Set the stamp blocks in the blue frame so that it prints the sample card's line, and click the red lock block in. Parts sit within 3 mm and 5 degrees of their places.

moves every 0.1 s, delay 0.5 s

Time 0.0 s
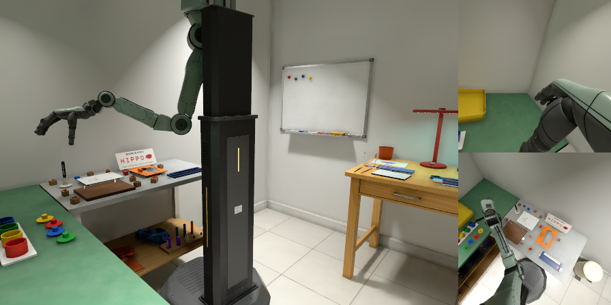C511 R318535534469587462406466497115t519487648i527625649m505626650r484626645e442526580

hold
Rm500498500
Ri497500500m500477498r500488501
Ri495500500m501448482r500451492
Ri493500499m502436455r502430465
Rm502454450r503441438
Rm502481465r503473445
Rr501495471
Rm500499493r500500491
Ri500501500m500500494
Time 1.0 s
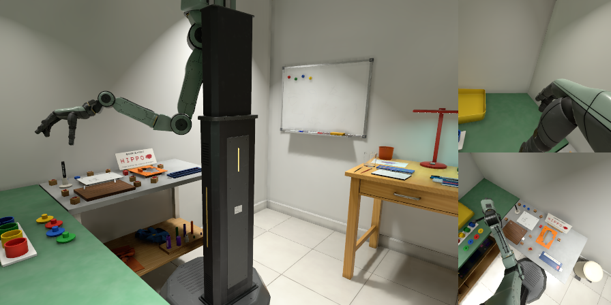C511 R318535534469587462406466497091t519487648i522623649m506572629r483575635e442526580

R500500503t500503501i500497500m500500496r500500499
R500501509500500499500t500507501i500493500
R501503518499500496500t500510501i500491500
R501506529498500494500t500511500i500491500
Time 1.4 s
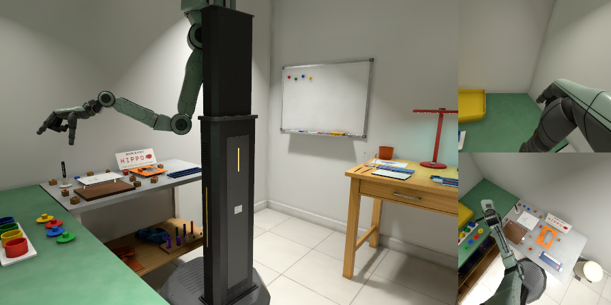C511 R318535534469587462406466497080t520487647i520621650m508553594r486548581e442526580

R501511539498500493500t500510500i500490500
R501516546498500492500t500510500i500490500
R501519549498499491500t500510500i500489500
R501521549498499490500t500511500i500489500
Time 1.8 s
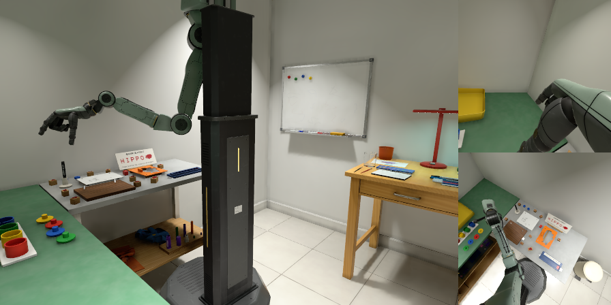C511 R318536538471588461405468498070t520494649i520613650m508553590r487548580e442526581

R500522549499500490500t500511500i500489500
R500523548499500490500t500510500i500494500
R501523543499499491500t500510500i500495500
R501521536499499493500t500504499i500494499m500500499
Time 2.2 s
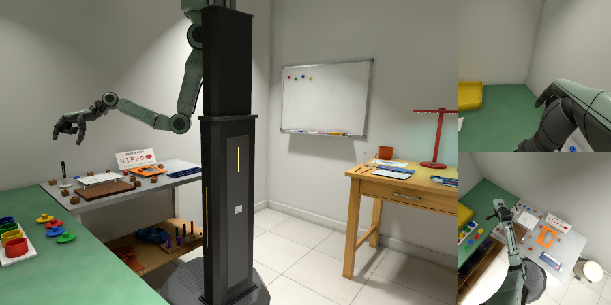C511 R319542557482589458402479498050t520507649i520601650m508553590r487548580e441526586

R500517526499500495500t501521496i503475494m500500497r500501497
R500511515500500496500t500499500i500499500m500499500r500501500
R500506507t500499501m500500501r500500501
Ri498512503
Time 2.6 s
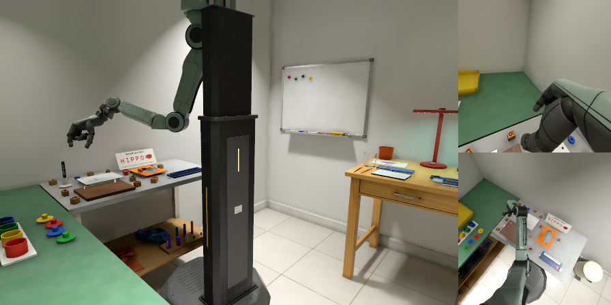C511 R320553578496589455400494497032t520520649i520591650m508553590r487548580e435524592

hold
hold
R501500501
R504499504500501500500
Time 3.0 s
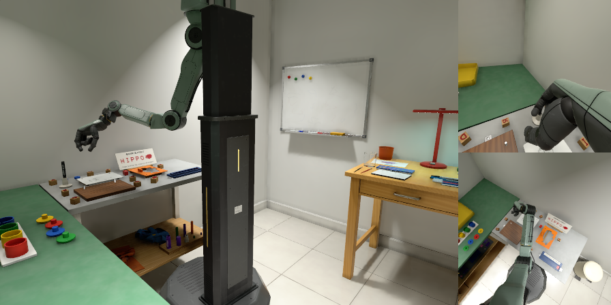C511 R320558586501589454400500497023t520526648i521584649m508552589r486549579e432522595

R509498509500502500500
R518497517499503500500
R527497525499504500500
R535500533499506500500
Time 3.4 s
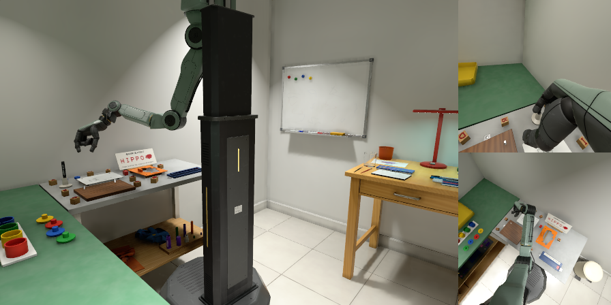C511 R321558586501589455400500497026t520525649i520588650m508552589r486548580e432523595

R540504538498507499500
R542507540498507499500
R543509540498507500500
R542510540498507500500
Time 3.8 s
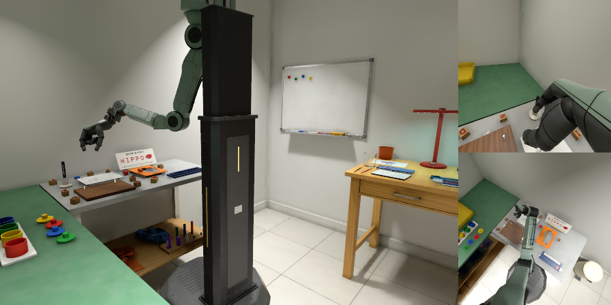C511 R328557593499589454400499501026t520525649i520588650m508552589r486548580e439525596

R542512540499507499500
R542513540499507499500
R542513540498507500500
R541515539499507500500
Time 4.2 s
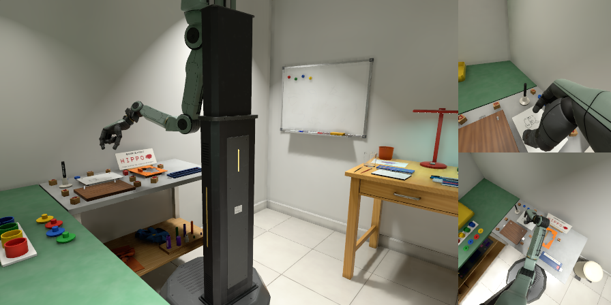C511 R346559610493587452401499513026t520525649i520588650m508552589r486548580e453528595

R540518537499507499500
R535518533499506499500
R528517527499505499500
R519513518500503499500
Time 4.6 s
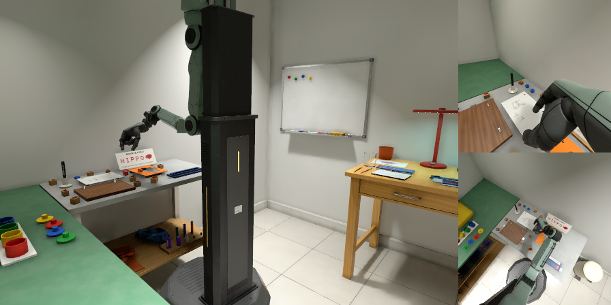C511 R364564628487586450403499524026t520525649i520587650m508552589r486548580e461529592

R511508511
R504504505500501500500
hold
R500500500
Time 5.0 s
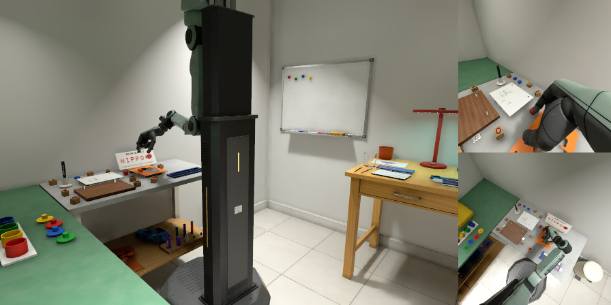C511 R379572642482585450406500533026t520525649i520587650m508552589r486548580e464529592

hold
R500500500501500499500t500499500i500501500
R499501499502502499500t500496500i500504500
R499501497504504498500t500493500i500507500
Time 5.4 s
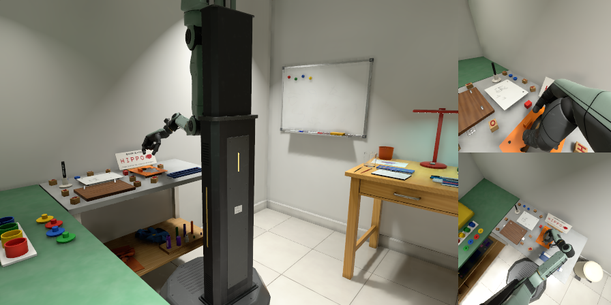C511 R382574645481585450406500535026t520525649i520587650m508552589r486548580e464529592

R498501494508508496500
R496502493511512495500
R495503491513514493500t500499500
R495504491514516492500
R494504492513516492500
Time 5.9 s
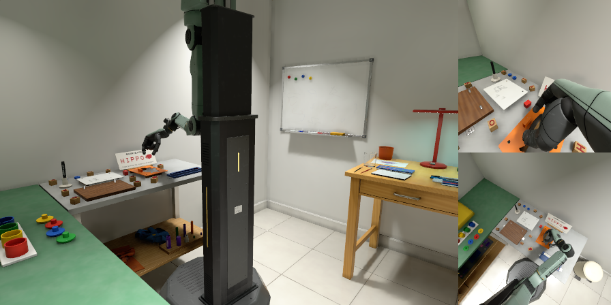C511 R382574645481586452407500537029t520523649i520590650m508552589r486548580e465529590

R494504492512514492500
R494505493511513491500
R494505493510513490500
R494505493510514490500
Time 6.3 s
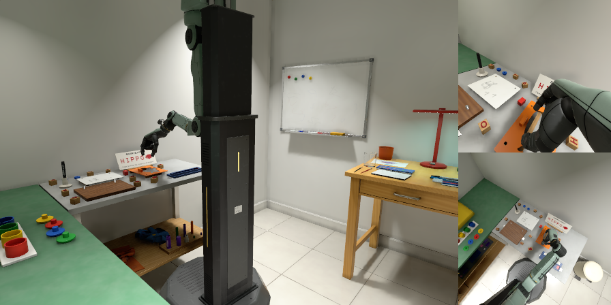C511 R380576643483594471416501554036t520518649i520594650m508552589r486548580e473529579

R493506494510514489500
R492507494510516487500
R490508493510519484500
R489509493509520482500
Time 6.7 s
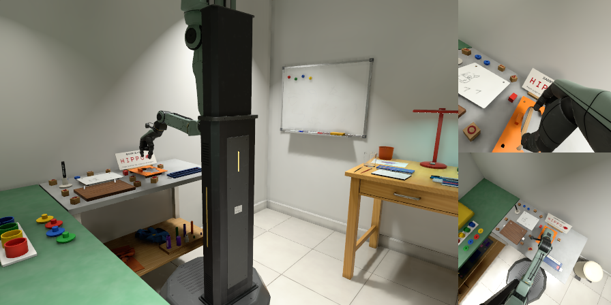C511 R378578640492599491430501571036t520518649i520594650m508552589r486548580e478529579

R489509493508519481500
R490508494506518482500
R491508495504516484500
R492508497503515485500
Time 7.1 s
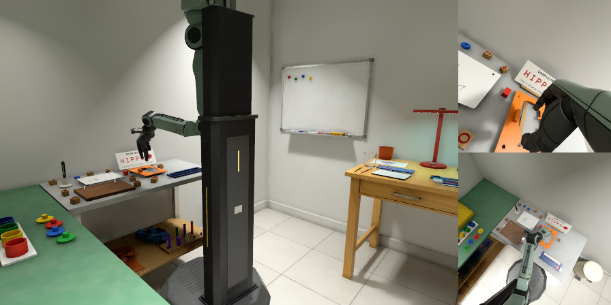C511 R376581638510599506448500586036t520518649i520594650m508552589r486548580e468529585

R494507497502513486500
R494507497501511488500
R495506498500510490500
R496504499500508493500
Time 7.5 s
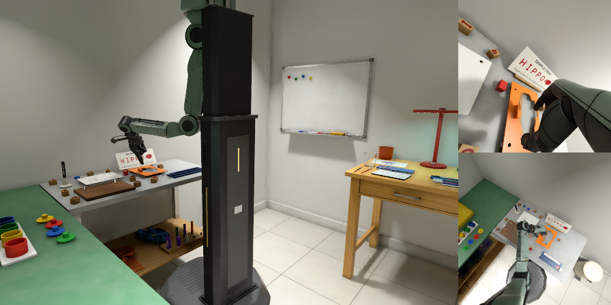C511 R372584635538592511475499597036t520518649i520594650m508552589r486548580e444527589

R498503499499505496500
hold
R500500500500500500500
hold
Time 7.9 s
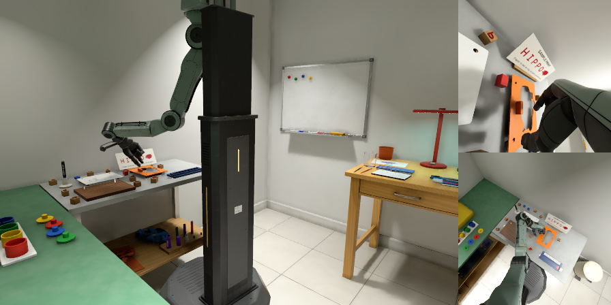C511 R370588633557582505494499600036t520518649i520594650m508552589r486548580e425520591

hold
B498500500
B490500500
B477500500
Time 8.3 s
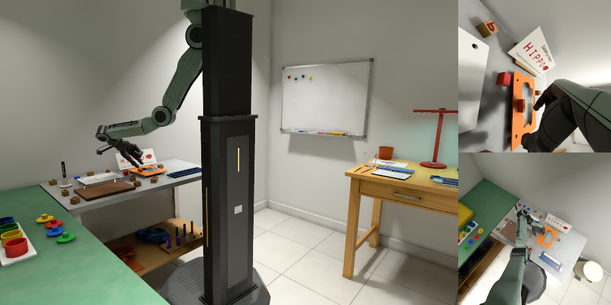C511 R370588633562579500500500600036t520518649i520594650m508552589r486548580e420517592

B464500500
B455500500
B450500500
B449500500
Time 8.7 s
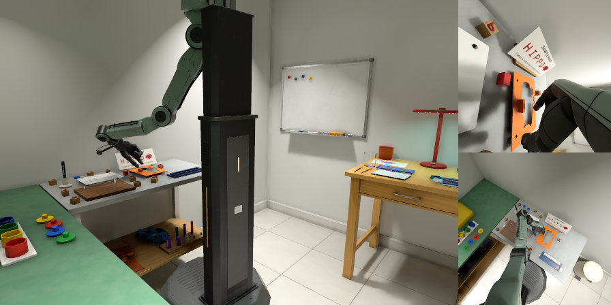C511 R370589633562579501500499600036t520518649i520594650m508552589r486548580e421517590

B452500500
B459500501
B469500501
B482500500
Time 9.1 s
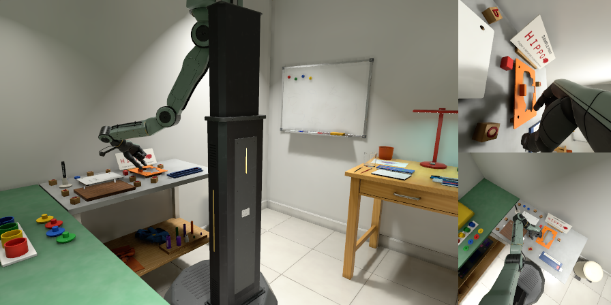C511 R381588620562579501500499600036t520518649i520594650m508552589r486548580e433517576

hold
hold
hold
hold
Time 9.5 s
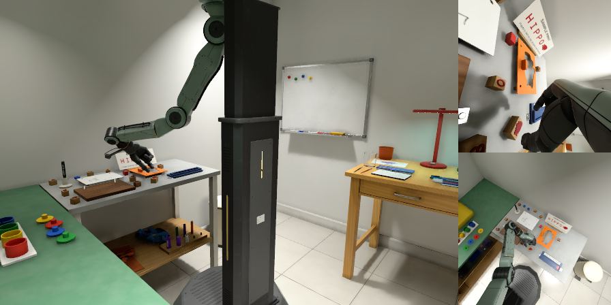C511 R395588605562579501500499600036t520518649i520594650m508552589r486548580e446517563

hold
hold
hold
hold
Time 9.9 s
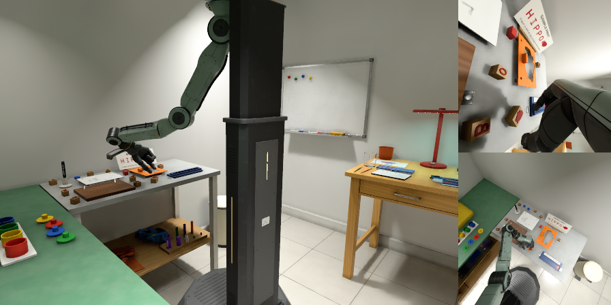C511 R396589603562579501500499600036t520518649i520594650m508552589r486548580e447517562

R501503503
R503506504
R503510505
R502514506499500500500
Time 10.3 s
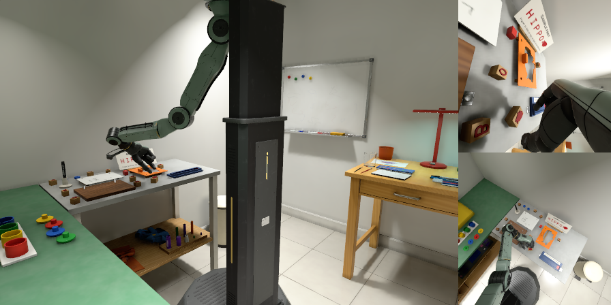C511 R397588603562579501500499600036t520518649i520594650m508552589r486548580e447517562

R502517505
R501517503
R501515501
R500512500
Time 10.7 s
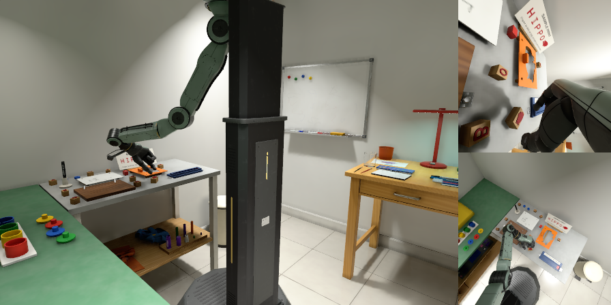C511 R397590604562579501500499600036t520518649i520594650m508552589r486548580e446517562

R500509500
R500505500
hold
hold
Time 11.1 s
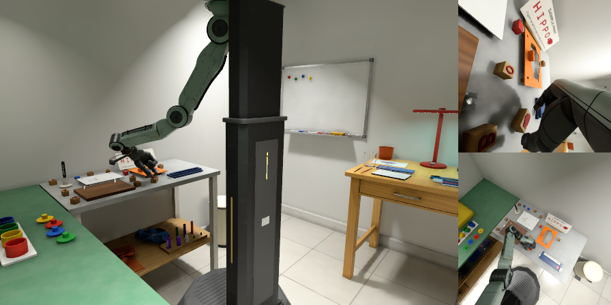C511 R398598606562578500500500600036t520518649i520594650m508552589r486548580e443515564

hold
Rt500502500i500498500
Rt500505500i500495500
Rt500505500
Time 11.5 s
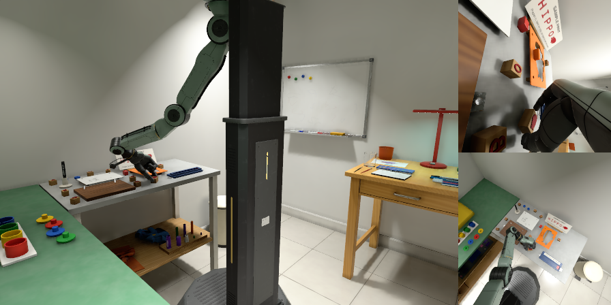C511 R398601606562578500500500600036t520518649i520594650m508552589r486548580e442515564

Rt500504500i500494500
Rt500504500i500494500
Rt500504500i500494500
Rt500504500i500494500
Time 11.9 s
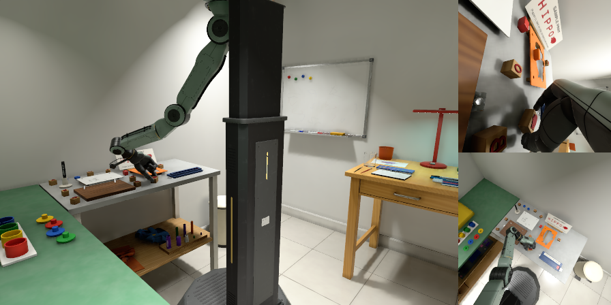C511 R398601606562579500500500600033t520520649i520592650m508552589r486548580e442515564

Rt500501500i500497500
Rt501507499i501491498m500500498r500500498
Rt501515497i502484496m500500496r500500496
Rt501520496i502481495
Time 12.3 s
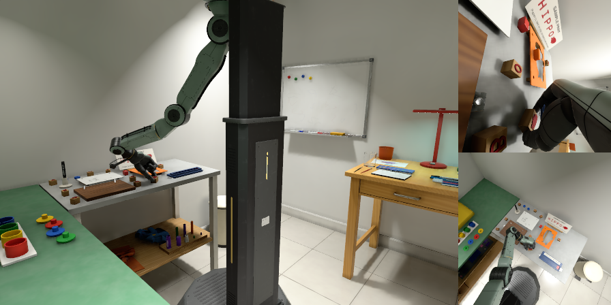C511 R398601606562579500500500600025t520525649i520586651m508552589r486548580e442515564

R500496500m500500496r500500496
R500491500t501521495i503480495m500500496r500500497
R500483500m500500496r500500497
R500477501500499500500m500500496r500501497
R497477505500495500500
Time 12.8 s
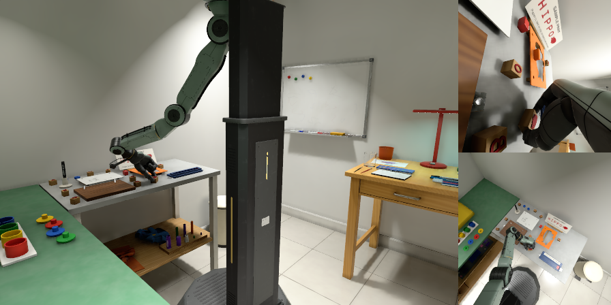C511 R398601606562579500500500600023t520526649i520583650m508553586r487549576e442515564

R495482511500490500500t502519496m500500496r500501497
R491488517500484500500
R490493522500478499500m500501497r500501497
R490496525500474500500
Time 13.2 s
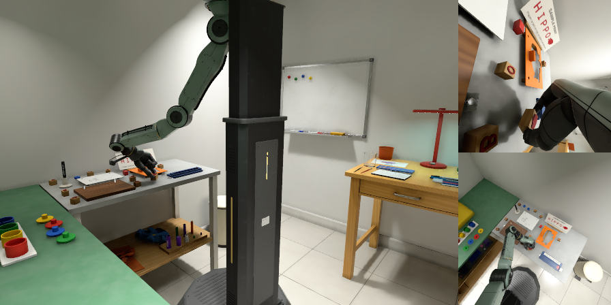C511 R397594606561579500499500600022t519526649i520583650m508553581r487549572e446517563

R493498526501471500500
R496498524501469500500r500501499
R499498521500469501500
R503499520500469501500
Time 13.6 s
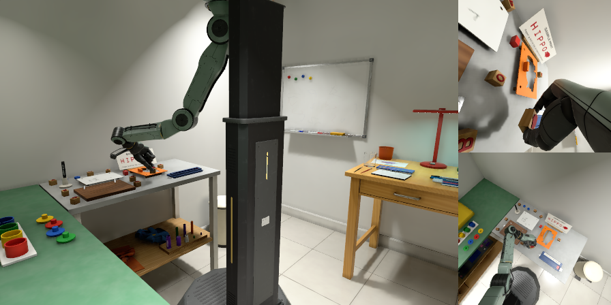C511 R394588614560579514476501597023t520526649i520583650m508553577r486550569e453520563

R506500517500470501500
R508500514500472501500
R510500512500473501500
R511500509500476501500
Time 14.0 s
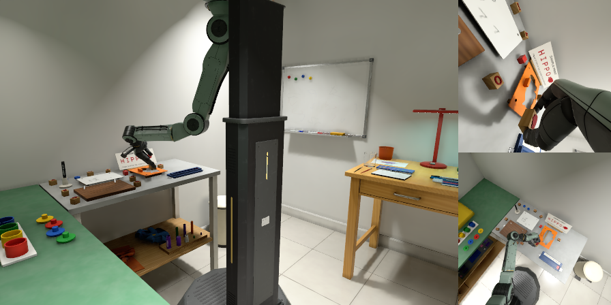C511 R391587625548579539436501576023t520526649i520583650m508554576r486551567e468526562

R511500506501480501500
R511500505501483501500
R511500504500484501500
R511500503500484500500
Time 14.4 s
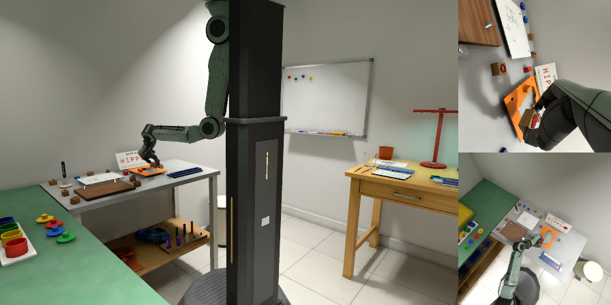C511 R393587633527579555409501542023t520526649i520583650m508554576r486551567e486529559

R512500503500485500500
R512500503500486500500
R513501502500486500500
R513500501500485500500
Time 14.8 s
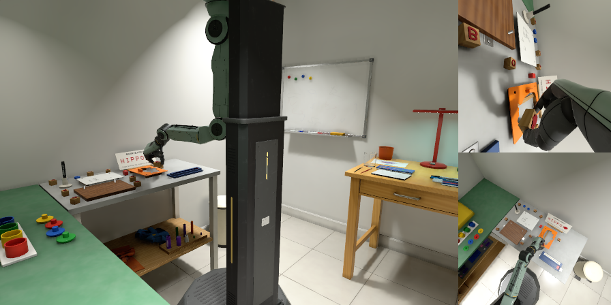C511 R397586635509579561401500515023t520526649i520583650m508554576r486551567e495529555

R515500500500485500500
R515501500500486500500
R515501501500486500500
R518501500500483499500
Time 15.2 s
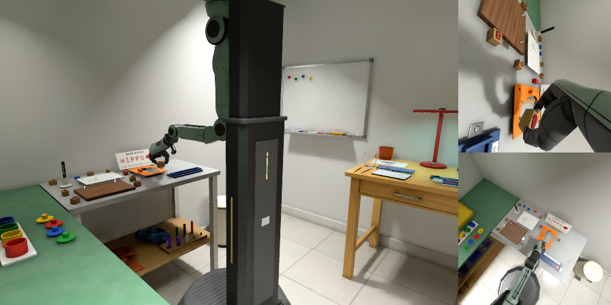C511 R402586636496579561400500493023t520526649i520583650m508554576r486551567e499529552

R522502498500481499500
R525502497500480500500
R526503496500479500500
R527503496500480499500
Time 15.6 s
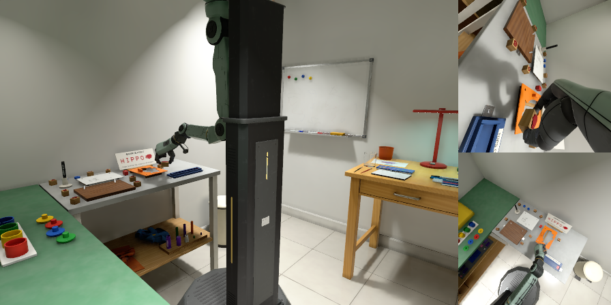C511 R408587636482579559404500471023t520526649i520583650m508554576r486551567e500529549

R522502497499484499500
R514502497499490499500
R507502498499495499500
hold
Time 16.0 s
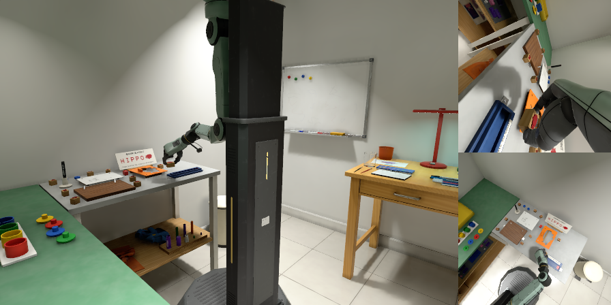C511 R418587635464578551418499443023t520526649i520583650m508554576r486551567e497529549

hold
R500500500500500499500
hold
R500501500
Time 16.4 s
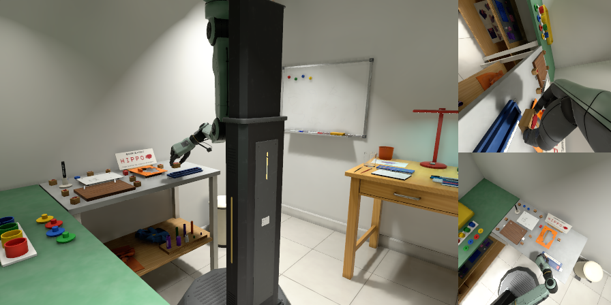C511 R424588633456578544429499430023t520526649i520583650m508554576r486551567e496529551

R501504500501499499500
R501507499
R501509499
R501511499500499500500
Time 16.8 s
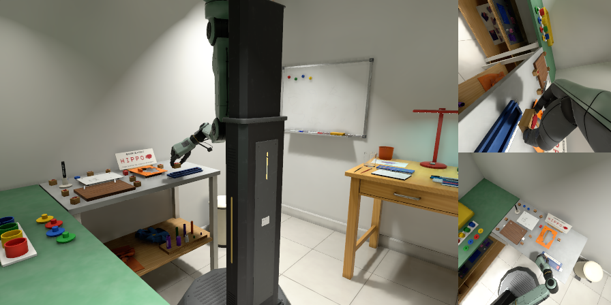C511 R425588633457579544429500430023t520526649i520583650m508554576r486551567e496529552

R501511500
R500511500
R499509499
R499508498
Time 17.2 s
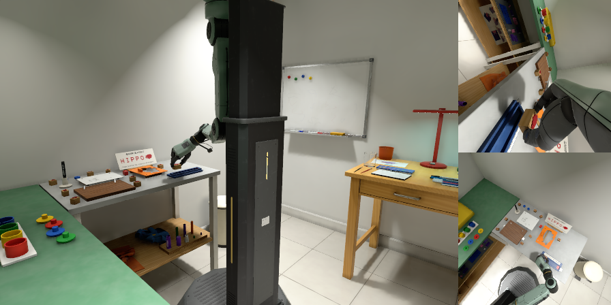C511 R425591633457579544429501429023t520526649i520583650m508554576r486551567e496529552

R499506498
R499505498
R499503499
R500502500
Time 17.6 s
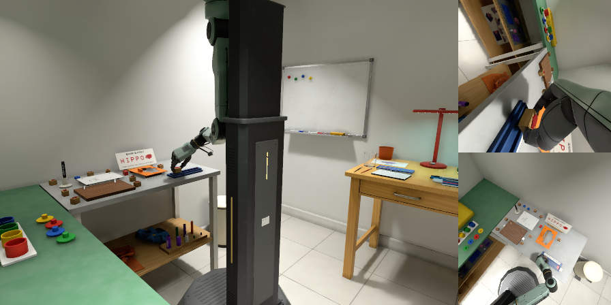C511 R425595633456579544430501429023t520526649i520583650m508554576r486551567e495529553

hold
hold
Rt501517496i503483496
R500501500t500507499i501493499
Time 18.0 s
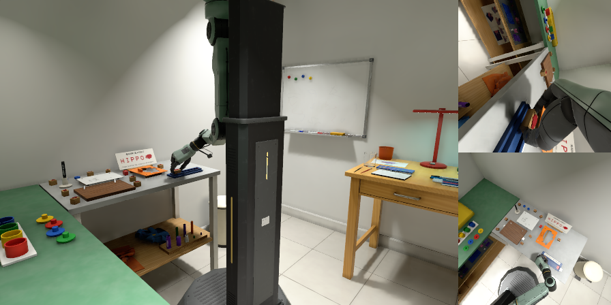C511 R424598632456579544430501429023t520526649i520583650m508554576r486551567e495529553

Rt500499500i499500500
Ri500501500
hold
Rt500499500i500501500
Rt501498500i500502500
Rt501494500i500507500m500499503r500499502
Rt500492500i500509500m500499507r500499506
Rt500495500i500506500m500498509r500499506
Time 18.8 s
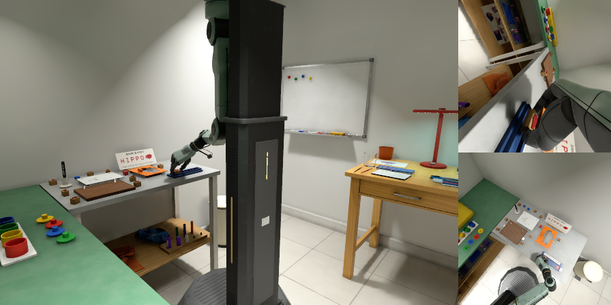C511 R424598632456579544430501429026t519524649i520586650m508554576r486551567e495529553

Rt500499500m500500507r500499507
Rt500501500m500500506r500499506
Rr500499505
Rm500500503r500499503
R500499500
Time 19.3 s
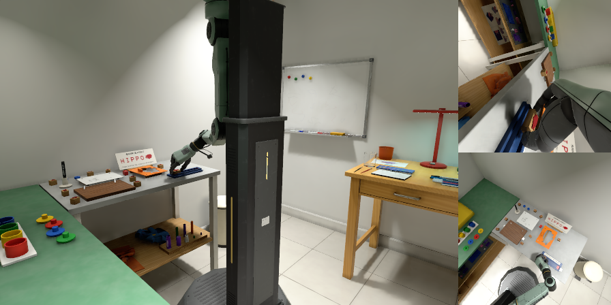C511 R424598632456579544430501429036t520518649i520593650m508552581r486550571e495529553

R500496500
R500493500
R499489500
R497485499
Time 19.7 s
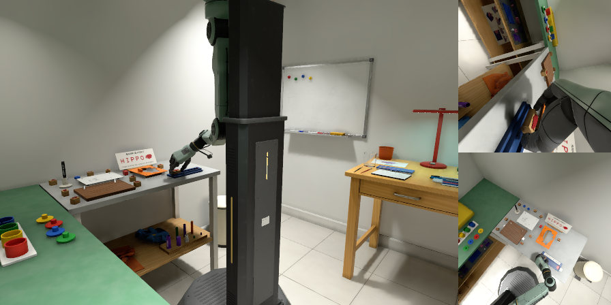C511 R424598632456579544430501429036t520518649i520594650m508552589r487549579e495529553

R489484495500501500500
R479485491500502500500
R466488485501503501500
R456491481502504502500
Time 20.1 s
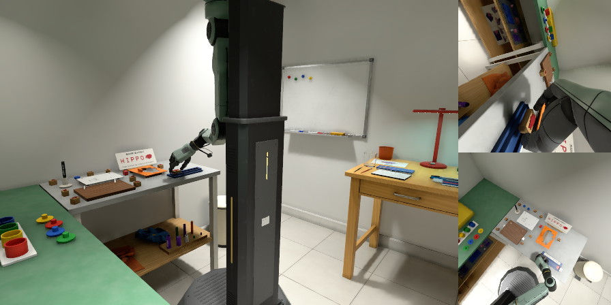C511 R424595632456579544430501429036t520518649i520594650m508552590r487548579e495529552

R451493479501505502500
R451496479501505502500
R451498478502504502500
R450500478501504502500
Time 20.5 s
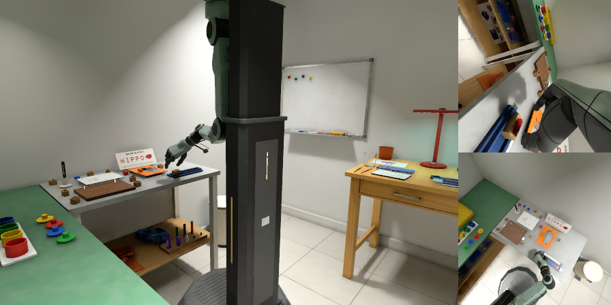C511 R415589628458579545428501431036t520518649i520594650m508552590r487548579e497529550

R451501479501504503500
R455503481501503503500
R464505484501503502500
R476505489
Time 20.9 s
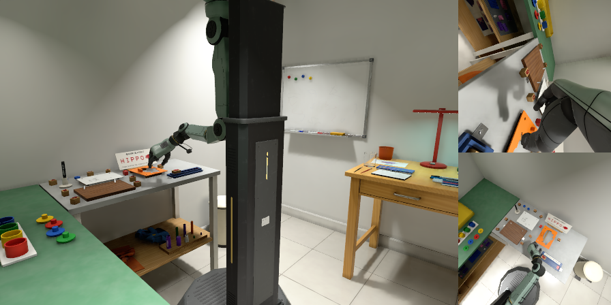C511 R394587619461577551423502437036t520518649i520594650m508552590r487548579e498529552

R487504494
R495502498500500501500
hold
hold
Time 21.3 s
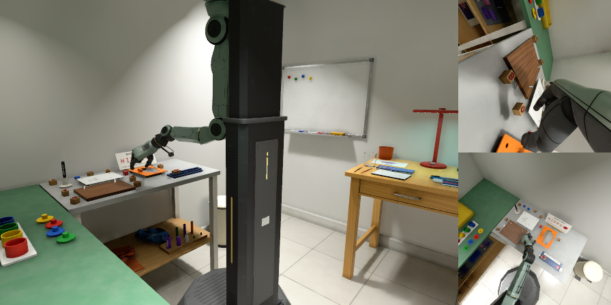C511 R374588611462575554419501442036t520518649i520594650m508552590r487548579e492529557

hold
R498503500t500503500i500496500
R496507501t500505500i500494500
R495511501
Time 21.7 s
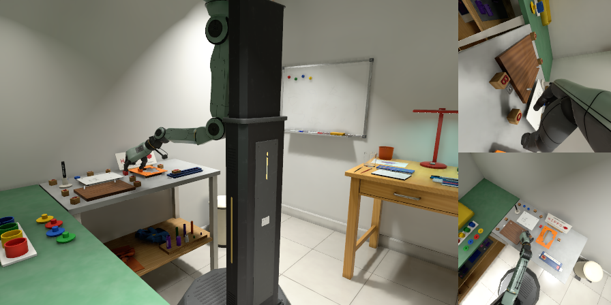C511 R371589609462574555418501442036t520518649i520594650m508552590r487548579e490529558

R495513500t500504500i500496500
R496515500i500495499
R498516500t500509499i501490498m500500497r500500498
R500514500t500501500i499500500m500501500r500500501
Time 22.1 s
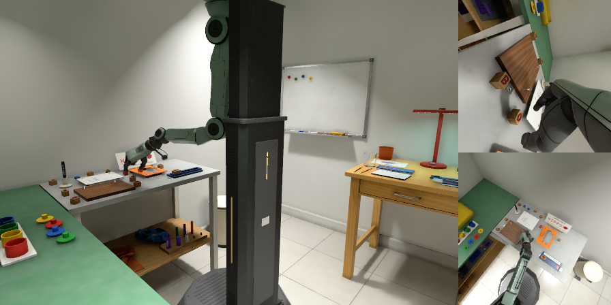C511 R370590610462574555418501442032t520520649i520591650m508552590r487548579e489529559

R501512500m500500501r500500501
R500508500i499505501
R500505500t500499500
hold
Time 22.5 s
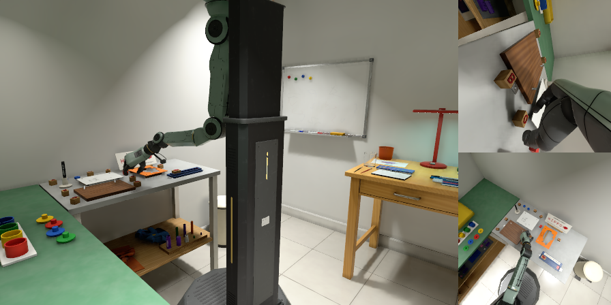C511 R368597610462574555418501442023t520526649i520584649m508552589r487548579e486529560

hold
hold
Rt500504500i501495500
Rt500505500i501494500
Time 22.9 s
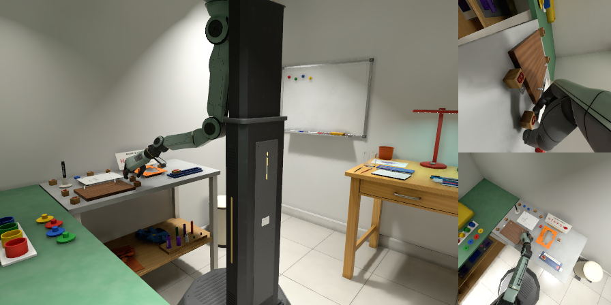C511 R368601610462574555418501442025t520525649i519587650m508552590r487548580e485529561

Rt500505500i501494500
Rt500504500i500494500
Rt500504500i500494500
Rt499504500i500494500
Rt500502499i501496499
Rt501510498i502490497m500500497r500500497
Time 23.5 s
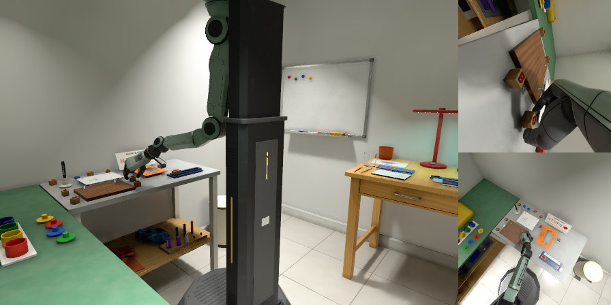C511 R368601610462574555418501442019t520529649i520582650m508552590r487548580e485529561

Rt502517495i503483494m500499496r500500496
Rt502520495i502482494
R500498500i502482494m500500496r500500496
R500494500m500500496
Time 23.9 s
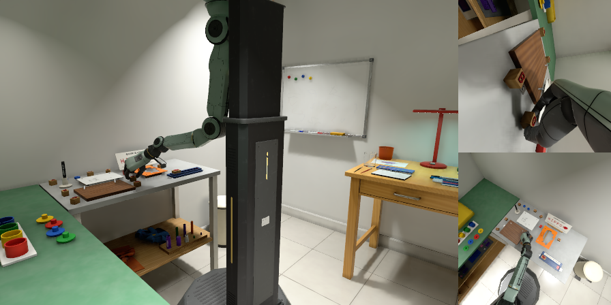C511 R368601610462574555418501442014t519532649i520578651m508552590r487548580e485529561

R500487500m500500496r500500497
R501479500m500500496r500501497
R504476502499503500500
R510476505499507500500m500500496r500501497
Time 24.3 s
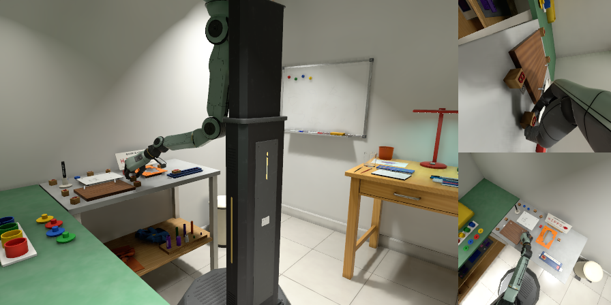C511 R368601610462574555418501442012t520533649i521576650m508551586r487548576e485529561

R517481508500512500500
R525488511501517500500m500501497r500501497
R528491514501520500500
R530494514500521500500
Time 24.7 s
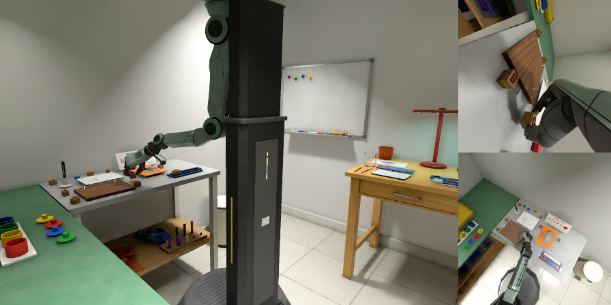C511 R369594610462575555418500443012t519533649i521576650m508552581r487549572e488529559

R530496515500522500500t503520495m500501499r500501499
R530498515501522500500
R531498516501522499500
R533499517501523499500
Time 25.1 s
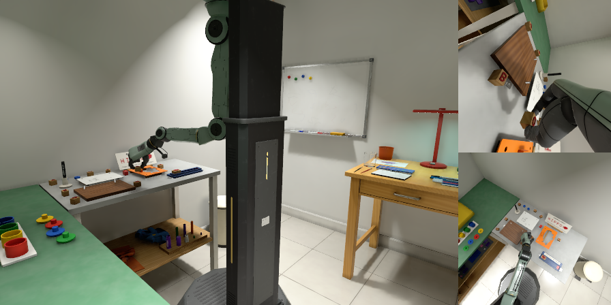C511 R378587614474575561408500461012t519533649i521576650m508552577r487550568e496529555

R536499519501526500500
R540500521501529500500
R541501523501530499500
R541503524501530499500
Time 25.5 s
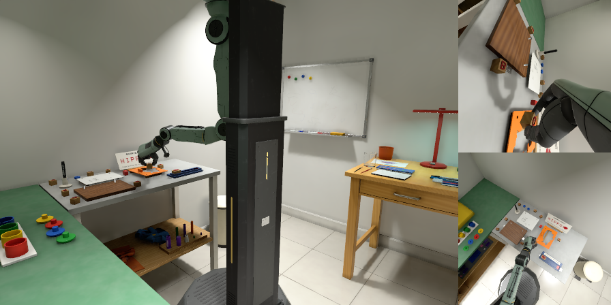C511 R392585621495575566400500492013t520533649i521576650m508554576r486551567e503529552

R538506522501527499500
R532508518501522498500
R523507512500516498500
R515505508500510499500
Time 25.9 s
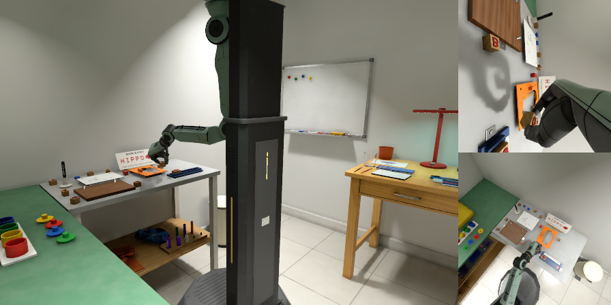C511 R410585630521575563405499532013t520533649i521576650m508554576r486551567e505529551

R507503504500505499500
R502502501500502499500
hold
hold
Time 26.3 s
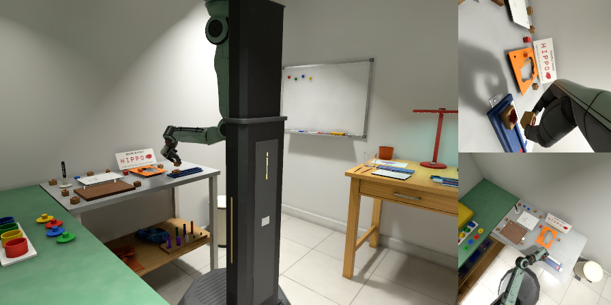C511 R426587638543575551423500564013t520533649i521576650m508554576r486551567e502529551

R499502500
R499505500501500500500
R499509501
R499512500
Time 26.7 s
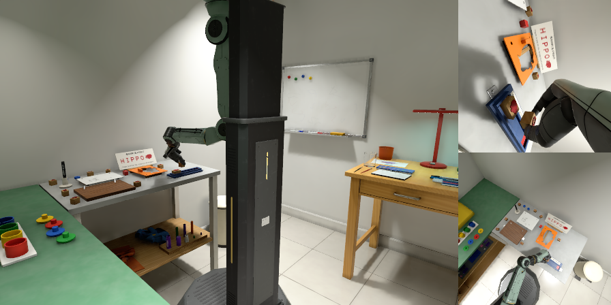C511 R429588639547574548428500569013t520533649i521576650m508554576r486551567e501529552

R500512500
R500511500
R499509499
R499508498
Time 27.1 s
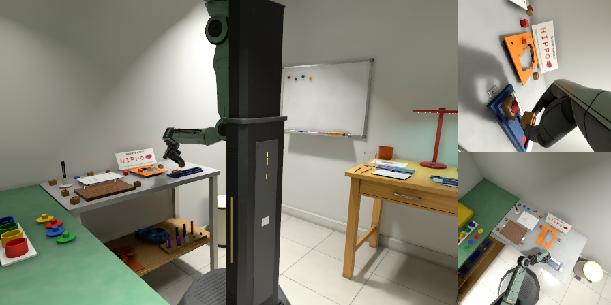C511 R429590640547574548428500570013t520533649i521576650m508554576r486551567e500529552

R498507498
R498505498
R498504500
R499503500
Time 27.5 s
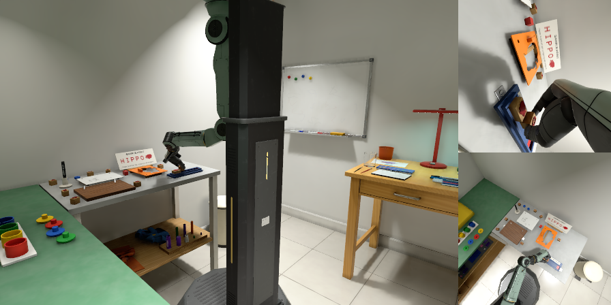C511 R429595640547574548428500570013t520533649i521576650m508554576r486551567e499529553

hold
hold
Rt502515496i502487496
Rt501505499i501496499
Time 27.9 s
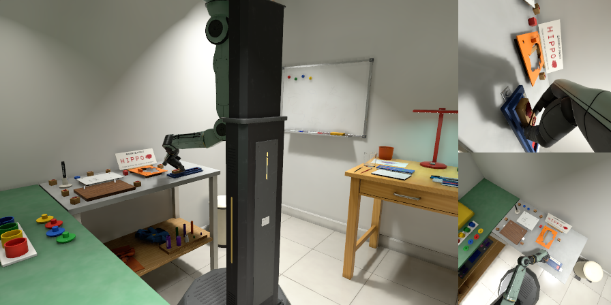C511 R428597639547574549428500570013t520533649i521576650m508554576r486551567e499529553

R500501500t500499500i500501500
hold
hold
Rt500499500i500501500
Rt500497500i499503500
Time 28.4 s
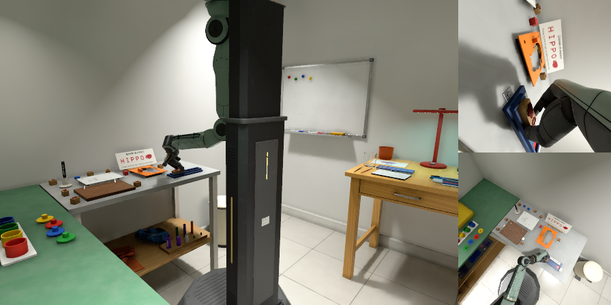C511 R428598639547574548428500570013t520532649i521576650m508554576r486551567e499529553

Rt500494500i499508500m500499504r500499504
Rt500494500i499508500m500498508r500499506
Rt500497500m500498509r500499506
Rm499500507r500499507
Rm499501506r500499506
Rm500500503r500499505
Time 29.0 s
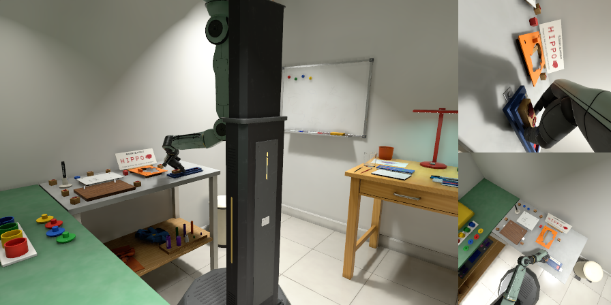C511 R428598639547574549428500569019t519529649i520580650m508554576r487551567e499529553

R500499500m500500503
R500498500m500501502
R500496500
R500493500500500499500
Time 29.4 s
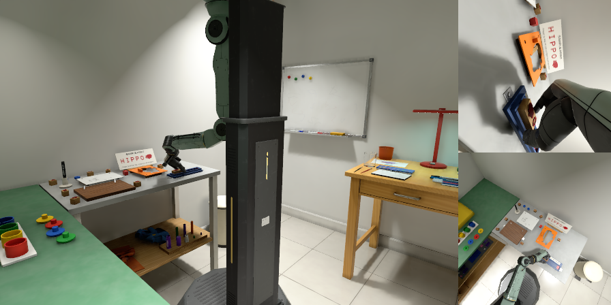C511 R428598639547574549428500569025t519525649i519587650m508552586r487549576e499529553

R499487500
R496482500500499500500
R489479500500497500500
R481477501500495500500
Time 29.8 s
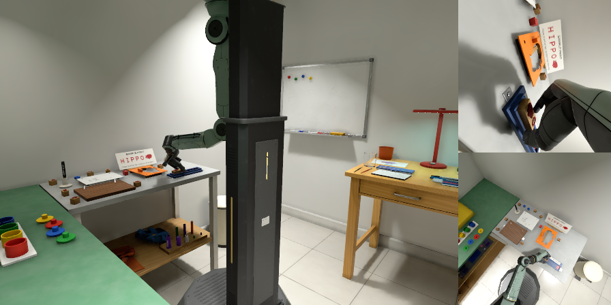C511 R428598639547574549428500569026t519525649i520587650m508552589r487549579e499529553

R470472502500492500500
R462468502500489500500
R456467502500487500500
R453467503500486500500
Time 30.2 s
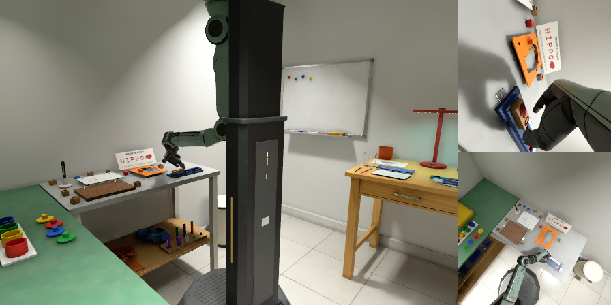C511 R427591639546574549427500569026t519525649i520587650m508552590r487549579e499529553

R451468503499486500500
R451470502499486501500
R450470503500486501500
R450471503500486501500
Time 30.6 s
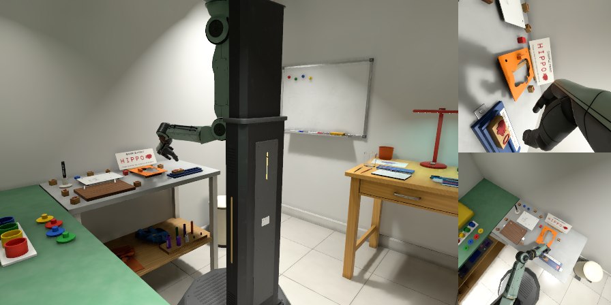C511 R412578640539574555418500558026t519525649i520587650m508552590r487549579e493529556

R449471503500485501500
R449472503500485500500
R450472504499485500500
R450472504499485501500
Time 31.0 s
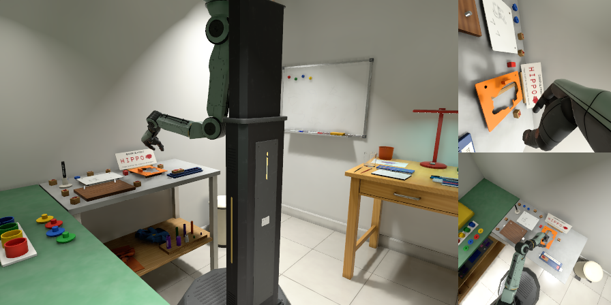C511 R390564641526574562408500539026t519525649i520587650m508552590r487549579e480528562

R449473504500485501500
R448475504500485501500
R447477504499484501500
R448479504499484501500
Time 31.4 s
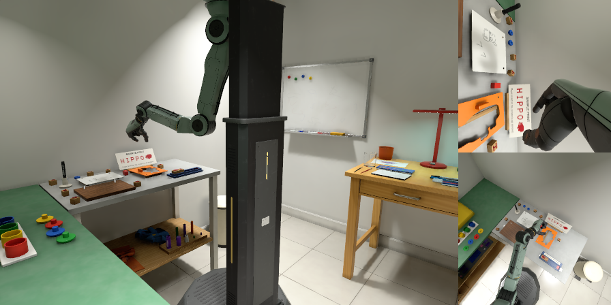C511 R367552642512574567402501517026t519525649i520587650m508552590r487549579e464524569

R454484504499486501500
R462489503499489501500
R474494502500492501500
R485497501500495501500
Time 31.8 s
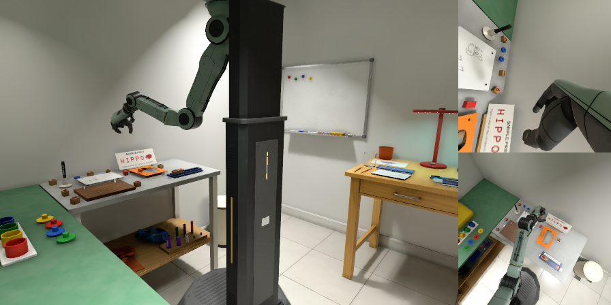C511 R343540644497574568400501494026t519525649i520587650m508552590r487549579e448516577

R494499501
R499501501499499500500
hold
R500500500
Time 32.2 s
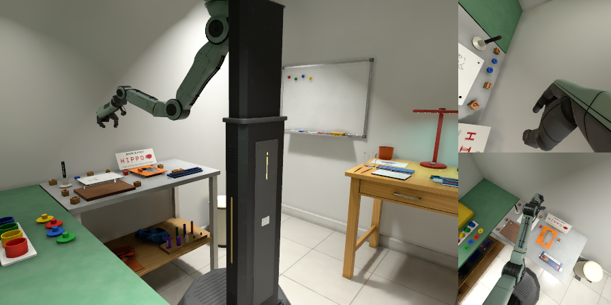C511 R323533645484574565403500476026t519525649i520587650m508552590r487549579e436506583

hold
R500502500
R501507500e501508500
R501513500e501515500
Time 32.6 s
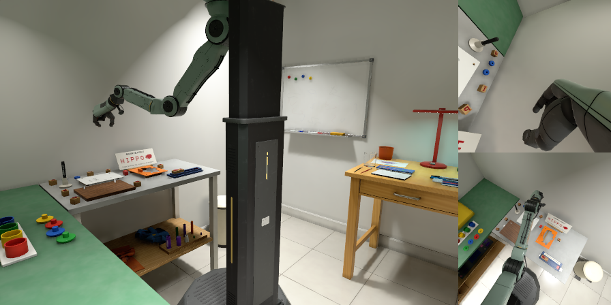C511 R320533645482574564404500472026t519525649i520587650m508552590r487549579e435505584

R500517500e500519500
R499520500e500520500
R500525500e501522499
R500527500e501522499
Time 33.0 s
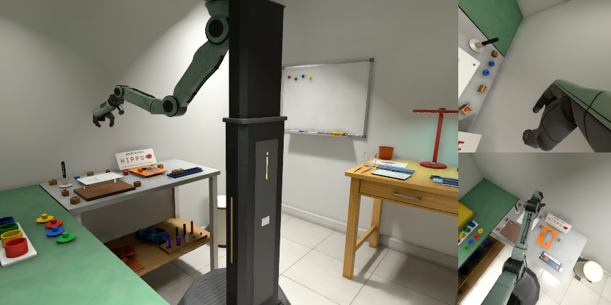C511 R320534645481574564404500472026t519525649i520587650m508552590r487549579e435506584

R500523500e501522500
R500521500e501522500
R500521500e501521500
R500520500e500520500
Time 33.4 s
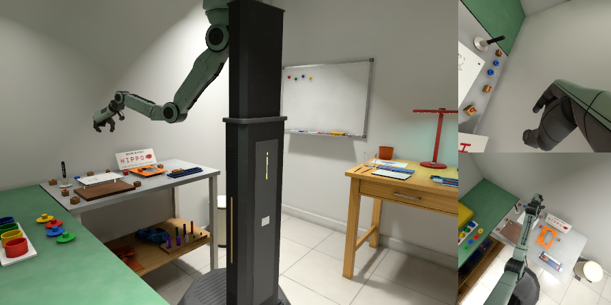C511 R320544645482574564404500472026t519525649i520587650m508552590r487549579e435515584

R500519500e500520500
R500520500e501521500
R500522500e501522500
R500522500e501522500
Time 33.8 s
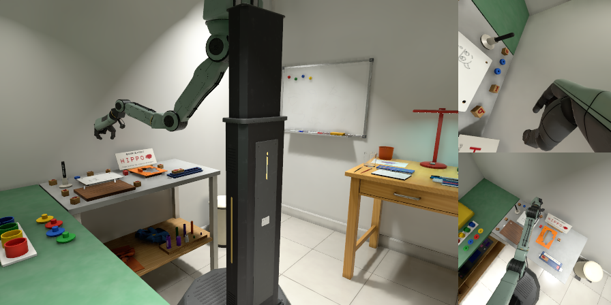C511 R320554645481574564404500472026t519525649i520587650m508552590r487549579e435525584

R500521500e501521500
R500519500e500520500
R501519500e500520500
R500519500e500520500
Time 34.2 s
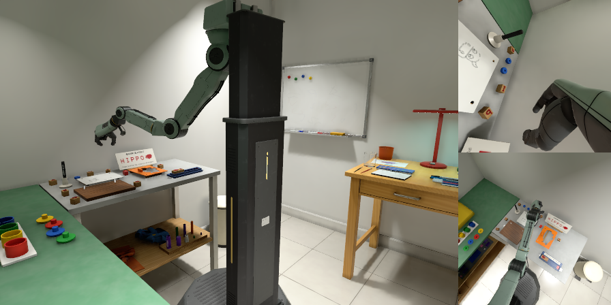C511 R320563645481574564404500472026t519525649i520587650m508552590r487549579e435534584

R500520500e500521500
R500521500e500522500
R500521500e501522500
R500522500e501521500
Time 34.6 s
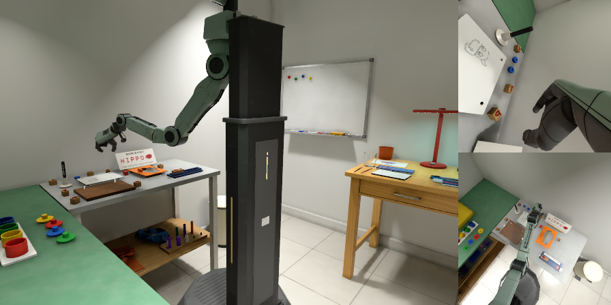C511 R320572645481574564404500472026t519525649i520587650m508552590r487549579e435543584

R500520500e500520500
R500516500e500520500
R500511500e499517500
R500506500e500510500
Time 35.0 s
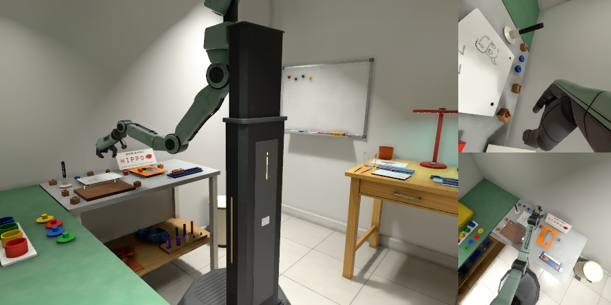C511 R320582645481574564404500472026t519525649i520587650m508552590r487549579e435553584

hold
hold
hold
hold
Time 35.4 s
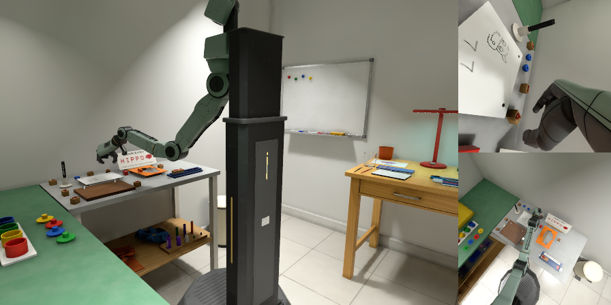C511 R320589645481574564404500472026t519525649i520587650m508552590r487549579e435561584

R499504501t500503500i500497500
R497508502t500505499i500495499m500500499
R495511503500501500500t500502500i500499500m500500499
R495514504t500503500i500497500
R496517502t501509498i501491498m500500498r500500498
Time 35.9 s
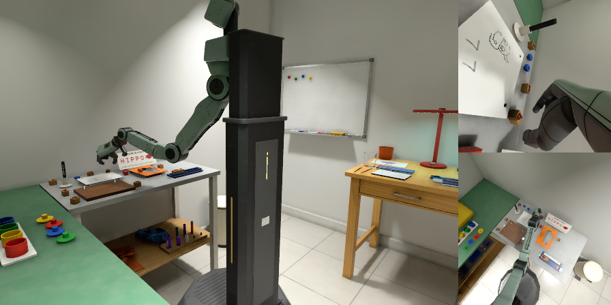C511 R320589645481574564404500472026t519525649i520587650m508552590r487549579e435562584

R498518501t500502500i500498500m500500501r500499500
R500516500t500497500i500502500
R501513500i499505501r500500501
R501509500
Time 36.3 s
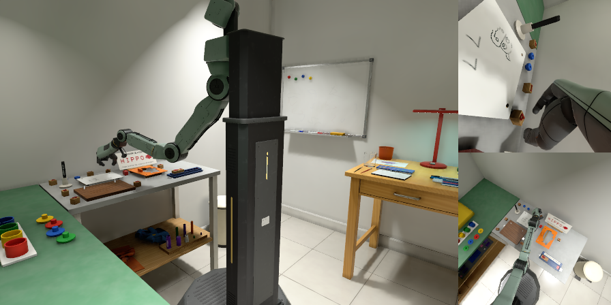C511 R318593646482575564404500473021t519528649i520585650m508552589r487549579e433561585

R500505500
R500503500
hold
hold
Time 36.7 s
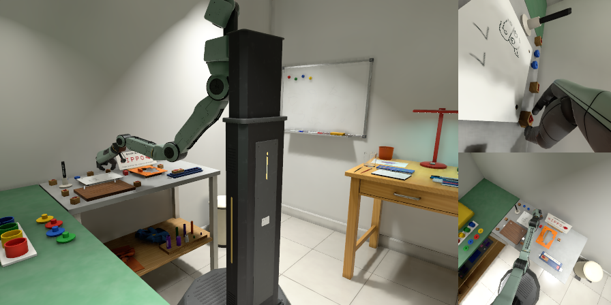C511 R318600647482574564404500473018t520530648i520583650m508552589r487548579e434561585

hold
Rt500503500i500497500
Rt500505500i501496500
hold
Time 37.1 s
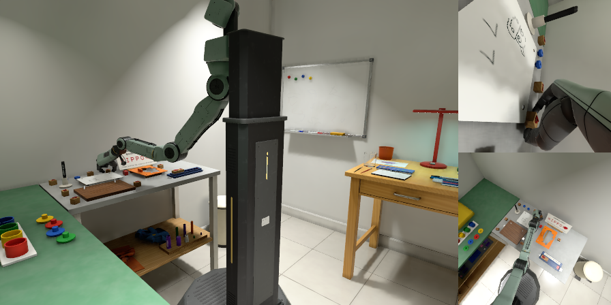C511 R318603647482574564404500473021t520528648i520584650m508552590r487548579e434561585

Rt500504500i501496500
Rt500503500i500496500
Rt500503500i500496500
Rt500503500i500496500
Rt499503500i500496500
Rt500501500i500498500
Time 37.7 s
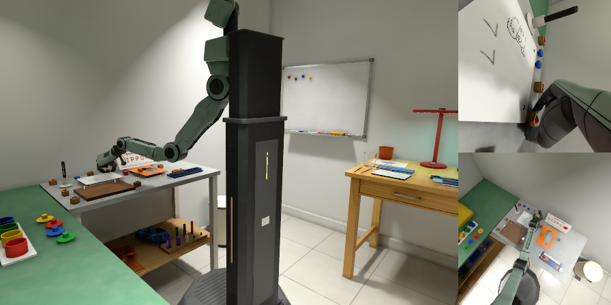C511 R318603647482574564404500473014t520533648i521580650m508552590r487548579e434561585

Rt501508498i501491498m500500497r500500498
Rt502515496i503485495m500499496r500500496
Rt502518495i503483494
R500498500t502519495i503482494m500500496r500500496
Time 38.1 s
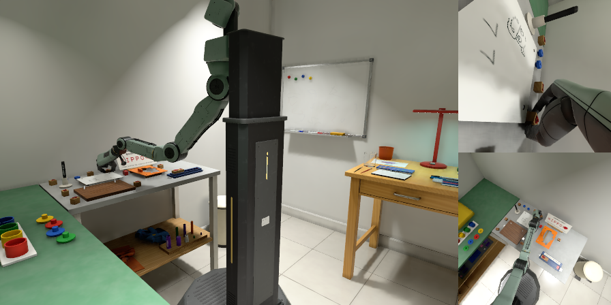C511 R318603647482574564404500473010t520535649i521576650m508552590r487548579e434561585

R500494500t502519494m500500496r500500497
R500487500m500500496r500500497
R501479499m500500496r500501497
R504475497500502500500
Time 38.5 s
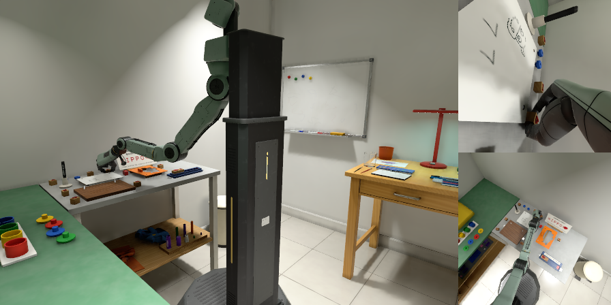C511 R318603647482574564404500473007t520536648i522574650m508552586r487549576e434561585

R509477492500503500500m500500496r500501497
R518482485500506500500
R527487478500509500500m500501497r500501497
R535493472500511499500
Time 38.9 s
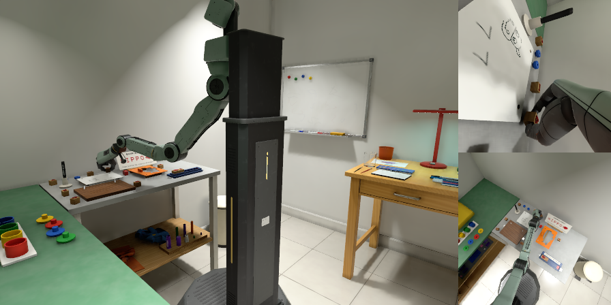C511 R318597647482574564404500473007t520537648i522574650m508552581r487549572e434561585

R540497469501512499500
R543500467501514500500
R543502466500514499500
R543503466500514499500
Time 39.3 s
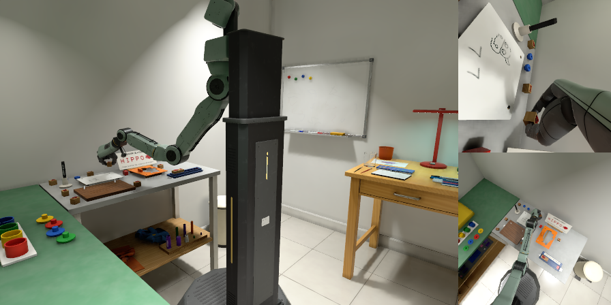C511 R326589641487575565402499481007t520537648i522574650m508552577r487550569e438566580

R543504467500514499500
R540507469500513499500
R533509474500511499500
R525509480500509499500
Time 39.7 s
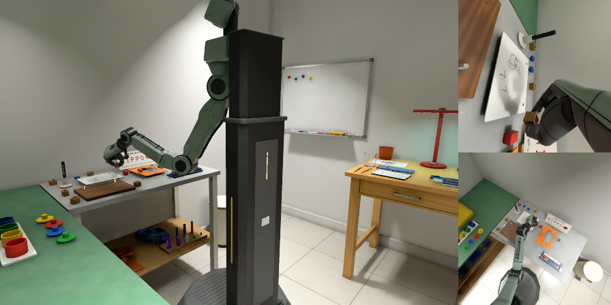C511 R345588626500574567400499500007t520537648i522574650m508553576r487551568e451576569

R516507487500506499500
R508504493500503499500
R503502498
hold
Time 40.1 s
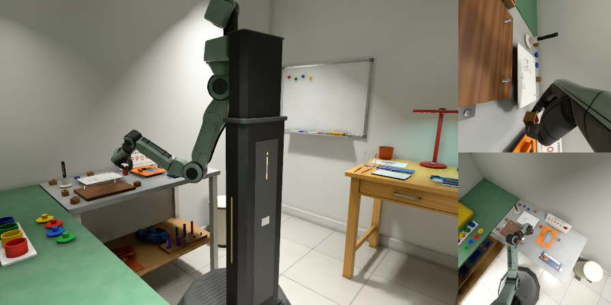C511 R363591613512574566402499518007t520537648i522574650m508553576r487551568e463581561

hold
Rt503518495m500501499r500501500
R500501500
R500504500
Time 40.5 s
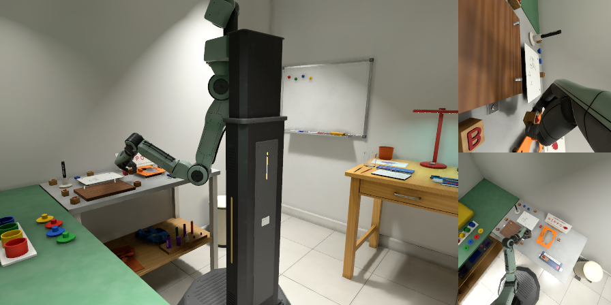C511 R367593609516574565403500524007t520537648i522574650m508553576r487551568e466582559

R500509499501500501500
R501513499
R501515500
R500514501
R500512500500500501500
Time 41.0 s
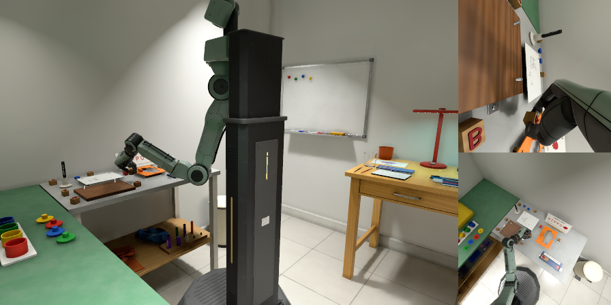C511 R367593610516574565403500524008t520537648i522574650m508554575r487551568e466582559

R500509500
R500506500
R500503500
hold
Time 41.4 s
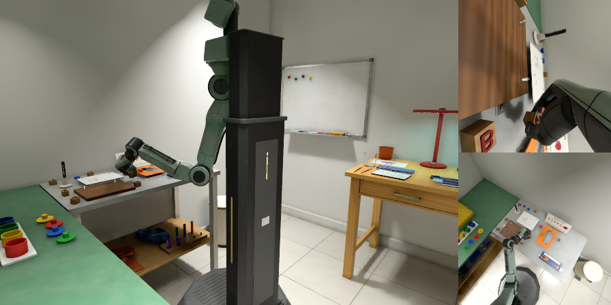C511 R367599609515574566403499524008t520537648i522574650m508554575r487552568e469583559

hold
R500500500
hold
hold
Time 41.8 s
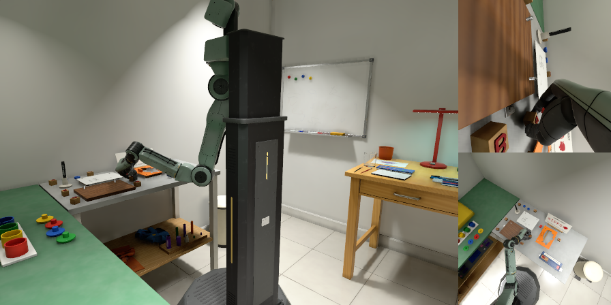C511 R367602609515574566403498524008t520537648i522574650m508554575r487552568e470583558

Rt502509498i501491498
R500501500t500499500i500499500
Ri500501500
hold
Rt500500499i500501500
Rt500499500
Rt500495500i499505500m500500501r500500501
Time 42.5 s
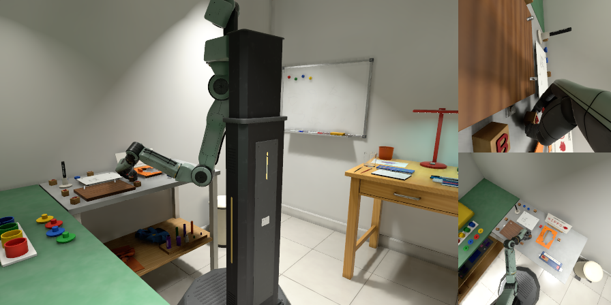C511 R367603609515574566403498524010t520536649i521575650m508554575r487552568e471583558

Rt500491500i498510499m500499506r500498505
Rt500491500m500499507r500499506
Ri499506500m500500507r500499506
Rm500500507r500499506
Rm500500503r500498505
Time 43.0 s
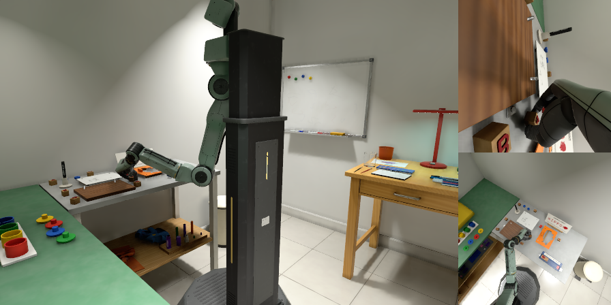C511 R367603609515574566403498524013t520534648i521578650m508554575r487552568e471583558

Rm500500503r500499504
R500499500m500500503
R500496500
R500492500
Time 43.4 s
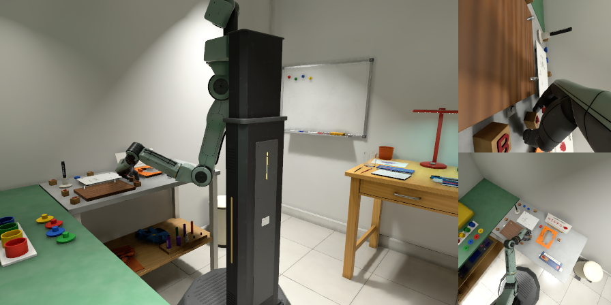C511 R367603609515574566403498524026t520525648i520587650m508553584r487550575e471583558

R500487500m500500501
R500480500
R501477500500497499500
R501480500500493500500
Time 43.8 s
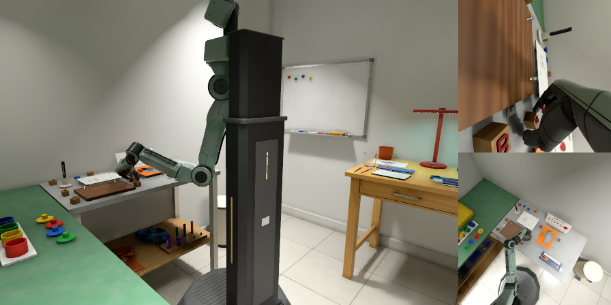C511 R367602609515574566403498524026t520525648i520588650m508553588r487549579e470583558

R502487500500488500500
R504493501500482499500
R505497502500477499500
R506498502499475500500
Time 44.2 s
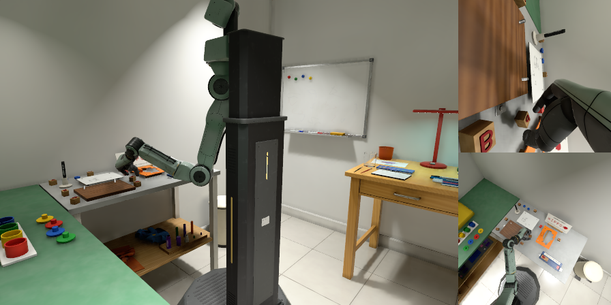C511 R367594609514574566402498522026t520525648i520588650m508553589r487549579e468583559

R506499502499474500500
R505499502500474500500
R504498503500474500500
R505499503500474500500
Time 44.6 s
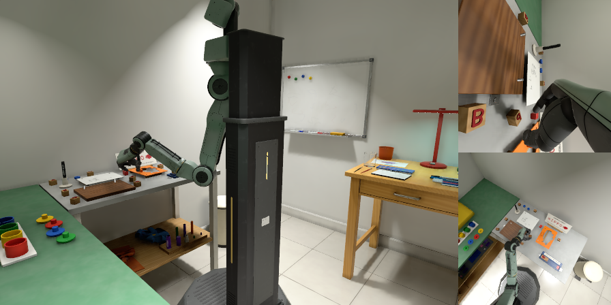C511 R368590610497574567400499496026t520525648i520588650m508553589r487549579e475584560

R504499504500474500500
R504499504499473499500
R504499504499471499500
R504499505500471499500
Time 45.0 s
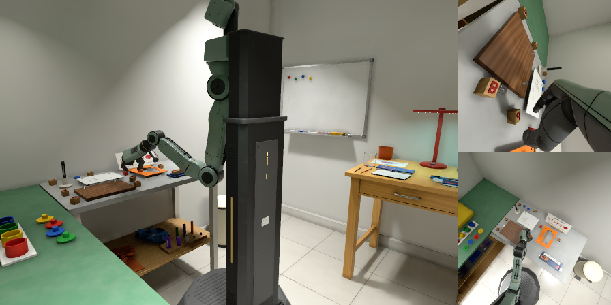C511 R369590610471574561410500457026t520525648i520588650m508553589r487549579e481585562

R503499505500472499500
R502499505500475499500
R502500504499479498500
R502500503499485498500
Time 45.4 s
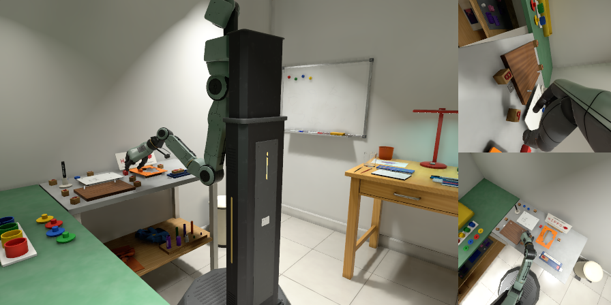C511 R370589611448574543435500424026t520525648i520588650m508553589r487549579e478584568

R501500502500491499500
R500500500500496499500
hold
hold
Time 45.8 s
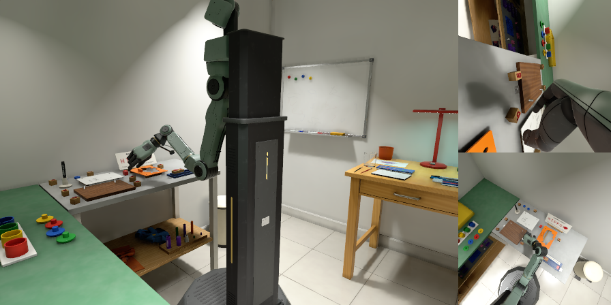C511 R371588612436574521468500405026t520525648i520588650m508553589r487549579e470581578

R498504499500500500500
R496507497
R495511496
R495514496
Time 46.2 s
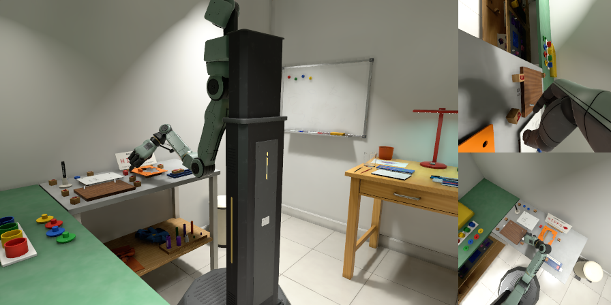C511 R371588612435575516477500403026t520525648i520588650m508553589r487549579e468580581

R497517497
R499517498
R500515499
R500513500
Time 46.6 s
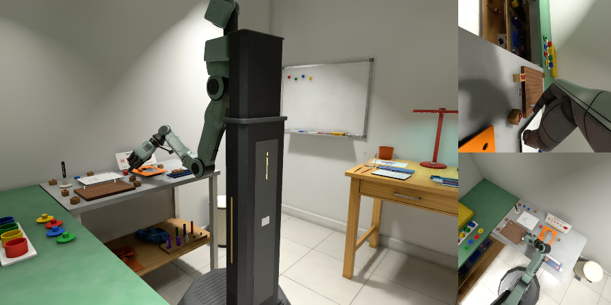C511 R370591611435575516477500403026t520525648i520588650m508553589r487549579e468580580

R500509500
R500505500
hold
hold
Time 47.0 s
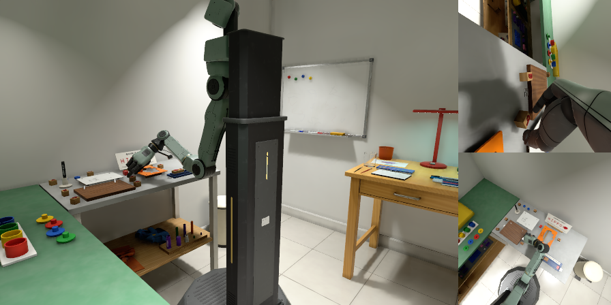C511 R369598610435575516477500403026t520525648i520588650m508553589r487549579e470581578

hold
Rt500503500i500496500
Rt500504500i500495500
Rt500504500i501495500
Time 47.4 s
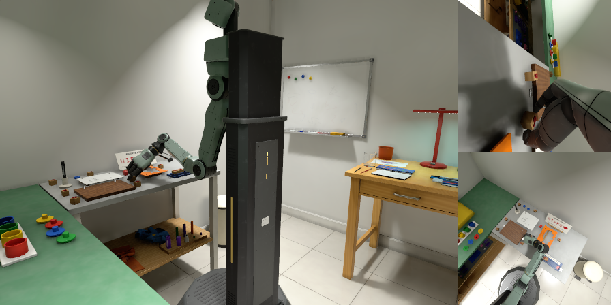C511 R369601610435575516477500403026t520525648i520588650m508553589r487549579e470581577

Rt500503500i501494500
Rt500503500i501495500
Rt500503500i500495500
Rt499503500i500495500
Rt499503500i500495500
Rt500503500i500496499
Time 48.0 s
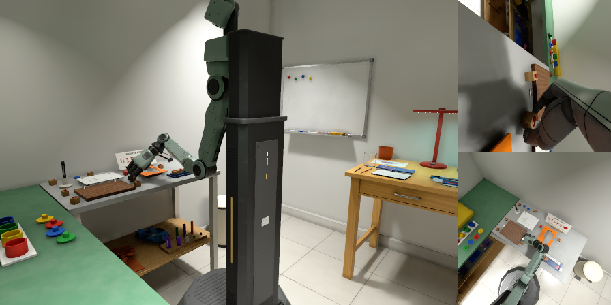C511 R369601610435575516477500403020t520529648i520583650m508553589r487549579e470581577

Rt501510498i501490497m500500497r500500497
Rt502518495i503483494m500500496
Rt502519495i503483494r500500496
R500498500t502520495i503481494m500500496r500500497
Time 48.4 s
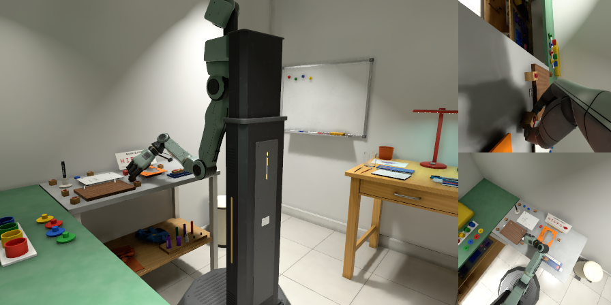C511 R369601610435575516477500403015t519531649i521578651m508553589r487549579e470581577

R500494500m500500496r500500497
R500487500m500500496r500500497
R501480500m500500496r500501497
R503476502500503500500
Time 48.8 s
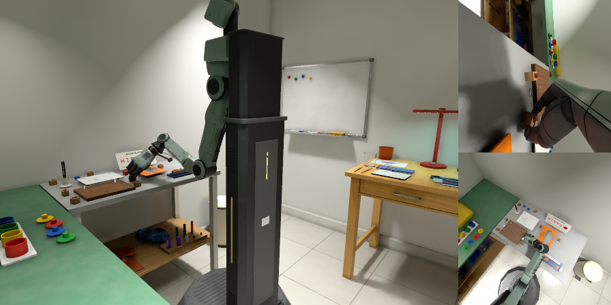C511 R369601610435575516477500403013t519532648i521576650m508553586r487549577e470581577

R507477503500507500500m500500497r500501497
R514482505500513500500m500500497r500501497
R521487508500520500500
R526491510500525500500m500501498r500501498
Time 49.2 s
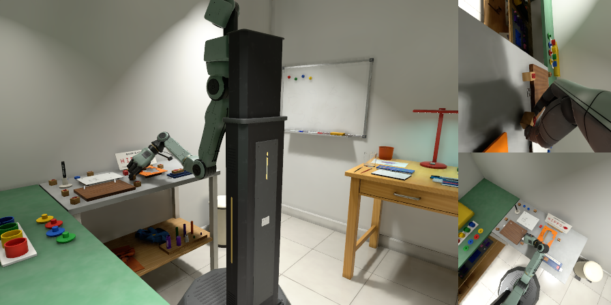C511 R369597610435575516477500403013t519532649i521576650m508553581r487549573e469580578

R528493512500528500500
R529495513500529500500
R530497514500530500500
R530498514501530500500
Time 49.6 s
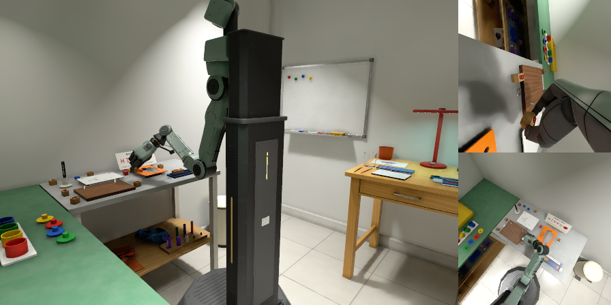C511 R373588612439575526462500408013t519532649i521576650m509553577r487550569e474582575

R529498514501530500500
R529499514501530500500
R529500515501530500500
R529500516501530499500
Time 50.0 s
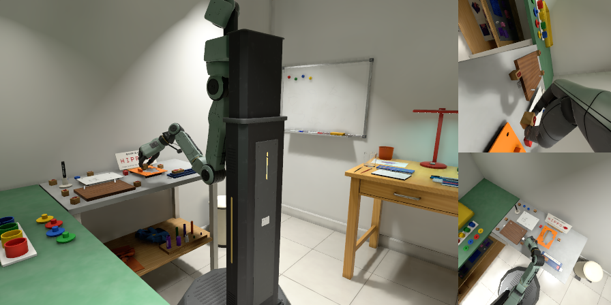C511 R387585619455575548427500432013t519532649i521576650m509554576r487551568e486586564

R528500516501530499500
R528500517501530500500
R528502517501530499500
R528504518500530499500
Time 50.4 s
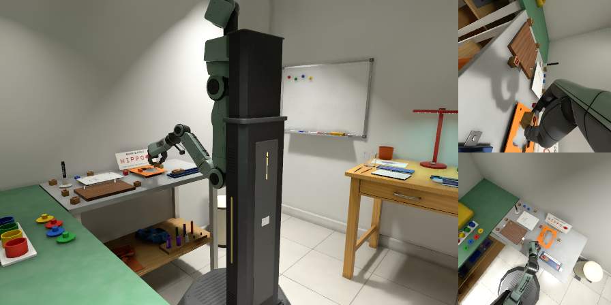C511 R401584626481575563404500472013t519532649i521576650m509554576r487551568e495586555

R528505518500530499500
R527507517501528499500
R523507515501524499500
R517506512500519499500
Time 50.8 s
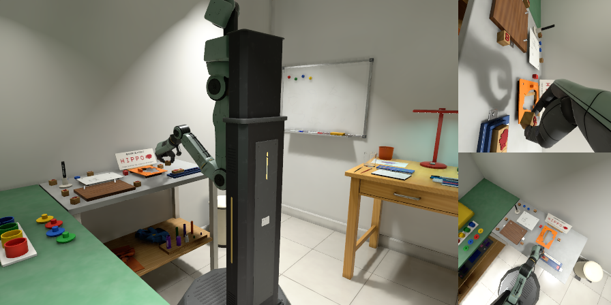C511 R415584634511575566401499517013t519532649i521576650m509554576r487551568e497586553

R510505508500512499500
R505503504500506499500
R502501501500503499500t503520494i503482494r500501500
hold
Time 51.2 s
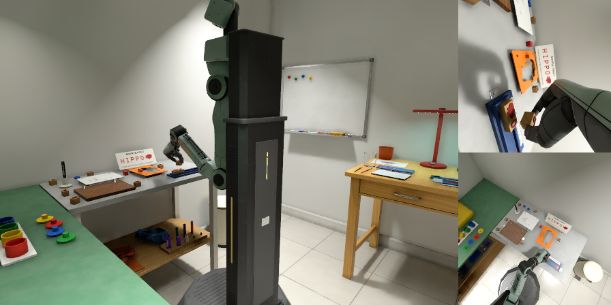C511 R429586641537575555418499557013t519532649i521576650m509554576r487551568e495586555

hold
R499503500501499500500
R499506501
R500509500
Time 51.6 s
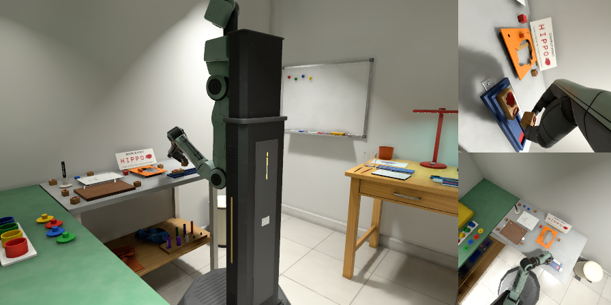C511 R433588644546575548428500569013t519532649i521576650m509554576r487551568e493586557

R500512500500499501500
R500513500
R500512500
R499509500
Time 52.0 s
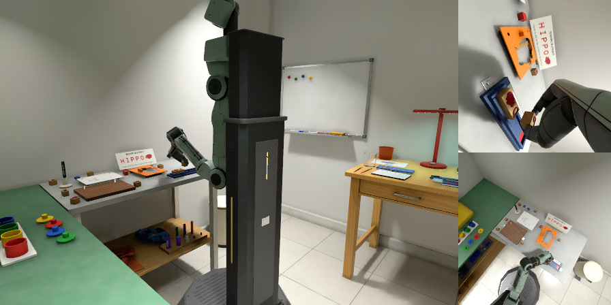C511 R433589644546574549428499569013t520533648i521576650m509554576r487552568e493586556

R499508499
R499507498
R498506498500500500500
R499505499
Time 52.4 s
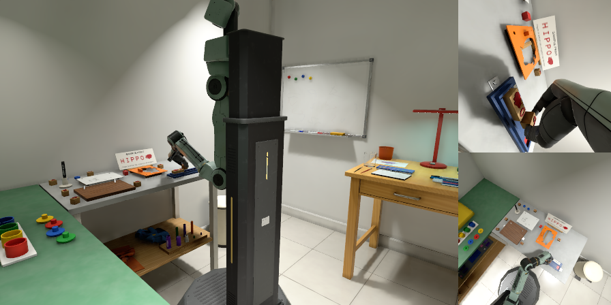C511 R433594644545574549427499568013t520533648i521576650m509554576r487552568e496586554

R499503500
hold
hold
R500501500t502515496i502486496
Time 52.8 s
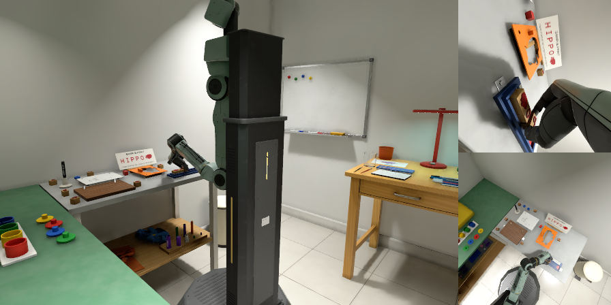C511 R433597643545574549427499568013t520533648i521576650m509554576r487552568e497586554

Rt501505499i501495499
Rt500499500i500501500
hold
Rt500499500
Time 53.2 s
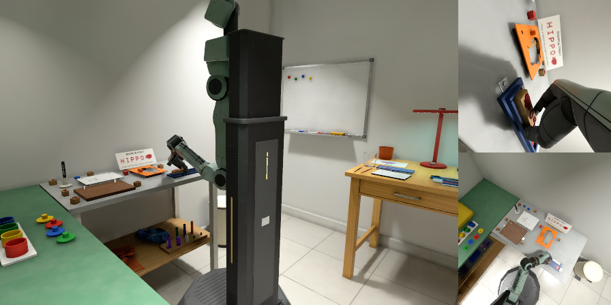C511 R432598643545574549427499569013t520532648i521576650m509554576r487552568e497586554

Ri500501500
Rt501497500i500503500
Rt501493500i499509500m500499503r500498503
Ri499509500m500500507r500499506
Rt500497500m500500507r500499506
Rm499500507r500499507
Rt500501500m499499506r500499505
Rm500500503r500498505
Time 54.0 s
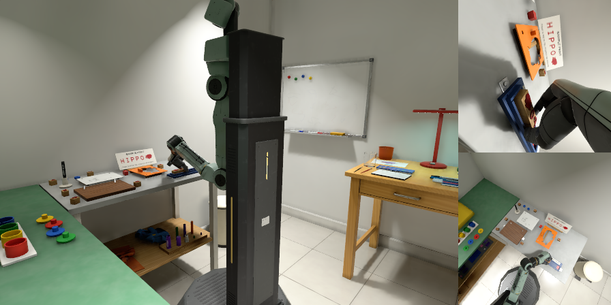C511 R432598643545574549427499569019t520529648i521580650m509554576r487552568e498586554

Ri500499500m500500503
R500498500
R500494500
R500490500m500500501
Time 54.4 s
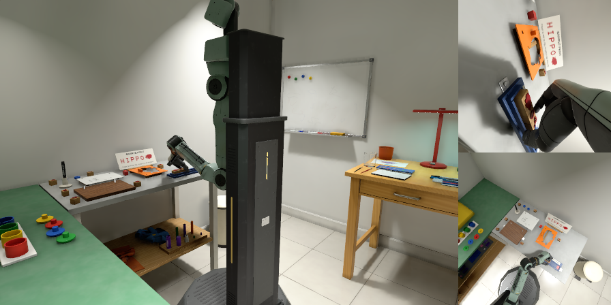C511 R432598643545574549427499569027t520524648i520588650m508553585r487550576e498586554

R500483500
R500477500
R500480500
R500487500
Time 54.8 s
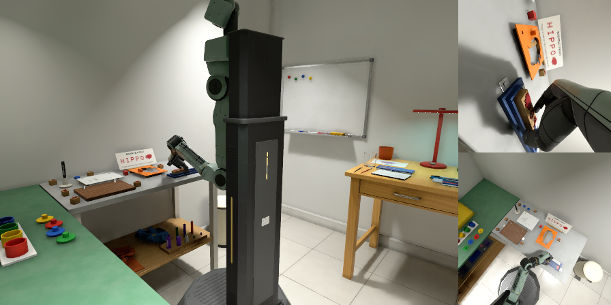C511 R432598643545574549427499568026t520525648i520587650m508553589r487548580e497586554

R500494500
hold
hold
hold
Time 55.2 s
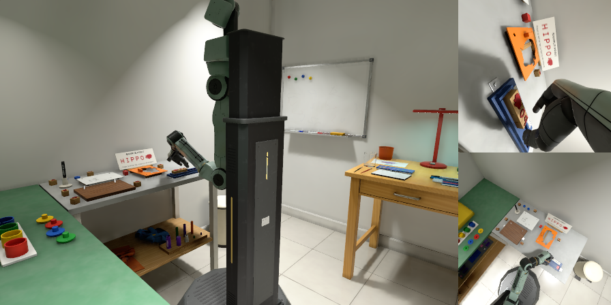C511 R432590643545574550427498568026t520525648i520587650m508553589r487548580e494586556

B501500503
B505500510
B510500520
R498500500 B516500531
B521501541
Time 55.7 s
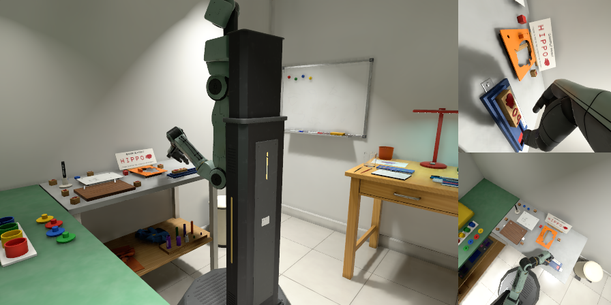C511 R432587643545574549427499568026t520525648i520587650m508553589r487548580e493586557

B525501549
B527501554
B529502558
B531502561
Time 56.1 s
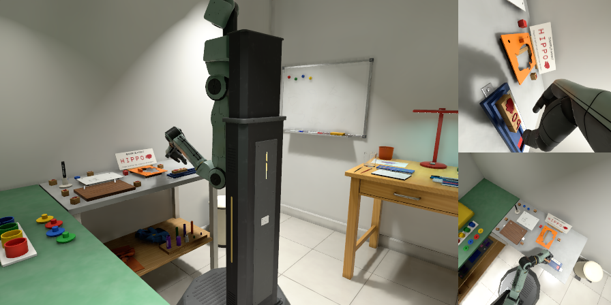C511 R426587642543574551424499565026t520525648i520587650m508553589r487548580e489586559

B531502560
B530502558
B528502555
B526501550
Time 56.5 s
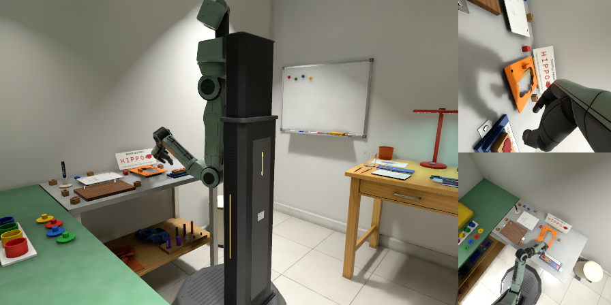C511 R403587636535574557415499553026t520525648i520587650m508553589r487548580e478586564

B522501543
B517501535
B513501526
B508501515
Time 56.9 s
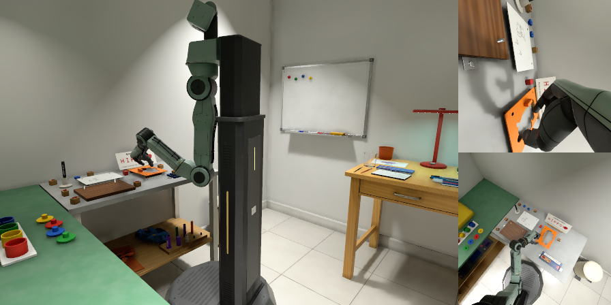C511 R377587624523574563407499536026t520525648i520587650m508553589r487548580e464586567

R501500501
hold
hold
hold
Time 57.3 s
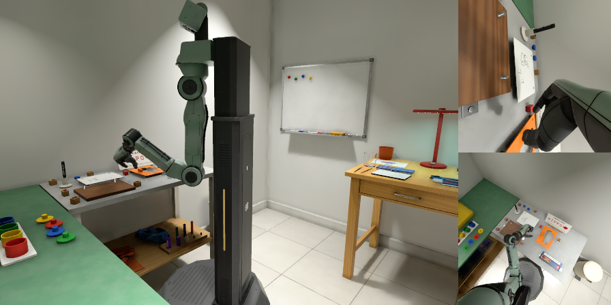C511 R361587613515574565403499524026t520525648i520587650m508553589r487548580e456586568

hold
R496496499 B500500500
R491490498499501500500
R481482496498502500500
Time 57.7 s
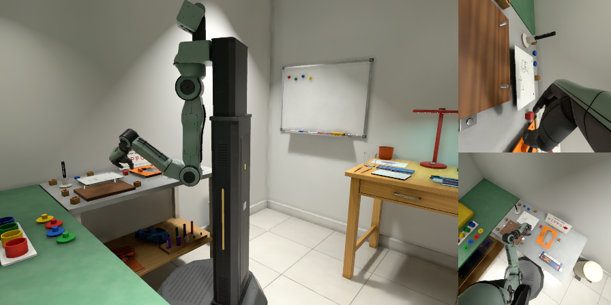C511 R360587612514574566403499523026t520525648i520587650m508553589r487548580e455586568

R471476494497502500500
R462472492496503501500
R457471490496504501500
R453472489495504501500
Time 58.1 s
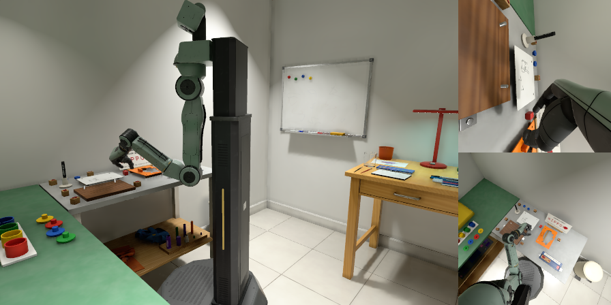C511 R358586612514574565403499523026t520525648i520587650m508553589r487548580e452586568

R450475489495505502500
R447478489495505502500
R445480488495504502500
R444481488494504503500
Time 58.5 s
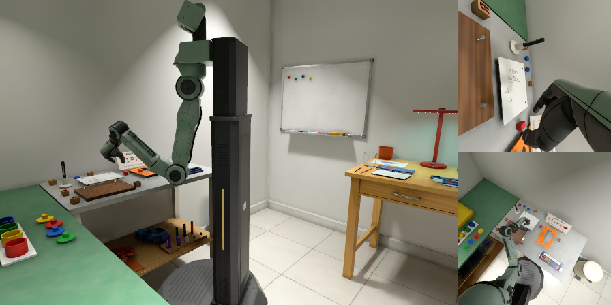C511 R345575609516578561404499527026t520525648i520587650m508553589r487548580e428582568

R443482488494504503500
R444484488495504503500
R446487488495504503500
R450494488495504503500
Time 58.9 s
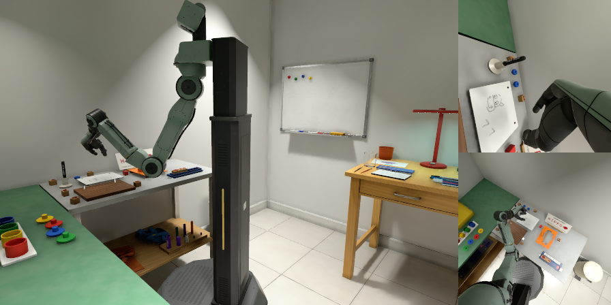C511 R322565603520582554406500534026t520525648i520587650m508553589r487548580e402570567

R454504490496503504500
R458513491496503504500
R463526492496503503500
R469538494497502503500
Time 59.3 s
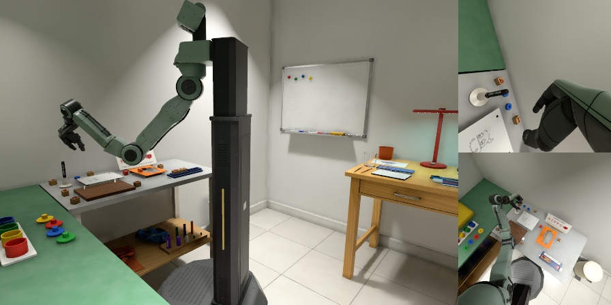C511 R297558597521587545409501541026t520525648i520587650m508553589r487548580e382553565

R479546496
R490548498499500502500
R497544499
R500538500
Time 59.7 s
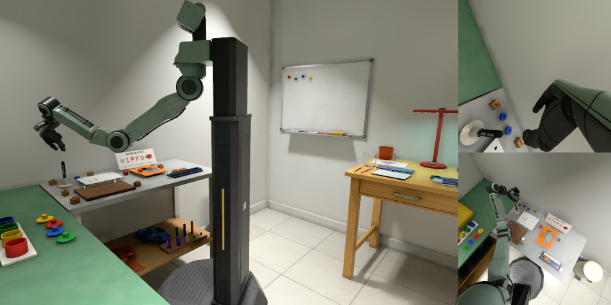C511 R277560592522590538412501547026t520525648i520587650m508553589r487548580e371540564

R500529500
R500518500
R500508500
hold
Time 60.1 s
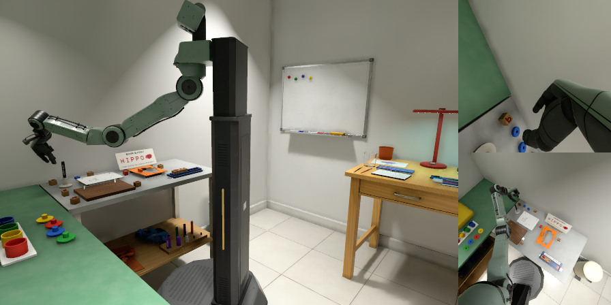C511 R270579591521591536413501549026t520525648i520587650m508553589r487548580e371539563

hold
R499504502i500498500
R498507504i500499500
R497510506499501501500t500505500i501494499r500500499
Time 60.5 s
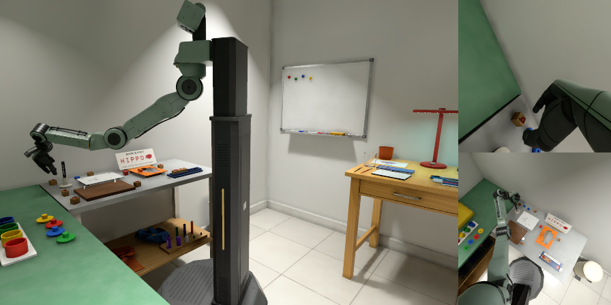C511 R269590590520591536413500549026t520525648i520587650m508553589r487548580e372541563

R496513506t500501500i500498500r500501500
R497516505
R499516502t500507499i500493499m500500499r500500499
R500515500500500500500t499500500i499500500m500500501r500499500
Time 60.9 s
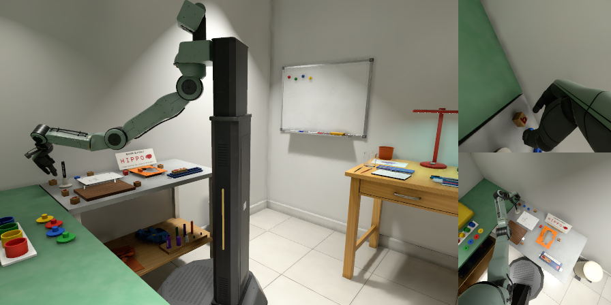C511 R269591591520591536413500548025t520525648i520587650m508553589r487548580e372541564

R500512500t499500500m500500501
R500508500r500500501
R500505500i500501500
hold
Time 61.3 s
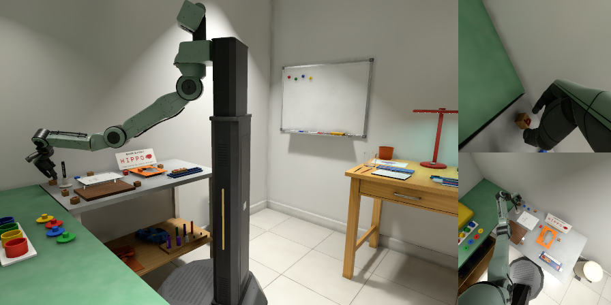C511 R268597593520592535413500549023t520527648i520584650m508553589r487549579e371539565

hold
R500500500
hold
Rt500501500i500498500
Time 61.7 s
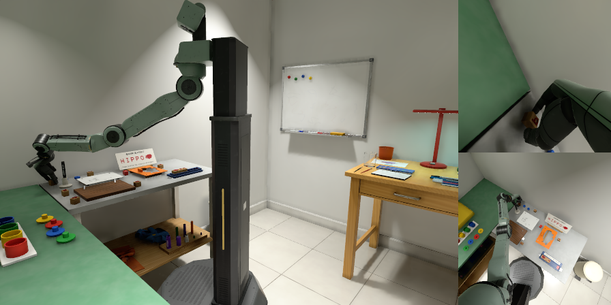C511 R268602593520592535413500549021t519528648i520584650m508553590r487548580e370538565

Rt500504500i500495500
hold
Rt500504500i500495500
Rt500503500i501495500
Rt500503500i501495500
Rt500503500i501495500
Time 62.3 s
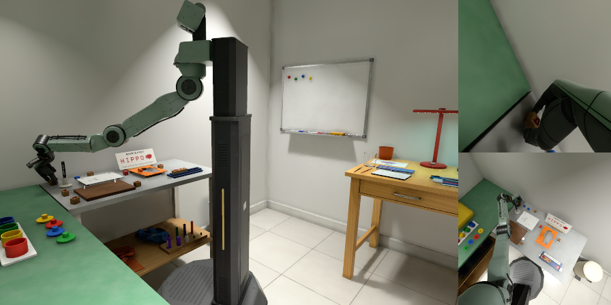C511 R268602593520592535413500549019t519529648i520582650m508553590r487548580e370538565

Rt500503500i500495500
Ri500496499m500500499
Rt501510497i502490496m500500497r500500497
Rt502517495i503484494m500499496r500500496
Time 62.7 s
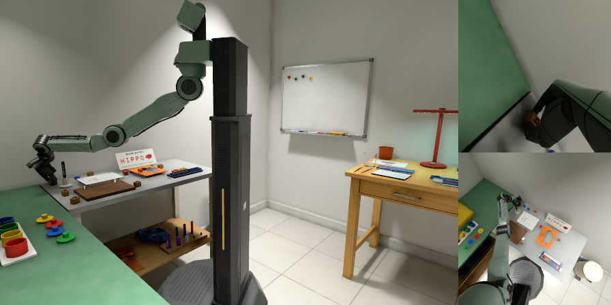C511 R268602593520592535413500549011t520533648i521576650m508553590r487548580e370538565

Rt502519494i503483494m500500496
R500499500i502483494m500500496r500500496
R500495500m500500496
R500489500t502517495m500500496r500500497
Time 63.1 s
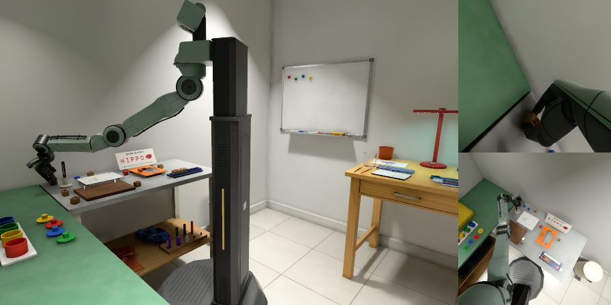C511 R268602593520592535413500549009t519534649i521573650m508553589r487548579e370538565

R500480500m500500496r500501497
R501471501
R501463502m500500496r500501497
R503458506
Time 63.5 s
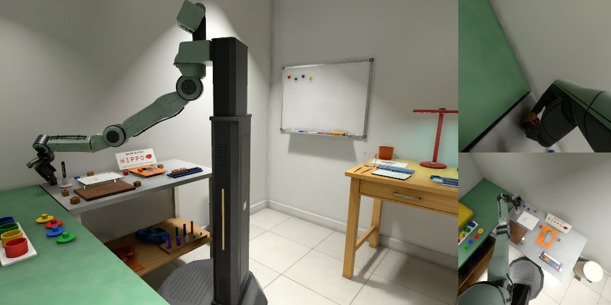C511 R268601593520592535413500549008t520536648i521573650m508553583r487548574e370538565

R510458513m500501497r500501497
R519464519
R528479521
R535493519r500501499
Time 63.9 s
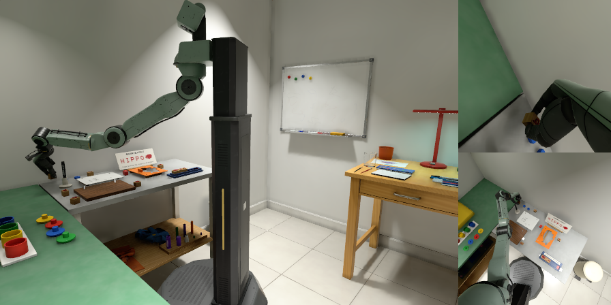C511 R268589594520592535413500549008t520536648i521573650m508553579r487549571e371539565

R539501516
R543503514
R548506512
R553508510
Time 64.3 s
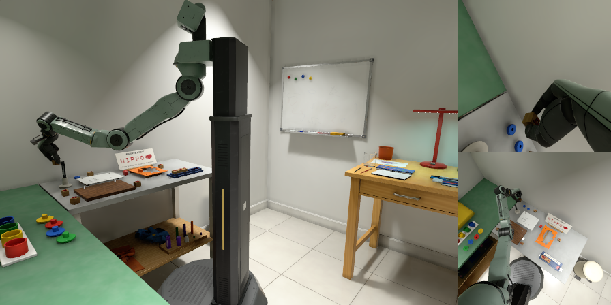C511 R276574601519592535413499549008t520536648i521573650m508554576r487550568e375546569

R558508508
R562509506
R563511505500500498500
R564513504
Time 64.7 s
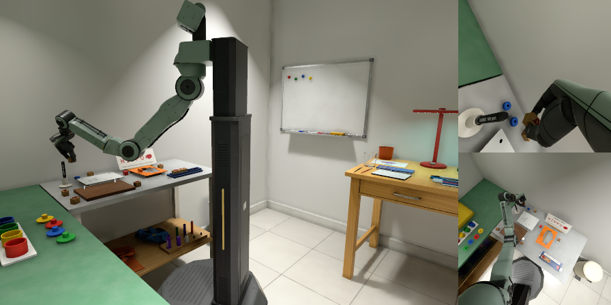C511 R294575607519592535413499549008t520536648i521573650m508554576r487551567e389560572

R564514502
R564517501
R562519501500500499500
R557520500
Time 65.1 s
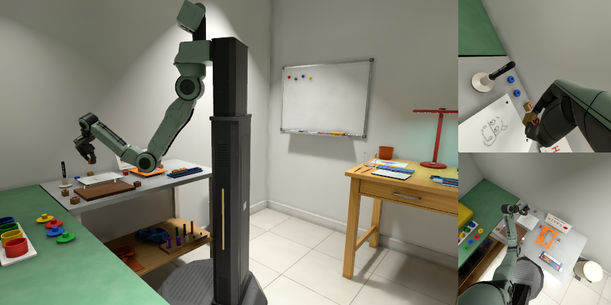C511 R321579610519592535413499548008t520536648i521573650m508554576r487551567e409574572

R550519499
R538515499
R524511500
R513507500
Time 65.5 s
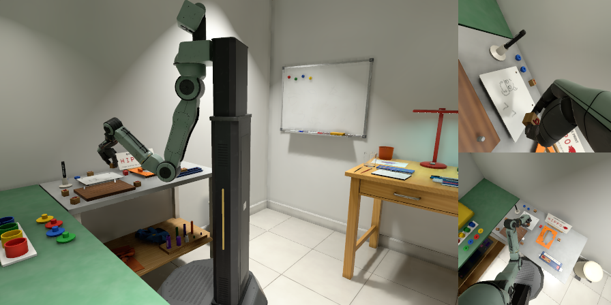C511 R349585610518592535412499548008t520536648i521573650m508554576r487551567e434584571

R505503500
hold
hold
R499503499
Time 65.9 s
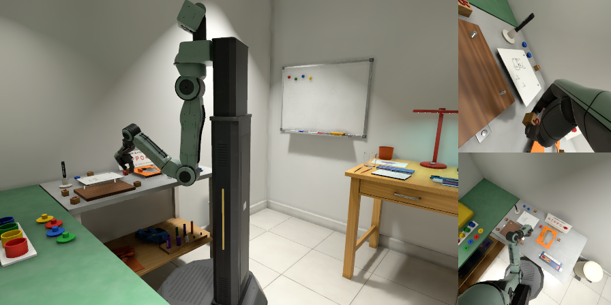C511 R366592610519592535412500548008t520536648i521573650m508554576r487551567e454586568

R499506499500500499500
R499510500
R499513500
R500515500
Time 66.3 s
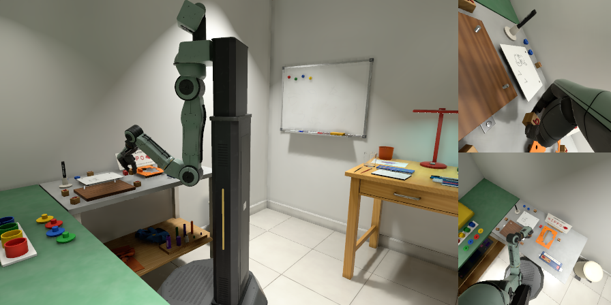C511 R367593610519592535412500548008t520536648i521573650m508554576r487551567e455586568

R500514500
R501511500
R500507500
R500504500
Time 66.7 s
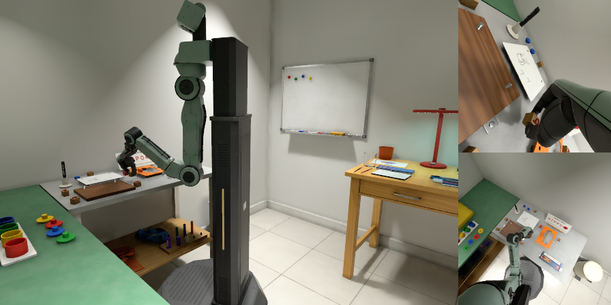C511 R367597610520592535413501548008t520536648i521573650m508554576r487551567e457586568

R500502500
hold
hold
hold
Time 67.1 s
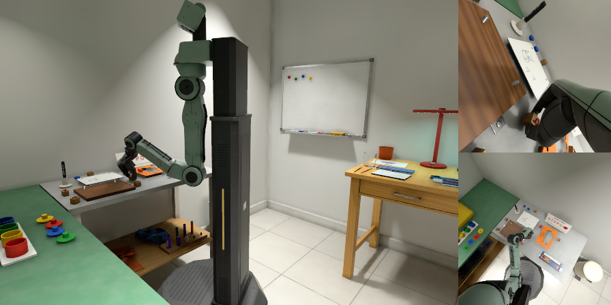C511 R367602610520592535413501548008t520536648i521573650m508554576r487551567e459586567

Rt501509498i502491498
Rt500501500i500499500
R500501500t500499500i500501500
hold
Rt500499500
Ri500501500
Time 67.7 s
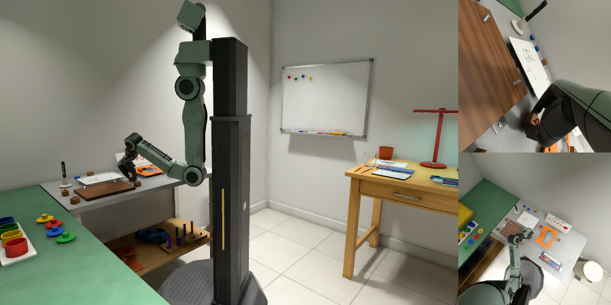C511 R367602610520592535412501548009t520536648i521573650m508554576r487551567e460586567

Rt500495500i499505500m500500501r500500501
Rt500490500i498512500m500501504r500498506
Rm500499505
Rt500496500m500499509r500499506
Ri500502500m500500507r500499507
Rm500500506
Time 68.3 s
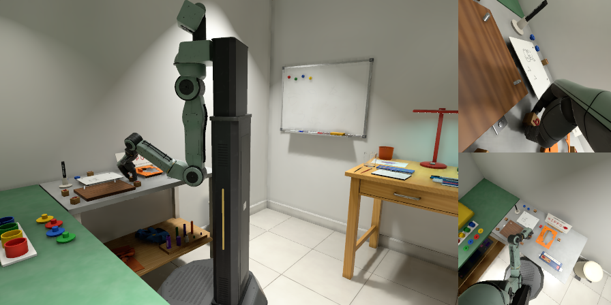C511 R367602610520592535412501548012t519533648i521575650m508554576r487551567e460586567

R500499500m499499504r500499504
R500498500m499500502
R500496500m500500502r500500501
R500493500
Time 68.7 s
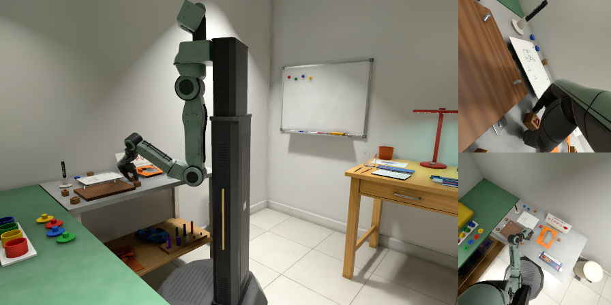C511 R367602610520592535412501548026t519524648i519587650m508553584r487549574e460586567

R500487500m500500501
R500480499
R497476498499502501500
R494478497497505502500
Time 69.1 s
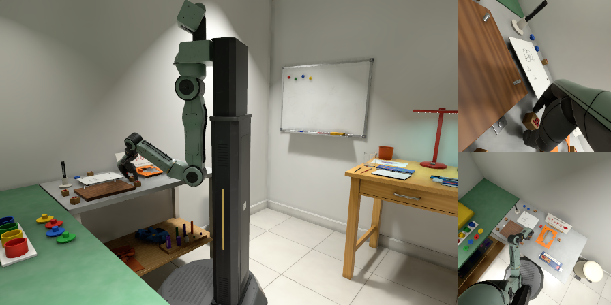C511 R367602610520592535412501548026t519525648i520587650m508553589r487548579e459586567

R488482495494509504500
R483487493490513506500
R480491490488517508500
R478494488488520510500
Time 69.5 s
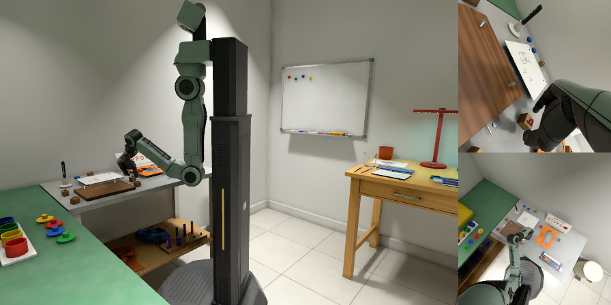C511 R367595610520592535413501549026t519525648i520587650m508552590r487548580e455586568

R477495487488520513500
R478496486489520514500
R478497486490520514500
R478498486491521515500
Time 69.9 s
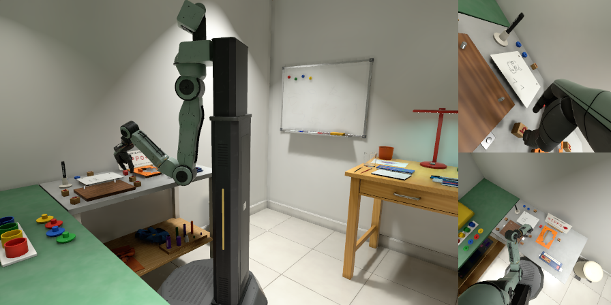C511 R361588606517596521422500562026t519525648i520587650m508552590r487548580e442585570

R478499485493521516500
R479500485494520517500
R479500484495520518500
R479501483496520518500
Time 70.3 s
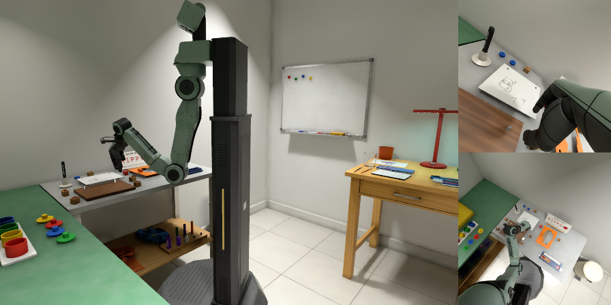C511 R350586599501600500445500583026t519525648i520587650m508552590r487548580e435584570

R478503482498520518500
R478504482499521518500
R480505483500519516500
R483506485501516514500
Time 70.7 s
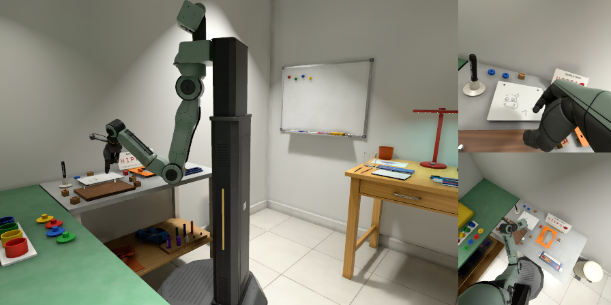C511 R339586592475597493473500596026t519525648i520587650m508552590r487548580e434584567

R486505489501512511500
R491504493501508507500
R496502496500504504500
hold
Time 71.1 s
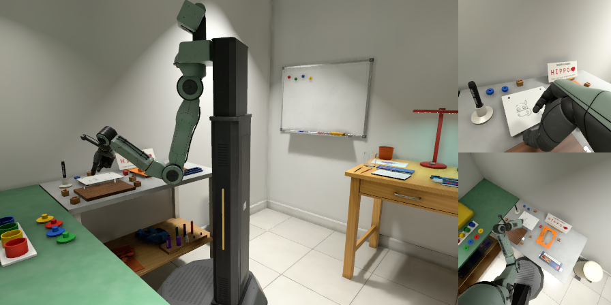C511 R329587585449586503505499600026t519525648i520587650m508552590r487548580e433583563

R500500500500500500500
hold
hold
B497500497
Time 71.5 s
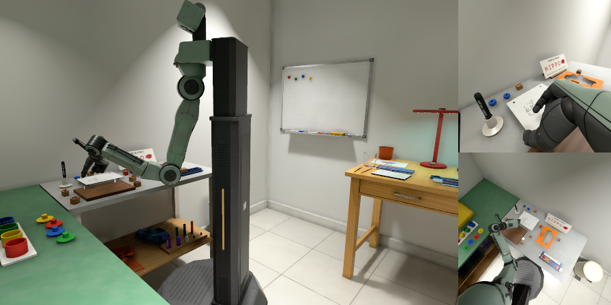C511 R323588581439578514521499598026t519525648i520587650m508552590r487548580e431583561

B487500488
B474501475
R503498500 B462501463
R503497501 B454502456
B449502451
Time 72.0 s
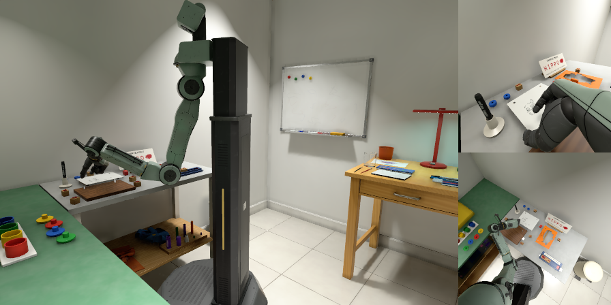C511 R323589581439578514522499598026t519525648i520587650m508552590r487548580e431583561

R500500500 B449502451
B453502456
B462501463
B473501474
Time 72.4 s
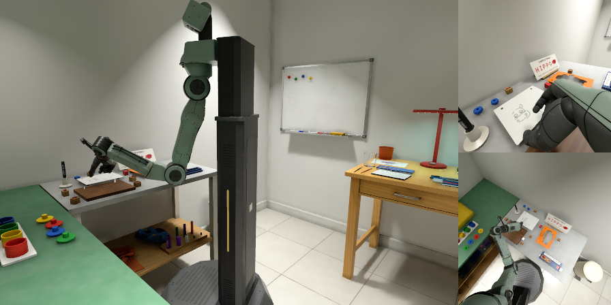C511 R337589590440578519530500595026t519525648i520587650m508552590r487548580e445583560

B486500486
R497502500
hold
hold
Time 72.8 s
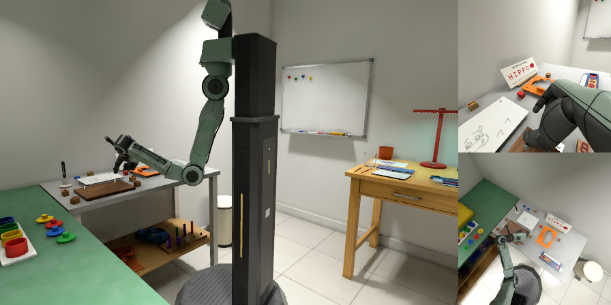C511 R363588601443578528543500590026t519525648i520587650m508552590r487548580e465583557

hold
R501500500
R500503505
R500507510
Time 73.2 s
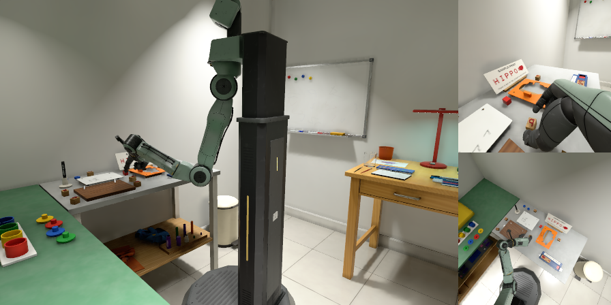C511 R369588604444578529546500589026t519525648i520587650m508552590r487548580e468583556

R500510512500499501500
R501513513
R501515510
R501516505
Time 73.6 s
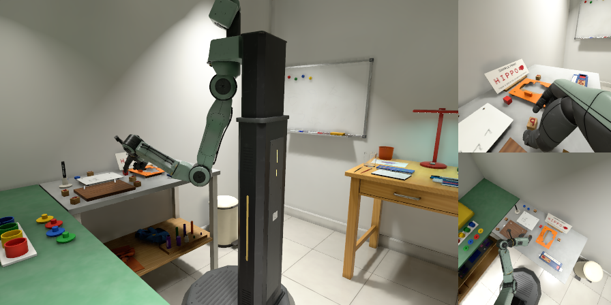C511 R369589604444578530546500589026t519525648i520587650m508552590r487548580e468583556

R500515501
R500512500
R500508500
R500504500
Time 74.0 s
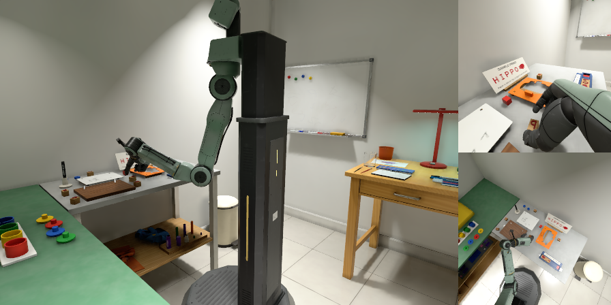C511 R369594609443577529546500589026t519525648i520587650m508552590r487548580e470583557

R500502500
hold
hold
hold
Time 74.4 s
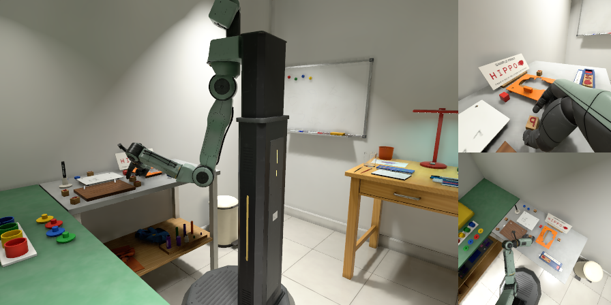C511 R369600610444577529546500589026t519525648i520587650m508552590r487548580e472584557

Rt500503500i500496500
Rt500505500i500495500
Ri500495500
Rt500504500i500495500
Rt500503500i500495500
Rt500503500i501494500
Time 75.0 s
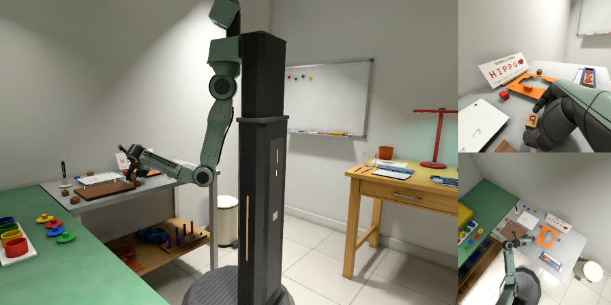C511 R369600610443577529546500589026t519525648i520587650m508552590r487548580e472584557

Rt500503500i501494500
Rt500500501i500499500
Rt501506499i501493498m500500499r500500499
Rt501514497i502487496m500499496r500500496
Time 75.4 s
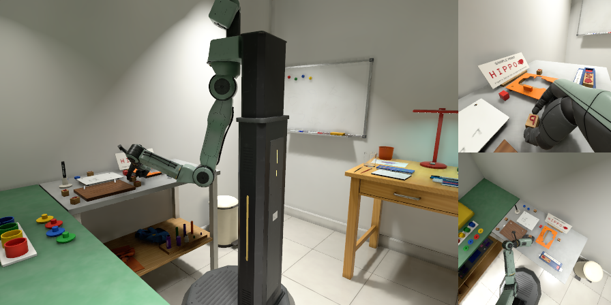C511 R369600610444577529546500589017t519530648i520581650m508552590r487548580e472584557

Rt502520494i503482494
Rm500500496r500500496
R500498500t502519495i503481494m500500496r500500497
R500494500m500500496r500500497
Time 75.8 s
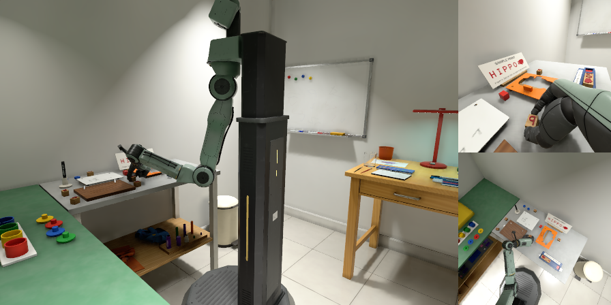C511 R369600610443577529546500589015t519531649i521578651m508552590r487548580e472584557

R501487500500499500500m500500496r500501497
R501479500
R505475503500498500500i502481494m500500496r500501497
R512476507500494500500
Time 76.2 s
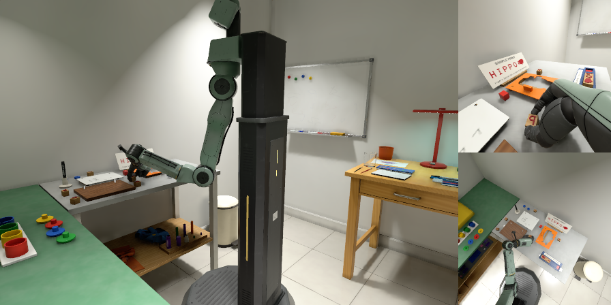C511 R369600610444577529546500589012t519533648i521576650m508552585r487548575e472584557

R522480514500489500500m500501497r500501497
R533485521500484500500
R537490522500481500500
R534493519500483500500m500501499r500501499
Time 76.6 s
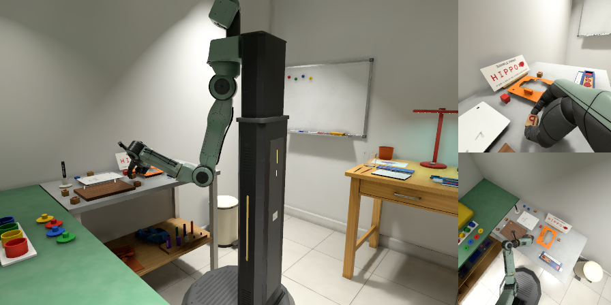C511 R369593610443577528544500590012t519533648i522576650m508552580r487549572e471583558

R530496517501485500500
R527498517501486500500
R527498517500487501500
R526498516500487501500
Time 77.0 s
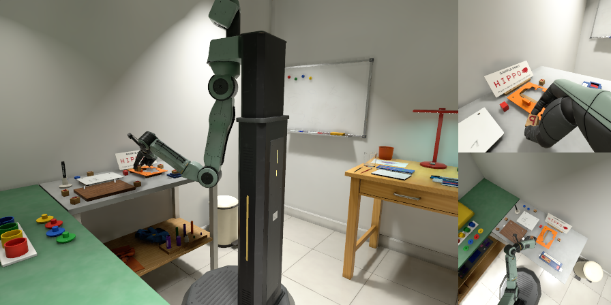C511 R380586616439578516526500597012t519533648i521576650m508553577r487550568e486586558

R525499515500487500500
R525500515501488500500
R525499515501488500500
R525500515500487500500
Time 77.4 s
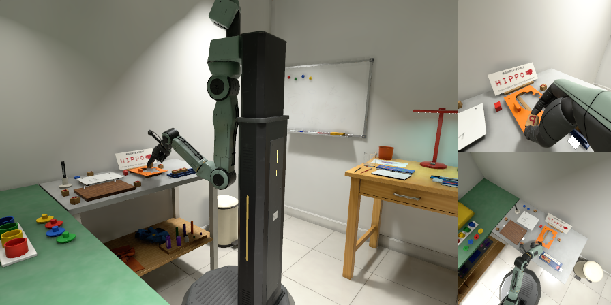C511 R393584624437578501502500600013t519533648i521576650m508554576r487551568e497586554

R525500516500487500500
R525500516500487499500
R526501516500486499500
R528502518500484500500
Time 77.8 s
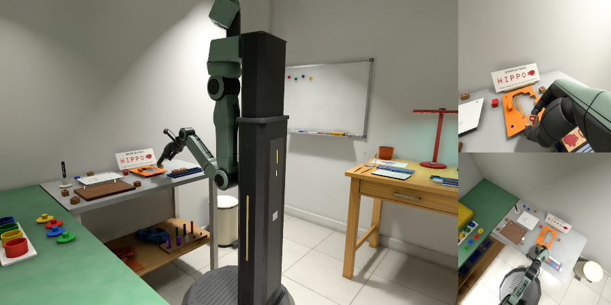C511 R405583630437577489483500598013t519533648i521576650m508554576r487551568e498586552

R531503520500483500500
R533504521500483499500
R533506521500482499500
R530507519500483499500
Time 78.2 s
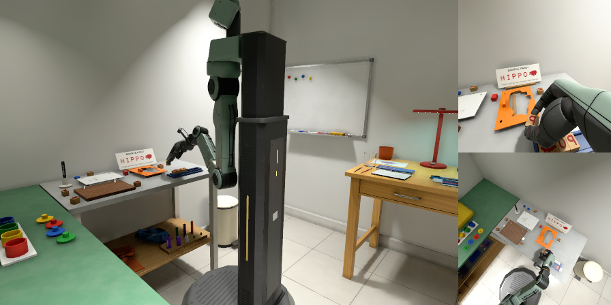C511 R416583636441577477463500593013t519533648i521576650m508554576r487551568e494586557

R522506514500488499500
R513504508500493500500
R505502503500497500500
hold
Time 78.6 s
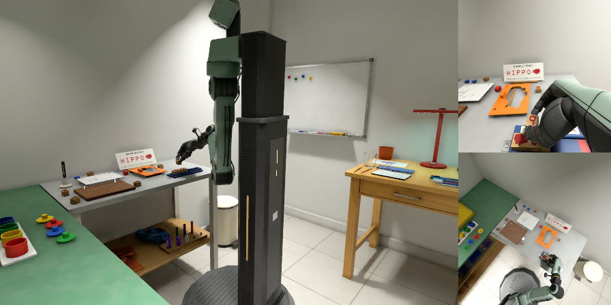C511 R431585645449577463440499580013t519533648i521576650m508554576r487551568e493585572

hold
hold
R499502500
R499505500500502500500
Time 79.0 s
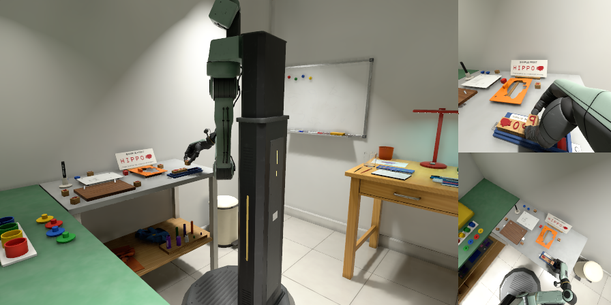C511 R440587650455577455428499570013t519533648i521576650m508554576r487551568e494583580

R499509500
R500512500t503519495
R500513500
R500512500500501500500
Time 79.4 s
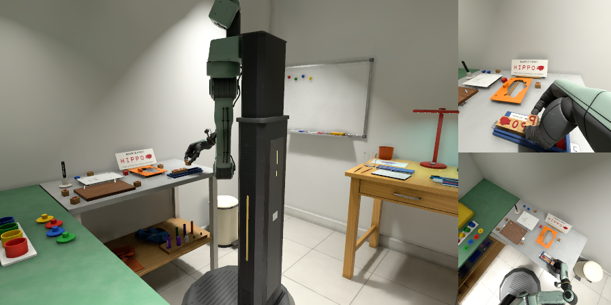C511 R440588650456577455428499570013t519533648i521576650m508554576r487551568e494583580

R499510499
R499508498
R499506498
R498505499
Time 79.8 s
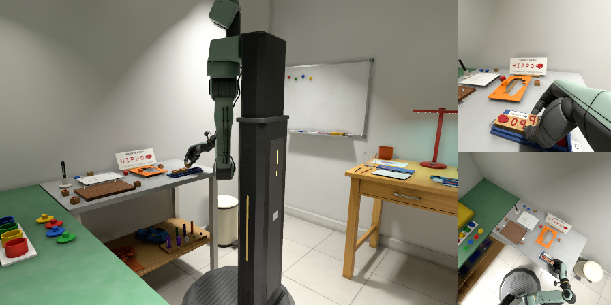C511 R439592650455577455429499571013t520533648i521576650m508554576r487551568e494584577

R499504499
R500503499
R500501500
hold
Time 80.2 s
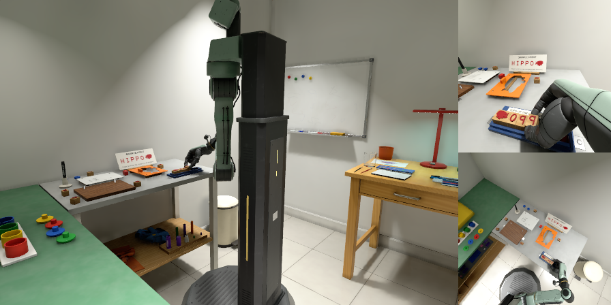C511 R439596649455577456430499571013t520533648i521576650m508554576r487551568e494584575

hold
Rt502515496i502486496
R500500500t501505499i501495499
Rt500499500i500501500
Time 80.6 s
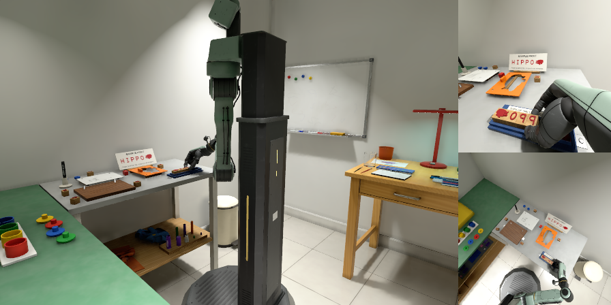C511 R439598649455577456430499571013t520533648i521576650m508554576r487551568e494584574

hold
Rt500499500
Ri500501500
Rt500497500i499503500
Rt500493500i499508500m500499503r500499503
Ri499508500m500498505r500498507
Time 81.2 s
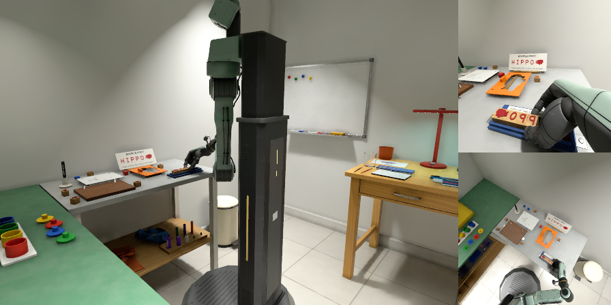C511 R439598649455577456430499571016t520531649i521578650m508554576r487551568e494584575

Rt500497500m500500507r500497508
Rm500500507r500499507
Rm500500507r500499505
Rm500500503
Rm500500503r500500502
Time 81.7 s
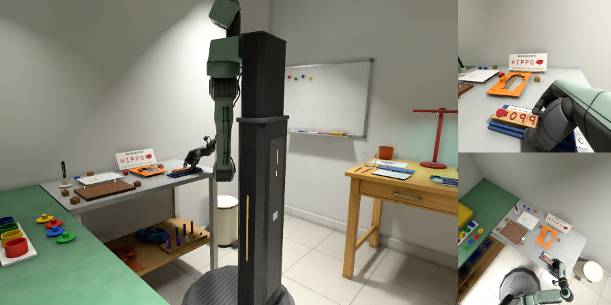C511 R439598649455577456430499571024t520525649i520585650m508553579r487550571e494584575

R500498500m500500502
R500496500
R500493500m500500502
R498488500501499499500
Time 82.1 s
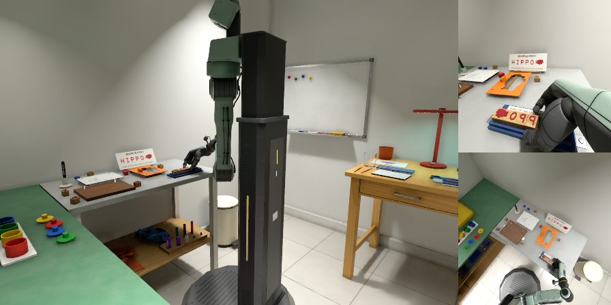C511 R439598649455577456430499571026t520525649i519588650m508552587r487548579e494584575

R494484499501498499500
R485483498503495497500
R474484498505492495500
R459485496508487493500
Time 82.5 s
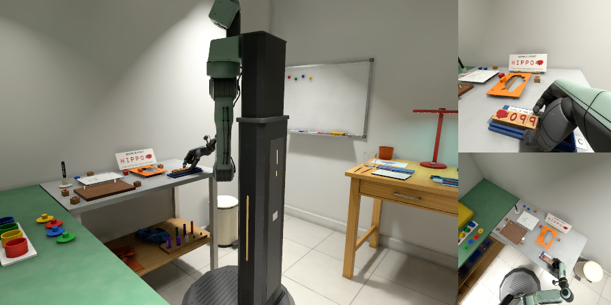C511 R439596649455577456430499571026t520525649i520588650m508552589r487548579e494584575

R447486495512483491500
R440487494515481491500
R438489492516480492500
R437491491516480493500
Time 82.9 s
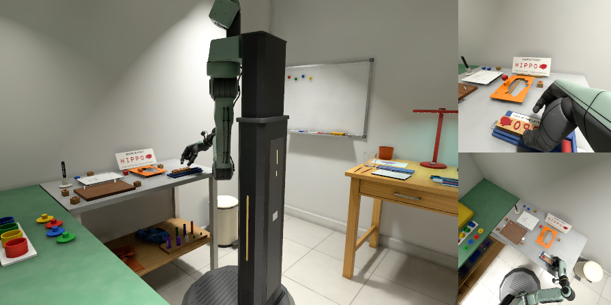C511 R432589648462582457425500566026t520525649i520588650m508552590r487548579e491583580

R437493491517480494500
R437496491518479496500
R437497491519479498500
R438498490519480499500
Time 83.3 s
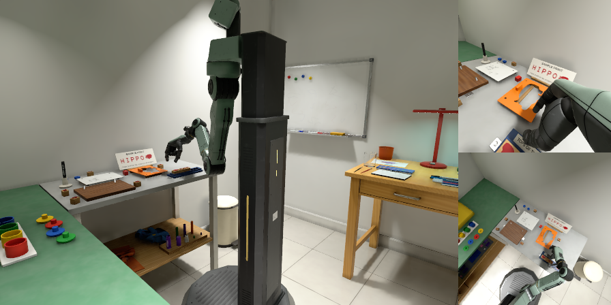C511 R408584646485593467409500542026t520525649i520588650m508552590r487548579e478578591

R439499490519480500500
R440500491519479502500
R441501491519479504500
R441502491518479505500
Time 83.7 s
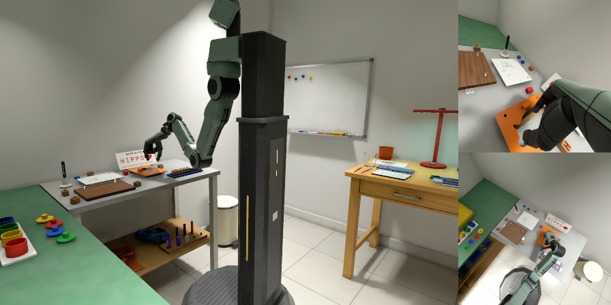C511 R381582643499600491401500511026t520525649i520588650m508552590r487548579e460571596

R442503491518479506500
R442504492518479508500
R443506493517479510500
R444509494516480511500
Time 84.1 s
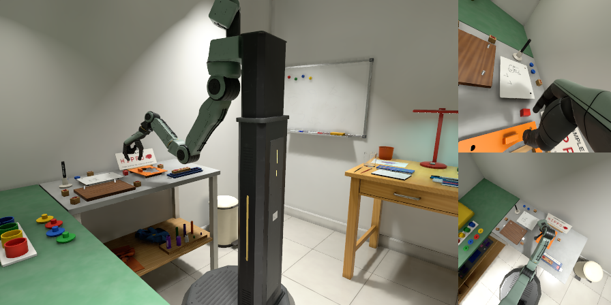C511 R354582640497598519402501479026t520525649i520588650m508552590r487548579e445564594

R446512494515480512500
R453513495512482512500
R462512498509486510500
R474510499506490507500
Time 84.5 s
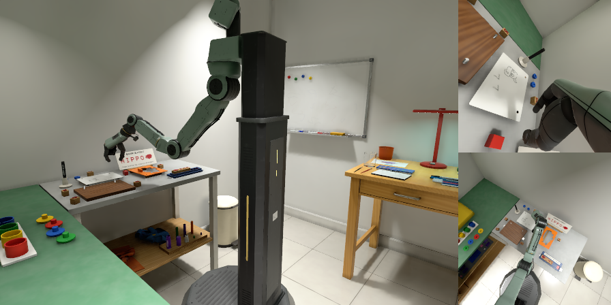C511 R327583636478589539414501449026t520525649i520588650m508552590r487548579e433557592

R485506500504493505500
R494504501
hold
R501500501500500501500
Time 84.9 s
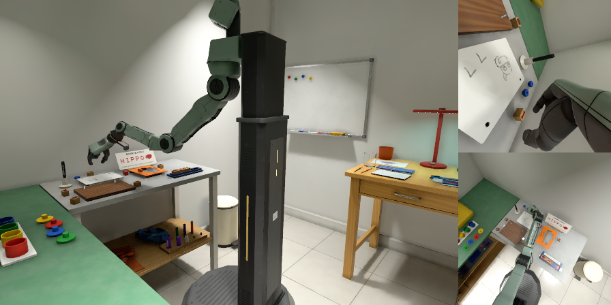C511 R305587634454576546430501429026t520525649i520588650m508552590r487548579e425549593

hold
hold
R498504500
R496507500
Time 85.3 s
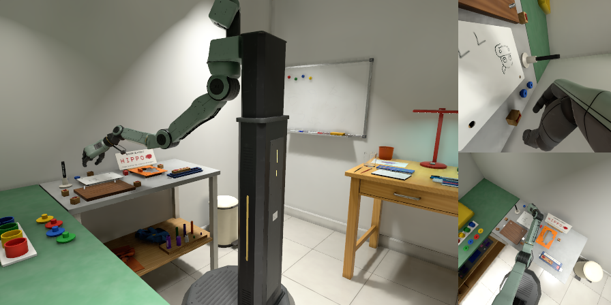C511 R300589634448573546434501425026t520525649i520588650m508552590r487548579e423546593

R495510500
R494513501501501501500
R496516501
R499516500
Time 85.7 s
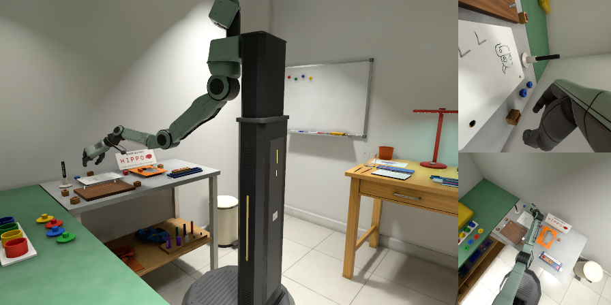C511 R300589634448572546434500425026t520525649i520588650m508552590r487548579e423546593

R500514500
R500512500
R500508500
R500505500
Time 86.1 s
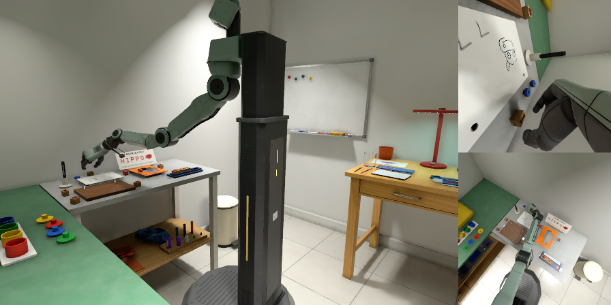C511 R298595634448572546434500425026t520525649i520588650m508552590r487548579e421543594

hold
hold
hold
Rt500504500i500496500
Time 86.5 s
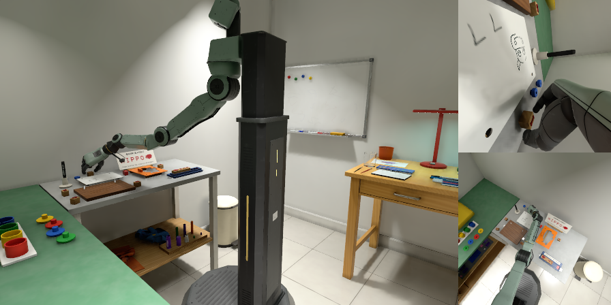C511 R298601634448572547433500425026t520525649i520588650m508552590r487548579e420542594

Rt500505500i501494500
Rt500505500i501494500
Rt500504500i501494500
Rt499504500i500494500
Rt499504500i500494500
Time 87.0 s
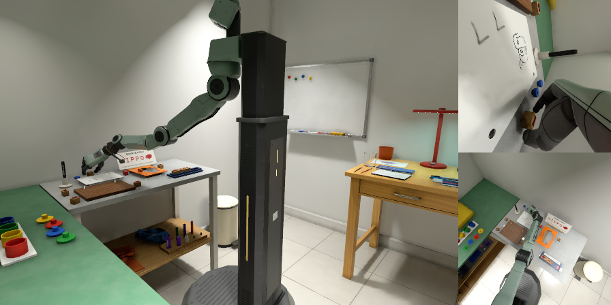C511 R298601634448572547433500425026t520525649i520588650m508552590r487548579e420542594

Rt500501500i500497500
Rt501506499i501493498m500500499r500500499
Rt502514496i502486495m500499496r500500496
Rt502520495i503481494
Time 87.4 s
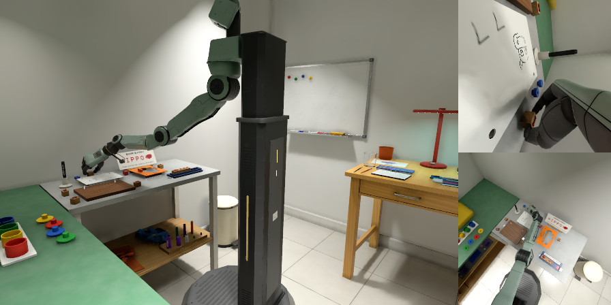C511 R298601634448572547434500425016t520531649i521580650m508552590r487548579e420542594

R500498500t502519494i503483494m500500496r500500496
R500494500t502519495i503482495m500500496r500500497
R500487500m500500496r500500497
R501479500m500500496r500501497
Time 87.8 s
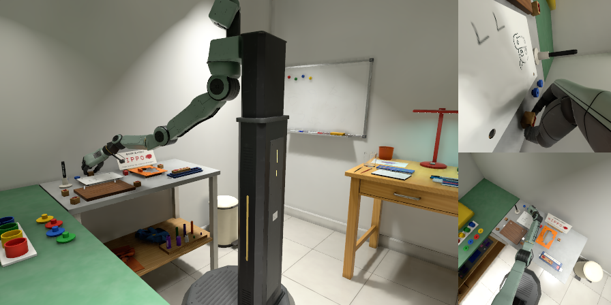C511 R298601634448572547434500425013t519532649i521577650m508552589r487549579e420542594

R505475501500502500500
R513477502500504500500m500500496r500501497
R520482502500506500500
R527487502500509500500m500500497r500501497
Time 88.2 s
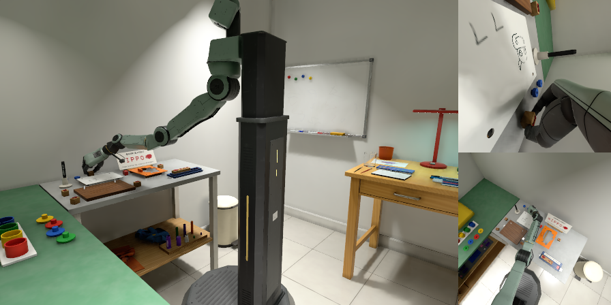C511 R298599634448572546434500425012t520533648i521576650m508552584r487549574e421543594

R531490502500511500500m500501498
R536492503500512500500
R540493504500514500500m500502499r500501499
R544494504500515499500
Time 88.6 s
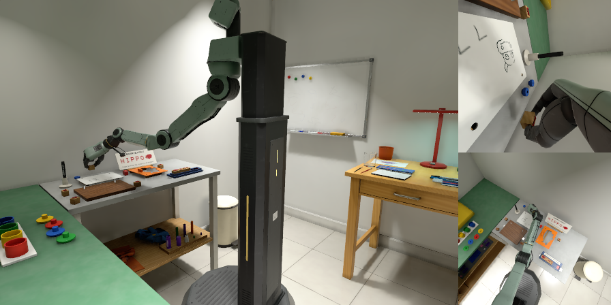C511 R302589635450572549431500428012t520533648i521576650m508552579r487550570e426551591

R549494505500516499500
R554495506500518500500
R557497506500520500500
R557498506500520499500
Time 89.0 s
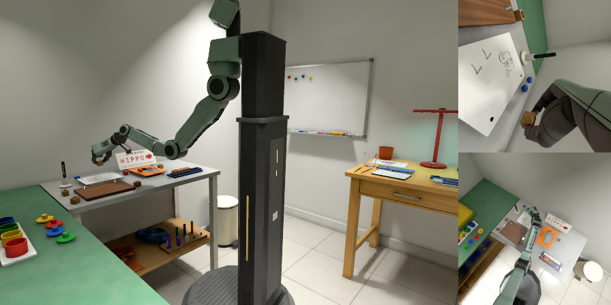C511 R317585636458572556419499441012t520533648i521576650m508553577r487551568e438564586

R557499507500520499500
R557500507500520499500
R557500507501520499500
R557500507501520499500
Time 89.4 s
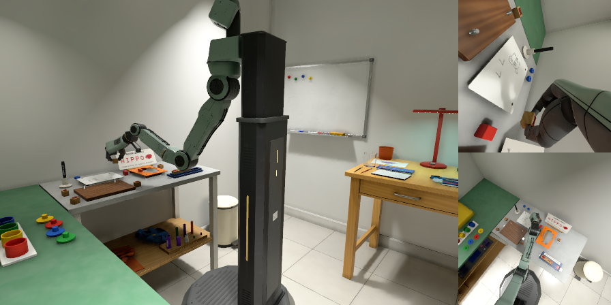C511 R340582639473572564407499463013t520533648i521576650m508554576r487551567e453574579

R557501508500520499500
R557501508500520499500
R557502508500520498500
R557503508500520498500
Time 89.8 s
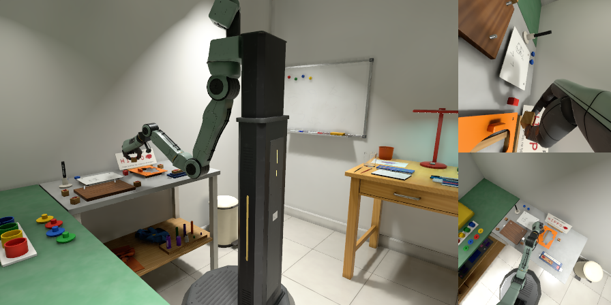C511 R366581642493572569400499491013t520533648i521576650m508554576r487551567e466581572

R556504508500519499500
R557506509500519499500
R557509509500520499500
R555510508501519499500
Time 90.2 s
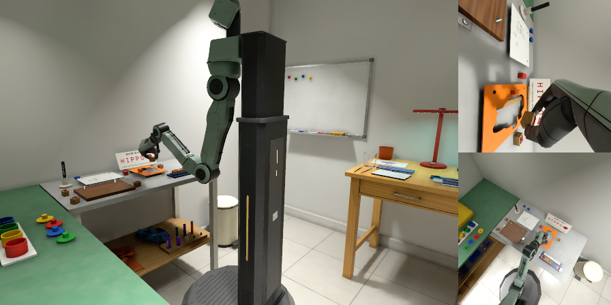C511 R392581646513572568402499521013t520533648i521576650m508554576r487551567e478584566

R548511507500517498500
R540511506500514498500
R527508505500509499500
R516505503500505499500
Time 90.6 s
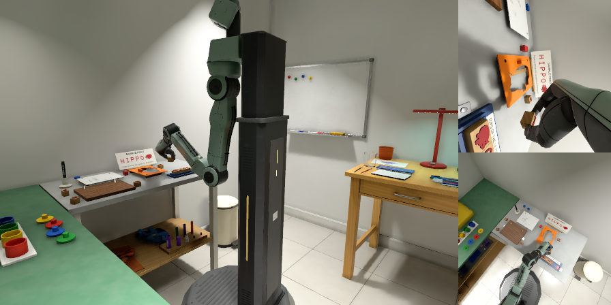C511 R419583649532573561412499548013t520533648i521576650m508554576r487551567e488586560

R507503501501503499500
hold
hold
hold
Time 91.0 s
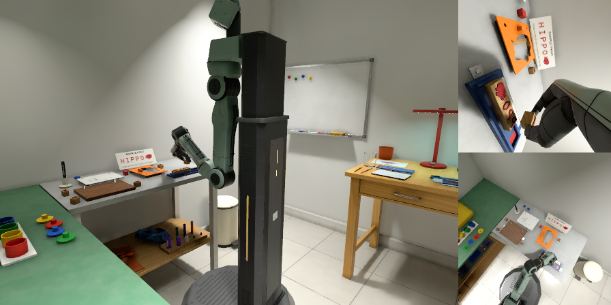C511 R439588651546573551426500567013t520533648i521576650m508554576r487551567e494586556

R499502501
R499505501
R499509501501500500500
R500511501
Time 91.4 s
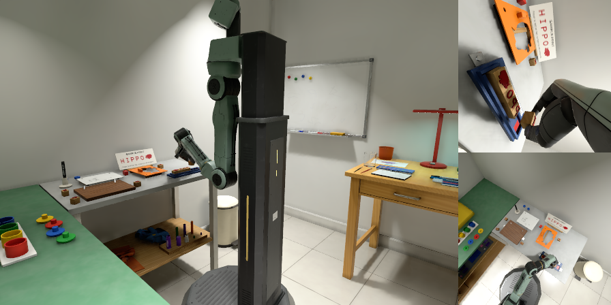C511 R442589652548572550428499570013t520533648i521576650m508554576r487551567e495586555

R500511500
R500510500
R499509500
R499507499
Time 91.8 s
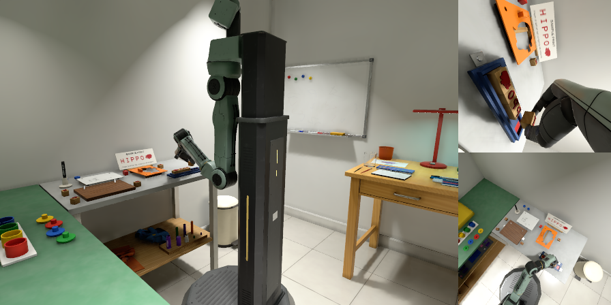C511 R442591652548572551428499570013t520533648i521576650m508554576r487551567e496586555

R499506498
R498505498
R498505499
R499503500t504519495m500500499
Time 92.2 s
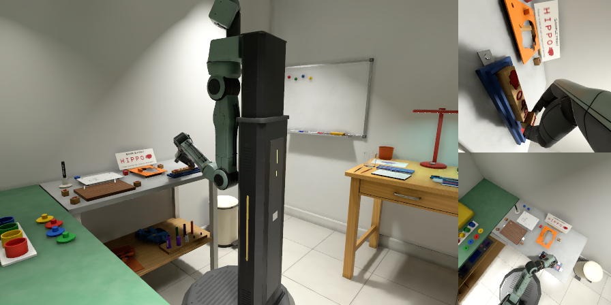C511 R441595652548571551428499570013t520533648i521576650m508554576r487551567e497586553

R500502500
hold
hold
Rt502515496i502486496
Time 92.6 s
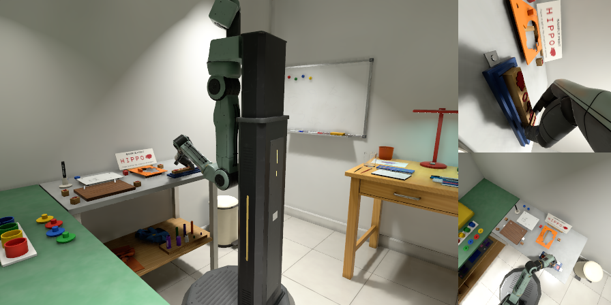C511 R441598652548571551428499570013t519533648i521576650m508554576r487551567e498586553

Rt501505499i501495499
Rt500499500i500501500
hold
Ri500501500
Rt501500500
Rt500497500i499503500
Rt500493500i499508500m500499504r500499503
Rt500492500i499509500m500498508r500497507
Rt500496500m500498509r500497508
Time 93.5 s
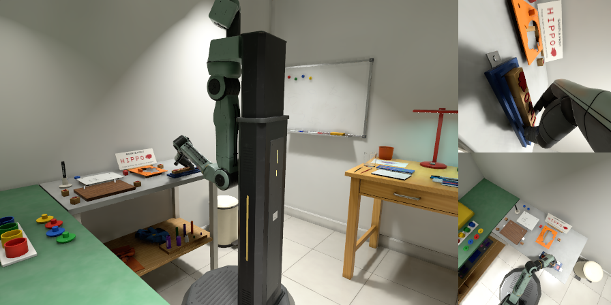C511 R441598652548571551428499569016t520531649i521578650m509554575r487551567e498586553

Rt499500500i500502500m499499508r500498507
Rt500501500m499500506r500500505
Rt500501500m500500503r500500504
Rm500501502
R500498500m500501502r500500501
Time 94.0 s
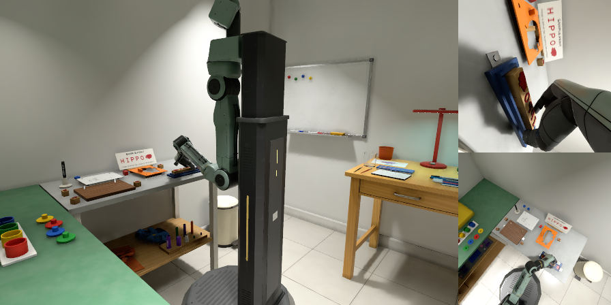C511 R441598652548571551428499569027t520524649i520587650m509552583r487549574e498586552

R500495500
R500493500
R499489500500499500500
R498485501500497500500
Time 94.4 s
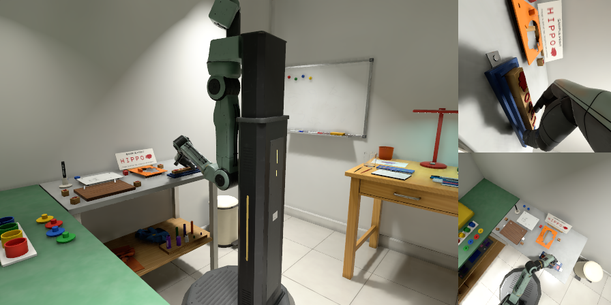C511 R441598652548571551428499569026t519525649i520588650m508552588r487548579e498586552

R494485504500493500500
R489488507500488500500
R482490510499481500500
R477492512499475500500
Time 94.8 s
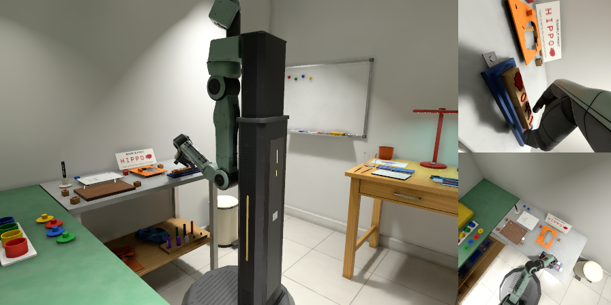C511 R441595652548571551428499569026t519525649i520588650m508552590r487548580e498586553

R476494513500473500500
R476495514500473500500
R476497515500473501500
R476498516499473501500
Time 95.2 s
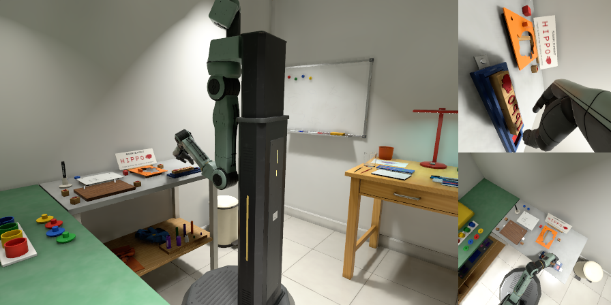C511 R435589655537572559416499554026t519525649i520588650m508552590r487548580e495586555

R475498516499472500500
R474498517500471500500
R474499519499470501500
R474500519499470501500
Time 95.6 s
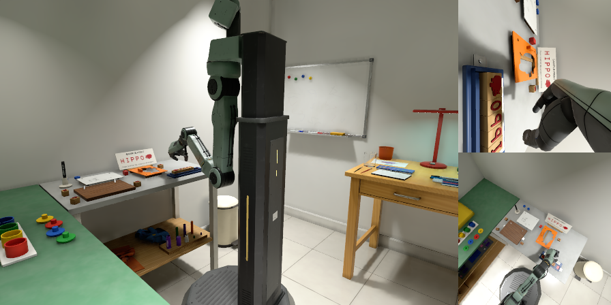C511 R423587661511572569401500516026t519525649i520588650m508552590r487548580e491586561

R474501519499470500500
R474502519499471500500
R476503518499473500500
R479504515500477500500
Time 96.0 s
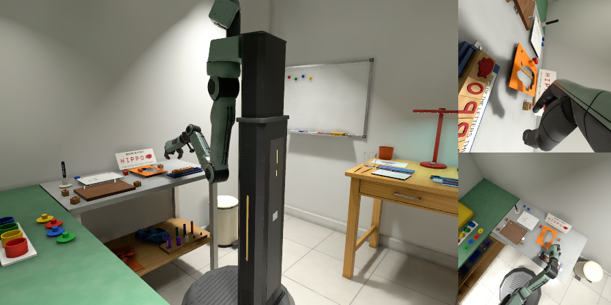C511 R410586669481572567404500473026t520525649i520588650m508552590r487548580e484584576

R483504512500483500500
R489503508500489500500
R495502504500494500500
hold
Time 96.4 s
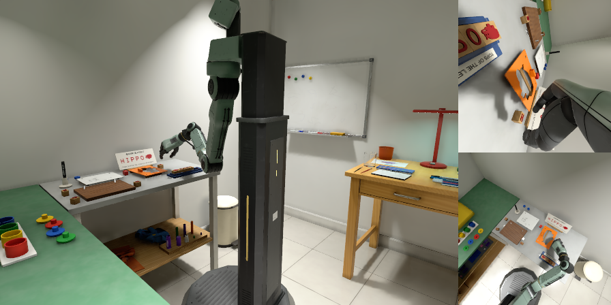C511 R398587676454572552425500434026t520525649i520588650m508552590r487548580e477576597

R500500500
hold
hold
R498503499
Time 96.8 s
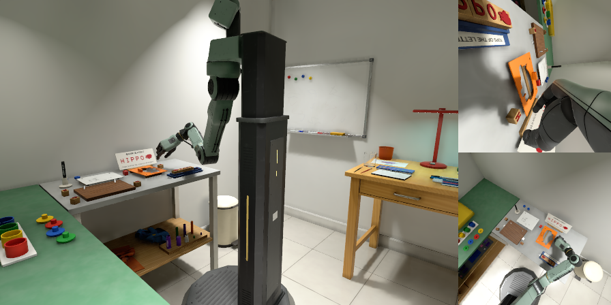C511 R392589680445572542439500421026t520525649i520588650m508552590r487548580e472569607

R496507498500499500500
R494511498
R494513499
R496515499500500499500
R498516499
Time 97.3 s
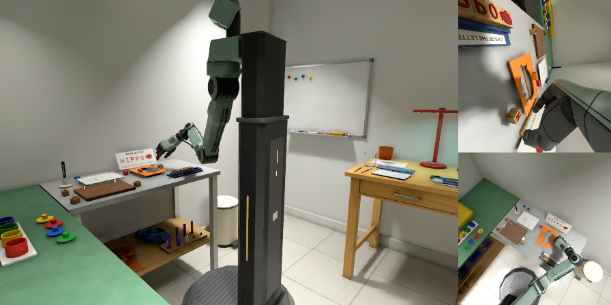C511 R392589680445572542439500421026t520525649i520588650m508552590r487548580e472569607

R499515499
R500512500
R501508500
R501505500
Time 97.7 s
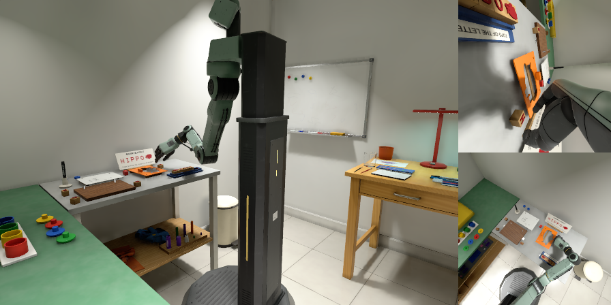C511 R390595679445573542440500420026t520525649i520588650m508552590r487548580e472570606

R500502500
hold
hold
Rt500504500i500495500
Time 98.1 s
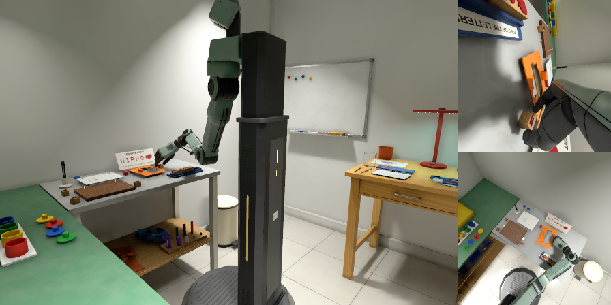C511 R389600679445573541440500420026t520525649i520588650m508552590r487548580e472570605

Rt500505500i500493500
Rt500505500i500493500
Rt500504500i501493500
Rt500504500i501493500
Rt500504500i501493500
Rt500502500i500495499
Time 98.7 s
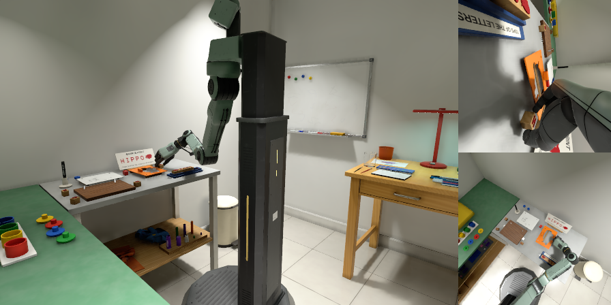C511 R389601679445573542440500420023t520527649i520585651m508552590r487548580e472570605

Rt500510497i501489496m500500497r500501498
Rt501517495i502483494m500499496r500500496
Rt502520494i503482494
R500498500t502520495i503482494m500500496r500500497
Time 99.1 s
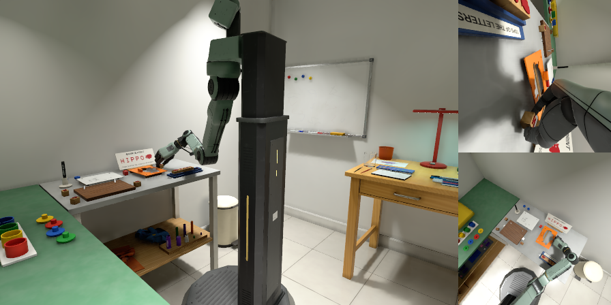C511 R389601679445573542440500420015t520531649i521578651m508553590r487548580e472570605

R500494500m500500496r500500497
R500487500m500500496r500500497
R500479500m500500496r500501497
R503476498500503500500m500500496r500501497
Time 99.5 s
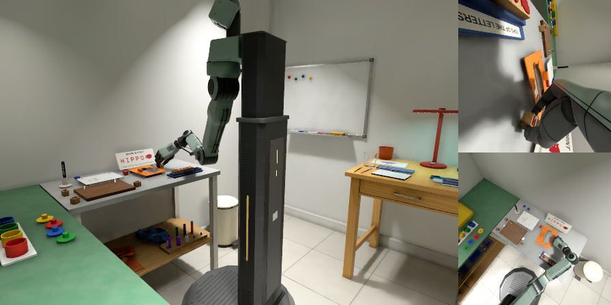C511 R389601679445573542440500420013t519532648i521575650m508552587r487549577e472570605

R507477496500507500500
R513483493500512500500m500500497r500501497
R519488490500517500500
R524492488500522500500m500501498r500501498
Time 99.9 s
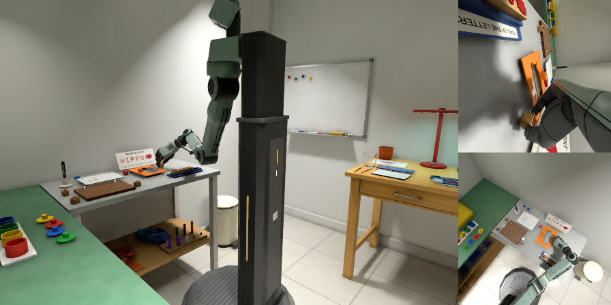C511 R389597679445573542439500420012t519532648i521575650m508552582r487548573e472570606

R527494486500525500500
R528496485501526500500m500502499r500501499
R528497485501527500500
R528498486500527500500
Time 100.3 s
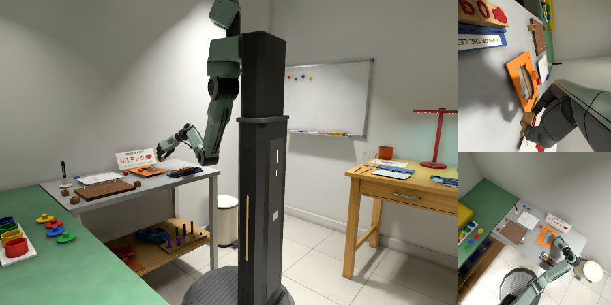C511 R394588677452573549429500430012t519532648i521575650m508552578r487550569e475575599

R528499487500527500500
R528499487501527500500
R528499487501527499500
R528500488500527499500
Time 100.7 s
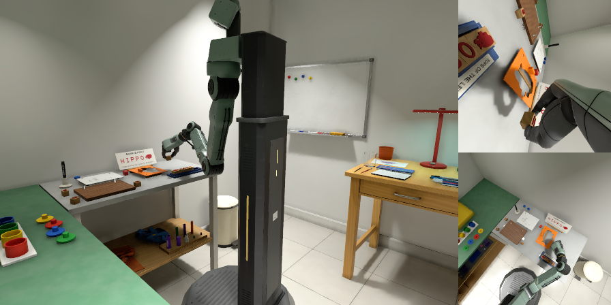C511 R407585672474573564408501461013t519532648i521575650m508554576r487551568e483582580

R528501489500527499500
R528503489500527499500
R528504489500527499500
R526505490501525499500
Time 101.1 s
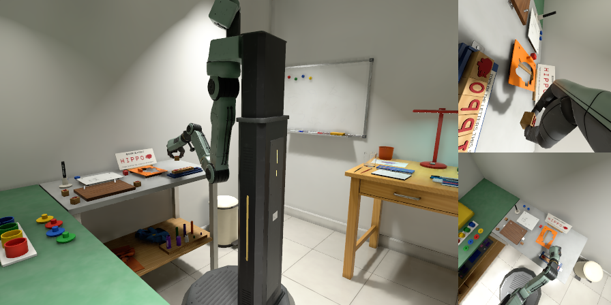C511 R421585666501572569400500502013t519532648i521575650m508554576r487551568e489586566

R522506492500521499500
R517506494500516499500
R511505497500511499500
R505504498500506499500
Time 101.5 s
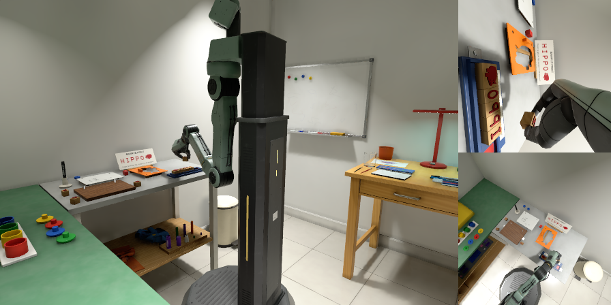C511 R435585661529573562409500542013t519532648i521575650m508554576r487551568e493586558

R501502499
hold
hold
R499502501499501501500
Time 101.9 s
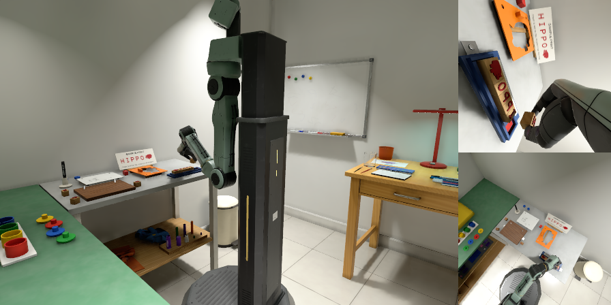C511 R445587657546572552425500566013t519532648i521575650m508554576r487551568e494586556

R499505501499502502500
R499509500t503520494
R499513500
R500513500500501500500
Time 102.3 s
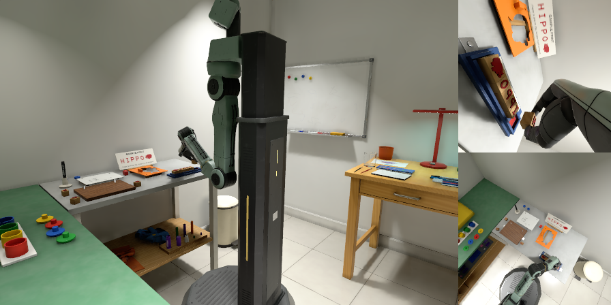C511 R446588657548572550428500569013t519532648i521575650m508554576r487551568e494586556

R500511499
R500510499
R499509499
R498506499
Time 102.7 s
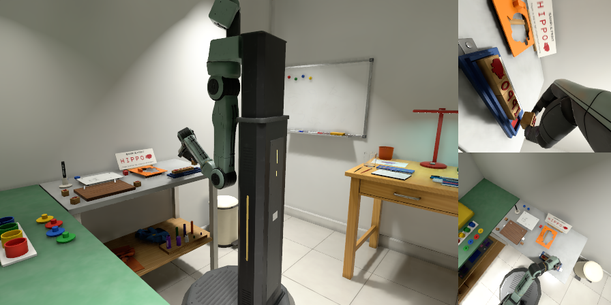C511 R446591657548573549429500570013t520532648i521575650m508554576r487551568e495586555

R498505498
R499504499
R500503500
hold
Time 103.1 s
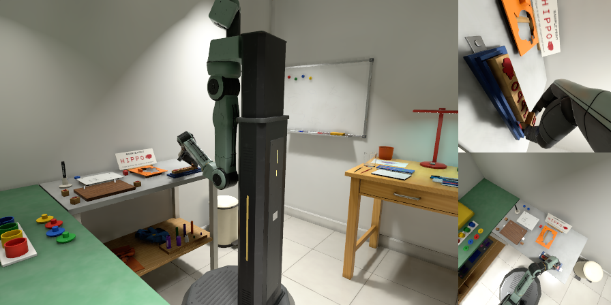C511 R446596656548573548430500571013t520533648i521576650m508554576r487551568e497586554

hold
hold
R500500500t501510498i501490498
R500501500t500501500i500499500
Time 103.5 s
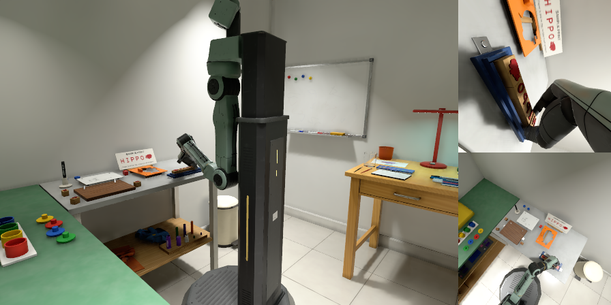C511 R445598656548573548430500571013t520532648i521576650m508554576r487551568e497586553

Rt500499500i500501500
hold
Rt500499500i500500499
Ri500501500
Rt500495500i499505500m500500501r500500501
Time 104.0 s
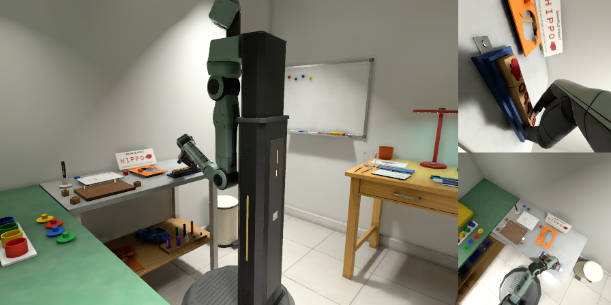C511 R445598656548573548429499571015t519531649i521577651m508554576r487551568e497586553

Rt501492500i499511500m500501504r500498505
Rt500494500i499508500m500498508r500499506
Rt500498500m500500507r500499506
Rt500501500m500500506r500499506
Rm500500503r500499505
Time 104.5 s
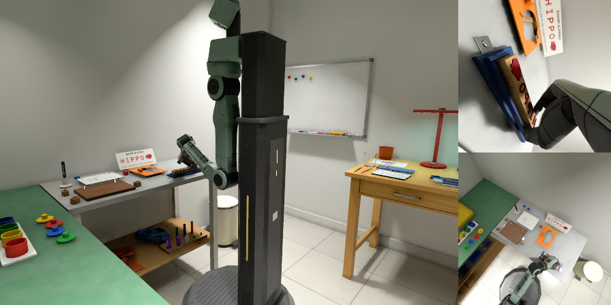C511 R445598656548573548430500571019t519529649i520579650m508555576r487551568e497586553

Rm500500503r500499504
R500499500t500501500
R500496500m500500502
R500494500
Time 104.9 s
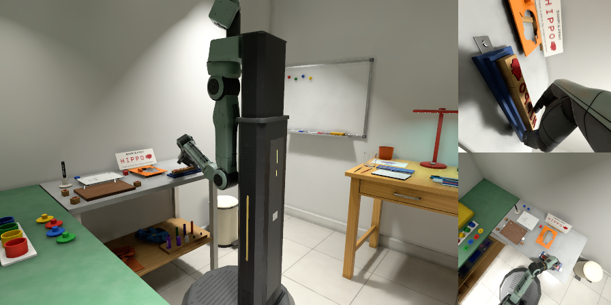C511 R445598656548573548430500571028t520524649i519587650m508554584r487549576e497586553

R499491499
R498486499m500499501
R491482499499500501500
R481483497498500502500m500499501
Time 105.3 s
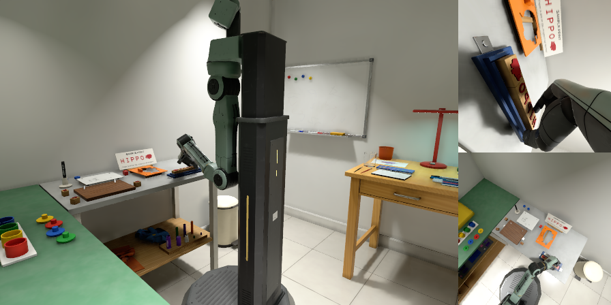C511 R445597656548573548429499571026t520525649i520587650m508554587r487548579e497586553

R469485495497500503500
R456486493496501503500
R447488491495501504500
R442490491495501505500
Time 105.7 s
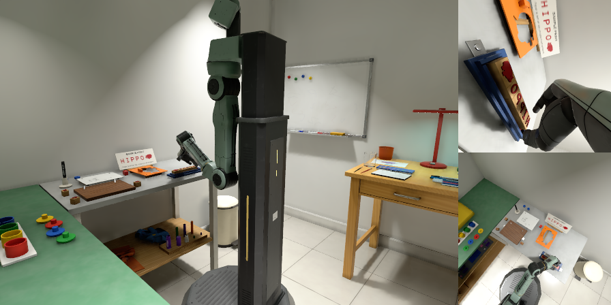C511 R443592656547574548429499571026t520525649i520587650m508553589r487548579e494586556

R440493490495500505500
R440495490495500505500
R441496490494501506500
R440497490494501506500
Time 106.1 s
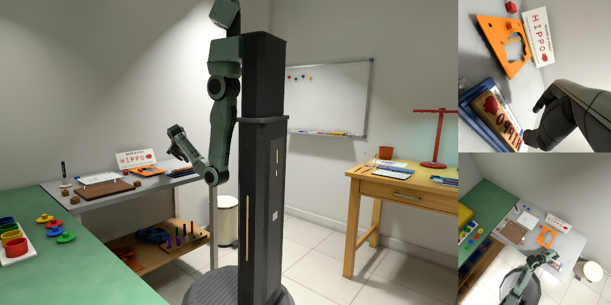C511 R425586652544578544430500572025t520525649i520587650m508552589r487548579e481585566

R440498490495500506500
R440499489495500506500
R440501489495500506500
R441503490495500507500
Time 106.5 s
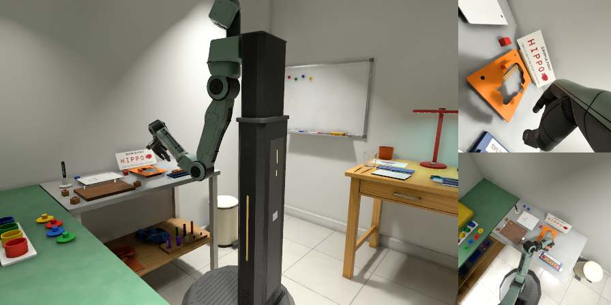C511 R398584647539585536431500573025t520525649i520587650m508552589r487548579e463579573

R446506492495500506500
R454509493496500505500
R466509494497500505500
R478507496
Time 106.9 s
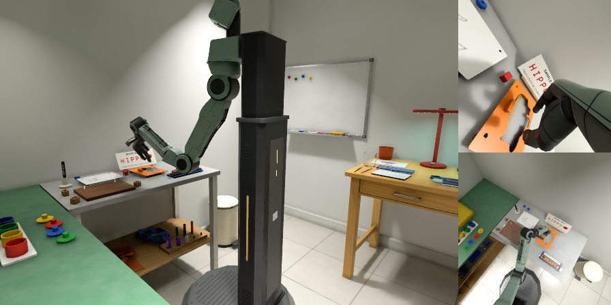C511 R371583642533590529432501573025t520525649i520587650m508552589r487548579e445571577

R489504499
hold
hold
R501500501500500501500
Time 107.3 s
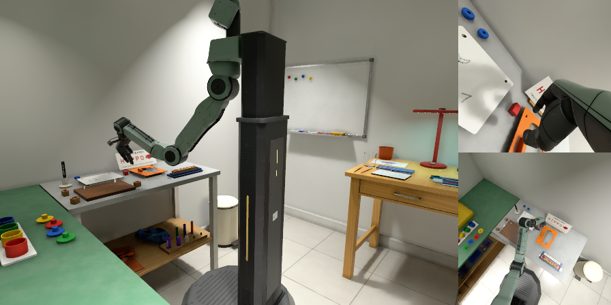C511 R350587638527593523433501574025t520525649i520587650m508552589r487548579e433562578

R500500501
R499502501
R498505503
R497508506500500501500
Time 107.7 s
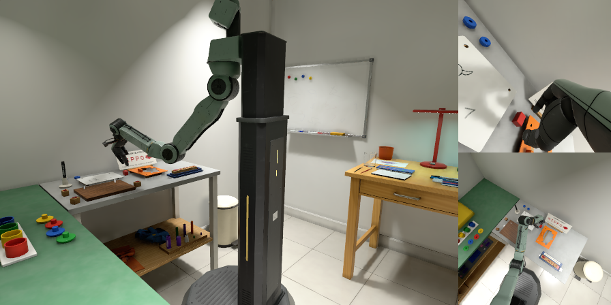C511 R347588638526594523432501574025t520525649i520587650m508552589r487548579e432561578

R497512508
R498516506
R498517503
R499516501
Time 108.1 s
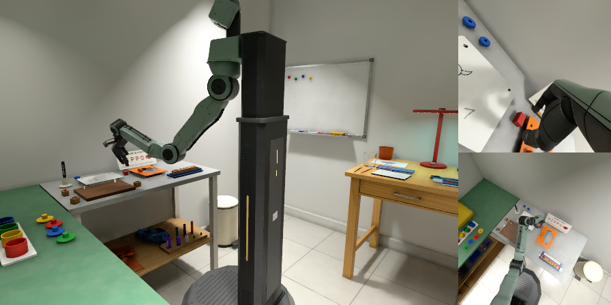C511 R347589638525594523432500574025t520525649i520587650m508552589r487548579e432561578

R500514500
R500511500
R500507500
R500503500
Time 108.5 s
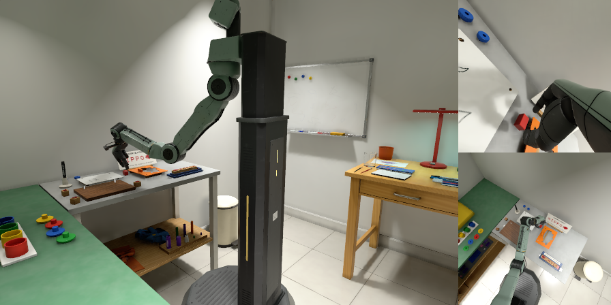C511 R345595641525594523432500574025t520525649i520587650m508552589r487548579e433562579

hold
hold
R500500500
hold
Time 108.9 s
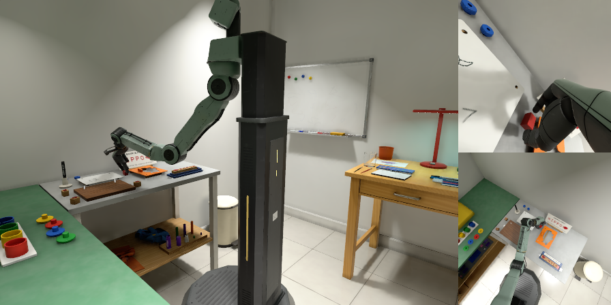C511 R345600641525594523432500574025t520525649i520587650m508552589r487548579e434562579

Rt500503500i501495500
Rt500504500i501494500
Rt500504500i501494500
Rt499504500i500494500
Rt499504500i500494500
Rt500504500i500494500
Rt500501500
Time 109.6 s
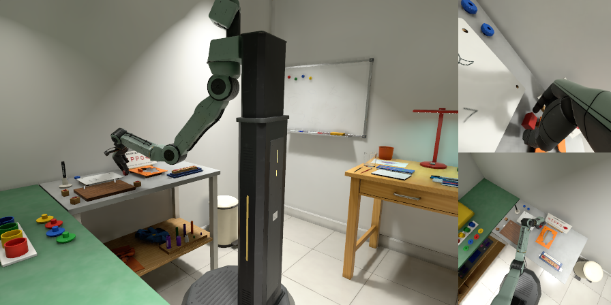C511 R345600641525594523432500574023t520527649i520585650m508552589r487548579e434562579

Rt502519495i503480493m500500499r500500499
Rt505539485i508462482m500500496r500500496
Rt507553473i511450470
R500498500t507553473m500500496r500500496
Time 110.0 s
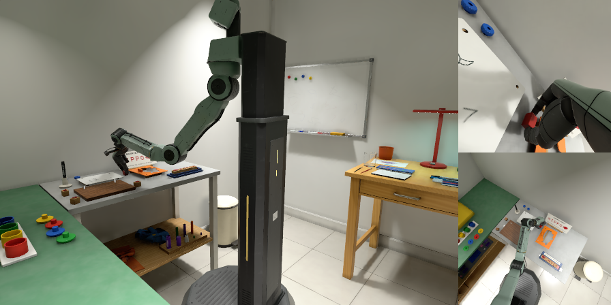C511 R345600641525594523432500574015t519531649i520578651m508552589r487548579e434562579

R500494500t508553473i511450470m500500496r500500497
R500486500t508550474i512447469m500500496r500500497
R501479500t508548476i512445468m500500496r500501497
R506475501
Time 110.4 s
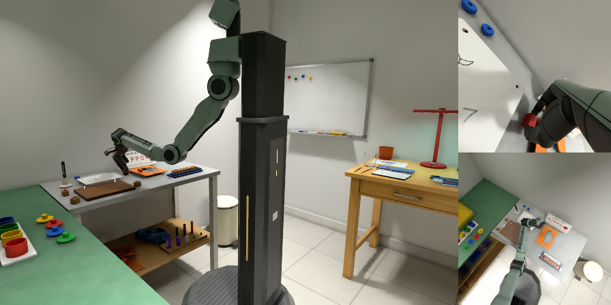C511 R345600641525594523432500574012t519533648i521574650m508552587r487549577e434562579

R513476503i512444467m500500496r500501497
R525480505
R537484507t508546476m500501497r500501497
R548488509500499500500
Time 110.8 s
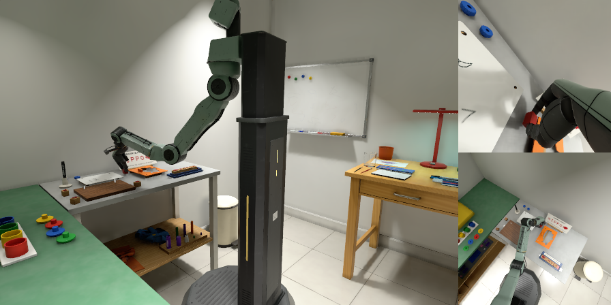C511 R345596641524594523432500574009t519538647i520579650m509552582r487549573e433562579

R555491511
R559494511499499499500m500501499r500501499
R559496512
R559498512
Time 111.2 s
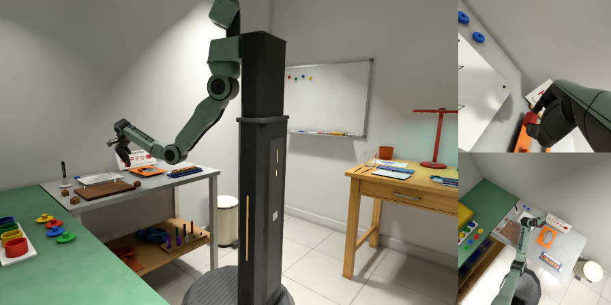C511 R354586643524594523432499573009t519538647i521579650m509553577r487550570e438566580

R560500511500499499500
R560500511
R560501512
R559502512500500498500
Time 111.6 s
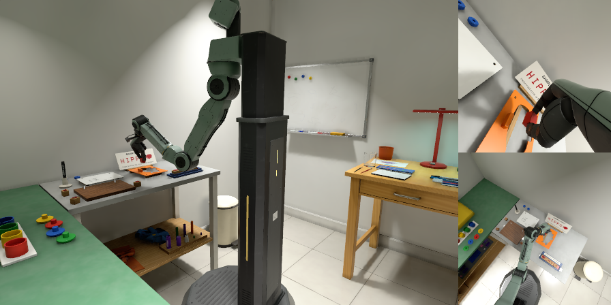C511 R378582647523595523431499572009t519538647i521579650m509554576r487551568e454574580

R559503511500499498500
R559504511
R559507511500499500500
R554509510
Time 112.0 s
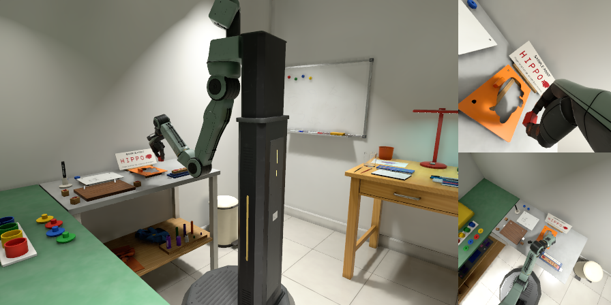C511 R404582652522595524430499571010t519538647i521579650m509554576r487551567e470581577

R545510509500500499500
R533509507
R521507504500500499500
R511504502
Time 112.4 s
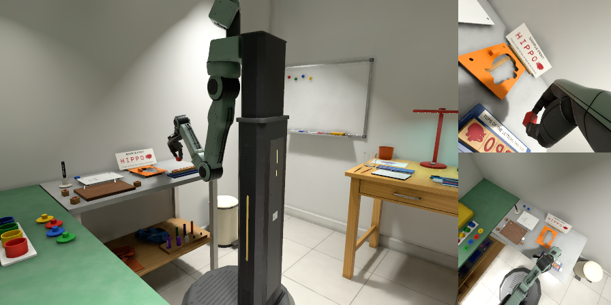C511 R430583657523594524429499570010t519538647i521579650m509554576r487551567e483584573

R504502501
R501501500
hold
hold
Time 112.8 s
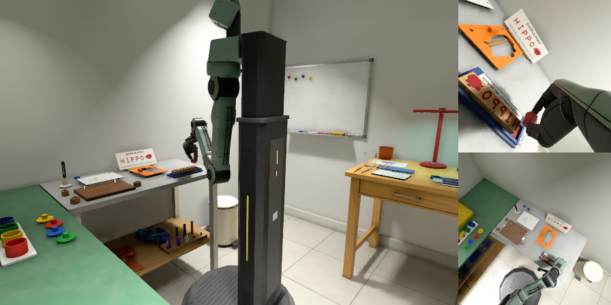C511 R448588661522594524428499569010t519538647i521579650m509554576r487551567e489585568

R500502498500502499500
R501505497500503499500
R500509497500502500500
R501510498500502500500
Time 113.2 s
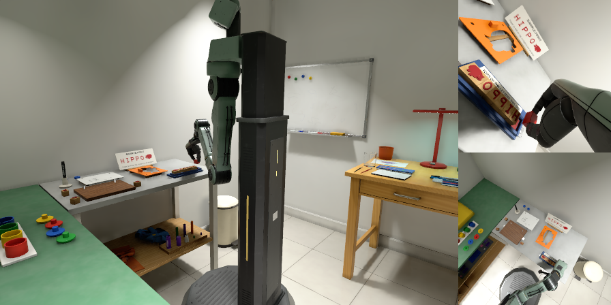C511 R450588661523594524428500569010t519538647i521579650m509554576r487551567e490585568

R501507499
R500503500
R499504500
R499506499
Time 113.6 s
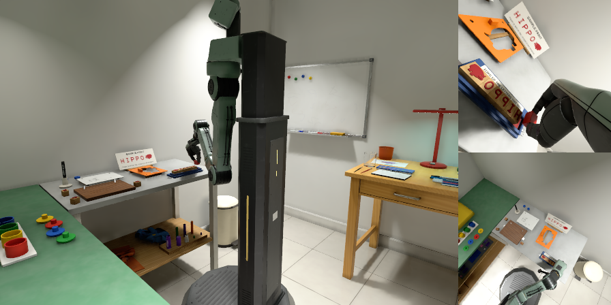C511 R450591660524594524430500571010t519538647i521579650m509554576r487551567e490586566

R500507499
R500507500
R500507500
R500505500
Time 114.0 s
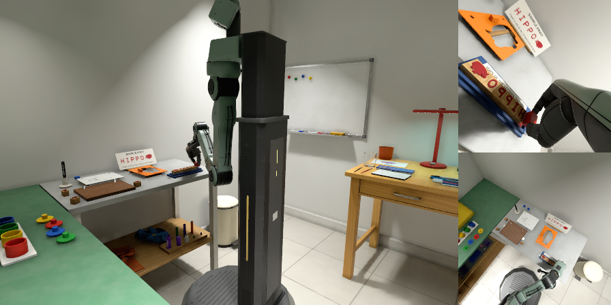C511 R450593660525594523431500572010t519538647i521579650m509554576r487551567e491586564

R500503500t509545477
hold
hold
hold
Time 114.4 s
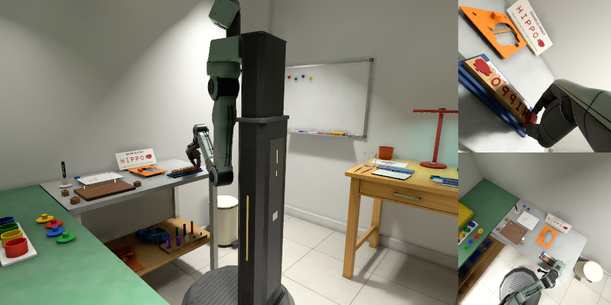C511 R450596660525594523431500572010t519538647i521579650m509554576r487551567e492586562

R500503499
R500506500
R500509500
R500512500
R500515500
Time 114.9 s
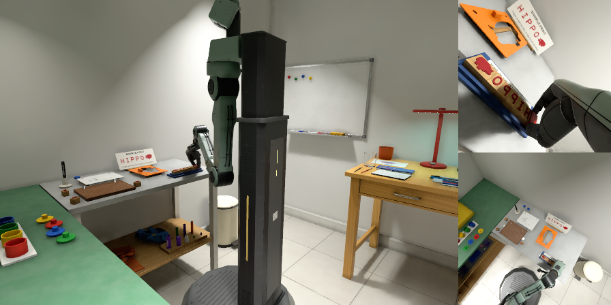C511 R450597660525594524431500572010t519538647i521580650m509554576r487551567e492586562

R500517500t509547475i512445469
R500519500
R500521500
hold
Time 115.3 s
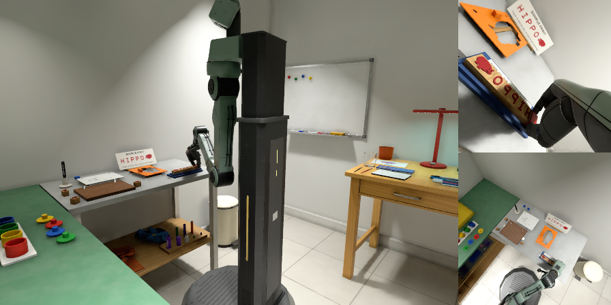C511 R450598660524594525431499572010t518538647i520579650m509554576r487551567e493586561

hold
hold
R500512502
R500505502
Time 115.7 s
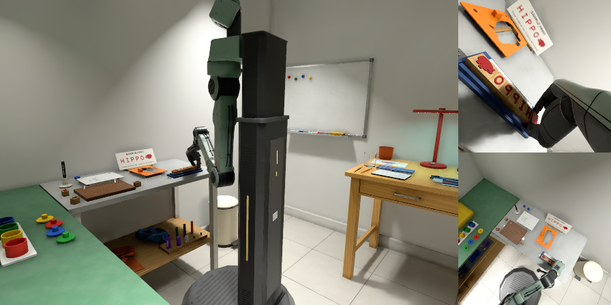C511 R450598660524594526431497572010t517538647i520580650m509554576r487551567e493586559

R499500502
R499496501
R499496501
hold
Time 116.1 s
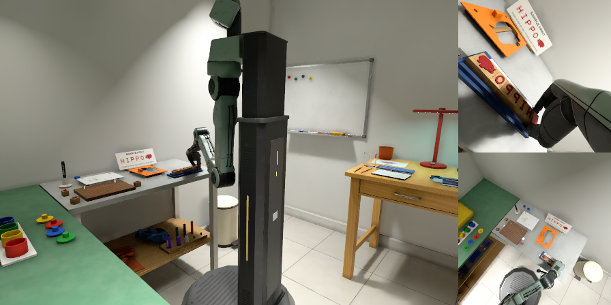C511 R450598660523594526431497572009t517539646i520581650m509554576r487551567e493586559

hold
R499498501t503526491i505469490
R499500501t500499500i500499500
Ri500501500
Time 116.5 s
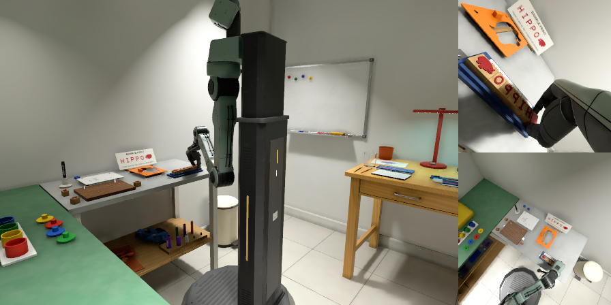C511 R450598660524594524430499572010t518539647i520581650m509554576r487551567e493586561

Ri500502500
R500500500t500501499i500502499
R500498500i500502500
R500496500t500497500i499505500m500500501r500500501
R500493500t501488501i499508501m500499506r500498506
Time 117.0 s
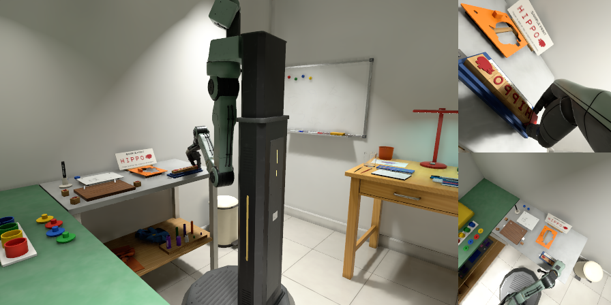C511 R450598660524594524431499572013t518536648i520580650m509554576r487551567e492586561

R500487500t502484501i500510500m500499507
R500480499t501489501i500506500m499500507r500499506
R502472496i500502500m499500507r500499506
R504465493t500500501i500499500m500499506r500499506
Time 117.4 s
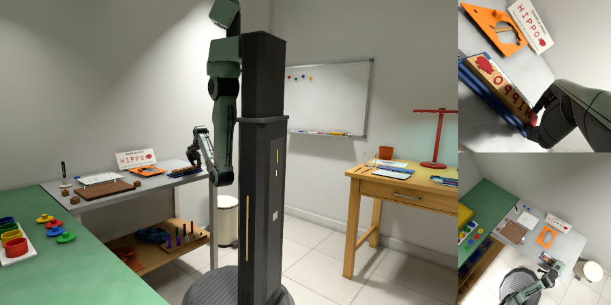C511 R450597660525594523431500572015t518535647i520583650m509554576r487551567e492586562

R505459491i500498500m500499505
R505459490
R504468491
R503480494
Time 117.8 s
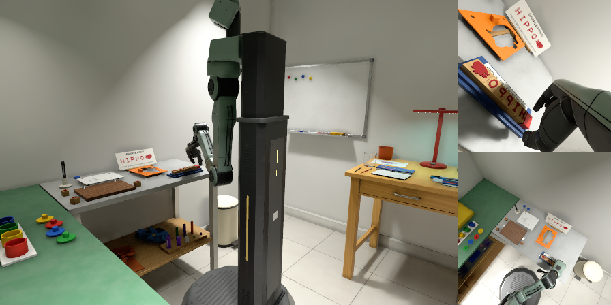C511 R450590660524594524431500572033t519521648i520593650m508553584r487549574e490586566

R501491498
hold
R500500500
hold
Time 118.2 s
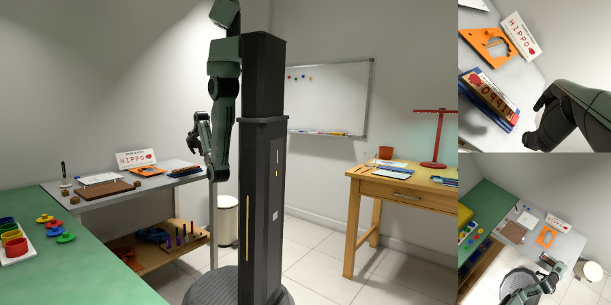C511 R453573656524594524431499572032t519521649i520592650m508552589r487548579e486584575

hold
hold
hold
hold
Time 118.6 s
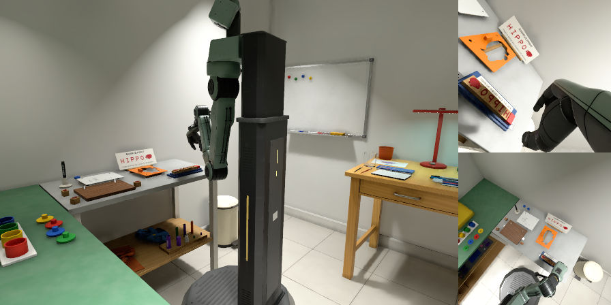C511 R453570654525594523431500572032t519521649i520592650m508552589r487548579e485583577

hold
hold
hold
hold
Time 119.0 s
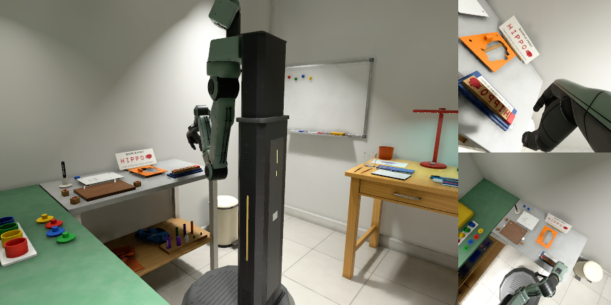C511 R453569654525594523431500572032t519521649i520592650m508552589r487548579e485583577

hold
hold
hold
hold
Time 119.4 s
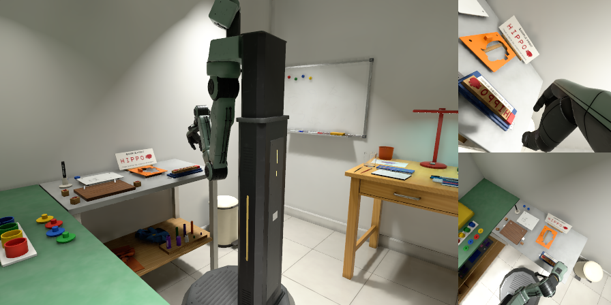C511 R453569654525594523431500572032t519521649i520592650m508552589r487548579e485583577

done
